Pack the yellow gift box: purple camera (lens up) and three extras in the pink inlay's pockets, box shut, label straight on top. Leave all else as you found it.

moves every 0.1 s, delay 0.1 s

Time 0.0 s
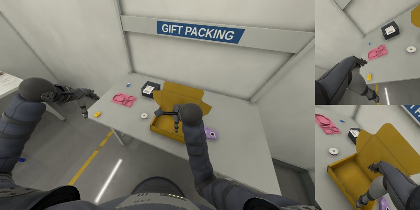C550 R519616324500600500505500600096t515488623i521606624m504606625r487607622l472604602e545629257 L414599333500600500495500400096t515512623i521394624m504394625r487393622l472396602e371594255 E503549

hold
L501496501
L503491501
L508481503
L513470506
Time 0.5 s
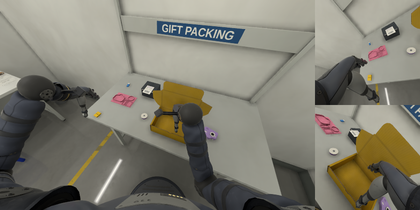C550 R519616324500600500505500600096t515488623i521606624m504606625r487607622l472604602e545629257 L416593334500600500495500400096t515512623i521394624m504394625r487393622l472396602e371592259 E503549

L515463508e497472532
L515462507e495464529
L512468505e497470523
L509478503e500482516
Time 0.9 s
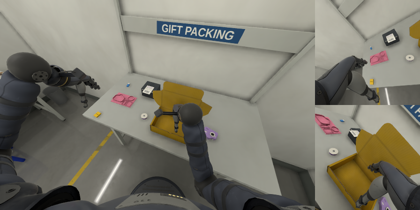C550 R519616324500600500505500600096t515488623i521606624m504606625r487607622l472604602e545629257 L421580336500600500495500400096t515512623i521394624m504394625r487393622l472396602e370580271 E503549

L504489502e500491508
L501496501
hold
hold
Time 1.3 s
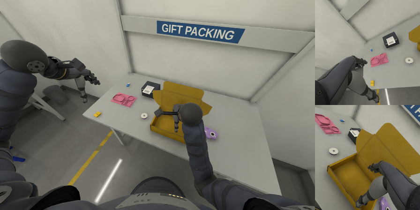C550 R519615324500600500505500600096t515488623i521606624m504606625r487607622l472604602e545629257 L422577337500600500495500400096t515512623i521394624m504394625r487393622l472396602e371577273 E503549

R500499500 L501499500
R500494500e500494499 L501494500e500494500
R500486500e501485499 L500486500e500485499
R500478500e500479500 L500478500e500479500
R501475499e499477502 L500475499e500477501
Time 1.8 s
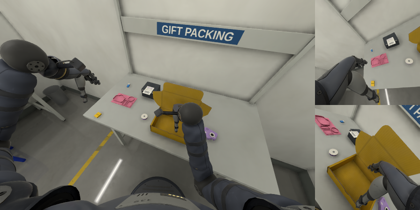C550 R519615324500600500505500600096t515488623i521606624m504606625r487607622l472604602e545628257 L422577337500600500495500400096t515512623i521394624m504394625r487393622l472396602e371576273 E503549

R501476499e499478502 L500476500e500478501
R500481500e501480498 L500481500e500480499
R500490500e502486496 L500489500e499486498
hold
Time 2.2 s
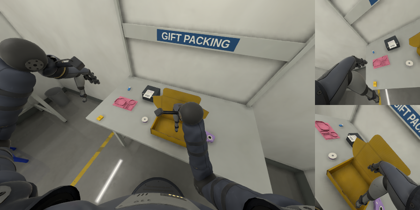C550 R519615324500600500505500600096t515488623i521606624m504606625r487607622l472604602e545629257 L422577337500600500495500400096t515512623i521394624m504394625r487393622l472396602e370577273 E503549

R500500500
hold
hold
hold
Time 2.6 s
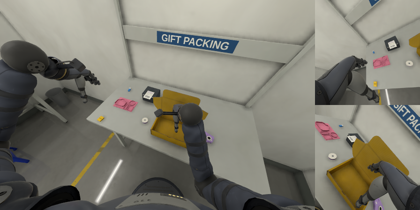C550 R519616324500600500505500600096t515488623i521606624m504606625r487607622l472604602e545629257 L422577337500600500495500400096t515512623i521394624m504394625r487393622l472396602e370577273 E503549

B500500497
B500500489
B500500478
R501500500 L502500501 B499500466
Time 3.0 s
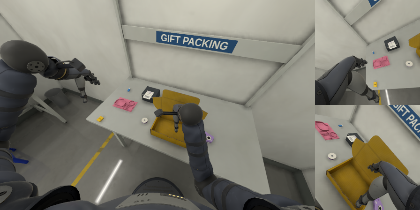C550 R520616324500600500505500600096t515488623i521606624m504606625r487607622l472604602e545629257 L422577337500600500495500400096t515512623i521394624m504394625r487393622l472396602e371577274 E503549

R502500500 B499500456
B499500447
B499500439
R501500500 L501500500 B499500432
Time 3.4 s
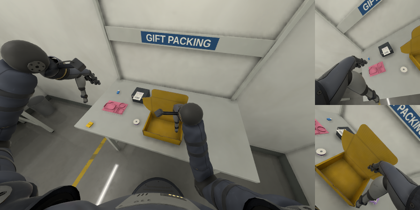C550 R520616324500600500505500600096t515488623i521606624m504606625r487607622l472604602e546629256 L423577337500600500495500400096t515512623i521394624m504394625r487393622l472396602e372577276 E503549

B499500426
B498500423
B498500420
L501499500 B498500419
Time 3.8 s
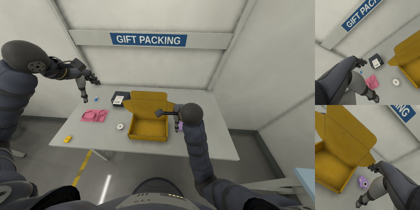C550 R520616324500600500505500600096t515488623i521606624m504606625r487607622l472604602e546629255 L423577337500600500495500400096t515512623i521394624m504394625r487393622l472396602e373577277 E503549

B499500420
B499500423
B499500427
B498500432
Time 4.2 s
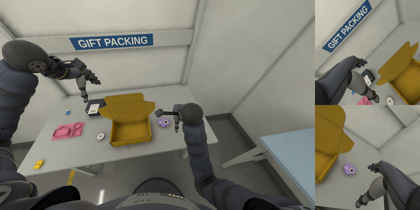C550 R520616324500600500505500600096t515488623i521606624m504606625r487607622l472604602e546629255 L423577337500600500495500400096t515512623i521394624m504394625r487393622l472396602e372577277 E503549

B499500439
L499500498 B499500447
L499500499 B499500456
R499500500 B499500466
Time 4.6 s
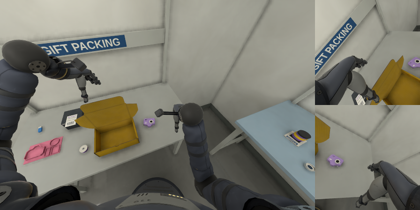C550 R520616324500600500505500600096t515488623i521606624m504606625r487607622l472604602e545629257 L423577337500600500495500400096t515512623i521394624m504394625r487393622l472396602e370577273 E503549

B500500477
L499500499 B500500489
R499500500 L498500499 B495500497
B482500501
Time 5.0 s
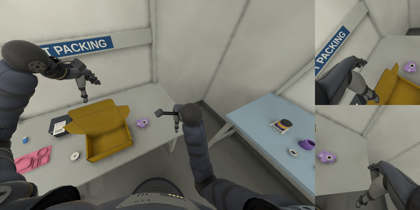C550 R520616323500600500505500600096t515488623i521606624m504606625r487607622l472604602e545629256 L423577337500600500495500400096t515512623i521394624m504394625r487393622l472396602e370577272 E503549

B466500501
B454500501
B451500501
B456500501
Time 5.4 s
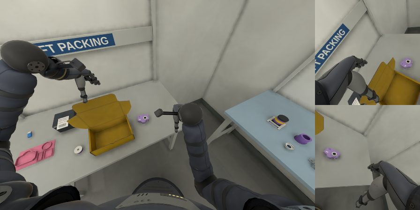C550 R520616324500600500505500600096t515488623i521606624m504606625r487607622l472604602e545629254 L422577337500600500495500400096t515512623i521394624m504394625r487393622l472396602e370577270 E503549

B468500501
B485500500
hold
hold
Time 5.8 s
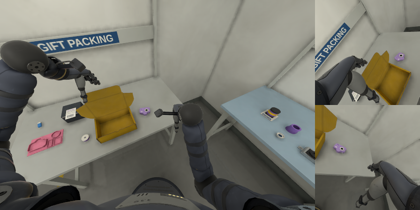C550 R520615324500600501505499600096t515488623i521606624m504606625r487607622l472604602e545629258 L422577337500600501495501400096t515512623i521394624m504394625r487393622l472396602e371577274 E503549

hold
hold
hold
hold
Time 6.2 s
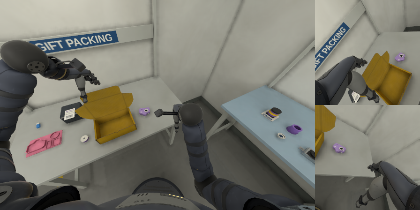C550 R520616324500600500505500600096t515488623i521606624m504606625r487607622l472604602e545629257 L422577337500600500495500400096t515512623i521394624m504394625r487393622l472396602e370577273 E503549

hold
hold
Lr500501500
Li501500500m501500500r500518501l500505503
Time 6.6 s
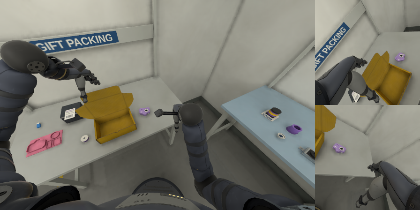C550 R520616324500600500505500600096t515488623i521606624m504606625r487607622l472604602e545629257 L422577337500600500495500400096t515512623i521394624m504394625r487393622l472396602e370577273 E503549

Li502500500r501547490l503533506
Li502500500m502500500r502562461l507560489
Lr502543450l507557460
Lr501517458l502528455
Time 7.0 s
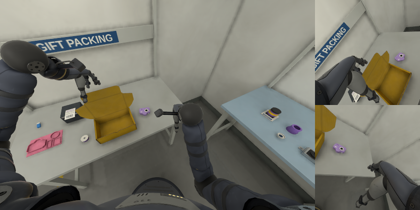C550 R520616324500600500505500600096t515488623i521606624m504606625r487607622l472604602e545629257 L422577337500600500495500400096t515512623i523394624m506394625r489458586l478457591e370577273 E503549

Ll501505473
Lr501500494l501499492
Lt500499500m500501500r501500498l501500498
R501504499 L502506499l501500498e496496495
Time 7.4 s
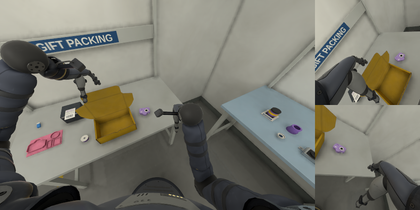C550 R520616324500600500505500600096t515488623i521606624m504606625r487607622l472604602e545629257 L422577337500600500495500400096t515512623i523394624m506394625r490460567l479462563e370577273 E503549

R503509498e513503494 L503514498500499500500e492493489
R506518495e525505488 L506527496501498500500l500500498e492499484
R509526493e532506481 L510538496501497500500
R510530492e538504479 L513548495501496500500
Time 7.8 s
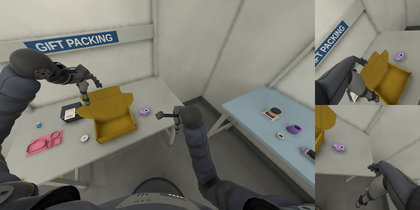C550 R521621322500600500505500600096t515488623i521606624m504606625r487607622l472604602e554631252 L424585336500600501497501400096t515511623i523394624m506395625r490460566l479461561e368577267 E503549

R509529492e542500482 L515551497501495499500l500500499
R507523494e534498487 L519552499502493499500
R505515496e521498492 L524550502502491499500
R502507498e510499496 L529546507502488499500
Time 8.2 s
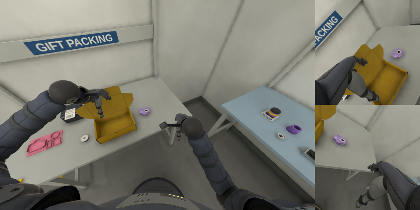C550 R525632320500600500505500600096t515488623i521606624m504606625r487607622l472604602e567631246 L431607335501600503506503400096t515511623i523394624m506395625r490460566l479461560e372588265 E503549

L534542511502486499500
R500500501 L538537515503484500500
L541532518503482500500
L543524520504481499500
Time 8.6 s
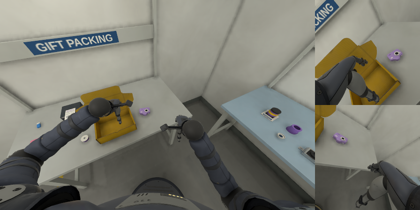C550 R525633319500600500505500600096t515488623i521606624m504606625r487607622l472604602e568631246 L446625340501600506527505404096t515511623i523394624m506395625r490460566l479461560e391606274 E503549

L543519521504481499500
L543515522503481499500
L542513523503481499500
L538512523503480499500e555505521
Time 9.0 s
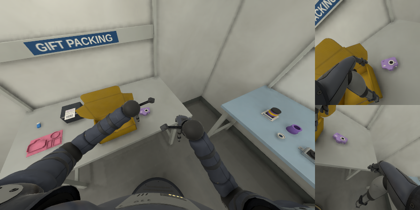C550 R525633319500600500505500600096t515488623i521606624m504606625r487607622l472604602e568631246 L465633350501599511553509416096t515511623i523394624m506395625r490460566l479461560e416614284 E503549

L534512521503480499500e551500518
L528511519503481498500
L523511517503481498500
L517510516503481498500
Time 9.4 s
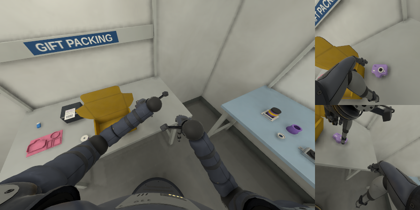C550 R525633319500600500505500600096t515488623i521606624m504606625r487607622l472604602e568631246 L479638360499599515578510438096t515511623i523394624m506395625r490460566l479461560e437614290 E503549

L513510515502481498500
L507509514502481498500e527490509
L502509512502481497500e518486512
L497508511502481497500e511484514
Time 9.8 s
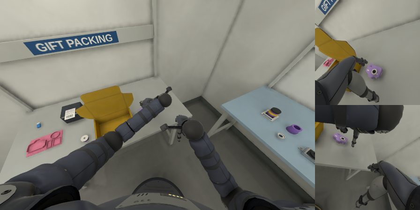C550 R525633319500600500505500600096t515488623i521606624m504606625r487607622l472604602e568631246 L483642365497598517591510460096t515511623i523394624m506395625r490460566l479461560e449610294 E503549

L493508510502481497500e507483515
L489508509502481497500e504484514
L485507508502481497500e501485513
L482507507501480497500e497485513
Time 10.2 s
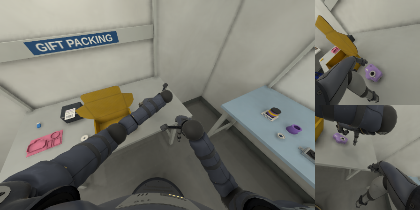C550 R525633319500600500505500600096t515488623i521606624m504606625r487607622l472604602e568631246 L479646370496598520599506491096t515511623i523394624m506395625r490460566l479461560e451603300 E503549

L479506506501481497500e495486512
L481505505501485497500e495490508
L487503504501489498500e497493505
L493502501501494499500e499497503
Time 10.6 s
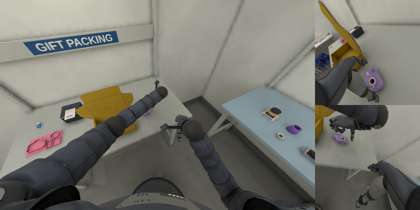C550 R525633319500600500505500600096t515488623i521606624m504606625r487607622l472604602e568631246 L472648372496598520599502513096t515511623i523394624m506395625r490460566l479461560e449598304 E503549

hold
hold
hold
hold
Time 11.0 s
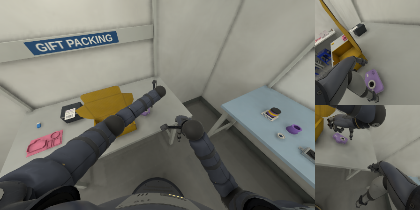C550 R525633319500600500505500600096t515488623i521606624m504606625r487607622l472604602e568631246 L471648372495598521599502516096t515511623i523394624m506395625r490460566l479461560e449598304 E503549

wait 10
L500505500t500494501i500507501m500505500
L500510499
L501516499m500505500e503501499
L501519499500499500500e503498501
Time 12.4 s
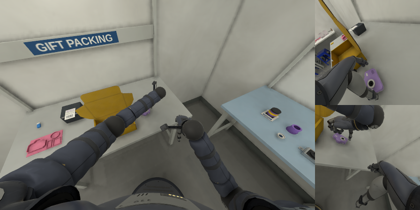C550 R525633319500600500505500600096t515488623i521606624m504606625r487607622l472604602e568631246 L471652372495598520599502516090t515505624i523401625m506400625r490460566l479461560e450599304 E503549

L501517499e503498501
L500512500e502499501
L500506500e501499500
hold
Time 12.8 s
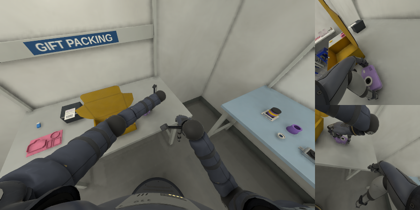C550 R525633319500600500505500600096t515488623i521606624m504606625r487607622l472604602e568631246 L471658372495598520599502517089t515505624i523401625m506401625r490460566l479461560e451598304 E503549

hold
hold
Lt500493500i501505500m500505500
hold
Lt500494500i500505500m500505500
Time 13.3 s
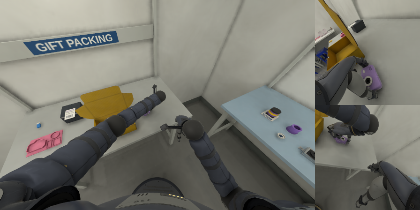C550 R525633319500600500505500600096t515488623i521606624m504606625r487607622l472604602e568631246 L471658372495598520599501517080t515500624i524405625m506404625r490460566l479461560e451598304 E503549

Lt500499500i500501500m500505500
Lm500505500
Lt500493501i500503500m500501500r500500499
L500500500t500487501i500505501m500502500r500500497l500499498
Lt500483501i499506501m500504500l501500497
Lt500485501m500506500r500500497l501499497
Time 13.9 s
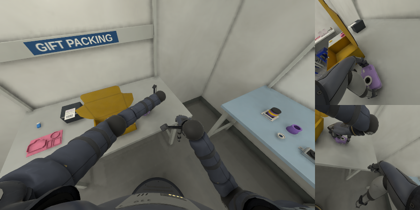C550 R525633319500600500505500600096t515488623i521606624m504606625r487607622l472604602e568631246 L471658372495598520599501517077t515498624i524406625m506406625r491460564l479461558e451598304 E503549

Lt500487500i499507500r500500497l501499497
hold
Lr499500497l500500498
Li500507501l500500498
R498502498 L500496500r500500497l500500498
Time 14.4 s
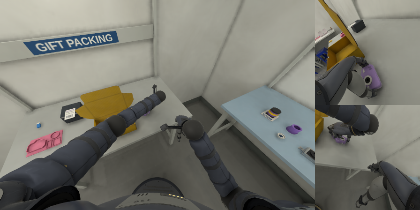C550 R525633319500600500505500600096t515488623i521606624m504606625r487607622l472604602e568631246 L471658372495598520599501517077t515498624i524406625m506406625r490460560l479460554e451598304 E503549

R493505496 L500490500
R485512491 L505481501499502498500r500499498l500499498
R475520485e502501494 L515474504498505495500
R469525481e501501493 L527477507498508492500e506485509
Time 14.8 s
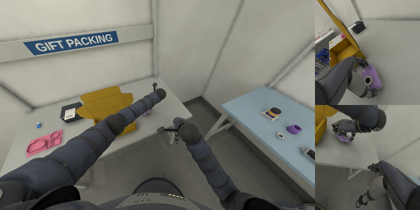C550 R519638315500600500505500600096t515488623i521606624m504606625r487607622l472604602e568632243 L474651373499598519599498513077t515498624i524406625m506406625r490459558l478459552e450596305 E503549

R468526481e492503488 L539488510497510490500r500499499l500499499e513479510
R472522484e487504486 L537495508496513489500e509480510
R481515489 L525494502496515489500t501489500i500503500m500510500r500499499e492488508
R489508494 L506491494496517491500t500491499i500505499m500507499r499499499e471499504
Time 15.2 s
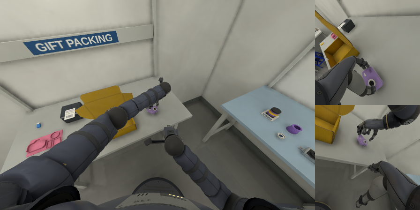C550 R507647309500600500505500600096t515488623i521606624m504606625r487607622l472604602e563633239 L488647375517598513599484496059t515486624i524413626m506412625r490458557l478458551e451589309 E503549

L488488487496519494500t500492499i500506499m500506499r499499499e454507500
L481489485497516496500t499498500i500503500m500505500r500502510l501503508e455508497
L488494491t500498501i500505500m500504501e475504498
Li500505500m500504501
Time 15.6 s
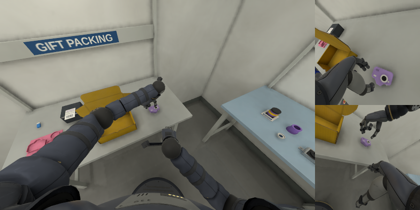C550 R506648308500600500505500600096t515488623i521606624m504606625r487607622l472604602e564633238 L485643370525597505594477476046t515481624i524420625m506420625r490460565l479461558e436591309 E503549

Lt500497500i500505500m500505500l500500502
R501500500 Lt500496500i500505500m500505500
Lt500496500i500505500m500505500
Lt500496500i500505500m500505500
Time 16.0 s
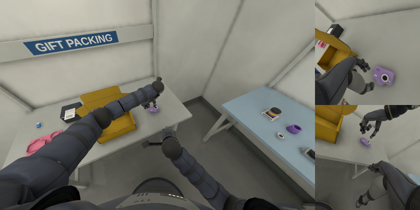C550 R506648308500600500505500600096t515488623i521606624m504606625r487607622l472604602e563633238 L484643370525597504594477476036t515477625i524426625m506425625r490460566l479461559e436591309 E503549

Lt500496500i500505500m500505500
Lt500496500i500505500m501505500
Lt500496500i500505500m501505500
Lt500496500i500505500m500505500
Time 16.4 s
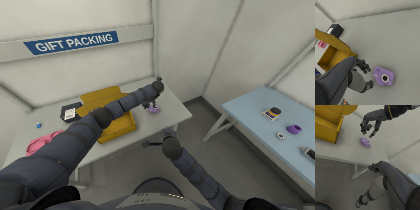C550 R506648308500600500505500600096t515488623i521606624m504606625r487607622l472604602e563633238 L484643370525597505594477477026t515472625i524432625m507431625r490460566l479461559e436591309 E503549

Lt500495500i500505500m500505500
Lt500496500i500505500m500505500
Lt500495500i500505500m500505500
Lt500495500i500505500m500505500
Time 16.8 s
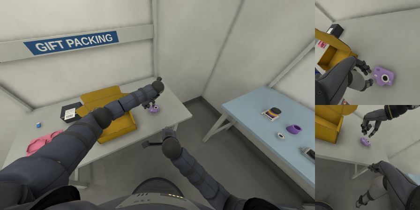C550 R506648308500600500505500600096t515488623i521606624m504606625r487607622l472604602e563633238 L484643370525597505594477477014t515467625i524438625m506438625r490460566l479461559e436591309 E503549

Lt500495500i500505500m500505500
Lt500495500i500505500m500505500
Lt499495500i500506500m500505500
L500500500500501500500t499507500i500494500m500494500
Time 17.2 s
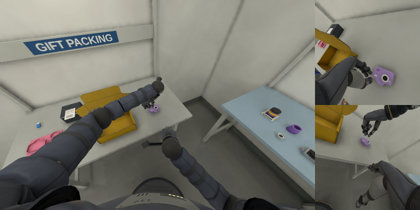C550 R506648308500600500505500600096t515488623i521606624m504606625r487607622l472604602e563633238 L484643370525597505594477477002t515461625i524445626m506444626r490460566l479461559e436591309 E503549

L501500500501505501500t500517500i500484500m500484500
L501500501501509502500t500525500i500478500m500477500
L501501502501514502500t500527500i500476500m500476500
L502501502502518503500t500527499i500473499m500476500
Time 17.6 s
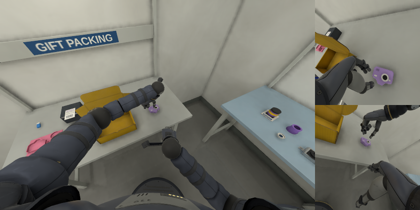C550 R506648308500600500505500600096t515488623i521606624m504606625r487607622l472604602e563633238 L485643371523597503591479465048t515485625i524423626m507421626r490460566l479461559e434591309 E503549

L502501502502519504500t500525499i500475500m500474500
L502500502502519503500t500518498
L502501503503519503500m500490499
L502501503503520503500i500497499
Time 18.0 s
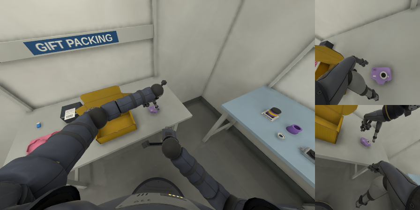C550 R506648308500600500505500600096t515488623i521606624m504606625r487607622l472604602e563633238 L485643372518598500578485440096t515510624i524399626m507396626r490460566l479461559e430590309 E503549

L502501502502519503500e488495501
L501501502502519503500
L501501502502519503500
L502501502502519503500
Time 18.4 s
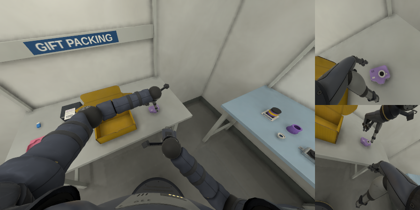C550 R506648308500600500505500600096t515488623i521606624m504606625r487607622l472604602e563633238 L486644372513599499558491419096t515511623i524396625m507395625r490460566l479461559e426588309 E503549

L502501502502519504500
L502501502503519504500
L502501502503519503500
L502501502502519503500e489494500
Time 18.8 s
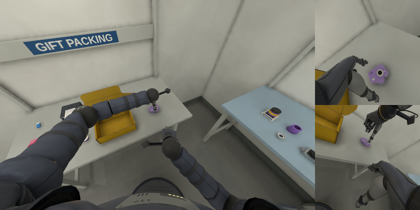C550 R506648308500600500505500600096t515488623i521606624m504606625r487607622l472604602e563633238 L486644373507600499534497406096t515511623i524396625m507395625r490460566l479461559e421588308 E503549

L502501502502519503500
L501501502502519503500
L502502501502519503500
L502501502502519503500
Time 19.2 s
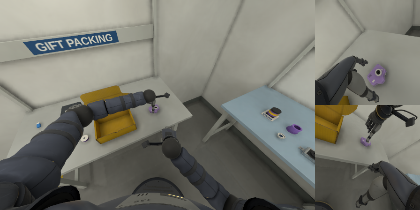C550 R506648308500600500505500600096t515488623i521606624m504606625r487607622l472604602e563633238 L487645374502600501506501400096t515511623i524396625m507395625r490460566l479461559e417585308 E503549

L502501501502520503500
L501501502502520503500e492492501
L501501502503519504500
L502501502503519503500
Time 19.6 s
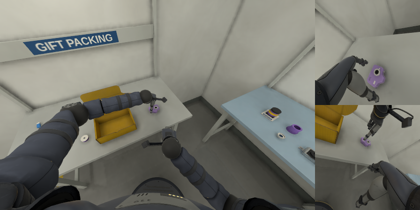C550 R506648308500600500505500600096t515488623i521606624m504606625r487607622l472604602e563633238 L488646375497600504476504403096t515511623i524396625m507395625r490460566l479461559e414583308 E503549

L502502501502519503500
L501501502502519503500
L501501501502519503500
L501501501502519503500
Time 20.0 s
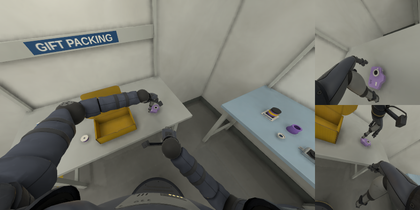C550 R506648308500600500505500600096t515488623i521606624m504606625r487607622l472604602e563633238 L488646376495599508450505414096t515511623i524396625m507395625r490460566l479461559e412581309 E503549

L502501502502519504500
L502501502502519504500e500489504
L502501502502519503500
L501501502502519503500
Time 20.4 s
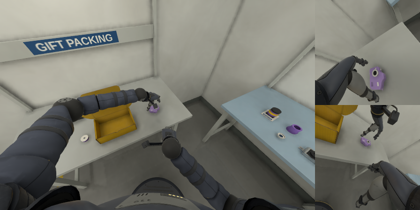C550 R506648308500600500505500600096t515488623i521606624m504606625r487607622l472604602e563633238 L489647377492599513427504431096t515511623i524396625m507395625r490460566l479461559e412576310 E503549

L501502501502519503500
L501501501502518503500
L501501501502514503500
L501500501501510502500
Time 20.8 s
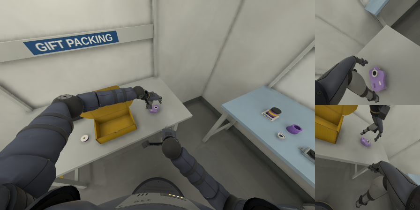C550 R506648308500600500505500600096t515488623i521606624m504606625r487607622l472604602e563633238 L489647378492598519412501453096t515511623i524396625m507395625r490460566l479461559e413574311 E503549

hold
L500500500500502500500
hold
hold
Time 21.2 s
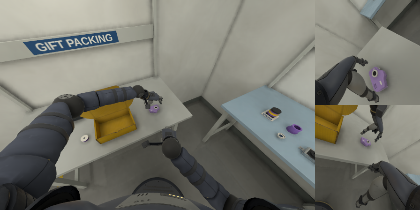C550 R506648308500600500505500600096t515488623i521606624m504606625r487607622l472604602e563633238 L489647378492598519410501456096t515511623i524396625m507395625r490460566l479461559e413575311 E503549

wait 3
L500505500t500494501i500505500m500505500e502499501
L500511500
L500517500i500503500m500505500
L500520500
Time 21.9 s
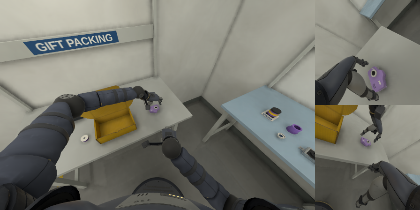C550 R506648308500600500505500600096t515488623i521606624m504606625r487607622l472604602e563633238 L489650378492598519410501456089t515506624i524404627m507399625r490460566l479461559e415576311 E503549

L501518500i500496498
L501512500501500500500i500494498
L500507499i500498498
Li501496498
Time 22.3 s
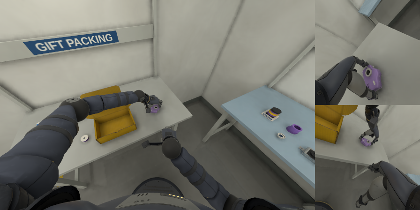C550 R506648308500600500505500600096t515488623i521606624m504606625r487607622l472604602e563633238 L490657378492598519410501456088t515505624i523403627m507401625r490460566l479461559e416579311 E503549

hold
Li500498499
Lt500495500i500504500m500504500
Lt500494500i500506500m500505500
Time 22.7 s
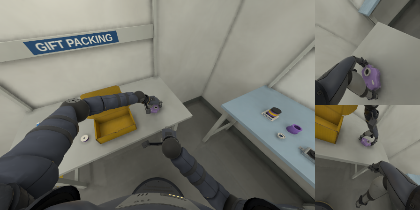C550 R506648308500600500505500600096t515488623i521606624m504606625r487607622l472604602e563633238 L489657378492598520410502456087t515504624i524402625m507402625r490460566l479461559e416579311 E503549

Lt500494500i500505500m500505500
Lt500494500i500505500m500505500
Lt500499500i500501500m500505500
Lt500492501i500503501m500503500r500500499
Lt500485501i499506501m500505500r500500497l501500498
Lt501478501i499509501m500507500
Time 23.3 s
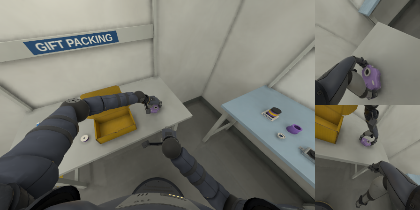C550 R506648308500600500505500600096t515488623i521606624m504606625r487607622l472604602e563633238 L489657378492598520410502456078t515500624i524407626m507407625r490460566l479461559e416579311 E503549

Lt501480500m500509500r500500497l501500497
Li500510501r500500497
Lr500500497l501500497
Lr500500497
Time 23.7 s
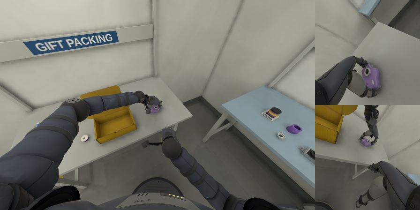C550 R506648308500600500505500600096t515488623i521606624m504606625r487607622l472604602e563633238 L489657378492598520410501456076t515498625i524406626m507406625r490460561l479461556e416579311 E503549

hold
Lr500499497l500500498 E502500
E519500
E548500
Lr499499498l500499499 E577500
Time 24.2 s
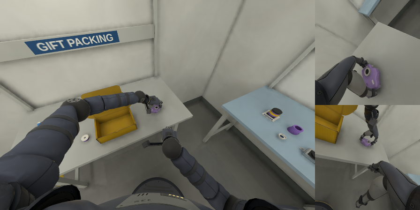C550 R509648308500600500509500600096t515488623i521606624m504606625r487607622l472604602e564633236 L495657378493598520409502459076t515498625i524406626m507406625r490459558l479461553e420579313 E505549

E594500
E588500
Lt501482500r500498499l500499499 E562500
hold
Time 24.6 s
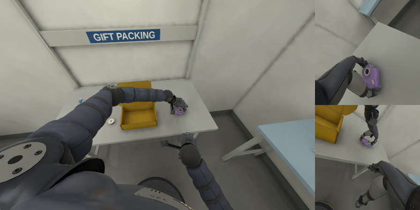C550 R537648298500600500544500590096t515488623i521606624m504606625r487607622l472604602e562633211 L548657368500598521400502495076t515498625i524406626m507406625r490459557l479460552e455579335 E526549

hold
hold
hold
hold
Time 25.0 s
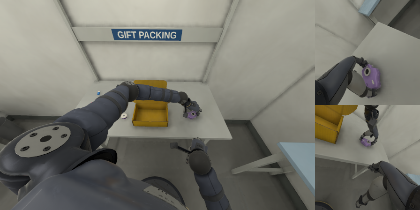C550 R542648295500600500550500586096t515488623i521606624m504606625r487607622l472604602e560633206 L559657364502598521400501502076t515498625i524406626m507406625r490457556l478459551e463579338 E530549

hold
L500493500
L499485500
L494472499500497500500
L486464496500494500500
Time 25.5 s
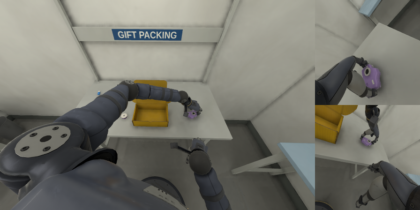C550 R542648295500600500550500586096t515488623i521606624m504606625r487607622l472604602e560633206 L558653364502598521400501502076t515498625i524406626m507406625r490457556l478459551e460576339 E530549

L473463494501489499500
L461467491501485498500
L456469490501483498500
L455469490500483498500
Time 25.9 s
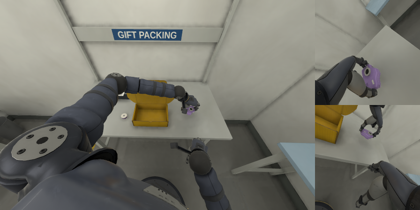C550 R542648295500600500550500586096t515488623i521606624m504606625r487607622l472604602e560633206 L545638361500597523401504484076t515498625i524407626m507406625r490457556l478459551e442570341 E530549

L455471490500482499500e456489495
L454474490501481499500e459488493
L454478492501481499500e461493490
L453482494500481499500e464495488
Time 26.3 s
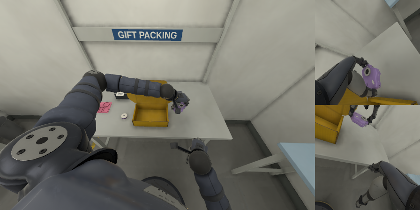C550 R542648295500600500550500586096t515488623i521606624m504606625r487607622l472604602e560633206 L526626357497597524409507459076t515498625i524407626m507406625r490457556l478459551e423566338 E530549

L453488495500481500500e468493488
L454492496500480500500
L455495498500480501500
L456498499500480501500
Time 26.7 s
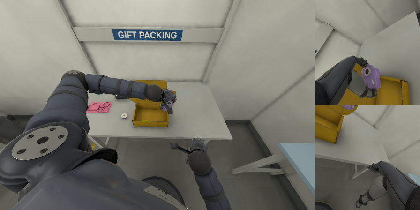C550 R542648295500600500550500586096t515488623i521606624m504606625r487607622l472604602e560633206 L506621355492597523425509435076t515498625i524407626m507406625r490457556l478459551e410564332 E530549

L456501500501481501500
L456504501501481501500
L456505502500481501500
L457507502500480501500
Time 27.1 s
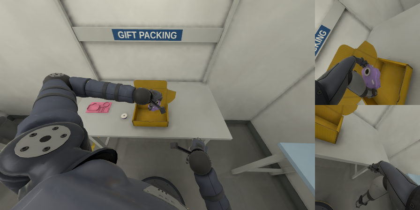C550 R542648295500600500550500586096t515488623i521606624m504606625r487607622l472604602e560633206 L484622356484597520449509414076t515498625i524407626m507406625r490457556l478459551e399563326 E530549

L457508502500480501500
L457508502501481501500
L457508502501481501500
L457508503500481501500
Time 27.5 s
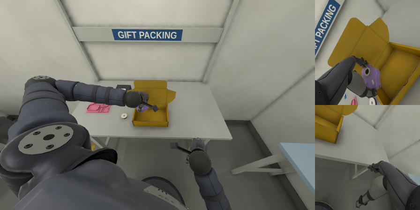C550 R542648295500600500550500586096t515488623i521606624m504606625r487607622l472604602e560633206 L468625356479596516473510404076t515498625i524407626m507406625r490457556l478459551e391561319 E530549

L457508503500481501500
L457508503500480501500
L458508503501480501500
L457508503501481501500
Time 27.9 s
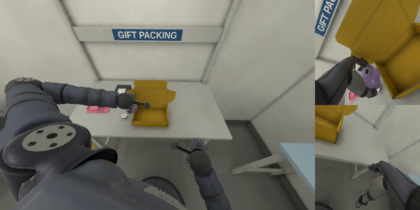C550 R542648295500600500550500586096t515488623i521606624m504606625r487607622l472604602e560633206 L449628358474596509501510401076t515498625i524407626m507406625r490457556l478459551e385558313 E530549

L457508503501481500500
L457508502500481500500
L457507503500481501500
L457508503500480501500
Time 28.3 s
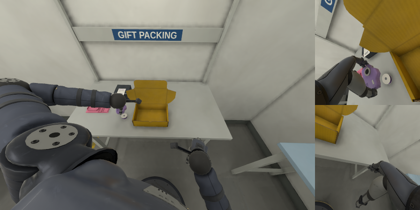C550 R542648295500600500550500586096t515488623i521606624m504606625r487607622l472604602e560633206 L431632359473596503529511405076t515498625i524407626m507406625r490457556l478459551e381554307 E530549

L457508503501480501500
L457508503501481501500
L456507503501481501500
L456507503501481500500
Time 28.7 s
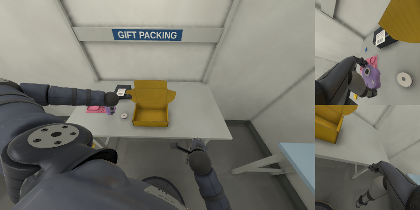C550 R542648295500600500550500586096t515488623i521606624m504606625r487607622l472604602e560633206 L412635360472596496555512417076t515498625i524407626m507406625r490457556l478459551e379552304 E530549

L457507503500481500500
L457508503500481501500
L457508503501481501500
L456507503501480501500
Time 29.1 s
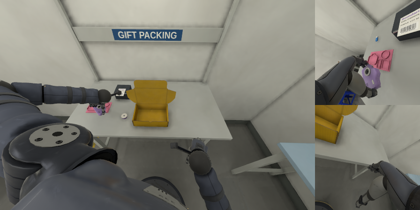C550 R542648295500600500550500586096t515488623i521606624m504606625r487607622l472604602e560633206 L393639361474596488576513436076t515498625i524407626m507406625r490457556l478459551e378551302 E530549

L457507503501480500500
L458507504501481500500
L460507506500481500500
L462507509500481500500
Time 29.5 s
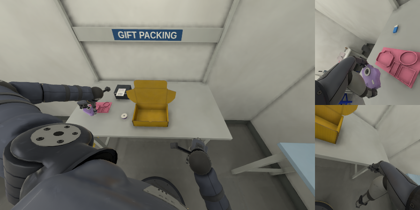C550 R542648295500600500550500586096t515488623i521606624m504606625r487607622l472604602e560633206 L375642362478596482591514461076t515498625i524407626m507406625r490457556l478459551e379552303 E530549

L465506513501481499500
L471505517501482498500
L487502527501485496500
L503501536502488494500e522516527
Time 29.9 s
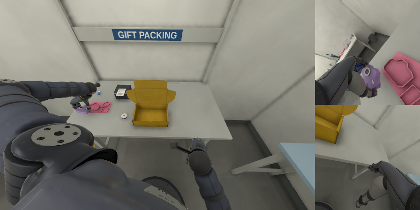C550 R542648295500600500550500586096t515488623i521606624m504606625r487607622l472604602e560633206 L362645368487597478599511488076t515498625i524407626m507406625r490457556l478459551e384558310 E530549

L514506536502492493500e526515529
L517511532502496494500
L511516518501498497500
L504514506
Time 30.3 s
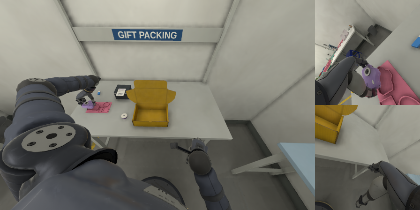C550 R542648295500600500550500586096t515488623i521606624m504606625r487607622l472604602e560633206 L367649382499598479600501498076t515498625i524407626m507406625r490457556l478459551e394564321 E530549

L500508500
L500503499
hold
hold
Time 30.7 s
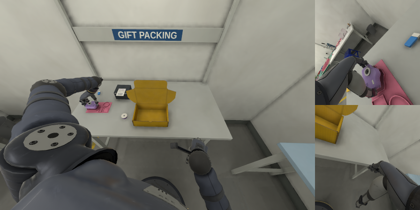C550 R542648295500600500550500586096t515488623i521606624m504606625r487607622l472604602e560633206 L368652383499598479600501499076t515498625i524407626m507406625r490457556l478459551e395566321 E530549

L500499500
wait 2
L501502500499500500500
L502505501499501500500
L502507500499501500500
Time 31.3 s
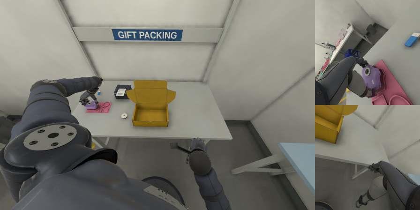C550 R542648295500600500550500586096t515488623i521606624m504606625r487607622l472604602e560633206 L368653383499598478600501498076t515498625i524407626m507406625r490457556l478459551e396567322 E530549

L501507500
L501507500
L500505500
hold
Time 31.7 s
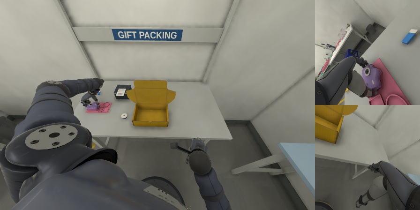C550 R542648295500600500550500586096t515488623i521606624m504606625r487607622l472604602e560633206 L368656383498598478600501498076t515498625i524407626m507406625r490457556l478459551e398568323 E530549

hold
L501500500
hold
Lt500487500i499507500m499507500l500499500
Lt500495500i500503500m500502500
Lt500501500i500499500m500499500l500501500
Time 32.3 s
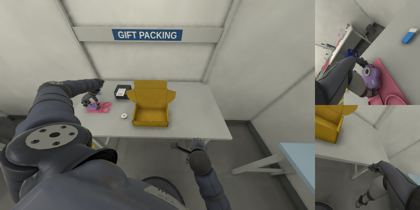C550 R542648295500600500550500586096t515488623i521606624m504606625r487607622l472604602e560633206 L368656383498598478600501498077t515498625i524406625m506406625r490457556l478459551e398569323 E530549

Lt500502500i500498500m500498500l500501500
Lt500503500i500497500m500497500
Lt500503500i500496500m500496500
Lm500497500
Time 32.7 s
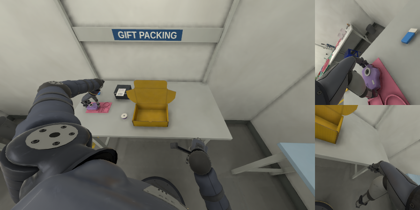C550 R542648295500600500550500586096t515488623i521606624m504606625r487607622l472604602e560633206 L368656383498598478600501498083t515502624i524403625m507403625r490457556l478459551e398569323 E530549

Lt500503500i500499500r500502503l501500503
Lr500503504l501501503
Lr500501505l501501506
Lr500501503
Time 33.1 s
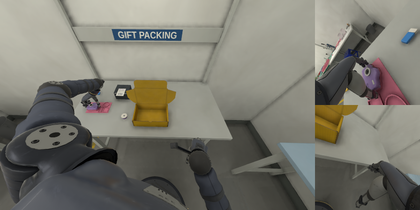C550 R542648295500600500550500586096t515488623i521606624m504606625r487607622l472604602e560633206 L368656383498598478600501498089t515505624i524402625m507401625r490459559l478460554e398569323 E530549

Ll501500504
Lr500500502l500500502
L500499499r500500502l500500502
L500493499r500500502
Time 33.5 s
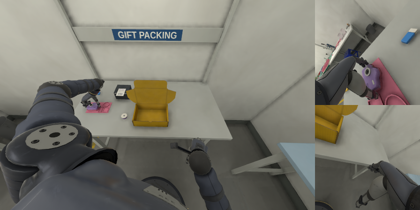C550 R542648295500600500550500586096t515488623i521606624m504606625r487607622l472604602e560633206 L368656383498598478600501498089t515505624i524402625m507401625r490460563l478461559e397568323 E530549

L500485500r500500502
L499471500r500500502
L500460500r500500502
L500454499
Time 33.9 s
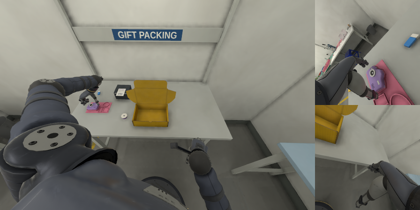C550 R542648295500600500550500586096t515488623i521606624m504606625r487607622l472604602e560633206 L368643383498598478600501498089t515505624i524402625m507401625r490460566l478461560e393563320 E530549

L501456500
L500467500
L500480500
L500491500
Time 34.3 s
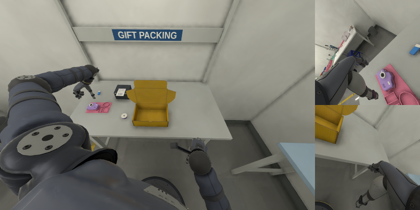C550 R542648295500600500550500586096t515488623i521606624m504606625r487607622l472604602e560633206 L368631383498598478600501498089t515505624i524402625m507401625r490460566l478461560e388558316 E530549

L500497500
hold
hold
B500500498
B500500493
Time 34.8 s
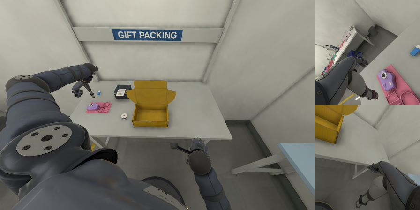C550 R542648295500600500550500586096t515488623i521606624m504606625r487607622l472604602e560633206 L368630383498598478600501498089t515505624i524402625m507401625r490460566l478461560e388558316 E530549

B500500484
B500500475
R501500500 L502499501 B500500466
B500500459
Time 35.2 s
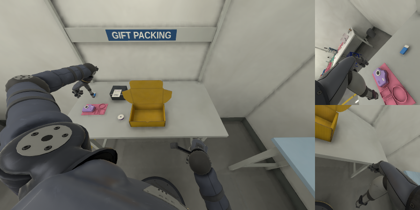C550 R542648295500600500550500586096t515488623i521606624m504606625r487607622l472604602e560633206 L368630383498598478600501498089t515505624i524402625m507401625r490460566l478461560e389558316 E530549

R501500500 L502500501 B500500452
L501500500 B500500445
R501500499 L501500500 B500500439
B500500433
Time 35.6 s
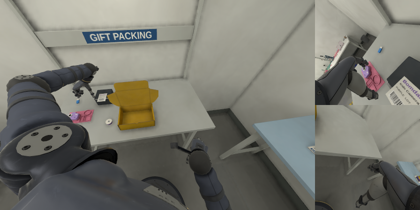C550 R542648295500600500550500586096t515488623i521606624m504606625r487607622l472604602e561633206 L369630383498598478600501498089t515505624i524402625m507401625r490460566l478461560e389558316 E530549

L501499500 B500500429
L501499500 B500500424
B500500421
B500500418
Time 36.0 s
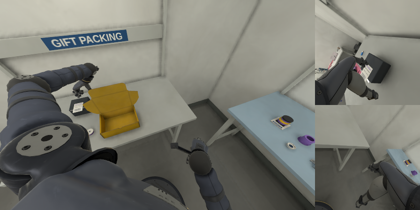C550 R542648294500600500550500586096t515488623i521606624m504606625r487607622l472604602e561633208 L369630384498598478600501498089t515505624i524402625m507401625r490460566l478461560e386558313 E530549

B500500417
L501500500 B500500416
B500500416
B500500416
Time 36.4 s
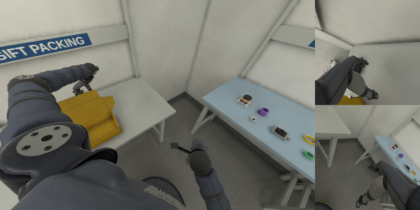C550 R542648294500600500550500586096t515488623i521606624m504606625r487607622l472604602e560633206 L369630384498598478600501498089t515505624i524402625m507401625r490460566l478461560e389558317 E530549

B500500418
L500499499 B500500421
B500500425
B500500429
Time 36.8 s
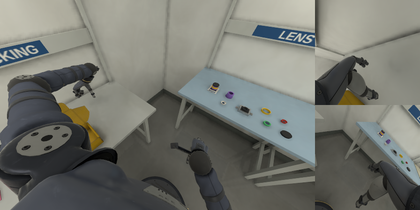C550 R542648294500600500550500586096t515488623i521606624m504606625r487607622l472604602e560633206 L369630384498597478600501498089t515505624i524402625m507401625r490460566l478461560e389558316 E530549

B500500435
L499500499 B500500440
B500500447
B500500453
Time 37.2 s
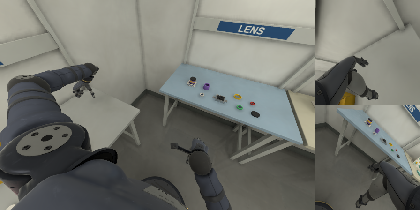C550 R542648294500600500550500586096t515488623i521606624m504606625r487607622l472604602e560633206 L369630383498598478600501498089t515505624i524402625m507401625r490460566l478461560e389558316 E530549

B500500461
L499500499 B500500469
B500500477
B500500485
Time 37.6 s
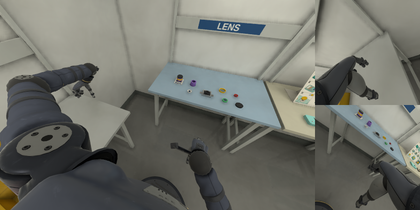C550 R542648294500600500550500586096t515488623i521606624m504606625r487607622l472604602e560633206 L368630383498598478600501498089t515505624i524402625m507401625r490460566l478461560e388558316 E530549

R499499501 L499500499
B493500499
R499500500 B480500501
L499499498 B464500500
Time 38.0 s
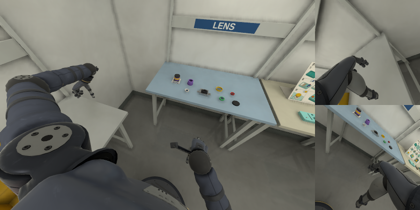C550 R541648294500600499550501586096t515488623i521606624m504606625r487607622l472604602e559633205 L368630382498597477600502498089t515505624i524402625m507401625r490460566l478461560e387557314 E530549

B452500500
B444500500
B441500500
B443500499
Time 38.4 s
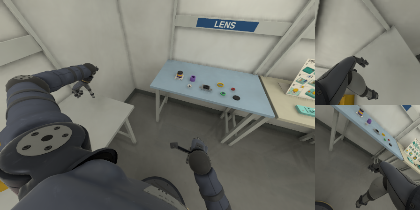C550 R542648295500600500550500586096t515488623i521606624m504606625r487607622l472604602e560633207 L368630383498598478600501498089t515505624i524402625m507401625r490460566l478461560e388558317 E530549

B449500499
B460500500
B473500500
hold
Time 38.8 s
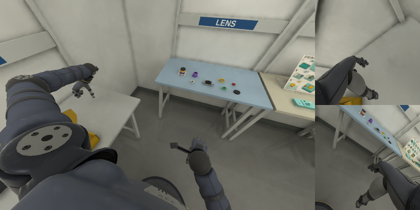C549 R542648295500600500550499586096t515488623i521606624m504606625r487607622l472604602e561633207 L369630384499598478600501498089t515505624i524402625m507401625r490460566l478461560e389558317 E530549

B498500503
B502500510
B501500519
B500500527
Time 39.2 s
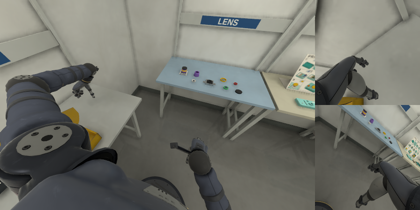C550 R541648294500600500550500586096t515488623i521606624m504606625r487607622l472604602e560633205 L368630383498597478600501498089t515505624i524402625m507401625r490460566l478461560e388558315 E530549

L497499497 B499500533
B500500540
R500500501 L500500500 B500500546
B500500552
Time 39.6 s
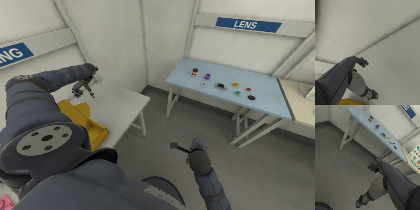C550 R541648295500600500550500586096t515488623i521606624m504606625r487607622l472604602e560633205 L368630383498598478600501498089t515505624i524402625m507401625r490460566l478461560e390558318 E530549

L499500499 B500500558
B500500564
B500500569
R500500500 B500500572
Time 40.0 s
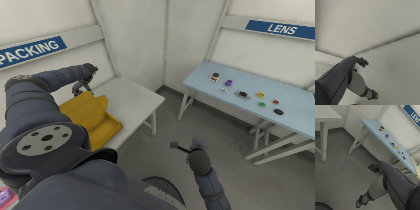C550 R542648295500600500550500586096t515488623i521606624m504606625r487607622l472604602e560633206 L368630383498598478600501498089t515505624i524402625m507401625r490460566l478461560e388558316 E530549

L500500500 B500500576
B500500579
L499499499500499500500 B500500582
B500500584
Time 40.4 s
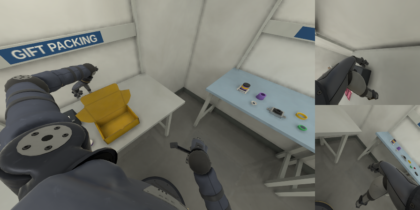C550 R542648295500600500550500586096t515488623i521606624m504606625r487607622l472604602e560633206 L368630383498597478600501498089t515505624i524402625m507401625r490460566l478461560e388558316 E530549

R500500500 B500500585
B500500586
B500500586
B500500585
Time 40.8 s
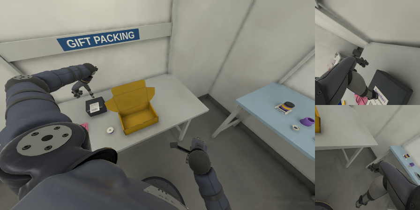C550 R541648295500600500550500586096t515488623i521606624m504606625r487607622l472604602e560633206 L368630383499598478600501498089t515505624i524402625m507401625r490460566l478461560e388558316 E530549

B500500583
B500500581
B500500578
B500500574
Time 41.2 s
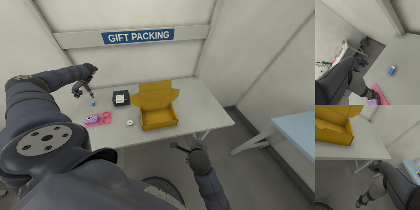C550 R542648295500600500550500586096t515488623i521606624m504606625r487607622l472604602e560633206 L368630383499598478600501498089t515505624i524402625m507401625r490460566l478461560e388558316 E530549

B500500570
L501500500 B500500565
B500500560
B500500555
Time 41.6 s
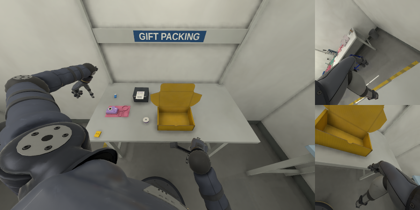C550 R542648295500600500550500586096t515488623i521606624m504606625r487607622l472604602e560633206 L368630383499598478600501498089t515505624i524402625m507401625r490460566l478461560e388558316 E530549

B500500549
R501500499 L501499500 B500500542
B500500535
B500500529
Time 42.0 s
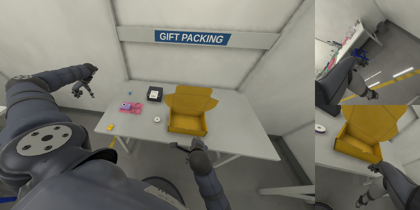C550 R542648295500600500550500586096t515488623i521606624m504606625r487607622l472604602e560633206 L368630383499598478600501498089t515505624i524402625m507401625r490460566l478461560e389558317 E530549

L501500501 B500500522
L501500501 B500500514
R501500500 L502500501500501500500
hold
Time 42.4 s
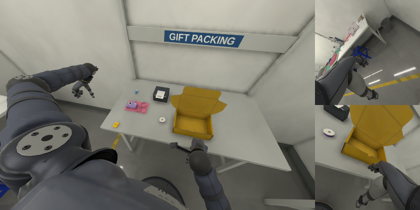C550 R542648295500600500550500586096t515488623i521606624m504606625r487607622l472604602e560633206 L368630383499598478600501498089t515505624i524402625m507401625r490460566l478461560e389558316 E530549

hold
hold
hold
hold
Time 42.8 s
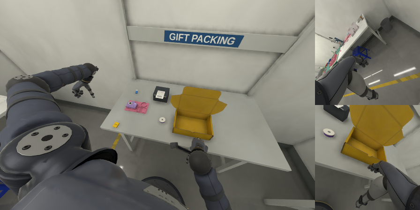C550 R542648295500600500550500586096t515488623i521606624m504606625r487607622l472604602e560633206 L368630383498598478600501498089t515505624i524402625m507401625r490460566l478461560e388558316 E530549

Lt500501500i499499500m499503500
Lt500502500i496497500m498520495
Lt500505499i494495499m498544478
Lt500506499i493495499m500546460
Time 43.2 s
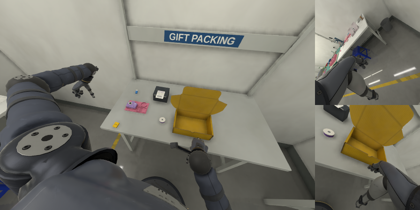C550 R542648295500600500550500586096t515488623i521606624m504606625r487607622l472604602e560633206 L368630383498598478600501498081t515508624i520398625m504425618r490460566l478461560e388558316 E530549

Li495496499m502530459
Lm501512476
Lm501503491
Lm500501494
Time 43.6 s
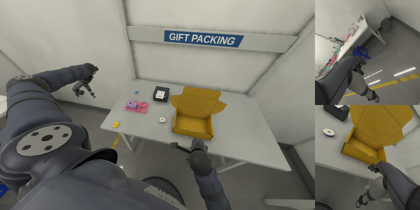C550 R542648295500600500550500586096t515488623i521606624m504606625r487607622l472604602e560633206 L368630383498598478600501498072t515512623i515395624m506456579r490460566l478461560e388558316 E530549

hold
hold
L507501498500502500500t500488502i500514502
L515502497501506499500t500484501i500518502
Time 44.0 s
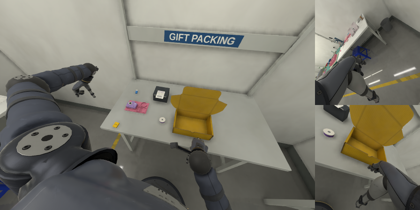C550 R542648295500600500550500586096t515488623i521606624m504606625r487607622l472604602e560633206 L369630383498598478600501497067t515509624i515398624m506456574r490460566l478461560e388558316 E530549

L528503494501510499500t500486501i500515501
L539504490501514498500t500490500i500510500
L548506488501518498500t500495500i500504500
L550507488501519498500t500495500i500503500
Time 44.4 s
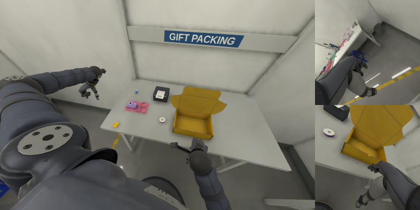C550 R542648295500600500550500586096t515488623i521606624m504606625r487607622l472604602e560633206 L387633379496598481596499473042t515493625i515415626m506456574r490460566l478461560e385556312 E530549

L552507489502519497500t500500499i499500500
L552507489502519497500t500497500i500505500m500500499r500500499
L552508488501519497500t500499500i500501500m500501500r500500501
L552508488501519497500t500496500i500504500r499500500
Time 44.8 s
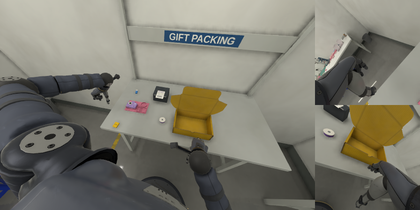C550 R542648295500600500550500586096t515488623i521606624m504606625r487607622l472604602e560633206 L407635375494599484587497450038t515491624i515418626m506456574r490460566l478461560e384556311 E530549

L552507488501519497500t500499500i500498500m500500501r500500501
L552507488501519498500
L552507488501519498500i500498500
L551508488502519497500e511506512
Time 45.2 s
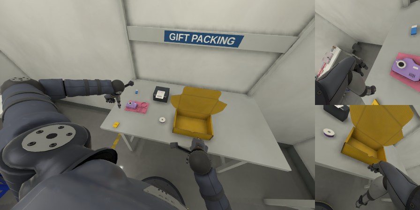C550 R542648295500600500550500586096t515488623i521606624m504606625r487607622l472604602e560633206 L429638370493599488569496428038t515489624i515417626m506456575r490460567l478461560e387559315 E530549

L551508488502519497500
L552507488502519497500
L552507488501520498500
L552507488501520498500
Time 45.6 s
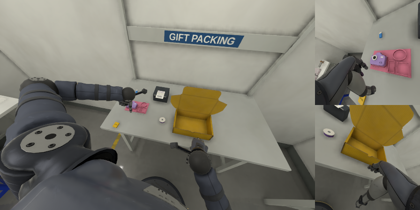C550 R542648295500600500550500586096t515488623i521606624m504606625r487607622l472604602e560633206 L454642364494600492542496409038t515489624i515417626m506456575r490460567l478461560e394563321 E530549

L551507488501519497500
L551507488502519497500e523511516
L551507488502519497500
L552507489502519497500
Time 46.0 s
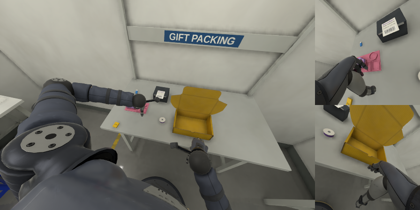C550 R542648295500600500550500586096t515488623i521606624m504606625r487607622l472604602e560633206 L473645360496600496518497402038t515489624i515417626m506456575r490460567l478461560e404568328 E530549

L552508488501519498500
L551508488501519498500
L547507489502518497500e527509511
L543506490502516497500
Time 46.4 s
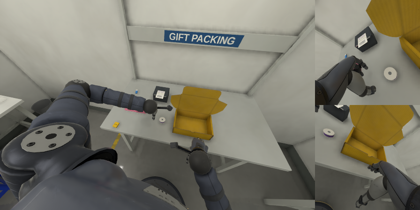C550 R542648295500600500550500586096t515488623i521606624m504606625r487607622l472604602e560633206 L495648355498600499490499400038t515489624i515417626m506456575r490460567l478461560e416574333 E530549

L532504493501512498500
L520503495500508499500
L509500498
hold
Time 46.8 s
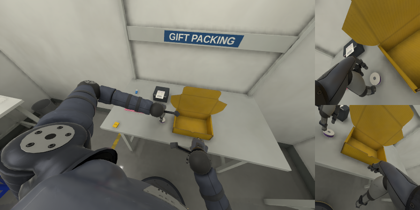C550 R542648295500600500550500586096t515488623i521606624m504606625r487607622l472604602e560633206 L505649353500600500477500403038t515489624i515417626m506456575r490460567l478461560e422576335 E530549

hold
L500500500
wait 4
L499505500t500499500i500501500r500500499
L499511500t500494500i500506500m500500498r500500498l501500499
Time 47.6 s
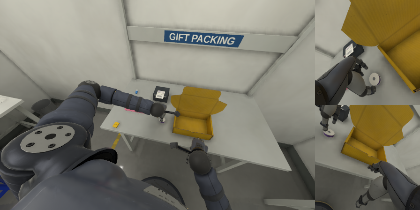C550 R542648295500600500550500586096t515488623i521606624m504606625r487607622l472604602e560633206 L505649353500600500478500403038t515489624i515417626m506456575r490460567l478461560e422577335 E530549

L500517500t500497500i500503500m500500499r500500499l501500500
L501520500t500497500i500503500
L500518500t500494499i500505499m500500498r500500498l500500498
L500513499t500499500i500502500m500500501r500500501l500501500
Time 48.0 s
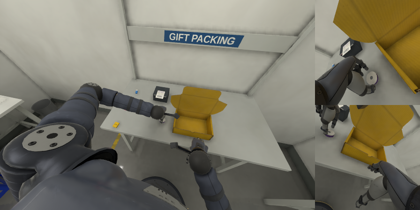C550 R542648295500600500550500586096t515488623i521606624m504606625r487607622l472604602e560633206 L505658353500600500478500403030t515484624i515422625m506456573r490460565l479461559e423580334 E530549

L500506499t500501500i500499500
L500502499
Ll500500501
hold
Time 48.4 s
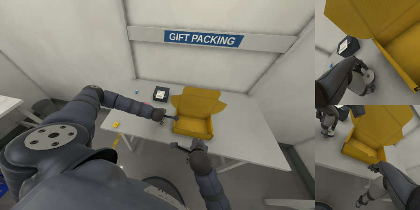C550 R542648295500600500550500586096t515488623i521606624m504606625r487607622l472604602e560633206 L505659353500600500478500403031t515485624i515421625m506456574r490460566l479461560e424581334 E530549

Lt500496500i500504500
Lt500495500i500505500
Lt500495500i500505500
Lt500496500i500505500
Lt500496500i500505500
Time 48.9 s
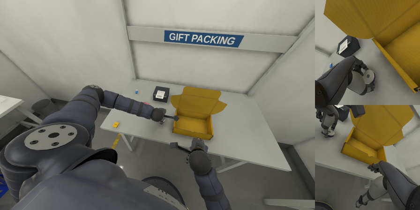C550 R542648295500600500550500586096t515488623i521606624m504606625r487607622l472604602e560633206 L505659353500600500478500403024t515480624i515426625m506456574r490460566l479461560e424581334 E530549

Lt499500500i500501500
Lt500496499i500504499m500500498r500500498l500499499
Lt500495499i500505499m500500497r500500497l501500497
Lt501493499i500506499m500500497r500500497l501500497
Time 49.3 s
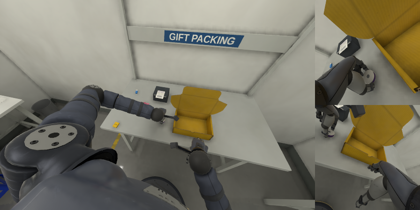C550 R542648295500600500550500586096t515488623i521606624m504606625r487607622l472604602e560633206 L505659353500600500478500403022t515479624i515428625m506456573r490460565l479461559e424581334 E530549

L500500500m500500497r500500497l501500497
Lm500500497r500500497
Lm500500497l500499498
Lt500495499m500500497r500499498
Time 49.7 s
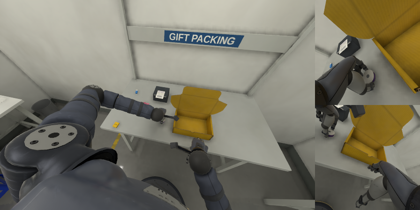C550 R542648295500600500550500586096t515488623i521606624m504606625r487607622l472604602e560633206 L505659353500600500478500403021t515479624i515428625m506456568r490460561l479460555e423581334 E530549

L500499500
L500494500r500499498l500499499
L499488501
L495479504e492486502
L490473510e486480502
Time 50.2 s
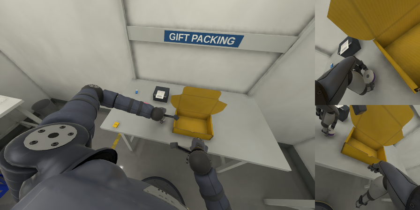C550 R542648295500600500550500586096t515488623i521606624m504606625r487607622l472604602e560633206 L504655353500600500478500403021t515479624i515428625m506456567r491459559l479459554e422579334 E530549

L480478521e478480498
L470489530e473483493
L465495535e472483491
L465496536
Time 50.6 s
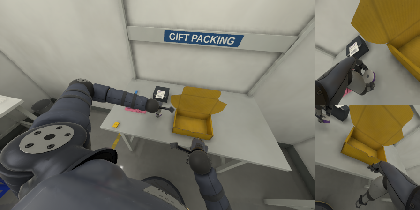C550 R542648295500600500550500586096t515488623i521606624m504606625r487607622l472604602e560633206 L495648363500600500478500403021t515479624i515428625m506456567r491459559l479459554e412571332 E530549

L465497536
L465496536
L465496535
L466498534
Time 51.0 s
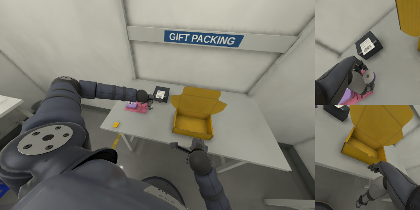C550 R542648295500600500550500586096t515488623i521606624m504606625r487607622l472604602e560633206 L478647380500600500477500403021t515479624i515428625m506456567r491459559l479459554e403566328 E530549

L471507529
L479515521
L489517511
L497514504
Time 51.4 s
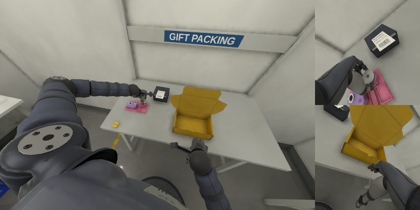C550 R542648295500600500550500586096t515488623i521606624m504606625r487607622l472604602e560633206 L469651389500600499478499403021t515479624i515428625m506456567r491459559l479459554e402567327 E530549

L500508500501500500500
hold
hold
hold
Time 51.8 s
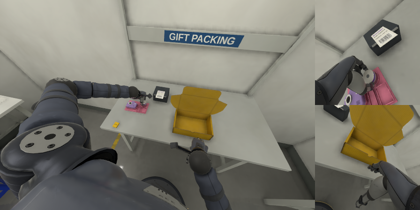C550 R542648295500600500550500586096t515488623i521606624m504606625r487607622l472604602e560633206 L468654390500600500477500403021t515479624i515428625m506456567r491459559l479459554e402568327 E530549

hold
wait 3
L500504499501500500500e502498502
L501508498502500501500e503501502
L501508499
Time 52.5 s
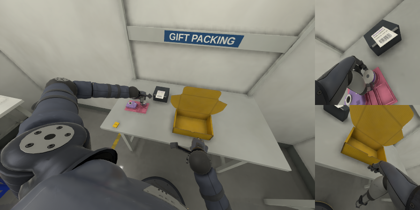C550 R542648295500600500550500586096t515488623i521606624m504606625r487607622l472604602e560633206 L468655390500600501477501403021t515479624i515428625m506456567r491459559l479459554e403568327 E530549

L501507499
L500504500
hold
hold
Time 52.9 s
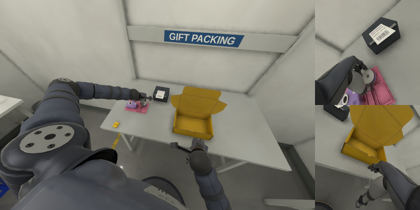C550 R542648295500600500550500586096t515488623i521606624m504606625r487607622l472604602e560633206 L468657389499600502477502403021t515479624i515428625m506456567r491459559l479459554e404568328 E530549

Lt500498500i501503500
Lt500501500i500501500
Lt500502500i500498500
Lt500503500i500497500
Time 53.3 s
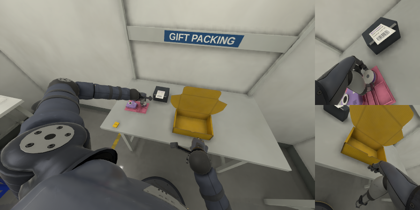C550 R542648295500600500550500586096t515488623i521606624m504606625r487607622l472604602e560633206 L468657389499600502477502403024t515481624i515427625m506456567r491459559l479459554e404568328 E530549

Lt500503500i500496500
Li500496500
hold
hold
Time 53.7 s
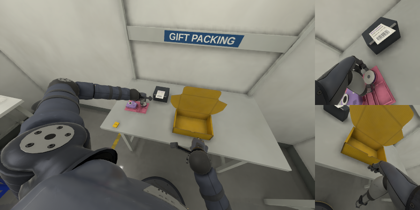C550 R542648295500600500550500586096t515488623i521606624m504606625r487607622l472604602e560633206 L468657389499600502477502403028t515483624i515423625m506456567r491459559l479459554e404569328 E530549

Lm500500502r500500501l500501501
Lt500501500m500500504r500501503l500502503
Lm500500505r500502503
Lm500500505r500502503l501501503
Lr500500502
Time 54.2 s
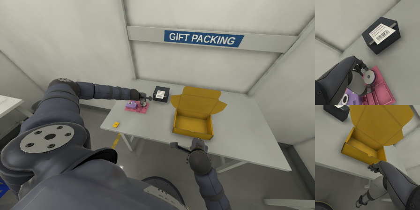C550 R542648295500600500550500586096t515488623i521606624m504606625r487607622l472604602e560633206 L468657389499600502477502403029t515484624i515423625m506457572r491461562l479461557e404569328 E530549

L500497500r500500502l500500502
L500494500m500500501
L500488500r499500502l500500501
L500482500l500500501
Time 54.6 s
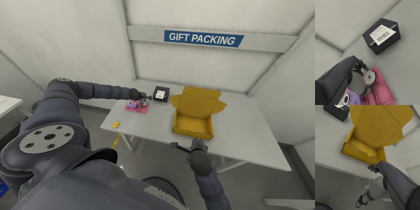C550 R542648295500600500550500586096t515488623i521606624m504606625r487607622l472604602e560633206 L468655389499600502477502403029t515484624i515423625m506457574r490461565l479461559e403567327 E530549

L500481500r500499501
L500485499r500499501
L500491500
hold
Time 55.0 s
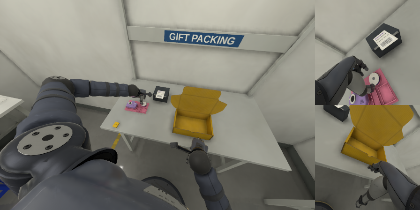C550 R542648295500600500550500586096t515488623i521606624m504606625r487607622l472604602e560633206 L468648389499600502477502403029t515484624i515423625m506457574r490460566l478461560e401565326 E530549

L500499500
hold
hold
L498499505t500508500i500493500
L494498512500498500500
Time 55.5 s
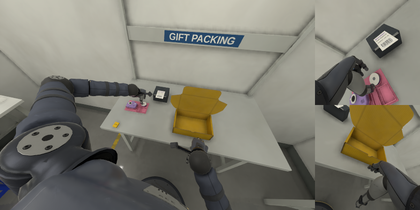C550 R542648295500600500550500586096t515488623i521606624m504606625r487607622l472604602e560633206 L468648390499600502478502403031t515485624i515421625m506457574r490460566l478461560e401565327 E530549

L489496524500496500500i500494500
L485495534499495500500
L481496541499494500500
L478498545500494499500e515499510
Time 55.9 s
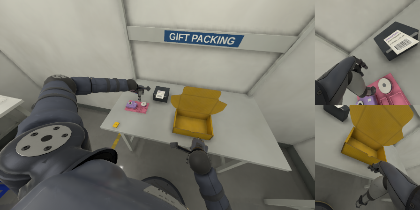C550 R542648295500600500550500586096t515488623i521606624m504606625r487607622l472604602e560633206 L462646403499600501484501401041t515492624i515415625m506457574r490460566l478461560e404565329 E530549

L477500546500493499500
L476502546500493500500
L478506542500494500500
L481507537500495500500
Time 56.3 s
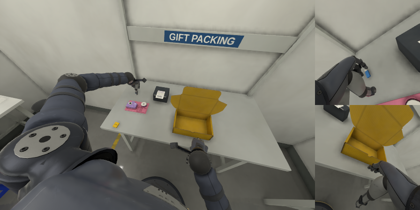C550 R542648295500600500550500586096t515488623i521606624m504606625r487607622l472604602e560633206 L452648423500600500494500400041t515492624i515415625m506457574r490460566l478461560e414567334 E530549

L486507526500496500500
L491505516
L496502508501499501500
hold
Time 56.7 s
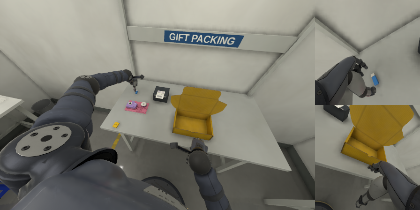C550 R542648295500600500550500586096t515488623i521606624m504606625r487607622l472604602e560633206 L448650431500600500497500400041t515492624i515415625m506457574r490460566l478461560e422571336 E530549

hold
hold
hold
hold
hold
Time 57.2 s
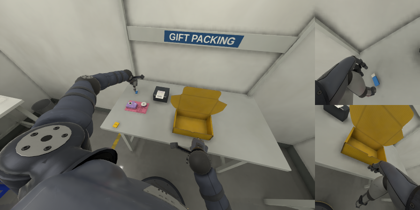C550 R542648295500600500550500586096t515488623i521606624m504606625r487607622l472604602e560633206 L448650431500600500498500400041t515492624i515415625m506457574r490460566l478461560e422571336 E530549

L500505499t500497500i500502500
L500511499t501493500i501507500m500500499r500500499l501500499
L500518499t500498500i500502500m500499500r500500499l501500500
L500520500t500494500i500505500m500500499l500500499
L500518500t500499500i499500500m500500501r500500501l500500501
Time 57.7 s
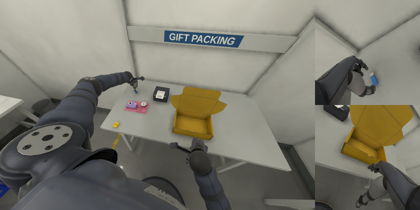C550 R542648295500600500550500586096t515488623i521606624m504606625r487607622l472604602e560633206 L448656430500600500498500400034t515487624i515420625m506456574r490460565l479461559e425575336 E530549

L500513500t500497500i500505500m500501500r500499500l500499500
L500507499t500501500i500499500m500500501r500500501l500500501
L500502500
Li500497500
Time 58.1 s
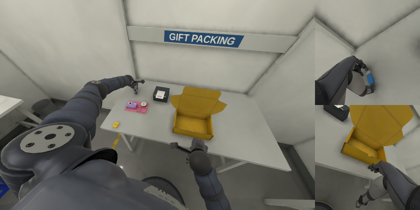C550 R542648295500600500550500586096t515488623i521606624m504606625r487607622l472604602e560633206 L448660431500600500498500400031t515485624i515422625m506457574r490460566l478461560e427578336 E530549

L500501500
Lt500496500i500504500
Lt500495500i500505500
Lt500495500
Lt500496500i500505500
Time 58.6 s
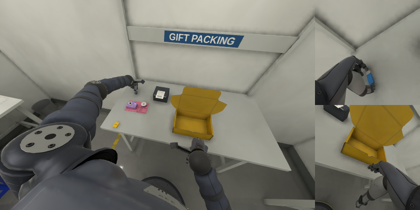C550 R542648295500600500550500586096t515488623i521606624m504606625r487607622l472604602e560633206 L448660431500600500498500400029t515483624i515423625m506456575r490460566l478461560e427578336 E530549

Lt500496500i500505500
Lt500496500i500505500
Lt500499500i500502500
Lt500495499i501507499m500500498r500500498l501500499
Lt501491498i502511498m500500497r500500497l501500497
Lt501490498i502513498m500500497r500500497
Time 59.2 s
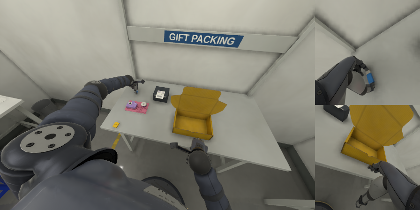C550 R542648295500600500550500586096t515488623i521606624m504606625r487607622l472604602e560633206 L448660431500600501498501400025t515480624i515425626m506456573r490460565l479461559e427578336 E530549

Lt501489499i501513498m500500497r500500497l501500497
Lm500500497r500500497l501499497
Lm500500497r500500497
Lt501490498m500500497r500500497l500500498
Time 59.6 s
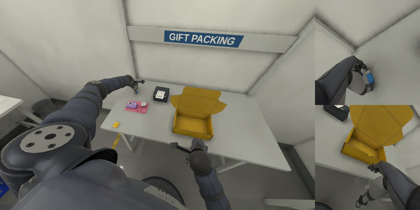C550 R542648295500600500550500586096t515488623i521606624m504606625r487607622l472604602e560633206 L448660431500600500498500400024t515479624i515425625m506456569r490460561l479461555e427578336 E530549

Lm500500497r500500497l500500498
L500500499
L500495499m500500497r500499498l500499498
L500488499
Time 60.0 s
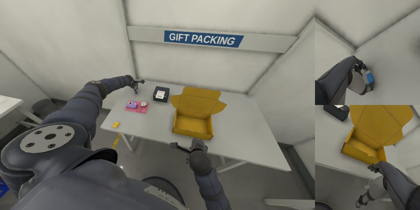C550 R542648295500600500550500586096t515488623i521606624m504606625r487607622l472604602e560633206 L448660430500600500498500400024t515480624i515426625m506456566r490460558l479460553e426577336 E530549

L502477495e481480500
L504470486500502500500m500499498r499499499l500499499
L507475470500504500500
L511485457499505499500
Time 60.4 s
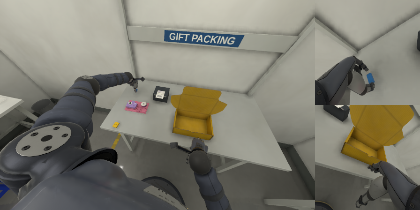C550 R542648295500600500550500586096t515488623i521606624m504606625r487607622l472604602e560633206 L450649424500600501495501400024t515480624i515426625m506455563r490459557l478459551e414568334 E530549

L513492451499506499500r500499499
L513494450499506500500
L513496449500506500500
L512497449500505500500
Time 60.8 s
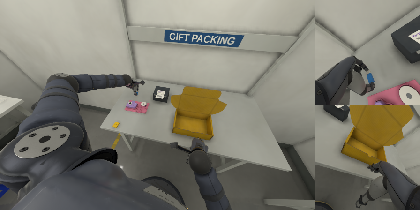C550 R542648295500600500550500586096t515488623i521606624m504606625r487607622l472604602e560633206 L454646406500600500488500401025t515480624i515426625m506455563r490458556l478459551e400563326 E530549

L510499449499505500500
L509502450499505500500
L507511458499504500500
L505519469499503499500
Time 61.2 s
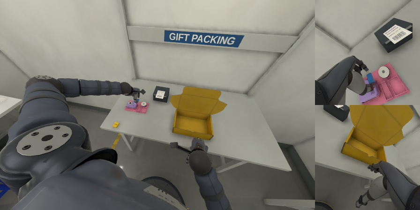C550 R542648295500600500550500586096t515488623i521606624m504606625r487607622l472604602e560633206 L458646385500600501481501402025t515480624i515426625m506455563r490458556l478459551e393562320 E530549

L503520483
L501516494
L500509499e504499504
Le503498503
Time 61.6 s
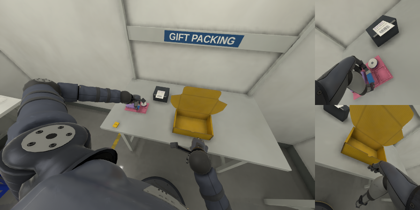C550 R542648295500600500550500586096t515488623i521606624m504606625r487607622l472604602e560633206 L459654378501600500479500402025t515480624i515426625m506455563r490458556l478459551e393563320 E530549

hold
hold
hold
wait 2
L500504500501501501500
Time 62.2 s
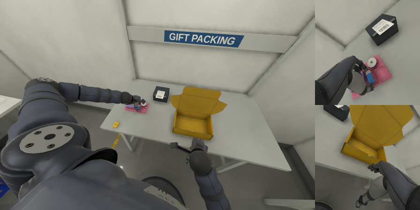C550 R542648295500600500550500586096t515488623i521606624m504606625r487607622l472604602e560633206 L459654378501600500479500402025t515480624i515426625m506455563r490458556l478459551e393563321 E530549

L500508499
L500509499501501500500
L500507500
L500504500
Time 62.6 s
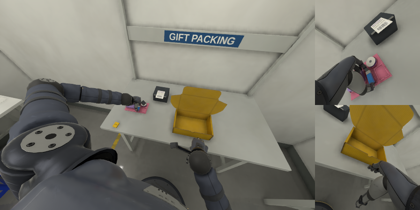C550 R542648295500600500550500586096t515488623i521606624m504606625r487607622l472604602e560633206 L459657378500600501478501403025t515480624i515426625m506455563r490458556l478459551e394565321 E530549

hold
hold
Lt500491499i501509499r500499500
Lt500497500i501503500
Lt500501500i500499500r500501500
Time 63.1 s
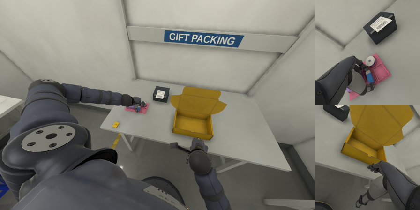C550 R542648295500600500550500586096t515488623i521606624m504606625r487607622l472604602e560633206 L459658378500600501478501403026t515481624i515425626m506455563r490457556l478459551e394565321 E530549

Lt500502500i500498500r500501500
Lt500503500i500497500
Lt500504500i500496500
Lt500505500i500496500m500501505r500500503l500500503
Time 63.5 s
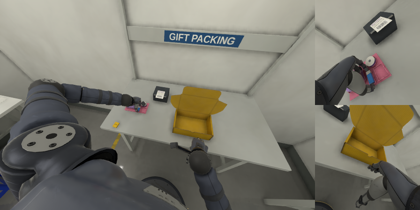C550 R542648295500600500550500586096t515488623i521606624m504606625r487607622l472604602e560633206 L459658378500600501478501403030t515484624i515422626m506455563r490458556l478459551e394565321 E530549

Lt500503500m500501506r500501504l500501503
Lm500500507r500501507l500501504
Lm500500506l501502504
Lm500500505r500500504l500500503
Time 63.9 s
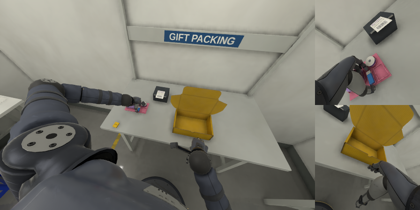C550 R542648295500600500550500586096t515488623i521606624m504606625r487607622l472604602e560633206 L459658378500600501478501403034t515487624i515420626m506456571r490460563l478460556e394565321 E530549

Ll500500503
Lm500500502r500500502l500500502
hold
hold
L500496500l501500501
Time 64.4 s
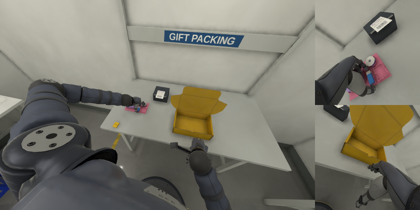C550 R542648295500600500550500586096t515488623i521606624m504606625r487607622l472604602e560633206 L459658378500600501478501403034t515487624i515420626m506456574r490460566l478461559e394565321 E530549

L500491500
L500484500
L500480500
L500483499
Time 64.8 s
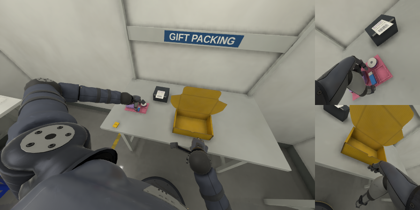C550 R542648295500600500550500586096t515488623i521606624m504606625r487607622l472604602e560633206 L459652378500600501478501403034t515487624i515420626m506456574r490460566l479461560e392563320 E530549

L500488499
L500494500
hold
hold
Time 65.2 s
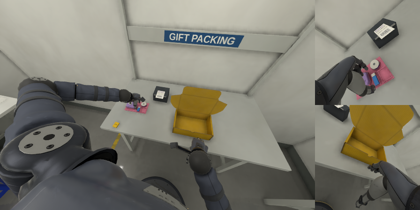C550 R542648295500600500550500586096t515488623i521606624m504606625r487607622l472604602e560633206 L459649378500600501478501403034t515487624i515420626m506456574r490460566l479461560e391561319 E530549

L496499495500501500500t500502500i500498500
L490498489
L480496480500502500500t500502500
L472494471500503500500
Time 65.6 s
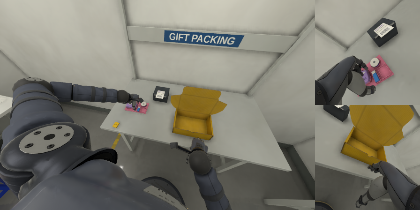C550 R542648295500600500550500586096t515488623i521606624m504606625r487607622l472604602e560633206 L455648374500600501476501403036t515488624i515418626m506456574r490460566l479461560e387559315 E530549

L465495465499503500500
L463497462499504500500
L462500461499504500500
L462503461499504500500
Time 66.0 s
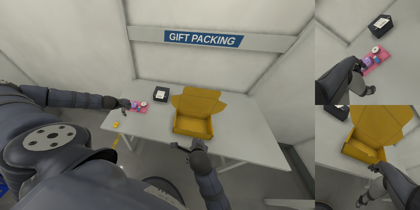C550 R542648295500600500550500586096t515488623i521606624m504606625r487607622l472604602e560633206 L439646358500600501471501404037t515489624i515418626m506456574r490460566l479461560e377550300 E530549

L465506464500504500500e485484466
L469507468500503500500
L477506477499502500500
L485505485
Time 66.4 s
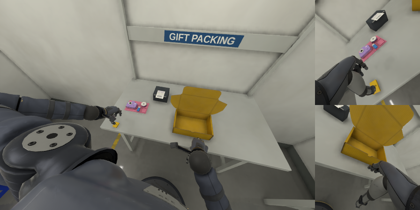C550 R542648295500600500550500586096t515488623i521606624m504606625r487607622l472604602e560633207 L426649345500600500467500406037t515489624i515418626m506456574r490460566l479461560e372544288 E530549

L493503494
hold
L500500500
hold
hold
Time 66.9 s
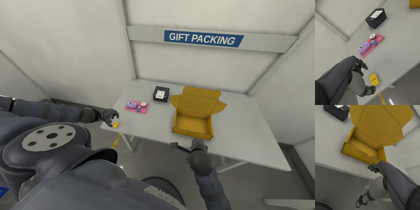C550 R542648295500600500550500586096t515488623i521606624m504606625r487607622l472604602e560633206 L424649343500600500466500406037t515489624i515418626m506456574r490460566l479461560e371544286 E530549

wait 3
L501505500t500498500i500501500
L501512500500501500500t501494500i501505500m500500499r500500499l500500499
L500518500t500497500i500503500m500501500r500501500l500501500
L500520500t500497500i500503500m500501500r500501500
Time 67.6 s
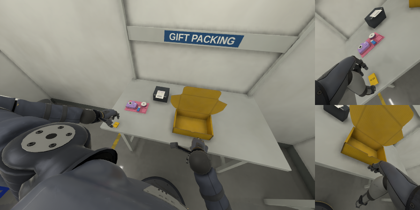C550 R542648295500600500550500586096t515488623i521606624m504606625r487607622l472604602e560633206 L425653343500600500465500406032t515485624i515421626m506456574r490460566l479461559e372546289 E530549

L500518500t500493499i500507499m500500498r500500499l500500499
L500513500t500499500i500503500m500499500r500499500l500499500
L500507500t500501500i500499500
Lr500500501l500500501
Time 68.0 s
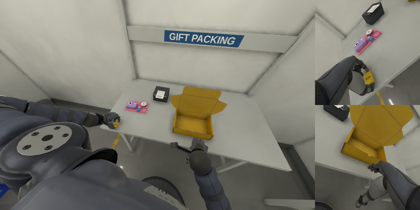C550 R542648295500600500550500586096t515488623i521606624m504606625r487607622l472604602e560633206 L425660343500600500466500406027t515483624i515426625m506456574r490460566l479461559e373550292 E530549

Li500496500m500500501
L500501500500500500500i500496500
Li500495500
hold
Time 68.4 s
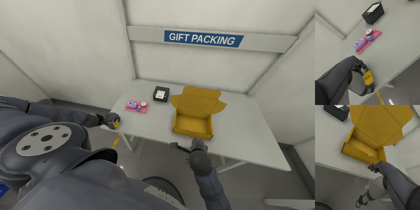C550 R542648295500600500550500586096t515488623i521606624m504606625r487607622l472604602e560633206 L424660343500600500466500406029t515484624i515424625m506456574r490460566l479461560e373550292 E530549

Lt500495500i500503500
hold
Lt500495500
Lt500495500i500504500
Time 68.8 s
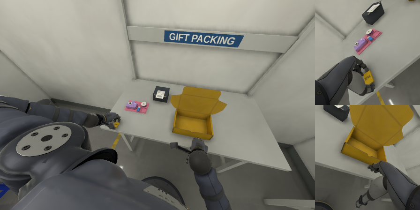C550 R542648295500600500550500586096t515488623i521606624m504606625r487607622l472604602e560633206 L424660343500600500466500406026t515482625i515425625m506456574r490460566l479461560e373550292 E530549

Lt500495500i500504500
Li500504500
Lt500494500i500505500
hold
Lt500494500i500505500
Lt500496499i500502500
Lt501492498i501507499m500500498r500500498l500500499
Lt501488497i501511497m500500497r500500497l501500497
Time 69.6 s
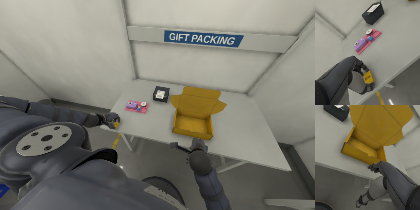C550 R542648295500600500550500586096t515488623i521606624m504606625r487607622l472604602e560633207 L424659343500600500466500406023t515480625i515427626m506456574r490460566l479461560e373550292 E530549

L500502500t501488497i501512497m500500497
Lt501488498m500500497r500500497l501499497
Lm500500497r500500497
Lm500500497r500500497l500500498
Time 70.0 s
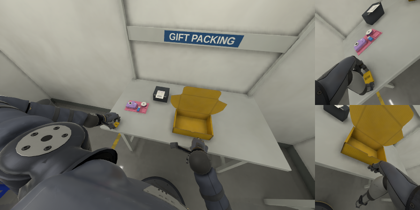C550 R542648295500600500550500586096t515488623i521606624m504606625r487607622l472604602e560633206 L425660343500600500466500406021t515479624i515428625m506456570r490460562l479460556e373550292 E530549

Lm500500497r500500497l500500498
L500500500
L500495500m500500497r500499497l500499498
L501488500
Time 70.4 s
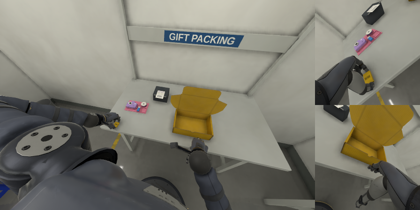C550 R542648295500600500550500586096t515488623i521606624m504606625r487607622l472604602e560633206 L425659343500600500466500406021t515478624i515428625m506456567r491460559l479460554e373549292 E530549

L506477504500499500500m500500497l500499498
L513471509m500499498r499499499
L527478518500498500500
L538489527500497500500
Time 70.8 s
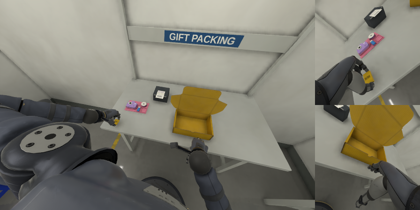C550 R542648295500600500550500586096t515488623i521606624m504606625r487607622l472604602e560633207 L428650346500600500467500406021t515478624i514428625m506456564r490459557l478459552e373547292 E530549

L544496531500496500500i502512498m500499499r500499499l500499499
L544497531500496500500
L543497531500496500500
L543496530501496500500
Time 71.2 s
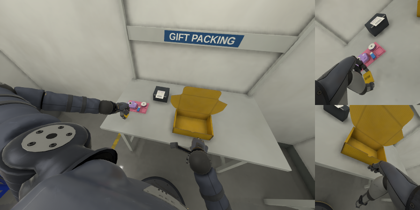C550 R542648295500600500550500586096t515488623i521606624m504606625r487607622l472604602e560633206 L447648358500600500472500404022t515478624i515428625m506454563r490458556l478458551e381555307 E530549

L544496530501497500500
L543498530500497500500e532513535
L537506526500497500500
L528514520501497500500
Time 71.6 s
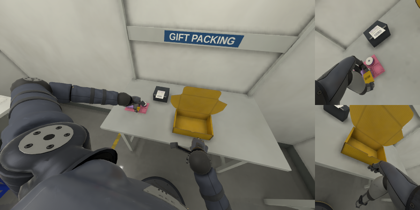C550 R542648295500600500550500586096t515488623i521606624m504606625r487607622l472604602e560633206 L465647371500600500477500403022t515478624i515428625m506454563r490458556l478458551e394562322 E530549

L515517511
L505514504
L500508500
hold
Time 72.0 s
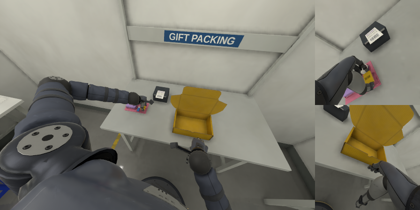C550 R542648295500600500550500586096t515488623i521606624m504606625r487607622l472604602e560633206 L471654376500600500479500402022t515478624i515428625m506454563r490458556l478458551e400565326 E530549

hold
hold
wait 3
L500503499
L500506499
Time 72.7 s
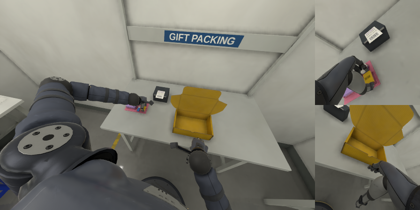C550 R542648295500600500550500586096t515488623i521606624m504606625r487607622l472604602e560633206 L471654376500600500479500402022t515478624i515428625m506454563r490458556l478458551e400566325 E530549

L500508499
L499508500
L499507500501500500500
L500505500
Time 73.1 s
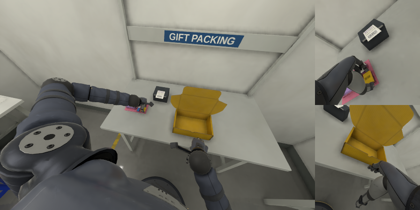C550 R542648295500600500550500586096t515488623i521606624m504606625r487607622l472604602e560633206 L470657375500600500479500402022t515478624i515428625m506454563r490458556l478458551e400567326 E530549

hold
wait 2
Lt500494499i500506499
Lt500501500i500501500
Lt500502500i500498500
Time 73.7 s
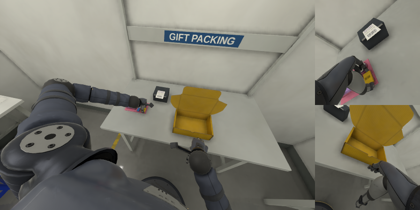C550 R542648295500600500550500586096t515488623i521606624m504606625r487607622l472604602e560633206 L470658375500600501479501402023t514480624i515428625m506454563r490458556l478458551e401567326 E530549

Lt500502500i500497500
Lt500503500i500496500
Lt500504500i500496500m500501503r500501502l500501501
Lm500502507r500503503l501502505
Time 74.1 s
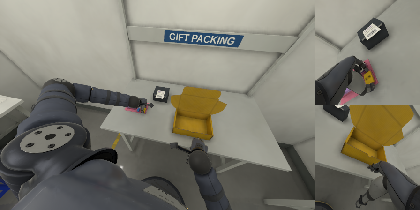C550 R542648295500600500550500586096t515488623i521606624m504606625r487607622l472604602e560633206 L470658375500600501479501402028t514483624i515424625m506455563r490458556l478458551e401568326 E530549

Lm500502507r500501506l500501503
Li500498500m500501507r500501504l501502505
Lm500500505r500500503l500501504
Lt501500500r500500502
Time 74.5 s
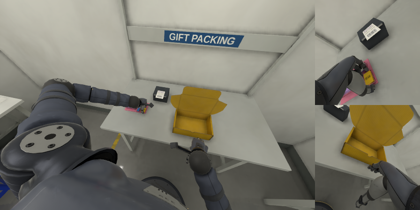C550 R542648295500600500550500586096t515488623i521606624m504606625r487607622l472604602e560633206 L470658375500600501479501402030t514485624i515423625m506457572r490460562l479461557e401568326 E530549

Li501498500r500500502l500500502
Li500498500m500500501r500500502
Lr500500502l501500501
Lr500500502
L500498500
L500494500
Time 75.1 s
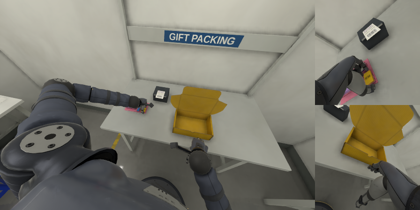C550 R542648295500600500550500586096t515488623i521606624m504606625r487607622l472604602e560633206 L470658375500600501479501402031t515485624i515421625m506457574r490460566l479461559e401567326 E530549

L500488500i500501500
L500482500
L500481499
L500485499
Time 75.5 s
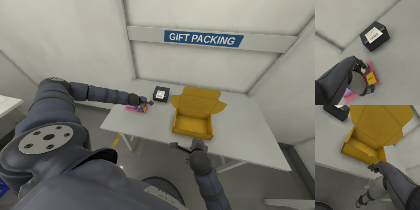C550 R542648295500600500550500586096t515488623i521606624m504606625r487607622l472604602e560633206 L470651375500600501479501402030t515485624i515422625m506457574r490460566l479461559e398565325 E530549

L500491500
hold
hold
hold
Li500499500m500500501
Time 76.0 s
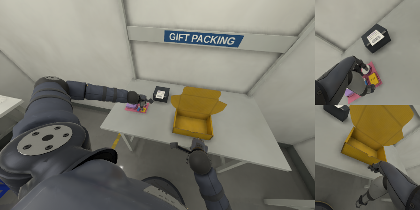C550 R542648295500600500550500586096t515488623i521606624m504606625r487607622l472604602e560633206 L470649375500600501479501402030t515485624i515422625m506457574r490460566l479461559e398564324 E530549

Lt500506501i502492501m499499511
Lt500516501i504483501m498490531
Lt500522499i505476499m499461546
Lt500521498i506484499m501441537
Li505490498m502456518
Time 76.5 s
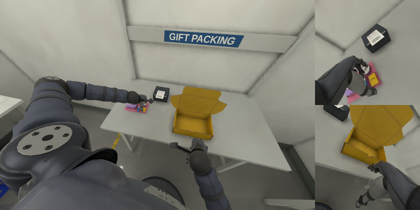C550 R542648295500600500550500586096t515488623i521606624m504606625r487607622l472604602e560633206 L470649375500600501479501402071t515503625i519400626m504434617r490460566l479461559e398564324 E530549

Lm502475502
Lm500489499
hold
hold
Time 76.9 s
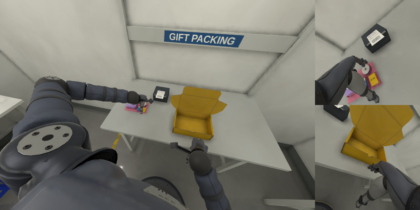C550 R542648295500600500550500586096t515488623i521606624m504606625r487607622l472604602e560633206 L470649375500600501479501402096t515512623i523395624m506395625r490460566l479461559e398564324 E530549

Lm500499500
hold
L498499501t500493501i500505501m500506500
L494498503
L487497507t500495501i500505500m500506500
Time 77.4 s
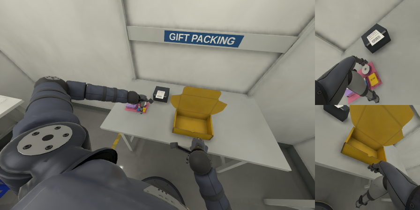C550 R542648295500600500550500586096t515488623i521606624m504606625r487607622l472604602e560633206 L470649376500600501479501402096t515508624i523399626m506397625r490460566l479461559e397564324 E530549

L478496512t500495501i500498499m500502500
L469494516t500500501i501496498
L463493519t500501500i501496498
L462494519
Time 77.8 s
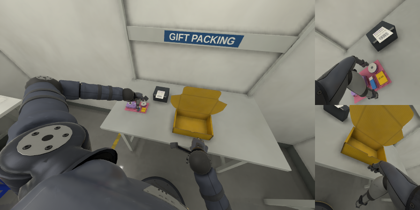C550 R542648295500600500550500586096t515488623i521606624m504606625r487607622l472604602e560633206 L459647381500600501479501402088t515505625i523404627m506400625r490460566l479461559e392561319 E530549

L466495517
L474497513
L483499509500499500500
L490501504
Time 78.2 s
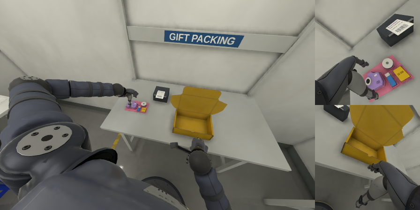C550 R542648295500600500550500586096t515488623i521606624m504606625r487607622l472604602e560633206 L446645388500600501479501402089t515506624i524405627m506400625r490460566l479461559e388559316 E530549

hold
hold
hold
L501500500
hold
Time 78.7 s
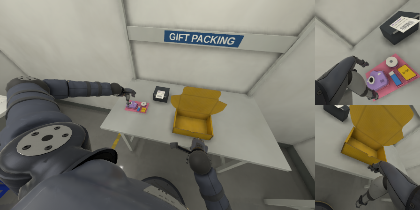C550 R542648295500600500550500586096t515488623i521606624m504606625r487607622l472604602e560633206 L445646389500600501480501402089t515506624i524405627m506400625r490460566l479461559e388559316 E530549

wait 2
L500504500t500496500i500496498m500504500
L500509500i500496498
L500517500i500496498e506501507
L500523500t500499500i500496498e508504508
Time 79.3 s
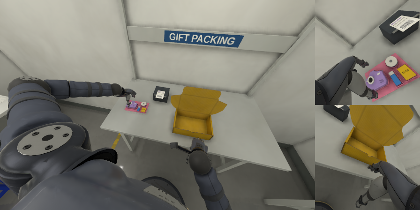C550 R542648295500600500550500586096t515488623i521606624m504606625r487607622l472604602e560633206 L445648389500600501480501402083t515502624i523405627m506404625r490460566l479461559e389559317 E530549

L501521500i500496498
L500519499i500494498
L500514500t500494501m500503501
L500510500t500499500m500501500
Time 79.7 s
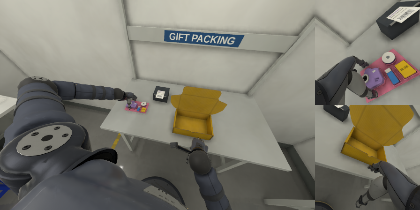C550 R542648295500600500550500586096t515488623i521606624m504606625r487607622l472604602e560633206 L445657389500600501480501402083t515502624i523404627m506404625r490460566l479461559e392562320 E530549

L500506499t500501500i501497498
hold
Li501497498
hold
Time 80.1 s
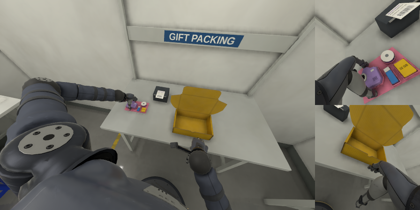C550 R542648295500600500550500586096t515488623i521606624m504606625r487607622l472604602e560633207 L445659389501600501480501402081t515501625i523404627m506405625r490460566l479461559e393562320 E530549

Lt500496499m500504500
Li500492498m500505501
Lt500495500
Lt500493500m500505500
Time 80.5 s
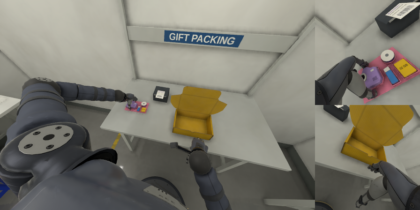C550 R542648295500600500550500586096t515488623i521606624m504606625r487607622l472604602e560633207 L445659389500600502480502402081t515499624i523398625m506407625r490460566l479461559e393563320 E530549

Lt500493501
Lm500505500
Lt500493500m501500500
Lt500494500
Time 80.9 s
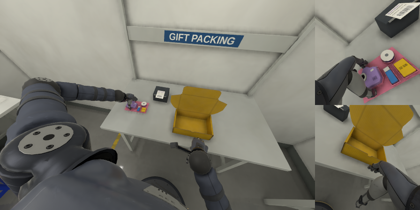C550 R542648295500600500550500586096t515488623i521606624m504606625r487607622l472604602e560633207 L445659389500600501480501402078t515496624i523396625m506409625r490460566l479461559e393562320 E530549

Li500502501m500503500
Lt501487501i500506502m500508500r500500498l500500498
Lt501479499i500510502m500512499r500500497
Lt501478499i500508502m500511499r500500497l501500497
Lt501478499i500506501m500512499r500500497
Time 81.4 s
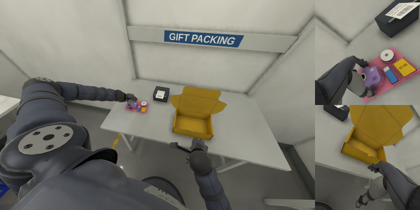C550 R542648295500600500550500586096t515488623i521606624m504606625r487607622l472604602e560633207 L445659389500600501480501402072t515494624i523405627m506410625r490460563l479461557e393562320 E530549

Lm500514499r500500497l501500498
Li500502500r500500497l500500498
Lt501478498r500500497l500500498
hold
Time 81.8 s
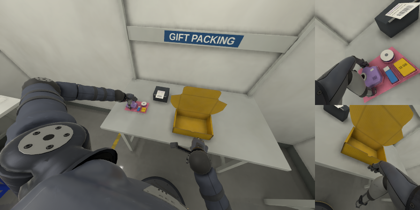C550 R542648295500600500550500586096t515488623i521606624m504606625r487607622l472604602e560633207 L445659389500600501480501402070t515494624i523407627m506410625r490460559l479460554e393562320 E530549

Lr500499498l500499498
L500501502
L500499502
L500494501t501480498m499515498r499499498l500499498
L500487499
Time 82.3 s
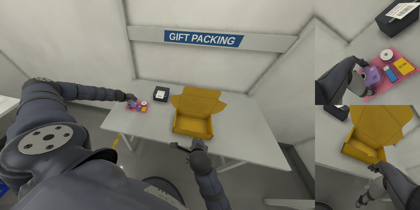C550 R542648295500600500550500586096t515488623i521606624m504606625r487607622l472604602e560633206 L445658388500600501480501402070t516492624i523407627m506409626r490459557l479459552e392562319 E530549

L504476496
L509469491t499481499m501517498r500498499
L520471480
L530477471
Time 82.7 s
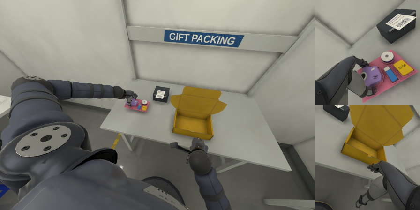C550 R542648295500600500550500586096t515488623i521606624m504606625r487607622l472604602e560633206 L449647384500600501480501402070t516492625i523406627m506409626r490458556l478459551e389559316 E530549

L535481466
L537482465
L538484465
L538484467500501500500e511500512
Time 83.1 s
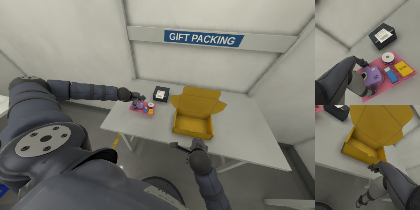C550 R542648295500600500550500586096t515488623i521606624m504606625r487607622l472604602e560633206 L464639370500600501480501402070t516492625i523407627m506409626r490457556l478459551e390559318 E530549

L540486469
L542487471
L544490473
L546491475
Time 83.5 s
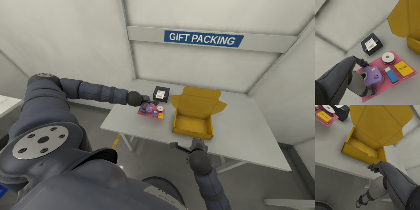C550 R542648295500600500550500586096t515488623i521606624m504606625r487607622l472604602e560633206 L482634357500600502479502402070t516492625i523407627m506409626r490457556l478459551e399562326 E530549

L548493478
L549494481e548511525
L550496484500501500500e550508523
L551498486e551510519
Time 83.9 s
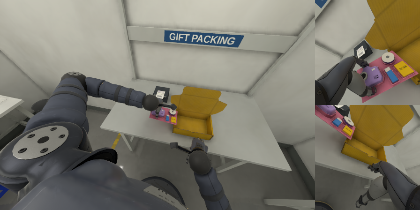C550 R542648295500600500550500586096t515488623i521606624m504606625r487607622l472604602e560633206 L503632349500600502479502402070t516492625i523407627m506409626r490457556l478459551e419566336 E530549

L551499487e553510515
L550500488499501499500e553509510
L550501490t498481498m500516498e551508506
L549503492e550510502
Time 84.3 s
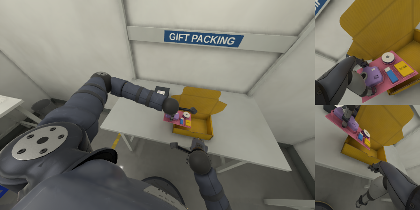C550 R542648295500600500550500586096t515488623i521606624m504606625r487607622l472604602e560633206 L524632344500600501478501403070t515492625i523407627m506409626r490457556l478459551e442571341 E530549

L546505494e547509499
L541507496501501500500e541507497
L529506499e529504497
L518504500
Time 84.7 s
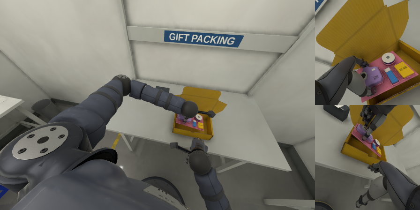C550 R542648295500600500550500586096t515488623i521606624m504606625r487607622l472604602e560633206 L542635342500600501477501403070t514492625i523407627m506409626r490457556l478459551e459573340 E530549

L508501500t501481498
hold
hold
hold
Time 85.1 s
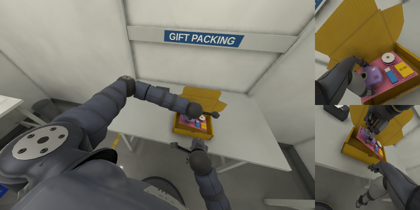C550 R542648295500600500550500586096t515488623i521606624m504606625r487607622l472604602e560633206 L544635342500600502477502403070t515492624i523407627m506409626r490457556l478459551e461574340 E530549

hold
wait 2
L499504499499500497500
L499511498499501495500
L499522498500501495500
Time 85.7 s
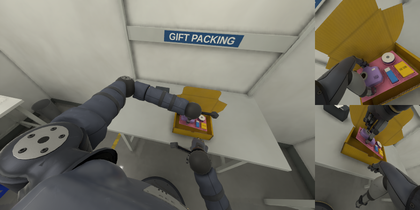C550 R542648295500600500550500586096t515488623i521606624m504606625r487607622l472604602e560633206 L543637342504600501476502403070t515492624i523407627m506409626r490457556l478459551e459575340 E530549

L499530498500500496500
L500533499e499516494
L500530500e502512495
L500522500
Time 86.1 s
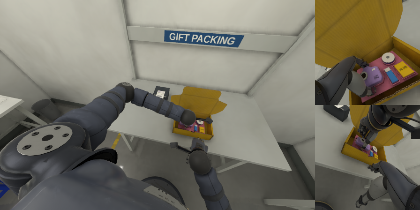C550 R542648295500600500550500586096t515488623i521606624m504606625r487607622l472604602e560633206 L544651341507600501476502403070t515492624i523407627m506409626r490457556l478459551e459582337 E530549

L500514499
L500509499
L500508500
L500507500
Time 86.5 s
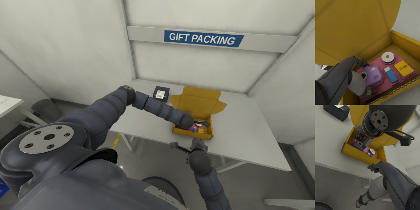C550 R542648295500600500550500586096t515488623i521606624m504606625r487607622l472604602e560633206 L544656341507600501476502403070t515492624i523407627m506409626r490457556l478459551e459585336 E530549

L500506500
L500504500
L500501500
hold
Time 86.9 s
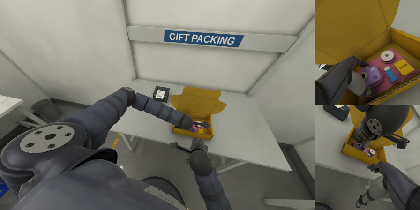C550 R542648295500600500550500586096t515488623i521606624m504606625r487607622l472604602e560633206 L544658341507600501476502403070t515492624i523407627m506409626r490457556l478459551e459586336 E530549

hold
Lt500490500m500509499
Lt499500500i500501500m500501500
Lt500502500i500498500m500499500
Lt500502500i500497500m500497500
Lt500502500i500497500m500497500
Lt500502500i500501500
Lt500505500i500501500r500501502l500501501
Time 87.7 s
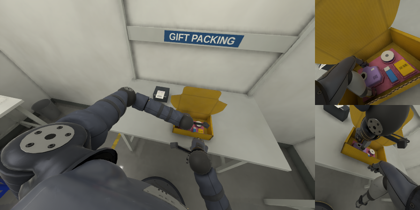C550 R542648295500600500550500586096t515488623i521606624m504606625r487607622l472604602e560633206 L544658341507600501476502403076t515496624i523404627m506405626r490457556l478459551e459586336 E530549

Lt500506500i500498499r500502506l500502505
Li501493498
Li501493498
Li500497498r500500502l501500502
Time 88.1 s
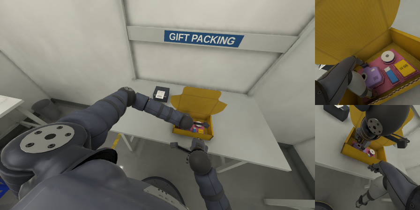C550 R542648295500600500550500586096t515488623i521606624m504606625r487607622l472604602e560633206 L544658341507600501476502403081t515502624i523406628m506405626r490459561l478461555e459586336 E530549

R501500498 L500497500i500500498r500500502
R503500495 L500491500r500501503l501500502
R506501488 L500478500i500499498r500500502l500500502
R510501480 L500465500r500500502e497481508
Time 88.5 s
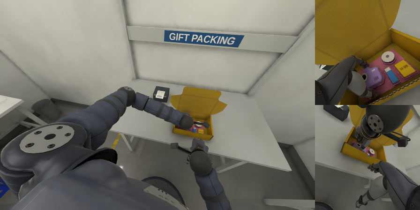C550 R543648293500600500550500586096t515488623i521606624m504606625r487607622l472604602e561633203 L544655341507600501476502403081t515502624i523407626m506405626r490460564l479461557e459584337 E530549

R513501475 L494457500500500499500r500500502l500500502e490476510
R514502474 L484455499499500497500e478476510
R512502478 L470462501498500496500
R507501485 L457474503498500494500
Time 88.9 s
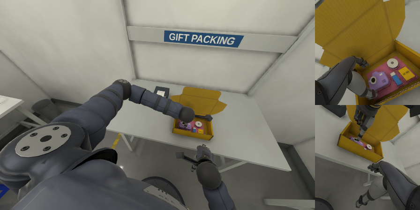C550 R548649283500600500550500586096t515488623i521606624m504606625r487607622l472604602e566631192 L539637341510599500476502403082t515502624i523405626m506405626r490460566l479461560e449575341 E530549

R503500492 L448485506498500493500
L445492508498500494500
L446496510498500495500e433485484
L446498511498500495500e435482478
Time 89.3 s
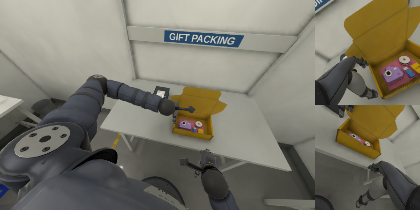C550 R550649280500600500550500586096t515488623i521606624m504606625r487607622l472604602e568630189 L518631344519598498477502403082t515502624i523405626m506405626r490460566l479461560e421570336 E530549

L448497515499500495500e438481473
L449496519498500494500
L467491525498500493500
L497483532498500492500
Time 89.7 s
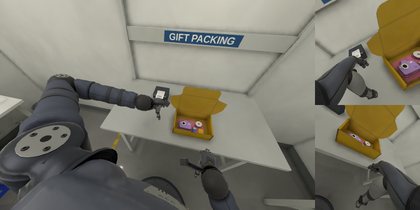C550 R550649280500600500550500586096t515488623i521606624m504606625r487607622l472604602e568630189 L496629351527596495477502403082t515502624i523405626m506405626r490460566l479461560e398562325 E530549

L523479533498500493500
L536482527498500494500
L533486518499500496500
L523491510
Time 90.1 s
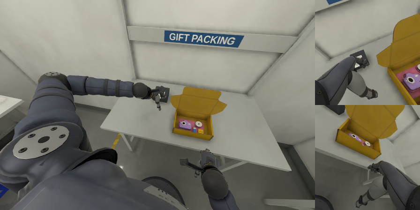C550 R549649280500600500550500586096t515488623i521606624m504606625r487607622l472604602e567630189 L506622363537593492477501403082t515502624i523405626m506405626r490460566l479461560e404562330 E530549

L512494505500500499500
hold
hold
hold
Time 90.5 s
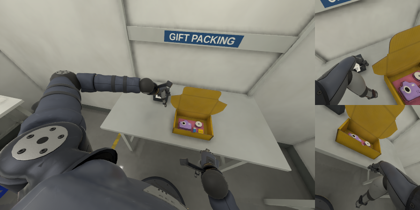C550 R550649280500600500550500586096t515488623i521606624m504606625r487607622l472604602e568630189 L511620365538592492476501403082t515502624i523405626m506405626r490460566l479461560e408563331 E530549

R500502500 L500502500
R500507500e501507500 L500508500e500504501
R500515499e501516500 L500516500e500512501
R501523499e501521499 L500522500e500520500
R501527500e500521497 L500526500e500524500
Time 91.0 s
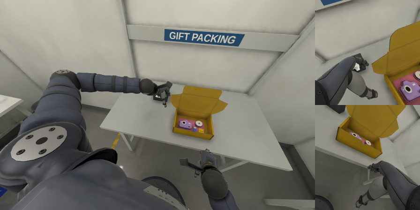C550 R550649280500600500550500586096t515488623i521606624m504606625r487607622l472604602e568631189 L511620365538592492477501403082t515502624i523405626m506405626r490460566l479461560e408563332 E530549

R500524500e500521499 L500524500e500523500
R500521500e500521500 L500522500e500522500
R500520500e500521500 L500521500e500521500
R500521500e500521500 L500520499e500520500
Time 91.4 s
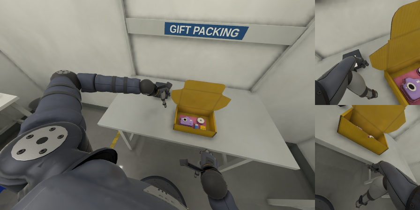C550 R550651280500600500550500586096t515488623i521606624m504606625r487607622l472604602e568631189 L511621365538592492477501403082t515502624i523405626m506405626r490460566l479461560e408564332 E530549

R500521500e500521500 L500520499e500520500
R500519500e500521501 L500519500e500520500
R500513500e500522504 L500514500e499518500
hold
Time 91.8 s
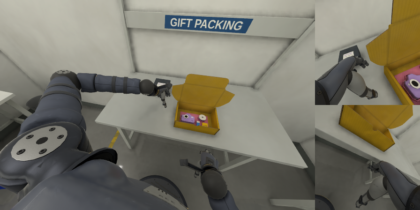C550 R550650280500600500550500586096t515488623i521606624m504606625r487607622l472604602e568631189 L511621365538592492477501403082t515502624i523405626m506405626r490460566l479461560e408563332 E530549

R500501500
hold
hold
hold
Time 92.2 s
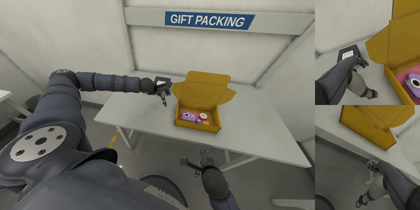C550 R550649280500600500550500586096t515488623i521606624m504606625r487607622l472604602e568630190 L511619365538592492477501403082t515502624i523405626m506405626r490460566l479461560e408561332 E530549

hold
Rr500499500
Ri501500500m501500500r500480501l501492504
Ri502500500m502500500r501448487l503463506
Ri502500500r502438457l507439486
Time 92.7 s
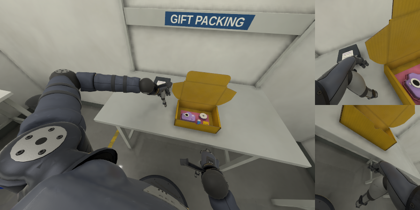C550 R550649280500600500550500586096t515488623i522605624m505606625r487593623l472599605e568630190 L511619365538592492477501403082t515502624i523405626m506405626r490460566l479461560e408562332 E530549

Rr502459447l506447460
Rl504474456
Rr501499488l500497474
Rr500500498l500500492
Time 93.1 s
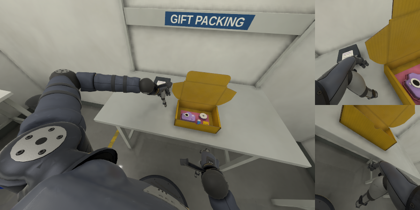C550 R550649280500600500550500586096t515488623i523606624m506606625r490540570l479538567e568630189 L511620365538592492477501403082t515502624i523405626m506405626r490460566l479461560e408562332 E530549

R501499500t500504501i500493501m500496500r500500497l501501495 L500500500500500499500t500496500i500503500m500504500
R505497498499500501500t500512501i500485501m500488500 L499496502499500497500t500488500i500511500m500512500
R512494497497500502500i501486501m500488500 L498490504499500495500
R523489494494500504500t500513500i501489500m500488500l500500499 L498481507498500490500t500489500i500510500m500512500
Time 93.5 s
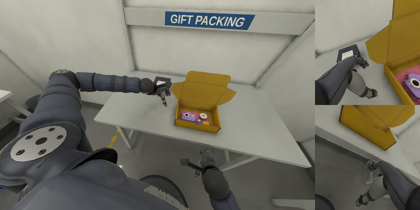C550 R551648279499600499550502586085t515496624i523594626m506598625r490540567l479539560e570629190 L511618365541591491477501403067t515495625i523412626m506413626r490460566l479461560e406561331 E530549

R534483492491500506500t500512500i500489500m500488500 L498474509496500486500t500490500i500511500m500512500
R541479492491499508500t500513500i500489500m500488500 L496471511495500485500t500490500i500511500m500512500
R545475494493498509500t500513500i500489500m500488500 L497472510496500485500t500491500i500512500m500511500
R546473497496498510500t500511500i500488500m500488500 L498478507497500488500t500490500i500506500m500506500
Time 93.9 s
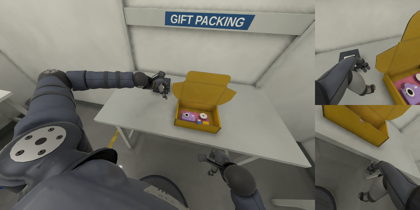C550 R566641276489599487549516586056t515511624i524580626m506583625r490540566l479539560e580626193 L510607369557581486477500403041t515482625i523426626m506427626r490460566l479461560e400559327 E530549

R545472501499498510500t500510500i500489500m501488500 L499486505498500492500t500501500i500502500m500501500
R543471507504497511500t500509500i500494500m501490500 L499493503t501496499i500504499m500504499r500500499l500500499
R541471512509496512500t500502500i500496500m500495500 Lt500497500i500503500m500502500r499500500l501500500
R535472516512496511500t500503500m500497500 Lt500495499i500503499m500502499r500500499
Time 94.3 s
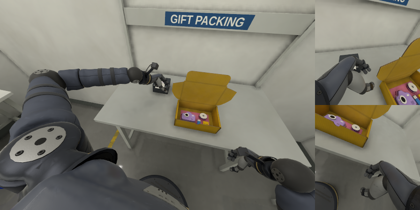C550 R584628278475596489542522588031t515523624i524569626m507569625r490540566l479539560e589622196 L510602371565575485477500403030t515477624i523432625m506433625r490460566l479461559e398558325 E530549

R529475519514497510500t500501500 Lt501491498i500504499m500504498r500500498l500500498
R523478520516497509500t500509498i499495498m500495498r500501498l500500499 Lt500499500i500499500m500499500r500500501l500500501
R520481521517498509500t500502500i500499500m500499500r500500499l501500500 Lr500500501l500500501
R518481523516498509500i500501500m500501500l501500500 Li500498501
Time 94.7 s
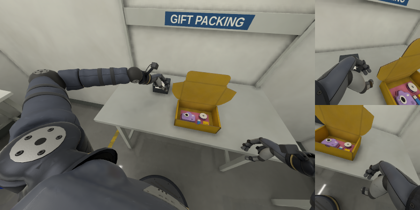C550 R596618286461592507535508593022t515528624i523565625m506565624r490540565l479539559e591621200 L510602371565575485477500403022t515471624i523434625m506434625r490460566l479461559e398558325 E530549

R518481527516497509500t500498501r500500501
R517479534515497509500
R517478539514497509500i500501500
R514479544511497508500
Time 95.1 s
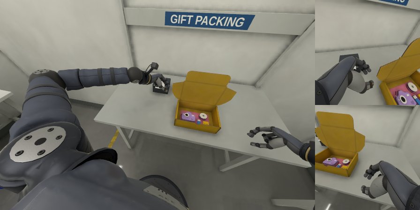C550 R603608300448582525531491595026t515526624i524567625m507567625r490540566l479539559e593620211 L510602371565575485477500403026t515473624i523433626m506433625r490460566l479461560e398558325 E530549

R511481546507498507500
R508482548503498505500e508483547
R505483550500497504500e508477549
R502484551496497503500e508471549
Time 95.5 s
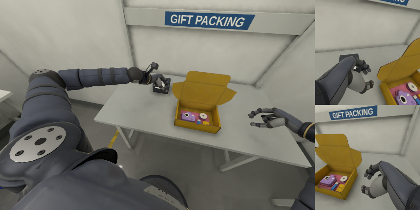C550 R607600320439574529528486595026t515526624i524567625m507567625r490540566l479539559e596612231 L510602371565575485477500403026t515473624i523433626m506433625r490460566l479461560e398558325 E530549

R500485551494498502500
R499488548492498501500
R499490543492498501500
R499493531494499500500
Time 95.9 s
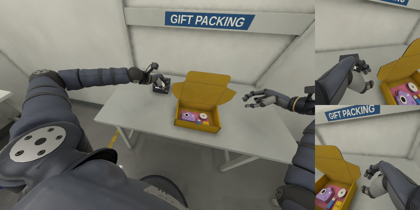C550 R607594341435574519524496597026t515526624i524567625m507567625r490540566l479539560e599597250 L510602371565575485477500403026t515473624i523433626m506433625r490460566l479461560e398558325 E530549

R499496519496500500500
R500499508
R500499502500500499500
hold
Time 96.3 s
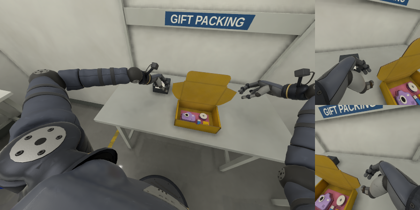C550 R607592348435574515523501597026t515526624i524567625m507567625r490540566l479539560e599592255 L510602371565575485477500403026t515473624i523433626m506433625r490460566l479461560e398558325 E530549

hold
hold
hold
hold
R495500500t500502500 L505499498t500498500i500502500m500501500
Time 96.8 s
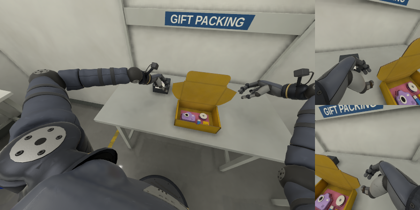C550 R607592348435575515523500597026t515526624i524567625m507567625r490540566l479539560e599592254 L510602371565575485477500403026t515473624i523433626m506433625r490460566l479461560e398558325 E530549

R489500501t500507499i500497500m500498500r500500499l500500499 L511499497500500499500t500493499i500505499m500503499r500500499l500500499
R482500504t500504500m500497500r500499500l499500500 L518500495t500498500i500502500m500501500r500500499l501500500
R479500505t500504499i500498500m500498500r500500499 L521500495t501493498i500504499m500503499l500500499
R481500504t501509498i499496499m500495499r500501498l500500498 L519500495t500501500i500501500m500502500r500500501l500500501
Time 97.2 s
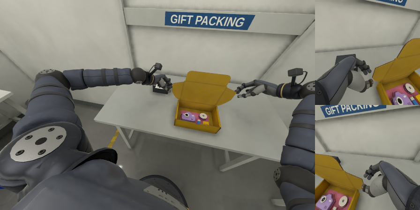C550 R600592349435575515523500597019t515531624i524565625m507565625r490540566l478539559e596594255 L517602369565574485477500403018t515469624i523436625m506435625r490460565l479461559e402560328 E530549

R486500503t500501500i500499500m500499500r500501500l501500500e498503499 L514499496t500497499i500502499r500499500l500500499
R492499502t500505499i500496499m500497499r500500499l501500499e501501498 L507499498t500492498i500504499m500503499r500500497l500500498
Rt499494502i501501501m500501501r500500502l500500501 L503500499t500502501i500499500m500500501r500500501l501500500
Rt499495501l500500501 Lt500500501i500501500m500501500r500500501
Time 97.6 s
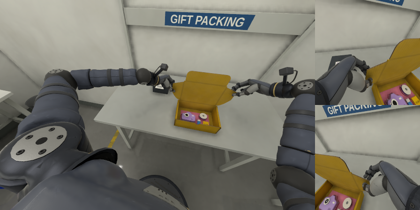C550 R596592350435575515523500597012t515535623i524562625m507562625r490540565l479539559e596595255 L520601368565574485477500403010t515464622i523440624m506438624r490460564l479461558e405561330 E530549

Rr500500501 Lt500506502i500497501m500499501l500500502
Rt500498500
hold
Rt500505500i500493500m500495500 Lt500495500i500504500m500505500
hold
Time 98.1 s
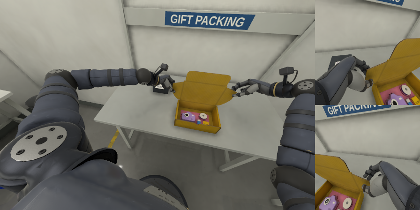C550 R596592350435575515523500597018t515530624i524564626m507563626r490540566l479539560e596595255 L520602368565574485477500403017t515469624i523437625m506437625r490459566l478461560e405561330 E530549

Rt500505500i500493500m500494500 Li500505500m500505500
Rt500505500i500493500m500494500 Lt500496500i500505500m500505500
Rt500504500i500493500m500494500 Lt500496500i500505500m500505500
Rt500505500m500494500 Li500505500m500505500
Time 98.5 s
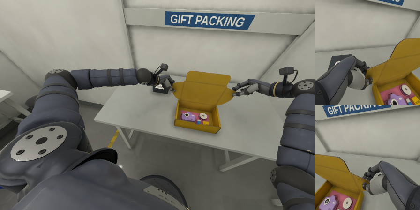C550 R596592350435575515523500597003t515537624i525555627m507556626r490540566l479539560e596595255 L520602368565574485477500403004t515463624i523444625m506444625r490459566l478461560e405561330 E530549

Rt500503500i499498499 Lt500501500i500505500m500505500
Rt501511496i498493497m499496497r500500499l500500499 Lt501491497i499504499m500504498r500500499l501500499
Rt503522490i497489495m499492494r500500497l501500497 Lt502479492i498507496m499507495r500500497l501500497
Rt504530486i496486494m499489493 Lt503471486i497510494m499510493
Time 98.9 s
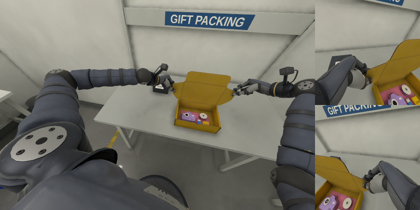C550 R596592350435574515523500597000t515537625i524550626m506552625r490540565l478539559e596595255 L520602368565574485477500403000t515462624i523448625m506447625r490459566l479461559e405561330 E530549

Rr500500497l501501497 Lt503473487m499511493r500500497l501500497
Rr500500497l501500498 Lt503474488i498512495m499513493r500500497l501500497
Rt504529486l500500498 L499499500
Rr500500497l500500498 Lr500500497l500500498
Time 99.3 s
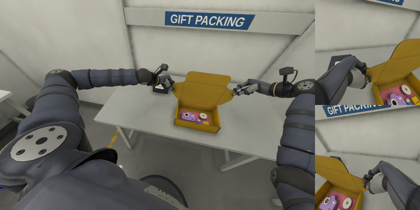C550 R596592350435574515523500597000t515539624i524551626m508551624r490540561l479540555e596595255 L521602368565574485477501403000t515459624i524447625m505446625r490460561l479461555e405561330 E530549

hold
R500500497500502501500t503527487r500501497l500501498 L499500498499498499500r500499497l500500498
R500500494501506503500 L498500496499494497500
R499501490502510505500 L497501492499490496500e496503497
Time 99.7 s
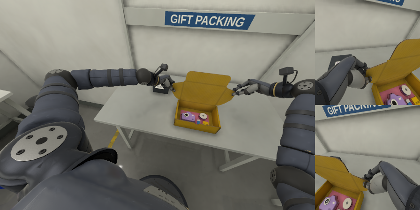C550 R596592350435574517525500597000t515539624i524551626m508552625r490541558l479540553e595597253 L520602368567573486479500402000t515459624i524448625m504447625r491459558l479461553e405561330 E530549

R497501487502513507500r499501498l500501498 L497502488499486494500r499499498l500499499
R496502484502515507500 L497502486499484493500
R495503484503517507500 L498503486499483492500
R494503485503517506500t504527487m497488493r500502499 L499504486500483492500r500499499l500499499
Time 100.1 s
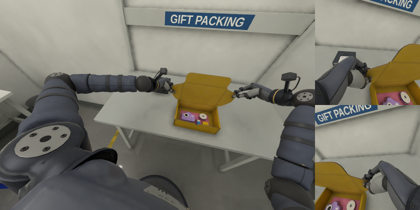C550 R595593345433567533544500590000t515540624i524551626m508553625r490542556l478541551e591608244 L519602364574567500499500400000t514460624i524448625m504447625r490458557l479460552e404565329 E530549

R493504486503517506500 L501504485500483493500
R492505487504517506500e482523479 L502505485500482494500
R491505488504517506500e486521476 L503505486501482494500
R489506489504517505500t505526488i496488495m496485493e489517476 L505505486501483495500
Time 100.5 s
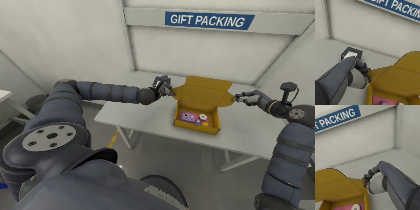C550 R593594340440559554566500575000t514540624i524550626m509554625r490543556l478541551e585618235 L519603359578559521525501403000t513460624i524449624m503446625r490458556l478459551e410574330 E530549

R488506490503517504500e489515478 L506506486501483495500
R487507491502517503500e488513482 L508506487501482496500
R487508493501518502500t509527488m503487494e487511487 L509505488501482497500e542532503
R486508495500518501500e486509493 L511505488501482497500e544537497
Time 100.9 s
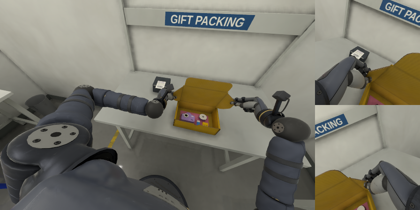C550 R590594336454553571583499555000t512539624i523550626m502553625r490543556l478541551e581624227 L521604355573553543550501413000t514460624i524449625m503446624r490458556l478459551e424585333 E530549

R485507496499518501500e485507498 L512505489500482498500t505474488i496512495m502514493r500499500l500499500e547538493
R482506498499518501500t505526487i497485493m498487493e485505503 L516504488501482498500e550550479
R480506500499518500500e484504507 L520504488502483498500e553573451
R479509497499514500500e488504503 L516509488502484497500i498514493m500511494e546573436
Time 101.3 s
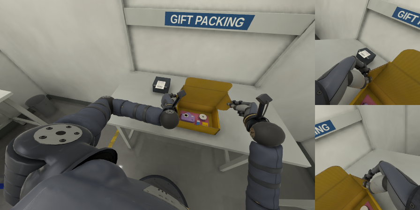C550 R585596333475553581595500530000t517540624i527552626m509552625r490543556l478541551e575626227 L525604351561549562571500430000t515460624i522447625m505448624r490457556l478458551e444607322 E530549

R479514492500508500500i491486494e496504493 L512516487504487496500e532550445
R482521488500503500500e501505480 L509522486507492495500e513529460
R488529485499500500500e499507471 L504527487509498494500t501473487m499510495e494521466
R494531486498500500500t501528487i496483493m496489494e496507470 L501527490508502494500i494516493e484516472
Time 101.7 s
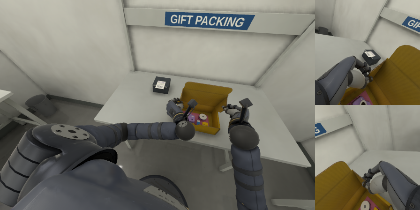C550 R579601328486552584599500517000t518538624i523553626m509552624r490543556l478541551e573628220 L527609346552539576583499444000t517460624i527446625m506447624r490457556l478458551e450623304 E530549

R498528491498501500500e495505478 L499523494506503496500e484511479
R499520497498501501500 L500518498503502498500e489507485
Rm501492496 L502515500501502500500e494506488
L503512501e497504491
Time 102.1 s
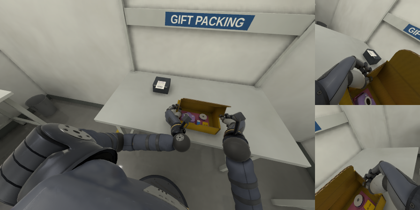C550 R578609324488551585599500514000t516538624i522553626m504550624r490543556l478541551e571630214 L525616344554527580583499444000t517461624i528448624m506448625r490457556l478458551e445626297 E530549

hold
Rt501528487
Li492515493
L503508501
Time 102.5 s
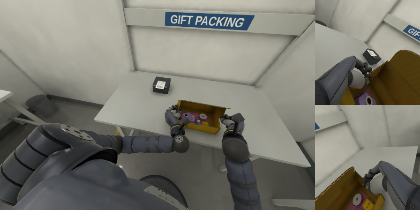C550 R578609324488552585599500514000t517538624i522553626m507551624r490543556l478541551e571630214 L525617344555526580583500444000t518461624i528448624m506448625r490457556l478458551e445627296 E530549

Rt500515495i499492497m499495498
Rt501500500i500499500m500499500
Rt500499500i500501500m500502500
Rt500498500i500504501m500503500
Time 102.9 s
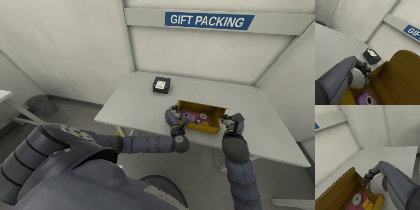C550 R578610324488552584599500514001t517536625i523554627m507551625r490543556l478541551e571630214 L525617344554526580583500444000t518461624i526448625m506448625r490457556l478458551e445627296 E530549

Rt500497500i500504500m500505500
Rt500493499i500511499m500509500r500499502l500499501
Rt499486500i501519498m500516501r500496504l501498505
R500502502t499487500i500519498m500516501r500499505l500499504
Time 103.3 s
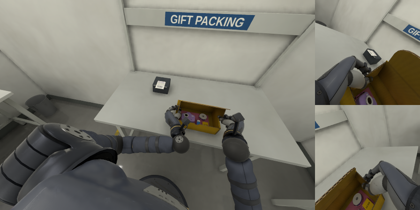C550 R578610324487553584599500515013t516531624i522559627m507559625r490543557l478541551e571630214 L525617343555527580582500443000t518461624i526448625m506448625r490457556l478458551e445627295 E530549

Ri501512499r500499503l500499503
Ri501503500r500501504l501499504
Rl501499504 Lt499472487
Rr500501503
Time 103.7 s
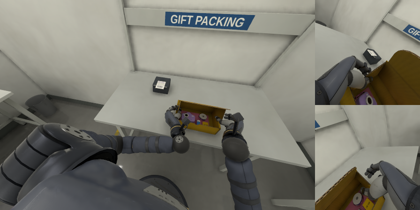C550 R578610324487553584599500515038t515520625i523574625m507573626r490541562l479539557e571630214 L525617343555527579582500443000t518461624i526448625m506448625r490457556l478458551e445627295 E530549

Rm499501500r500500502
Rl500500501
Rr500499501
Rr500499501
R500500498499500499500
R500498492499499498500
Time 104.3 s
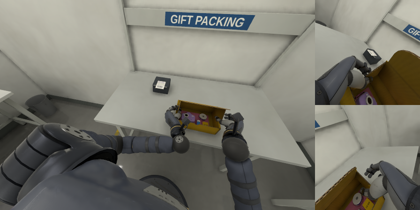C550 R578610324487553584599500515039t515520625i524574625m506574626r490541565l478539560e572630214 L525617343555527579582500443000t517461624i526448625m506448625r490457556l478458551e445627295 E530549

R502493484498496496500
R505488476496493494500
R510485478494491491500
R518483488493490489500
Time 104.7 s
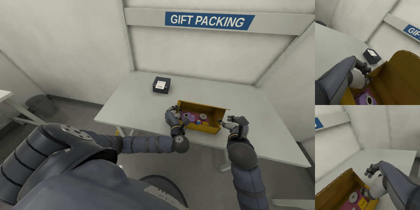C550 R579607316485558580597494522039t515520625i524574625m506574626r490540566l478539560e579628207 L525617343555527579582500443000t517461624i526448625m506448625r490457556l478458551e445627295 E530549

R523481498493488488500e544478499
R523480503493488487500e544474503
R517476509493488487500 Lt499472487m499509496
R507469517493489487500
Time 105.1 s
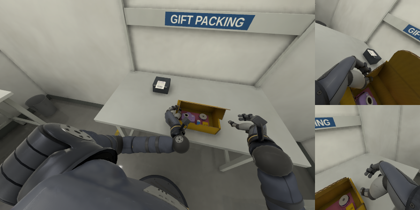C550 R588598314484568571590479539039t515520625i524574625m506574626r490540566l478539560e596618209 L525617344555527579582500443000t517461624i526448625m506448625r490457556l478458551e445627295 E530549

R498463524494489486500
R492459528494489486500
R490457529494489486500
R489457530495489486500
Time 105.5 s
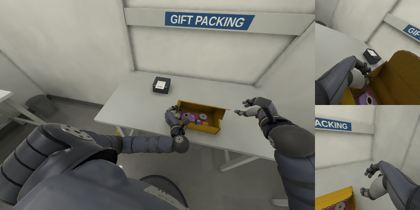C550 R587582324488577562576467556039t515520625i524574625m506574626r490540566l478539560e604606230 L525617343555527579582500443000t517461624i526448625m506448625r490457556l478458551e445627295 E530549

R487460529495489486500e509463544
R483465527495488486500
R476473524494488486500 Lt499472487m500510495
R468481521494489486500
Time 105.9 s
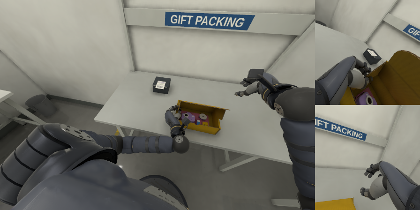C550 R581567335495584554557458570039t515520625i524574625m506574626r490540566l478539560e606591248 L525617343555527579582500443000t517461624i526448625m506448625r490457556l478458551e445627295 E530549

R460491517495490487500
R453503513496490488500 Lm498508496
R450513508496491489500
R450519503496492491500e484497518
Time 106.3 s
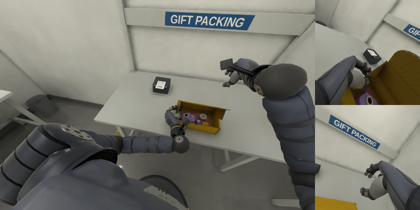C550 R563565341505588548537454581039t515520625i524574625m506574626r490540566l478539560e599585260 L525617343555527579582500443000t517461624i525448625m506448625r490457556l478458551e445627295 E530549

R453522500497494493500e491491514 Lm499510495
R458523499498495494500e490493512
R467519499498496495500e488499510
R478514500498497497500
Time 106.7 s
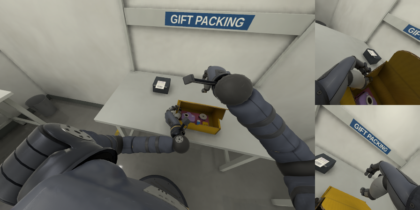C550 R544573340511589545525454585039t515520625i524574625m506574626r490540566l478539560e594583265 L525617343555527579582500443000t517461624i525448625m505448625r490457556l478458551e445627295 E530549

R488508501
hold
Lt498471486m500510494
hold
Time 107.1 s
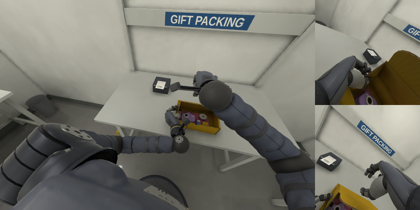C550 R539576340511589544523455586039t515520625i524574625m506574626r490540566l478539560e592584266 L525617343555527579582500443000t517461624i525448625m505448625r490457556l478458551e445627295 E530549

hold
hold
hold
R500501502
hold
hold
R501501501
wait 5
R499505497500499500500
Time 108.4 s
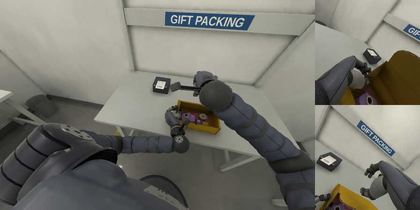C550 R539576340511589544523455586039t515520625i524574625m506574626r490540566l478539560e592584266 L525617343555527579582500443000t517461624i525448625m506448625r490457556l478458551e445627295 E530549

R498510492
R497514487
R497516485500499500500
R496519485
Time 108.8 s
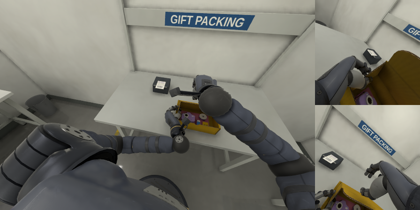C550 R538580336511589544522454586039t515520625i524574625m506574626r490540566l478539560e593588263 L525617343555527579582500443000t517461624i525448625m506448625r490457556l478458551e445627295 E530549

R497521487499500500500
R498524491498500500500
R499527496497500500500e503510491
R501529503495500501500t499492501 Lm499509495
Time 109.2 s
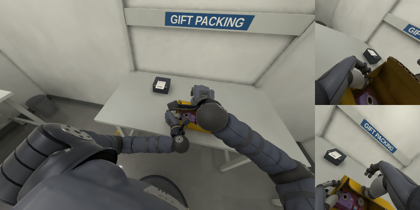C550 R537588331510589544521455587031t516527623i524574625m506574626r490540566l478539560e594593259 L526617344555527579582500443000t515461624i525448624m506448625r490456556l478458551e445627295 E530549

R503529510493500501500t499489502
R505526516491500502500t499489502
R505523519490500502500t499489501
R505517520492500502500t499492501
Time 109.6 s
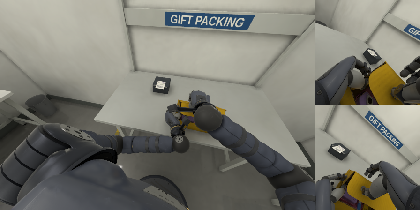C550 R538598334508594534522465591039t515519625i524574625m506574626r490540566l478539560e593594259 L526617344555527579582500443000t515461624i525448624m506448625r490456556l478458551e445627295 E530549

R505512517494500501500
R504508511496500501500t500499500
Rt500504500
Rt500506500
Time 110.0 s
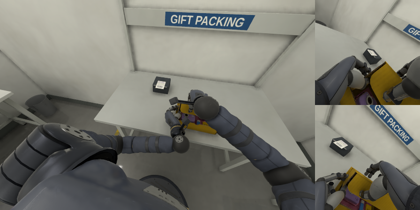C550 R539602338506596526522473594047t514512625i524574625m506574626r490540566l478539560e592594260 L526617344555527579582500443000t515461624i525448624m506448624r490456556l478458551e445627295 E530549

Rt501508500
Rt501509499 Lt501470486
Rt501510499
Rt501510499
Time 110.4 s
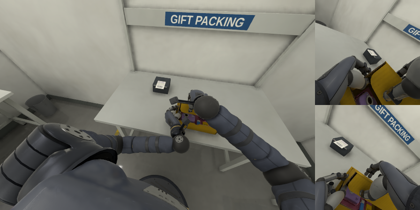C550 R539602338506596526522473594044t515515625i524574625m506574626r490540566l478539560e592594260 L526617344555527579582500443000t515461624i525448624m506448624r490456556l478458551e445627295 E530549

Rt501510499
Rt501510499
Rt501510499
Rt501510499
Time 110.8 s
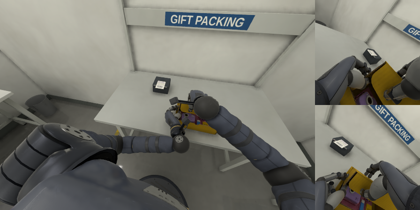C550 R539602338506596526522473594041t515517625i524574625m506574626r490540566l478539560e592594260 L525617344555527579582500443000t515461624i525448624m505448624r490456556l478458551e445627295 E530549

Rt501510499
Rt501510499
Rt501510499
Rt501510498
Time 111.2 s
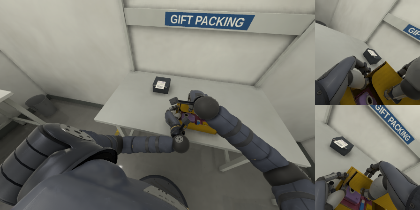C550 R539602338506596526522473594039t515519625i524574625m506574626r490540566l478539560e592594260 L525617344555527579582500443000t515461624i525448624m505448624r490456556l478458551e445627295 E530549

hold
hold
hold
R501499505t500504500i500495500m500494500 Lt500478491i496511496m500507497
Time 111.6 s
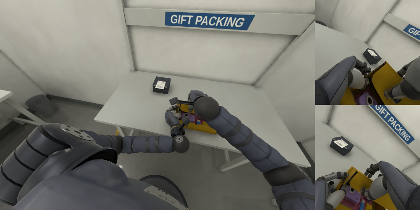C550 R539602338506596526522473594038t515521624i524574625m506574626r490540566l478539560e592594260 L525617344555527579582500443000t515461624i525448624m505448624r490456556l478458551e445627295 E530549

Rt500501500 Lt500493498i499503499m500502499
R501499505t500501500i500495500m500499500 L502504501t500501500i500499500m500499500
R501499505t501510499i500498500m500498499 L502503501t500502500i500498500m500497500e501503493
Rt502524495i499494498m500493497r500500498l501501498 L503500501t500503500i500497500m500496500e502504490
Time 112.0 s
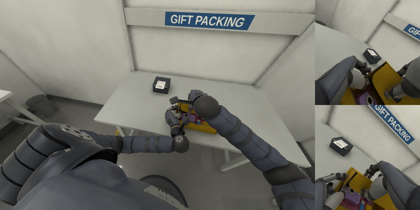C550 R539602339506596526523473594037t514517625i524569626m506570626r490540566l478539560e591594260 L525617344555527579582500443002t516464625i525446625m506447624r490457556l478458551e445627294 E530549

Rt504536489i498488496m500486494r500500497 L502497499t499504499i500496499m500494500e502504490
Rt504534488i498485495m500484493r500500497l501500497 L499496495t499507500i501491500m500489501r500502504l500500503e500505486
Rt503526490i498483495m499482493r500500497l501500497 L494496489i499491500m500492501r500501503l501502505e497508478
Rt503517493i499486496m499485495r500500497 L483495480i499494501r500502506l501503506e488509468
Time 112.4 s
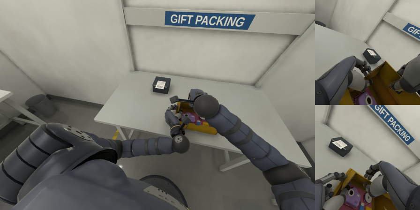C550 R539602340506596527523473593007t515540620i522561623m506563622r490540562l479539556e591594260 L524616341555529578582500442018t515470624i526437625m506437625r490458559l478458554e445630287 E530549

Rt502512496i499490498m499487497r500500497l500500498 L472493478t500501500r500501504l500501503e478508461
Rt502510497i499492498m500492498r500500497l500500498 L460493491i499500501r500500504l500500502e465502470
Rt501504499i500498500m500496500l500500498 L451493507t501496499r500500502l500500502
Rt501500500i501500500m500498500r500501497l500501498 L449495518500500500500r500500502l501501502
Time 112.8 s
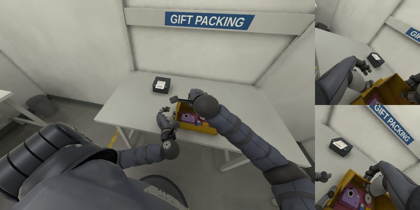C550 R539601340506596527522472593007t515537622i523559624m506560623r490540559l479539553e591594260 L509613337555529578582500442020t515471624i524435626m506436625r490459564l478460558e430630276 E530549

Rt500497501i500502501m500500501l500501498 L452495522500500501500r500500502l501501502e448480510
Rt500496501i500502501m500501501 L463495526502501505500r500500502e459479517
Rt500497501i500503501m500502501r499502500l500501499 L477495531503502510500r500501501e472481521
Rt500499500r499501501l500501501 L493496533504502514500e489486525
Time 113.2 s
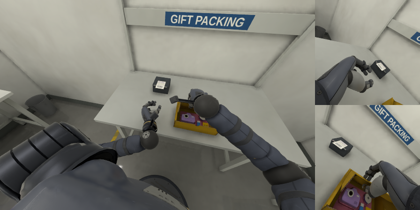C550 R539601340506596527523473593018t515529624i523562625m506562624r490542557l479541552e592594260 L493610348555531578580507441020t515470624i524436626m506436625r490459566l479461560e413622283 E530549

R501503501500500500500t500499500i501502500m500502500r500500502l500500502 L504496533506503517500
R501506498503500499500i500502500r500499503l501499503 L509497533506504518500
R500509495506500498500r500499504l501499503 L510497533506504518500
R499515491510501497500t500504499i500499500m500498500 L510497532506503518500
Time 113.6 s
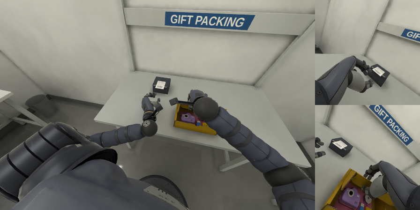C550 R539603339508595531522468592024t515526624i523565625m506565625r490541560l479540554e592595258 L495609362550538578572532438019t515470624i524436626m506436625r490460566l479461560e413618293 E530549

R498521489514501496500t501509498i500496499m500496499r500500501e507517478 L510497532506503518500e505490525
R498524489516500496500t501515497i499494499m500493499r500501498l500500499e507519475 L511497532506504518500e504488525
R498525490516500496500t501518496i499493499m500492498l500500498e505519474 L510497531506504517500e504489522
R499521492512500497500t501515496i499495499r500501497 L508498525504503514500e503492516
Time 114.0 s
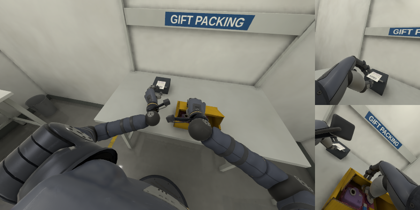C550 R538610335513585552520447582015t515532623i523562624m506562624r490542560l479540554e594603249 L499608376543543579557555439019t515470624i524436626m506436625r490460566l479461560e416614303 E530549

R499516495508500498500t501507498i500498499m500497499r500501497l500501498 L505498517503502510500e502494511
R500510497504500499500t500500499i500500499m500499500l500501498 L503499508
R500506499t500498500i500501500r500501498 L501500503
R500503500t500498501i500502501m500500501 L500501500500501500500
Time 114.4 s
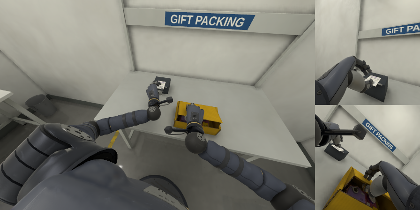C550 R538613333515580559519439577017t515531623i523562624m506563624r490543557l478541552e595605245 L501608381541544580551561440019t515470624i524436626m506436625r490460566l479461560e417612306 E530549

Rr500499501l501500501
Rt501501500r500499503l501499502 L500500500
Ri500501500m500500501r500499503l501499503
Rt500502499r500499503
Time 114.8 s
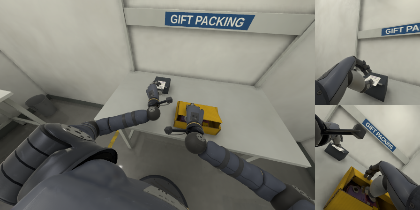C550 R537614333515580559519440578023t515526625i523564625m506564625r490542559l479540554e595606245 L500608380541544579550562439019t515470624i524436626m506436625r490460566l479461560e416612306 E530549

Ri500501500r500499503l500500502
Rl500500502
Rt501507499i500499500m500498499
Rt501511498i500497500m500496499r500500499l500500499
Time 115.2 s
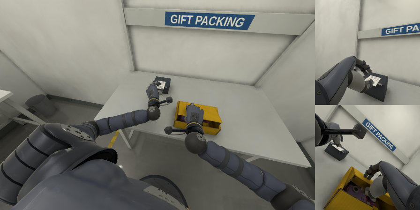C550 R537614333515580558519440578025t515525625i523565625m506565625r490541562l479540556e595606245 L500607380541544579550562439019t515470624i524436626m506436625r490460566l479461560e416612306 E530549

R500502501499500500500t501509498r500500498
R499501497496500501500t500502500i500499500m500499500r500500499l500500499
R498502492493500502500t500496500i500502500m500501500r500500501l500500501
R496501489488500503500t500495500i500502499m500501499
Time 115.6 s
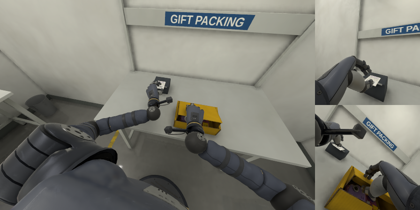C550 R537614331513584553520445581031t515523625i524568626m506569626r490541561l478540556e595605245 L500608380541545579550561439019t515470624i524436626m506436625r490460566l479461560e416612306 E530549

R495501487484501504500t500496499i500502499m500501499
R496504488484500504500t500497499i500503499m500501499
R497509490487500503500t501496500i499507500m500506499r500500502l500500501
R498512492491500502500i499508500l500500502
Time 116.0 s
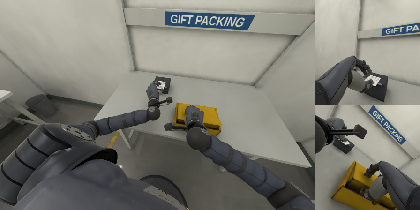C550 R535616326509592537522462590042t514518624i524573625m507577626r490541562l478540556e593605247 L500608380541544579550561439019t515470624i524436626m506436625r490460566l479461560e416612306 E530549

R498514494t501497500i499506500r500500502
R499516495t501494500i500503500m499498499r500500502e501503495
R499518497t501491501m499495499l501500501
Rt501497501i500498500m500496499r500499501l501499501
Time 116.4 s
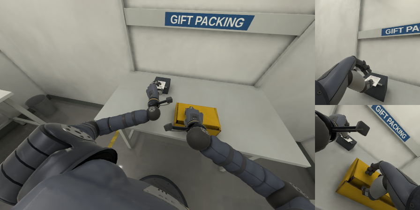C550 R535617325508593535523464591042t514526622i523581625m506584626r490541565l478540558e593605248 L500608381541544580550562439019t515470624i524436626m506436625r490460566l479461560e416612307 E530549

Rt501501501i500495500m500494499r500500499l501499500
Rr500500498l500500498
Rr500500497
R501514500
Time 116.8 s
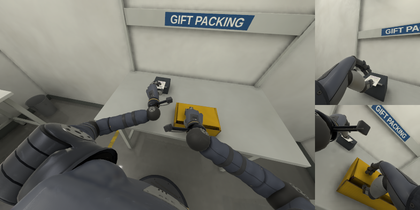C550 R535618325508593535523464591039t514529622i523582625m506585625r490541563l479540557e593606247 L500608381541544580550562439019t515470624i524436626m506436625r490460566l479461560e416612307 E530549

hold
hold
R501512501496500500500l500500499
R501509501495499500500
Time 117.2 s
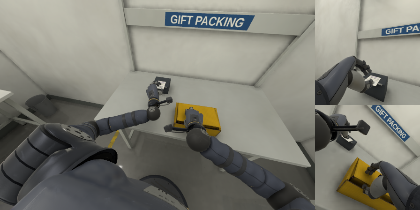C550 R535618325508594534523465591038t514530622i524582625m506586625r491540562l479540556e593606247 L501607381541544580550562439019t515470624i524436626m506436625r490460566l479461560e416612307 E530549

R501506501493498501500t501497501r499501499
R502502501492497501500t501499501i500493500m500492500
R501499501493497501500t501501500m500492499r500501498l501501499
R501497500494498501500t500504499i500493499m500492499r500501498l501501498
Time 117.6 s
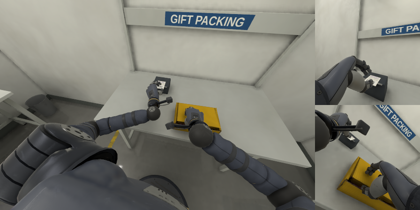C550 R535617324506596527520472594041t516526624i524580625m506583625r490541561l478540556e594604248 L500608380541545579550561439019t515470624i524436626m506436625r490460566l479461560e416612306 E530549

Rt500507498i500492499m500492499r500501497
R500499500498499500500t500506499i500494500l500500498
Rt500504500i500496500m500497500r500501497l500500498
Rt499501500i500498500m500499500
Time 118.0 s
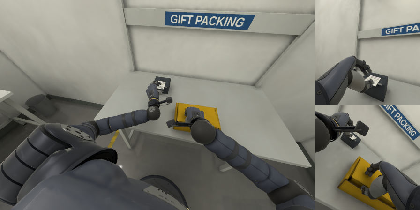C550 R535616324505597524519475595038t516525624i524577625m506578625r490542558l479541553e594603249 L500607380541544579550561439019t515470624i524436626m506436625r490460566l479461560e416612306 E530549

Rt499501500i500499500r499500500
Rt499501500r500499502l500500502
Rt499500500m500501501r500499503
Rr500499503l501499503
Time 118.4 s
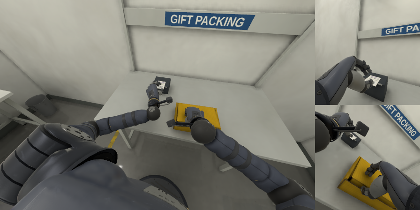C550 R535616324505597524519476595040t516523624i524577625m506579625r490542559l478541554e594603249 L500608380541544579550561439019t515470624i524436626m506436625r490460566l479461560e416612306 E530549

Rt499500500i500499500r500499503l501499503
Ri500501500m500501500r500499503
Rl500500502
R501501501499500500500t500499500
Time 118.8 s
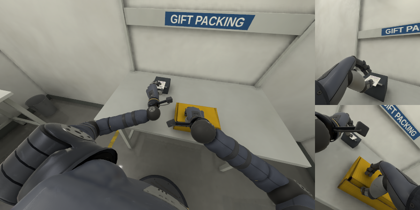C550 R535616324505597524518476595041t515522624i524577625m506579625r490540563l479540557e594603249 L500608380541544579550561439019t515470624i524436626m506436625r490460566l479461560e416612306 E530549

R501500499496500501500t500496500i500502500m500502500r500500501l500500501
R500499497493500501500t500491500i500505500m500504500r500500502l500500502
R500500497494500501500t500488500i500506500m500504500r500500502
R500501497496500501500r500500502
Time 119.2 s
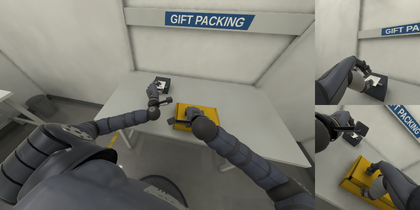C550 R535616323504599517519483597053t515514625i524582625m506583625r490540565l478540559e593602251 L500608380541545579550561439019t515470624i524436626m506436625r490460566l479461560e416612306 E530549

R500503497i500503500m500502501
R500504498i500501500
R500507499501501500500m500499501
R500508499502501500500
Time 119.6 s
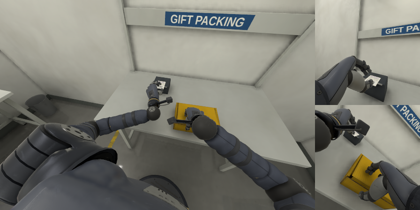C550 R535617322503599516519484597061t515509624i524585625m506586625r490540566l478540559e593603250 L500608380541544579550561439019t515470624i524436626m506436625r490460566l479461560e416612306 E530549

R500508499502500500500
R500507499502500499500
R500506499m500498500
R500504500500500500500
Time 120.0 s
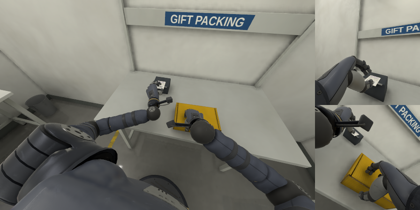C550 R535620322504598519519481596061t515509624i524585625m507586626r490540566l478540559e593604248 L500608380541544579550561439019t515470624i524436626m506436625r490460566l479461560e416612306 E530549

hold
Rm499497500
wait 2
R500495499 L500502501501500503500
R501489500e503493506 L499504501502501506500
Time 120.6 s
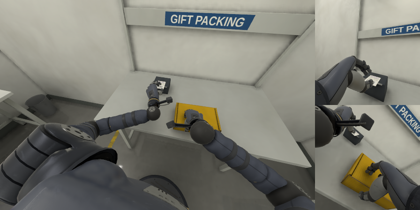C550 R534619321504598518519481596060t515509624i524585625m506583626r490540566l478540559e593604248 L500608381540545580549563440019t515470624i524436626m506436625r490460566l479461560e416612306 E530549

R504480503499496500500m500499500 L499506501503502510500
R507477506498491499500m501501500 L498508502505503514500
R511481508497486499500 L498509502505504515500
R513489510496484499500 L498509502505504516500
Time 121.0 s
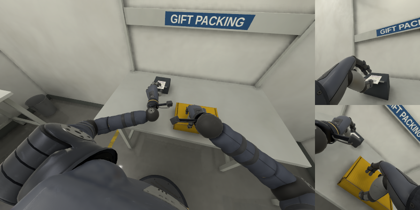C550 R538611324503599515504485599060t515509624i524585625m506584626r490540566l478540559e598598251 L499612381535547581532575442019t515470624i524436626m506436625r490460566l479461560e413610307 E530549

R515494511495483499500 L498509502505503516500
R514495511495483499500 L498509503506503516500e493491505
R514495511496483499500 L498510503506504516500e493490505
R514496510496482499500 L498510503505504515500e493491504
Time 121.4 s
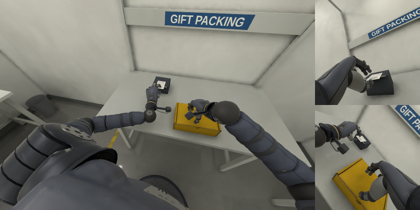C550 R543609328502600510482491598060t515509624i524585625m507584626r490540566l478540559e604591249 L498615383528548583513584448019t515470624i524436626m506436625r490460566l479461560e410606309 E530549

R514496510496482499500 L497509502505503515500
R514496511496483499500 L498509502505503515500
R514496511496483499500 L498507502504503512500
R513496511496483498500 L499505501502502508500
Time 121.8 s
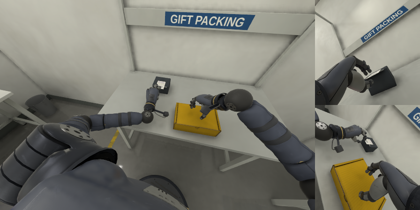C550 R550607333502600503454498589060t515509624i524585625m507584626r490540566l478540559e607585250 L497619384522547586491588454019t515470624i524436626m506436625r490460566l479461560e408603310 E530549

R513496511496483498500 L499502500501501504500
R513495510496482499500
R514495510496482499500
R513496510496483499500
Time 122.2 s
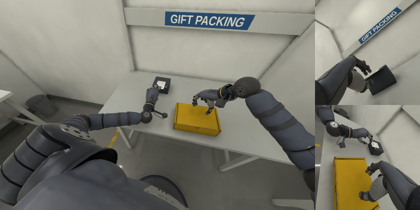C550 R555606337503600498435504576060t515509624i524585625m507584626r490540566l478540559e606580254 L497620384521547586489588454019t515470624i524436626m506436625r490460566l479461560e407603310 E530549

R510497508497487499500
R507498505498491499500
R503499503
hold
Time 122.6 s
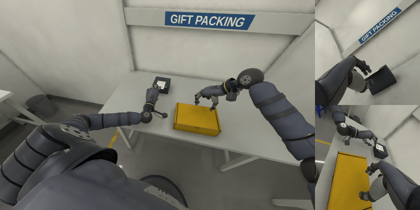C550 R558604339505600495425507566060t515509624i524585625m507584626r490540566l478540559e604577258 L497620384521547586489588454019t515470624i524436626m506436625r490460566l479461560e407603310 E530549

hold
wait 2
R500499498
hold
hold
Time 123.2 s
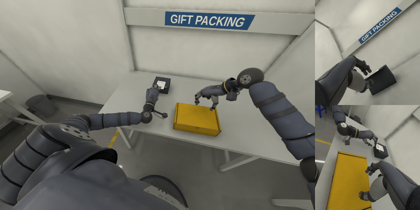C550 R558604339505600495425507566060t515509624i524585625m507584626r490540566l478540559e605577258 L497620384521547586489588454019t515470624i524436626m506436625r490460566l479461560e407603310 E530549

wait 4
L502500504t500499500i500503499m501501500
L503500509t501495499i499505499m500503499r500500499l500500499
L504500515t500499500i500502500m500501500r499500500l500500499
L504499519t500496499i500503499m500502499r500500499
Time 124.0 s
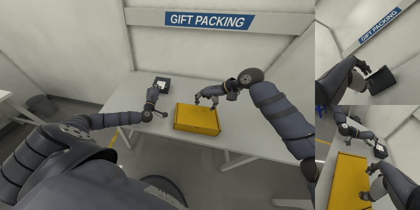C550 R558604339505600495425507566060t515509624i524585625m507584626r490540566l478540559e604578258 L498620386521547586489588454014t515468624i523439625m506438625r490460565l479461559e409603311 E530549

L504499517t500501500i501500500m501500500r500500501l500500501
L503500512t500496499i500502499m500502499r500500499l500500499
Lt501493498i499503499m500504499r500500497l500500497
Lt501492498i499504499l501500497
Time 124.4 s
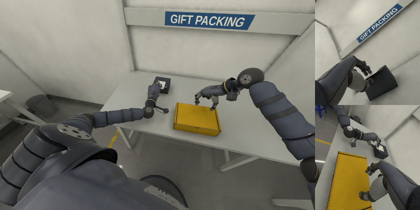C550 R558604339505600495425507566060t515509624i524585625m507584626r490540566l478540559e604578258 L499620393521547586489588454011t515466623i524441625m506439624r490460565l479461559e411604312 E530549

L500500500t499505502i500497501m500498501r500500502l500500502
Lt499507502r500500502l500500502
Lt499503502i501501501m500502501r500500503l500500502
Lt500497501
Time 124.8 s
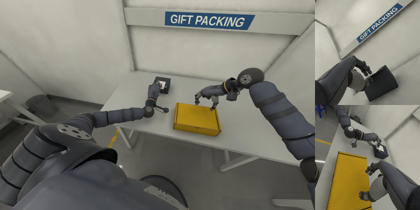C550 R558604339505600495425507566060t515509624i524585625m507584626r490540566l478540559e604578258 L499620393521547586489588454013t515467624i523439625m506439625r490460565l479461559e412604312 E530549

Lt500495500i500505500m500505500
Lt500495500i500505500m500505500
Lt500495500i500505500m500505500
Lt500496500i500505500m500505500
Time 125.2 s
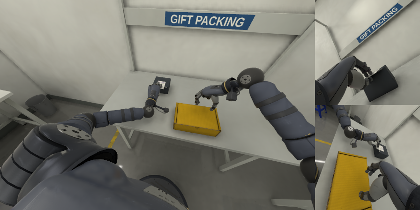C550 R558604339505600495425507566060t515509624i524585625m507584626r490540566l478540559e604578258 L499620393522547586489588454003t515462625i524445626m506445625r490460566l479461559e412604312 E530549

L500500500i499502500m500501500
Lt500494497i499503498m500503498r500499499
Lt501490496i498505497m499504497r500500497l500499498
Lt501488495i498507497m499506496l501500497
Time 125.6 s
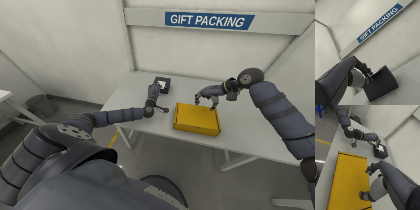C550 R558604339505600495425507566060t515509624i524585625m507584626r490540566l478540559e604578258 L499619393521547586489588454000t515461624i524446626m507446626r490460566l479461559e412604312 E530549

Lt501490497r500500497l501499497
Lm500507497r500500497l501499498
Lr500500497l500500498
Lr500500497l500500498
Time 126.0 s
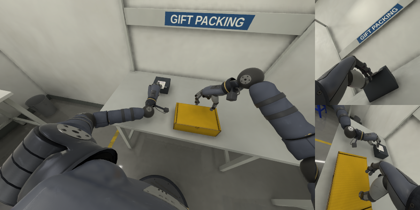C550 R558604339505600495425507566060t515509624i524585625m507584626r490540566l478540559e604578258 L499619393522547586489588455000t515459624i524446626m507446625r490460562l479460556e412604313 E530549

Lr500500497l500500498
Rt500504500i500496500m500496500 L500501499l500499498
Rt500511500i500489500m500489500 L499497496r500499498l500499498
Rt500508500i500496500m500496499r500500499 L498491491
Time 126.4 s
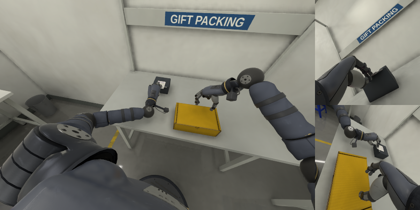C550 R558604339505600495425507566056t515511625i524582625m507582626r490540566l478540559e604578258 L499619393521547586489588455000t515459624i524446626m507446625r490460559l479459553e411604312 E530549

Rt500501500i500498500m500498500r500500501 L496483483e489491500
Rt500503500i500496500m500497500 L494476476r499499499l500499499e486489500
Rt501510498i499493499m500493499r500500499l501500499 L494473477e487489500
Rt500502500i500497500m500497500r500500499l501499500 L496475478e489491499
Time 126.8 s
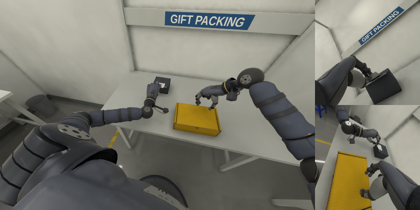C550 R558604339505600495425507566042t515518625i524575625m507575625r490540566l478540559e605578258 L498611386522547586489588454000t515459624i523448625m507447625r490459557l478458552e406600312 E530549

Rt500507499i500496500m500496499 L501475475501500500500m499504498r500499499e494495499
Rt499497501i500501501m500501501r500500501 L507476469502499500500e501503498
L517479462503499499500e511513498
L525482458504499499500
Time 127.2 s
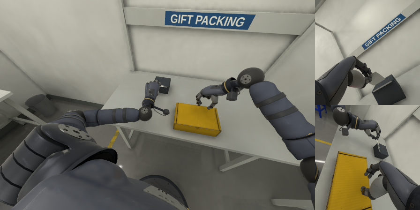C550 R558604339505600495425507566035t515522624i524572626m507572625r490540566l479539559e605577258 L499601374521545587489589456000t515459624i523448625m506447625r490458556l478458551e406600311 E530549

Rt500499500m500501500 L528484457504499499500
L529485456504500499500
L528486455504500499500e536527492
L526488454504499499500e538525490
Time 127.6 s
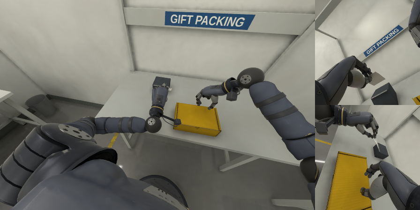C550 R558604339505600495425507566038t515520624i523573626m507573625r490540566l479539559e604577258 L512593352521540589491592461000t515459624i523448625m506447625r490458556l478458551e420612308 E530549

L523492452503499499500e536524486
L519497450503500499500
L511506450
L506513452501500500500t500492497i499505498r500499499
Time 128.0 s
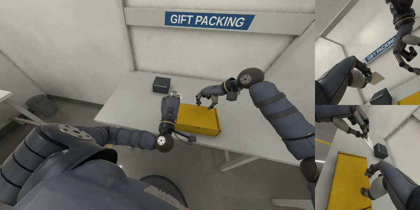C550 R558604339505600495425507566038t515520624i523573626m507574625r490540566l479539559e604577258 L519591334521536591493593465000t515459624i523448625m506447625r490458556l478458551e433622300 E530549

L516520465499499500500e522516477
R500500500 L532522481496499501500e534513483
L544519499495499501500e542508491
L549514511494499501500
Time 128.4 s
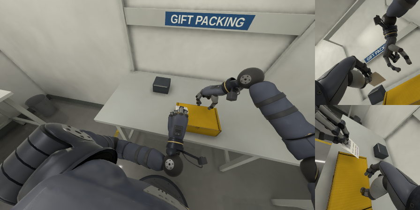C550 R558604339505600495425507566038t515520624i523573626m507574625r490540566l479539559e604577258 L531600322519539590492592461000t515459624i523448625m506447625r490457556l478458551e446628292 E530549

L546509517494500501500
L540506518495500501500
L529504514496500501500
L518503509
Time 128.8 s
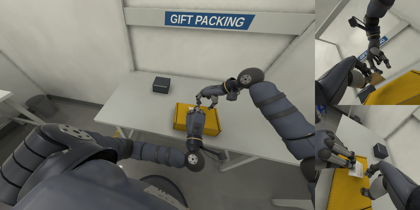C550 R558604339505600495425507566038t515520624i523573626m507574625r490540566l479539559e604577258 L547603328517545588492589455000t515459624i523448625m506447625r490457556l478458551e462627291 E530549

L508501505
hold
L500500500
hold
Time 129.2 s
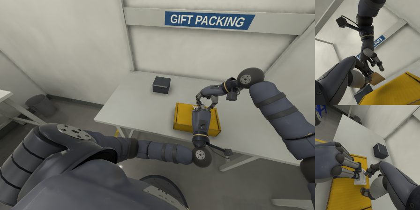C550 R558604339505600495425507566038t515520624i523573626m507574625r490540566l479539559e604577258 L551604330517547587491589454000t515459624i523448625m506447625r490457556l478458551e464627292 E530549

hold
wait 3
L499505499
L499510499499499499500
L499515498499498498500t499492497i499504499e498501498
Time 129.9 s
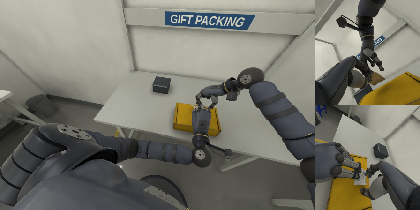C550 R558604339505600495425507566038t515520624i523573626m507574625r490540566l479539559e604577258 L550606329517547587492588454000t515459624i523448625m506447625r490457556l478458551e463627291 E530549

R500501500 L499516497500498497500
R500505499 L499515496
R499510498 L499514495
R499518496 L499512495
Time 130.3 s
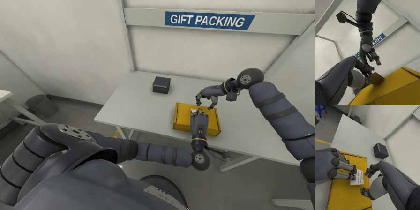C550 R558606339505600495425507566038t515520624i523573626m507574625r490540566l479539559e604579257 L550612328517546587495588454000t514459624i523448625m506447625r490457556l478458551e462628289 E530549

R499525496 L499509495
R500524497 L499505497
R499519498
R499514499
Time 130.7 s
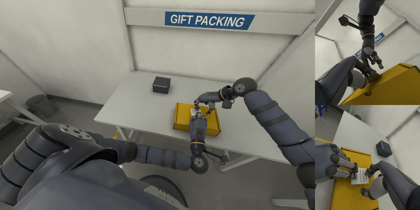C550 R558615337505600495425507566038t515520624i523573626m507574625r490540566l479539559e604584255 L550615326517546587495588454000t514459624i523448625m506447625r490457556l478458551e461629288 E530549

R500510500
R501506500 Lt499491497m500505497
hold
R501505500i501501500
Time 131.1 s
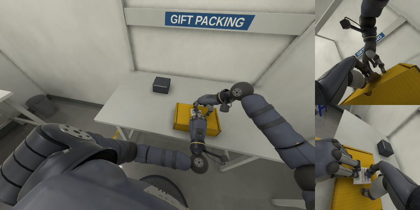C550 R558618338505600496425506566037t515520624i523573626m507573625r490540566l479539559e604585254 L550615327517546587495588454000t514459624i523448625m507448625r490457556l478458551e462629288 E530549

hold
hold
hold
Rm499501501
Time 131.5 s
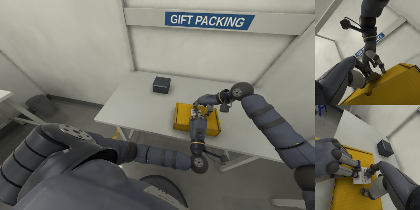C550 R557618338504600496425506566037t515520624i524573625m506572625r490540566l479539559e604585254 L550615327517546587495588454000t514459624i523448625m507448624r490457556l478458551e462629288 E530549

Ri500502500
Rm499502501
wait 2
Ri500502500 Lt500496499i500502499m499503499
Lt501500500i500501500m500501500
Rm500503501 Lt500501500i500498500m500498500
Ri501502501 Lt500503500i500497500m500497500
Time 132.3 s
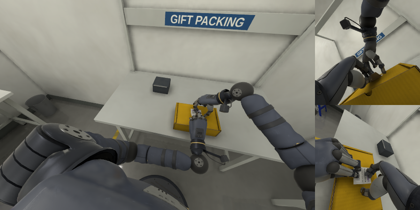C550 R558618338505600496425506566037t515520624i523573625m506573625r490540566l479539559e604585254 L550615327517546587495588454000t515460624i524448626m507447625r490457556l478458551e462629289 E530549

Lt500504500i500495500m500496500
Lt500508500i500491500m500492500r500501502l500501501
Lt500509500i500492500r500503503l501502505
Rm501503502 Lt501508499r500502506l500501503
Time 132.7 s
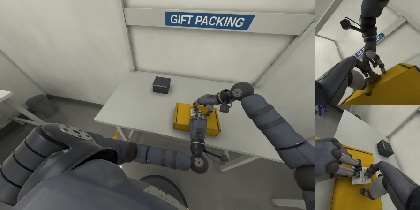C550 R558618338504600496425506566038t515520624i524573625m506573625r490540566l479539559e604585254 L550615327517546587495588454011t514467624i523441625m507441625r490458557l478459552e462629288 E530549

Lr500501504l501502504
Lt501503500m500499501l501502503
Ri500502500 Lt501501500r500500502
Ri499502500 Lt501500500r500500502l500500502
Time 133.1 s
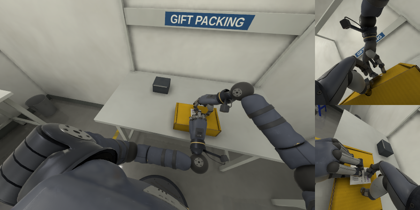C550 R558618338505600497425506566038t515521624i524574625m507573625r490540566l479539559e604585254 L550615327517546587495589454021t515473624i523437625m507437626r490460563l479462558e462629289 E530549

Lt501499500r500500502
Lr500500502l500500501
Lt501498501r500500502l500500501
L500500498t501498501r500500502
L500500495t501498501
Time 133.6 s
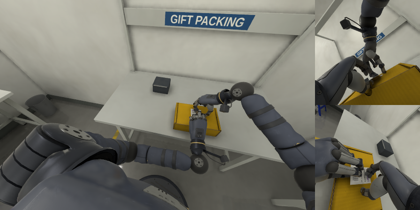C550 R558618338505600497425506566038t515521624i523574625m507573625r490540566l479539559e604585254 L550615326517546587495588454019t515472625i523437625m507437626r490460565l478461559e462629288 E530549

Rm500504501 L499499490t501498500
Ri500500501 L497497484t500498499
L493495479
L489494477
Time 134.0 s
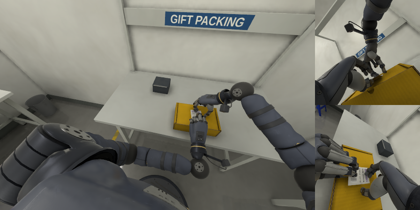C550 R558618338504600497425506566039t515521624i523574626m506574625r490540566l479539559e604585254 L548614320517547587495588454017t516469624i523437625m507437626r490460566l478461559e461630285 E530549

Ri501500500 L480492481t499500500e487503495
Ri501499499 L467488488e475502502
L459486494
Rm499502501 L460487496
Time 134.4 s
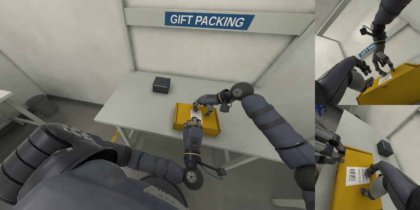C550 R558618338504600496425506566038t515521624i524573625m506574625r490540566l479539559e604585254 L536609314517547587495588453017t515469624i523437625m507437626r490460566l478461559e452631285 E530549

L469489497
Rm500502502 L480493499
L489497500
hold
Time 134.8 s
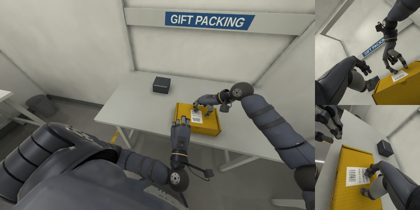C550 R558618338505600497425506566038t515521624i524573625m506574625r490540566l479539559e604585254 L526606313517547587495588453017t515469624i523437625m507437626r490460566l478461559e443630285 E530549

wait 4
Rm500502501 L501500501
hold
hold
hold
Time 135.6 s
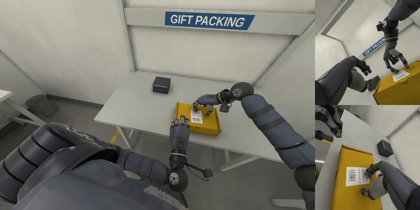C550 R558618338505600497425506566038t515521624i524573625m506574625r490540566l479539559e604585254 L526606313517546587495588454017t515469624i523437625m507437626r490460566l478461559e443630285 E530549

R501499499
R501495498e503493502
R500495496m500500501
R498498493m500498499
R498504494
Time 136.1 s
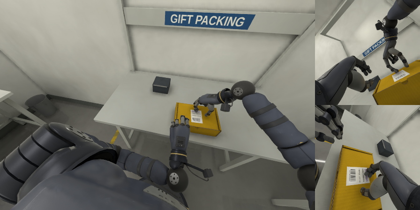C550 R557616336505600496425507566038t515521624i524573625m506575626r490540566l479539559e605583253 L525605313517547587495588454017t515469624i523437625m507437626r490460566l478461559e443630285 E530549

R499509498
R500507500
R501504500
R501500500i499501501
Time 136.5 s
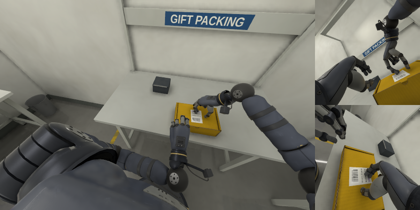C550 R557618335505600496425506566037t515521624i524573625m506572625r490540566l479539559e606584253 L526605313517546587495588454017t515469624i523437625m507437626r490460566l478461559e443630285 E530549

R501495498
R499491490m500501501
R496490482
R496498483
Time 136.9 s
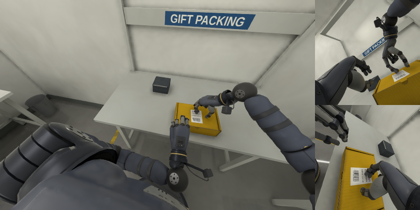C550 R556615331505600496425507566038t515521624i523574626m506574626r490540566l479539559e607584250 L525605313517547587495588454017t515469624i523437625m507437626r490460566l478461559e443630285 E530549

R498506489
R500511495
R500510499
R499506500
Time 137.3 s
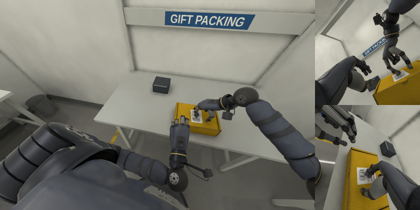C550 R556617328505600496425507566037t515521624i523573626m506573625r490540566l479539559e608586248 L525605313517547587495588454017t515469624i523437625m507437626r490460566l478461559e443630285 E530549

Ri501500500
R500500500
R500495498m500501500
R498491490
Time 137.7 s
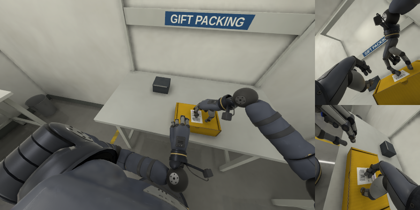C550 R556617328505600495425507566037t515521624i524573626m506574626r490540566l479539559e608585248 L525605313517547587495588454017t515469624i523437625m507437626r490460566l478461559e443630285 E530549

R497490482
R497498483
R498506489
R499511495
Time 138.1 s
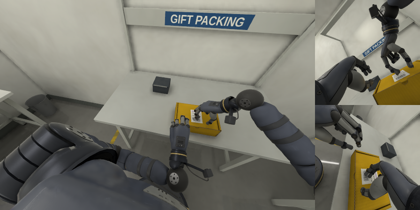C550 R555616322505600495425507566038t515521624i524573626m506574625r490540566l479539559e611586244 L525605313517547587495588454017t515469624i523437625m507437626r490460566l478461559e443630285 E530549

R499510499
R499506500
R500503500
hold
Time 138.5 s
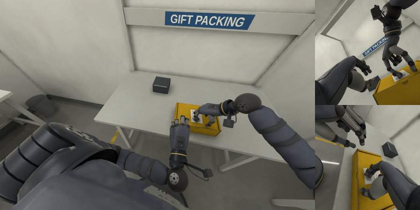C550 R554618322505600496425506566037t515521624i524572625m506573625r490540566l479539559e611587244 L525605313517547587495588454017t515469624i523437625m507437626r490460566l478461559e443630285 E530549

Ri500502500
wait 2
R501496500m501501501
R503488500i500503500
R512476500i500501500
R523468498i500499500m500499500
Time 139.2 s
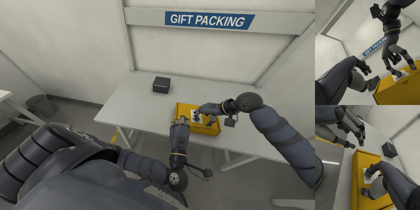C550 R557613321505600495425507566039t515521624i524575625m507574626r490540566l479539559e612584244 L525605313517547587495588454017t515469624i523437625m507437626r490460566l478461559e443630285 E530549

R532468498
R536473498 L500500500
R529481498
R518488499
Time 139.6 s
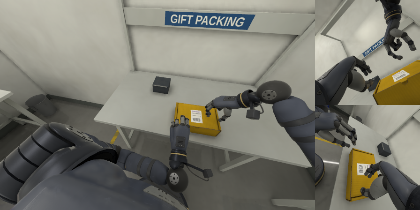C550 R570601321505600496425506566037t515521624i524573625m507573626r490540566l479539559e616578241 L525605313517547587495588454017t515469624i523437625m507437626r490460566l478461559e443630285 E530549

R508495500
hold
R500500500
hold
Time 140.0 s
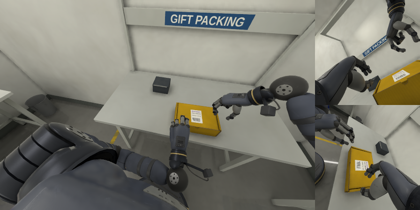C550 R572600321505600495425507566037t515521624i524573625m507573626r490540566l479539559e617577240 L525605313517547587495588454017t515469624i523437625m507437626r490460566l478461559e443630285 E530549

hold
hold
hold
hold
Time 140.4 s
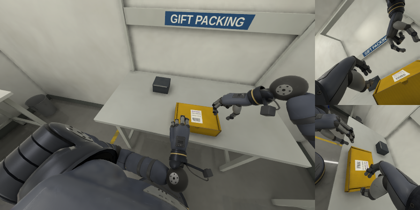C550 R572600321505600495425507566037t515521624i524573625m507573626r490540566l479539559e617577240 L525605313517547587495588454017t515469624i523437625m507437626r490460566l478461559e443630285 E530549

hold
hold
hold
hold
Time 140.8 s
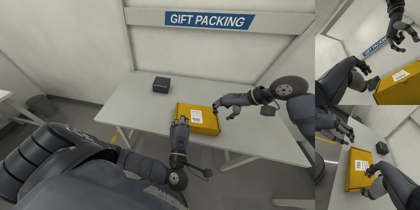C550 R572600321505600495425507566037t515521624i524573625m507573626r490540566l479539559e617577240 L525605313517547587495588454017t515469624i523437625m507437626r490460566l478461559e443630285 E530549

done
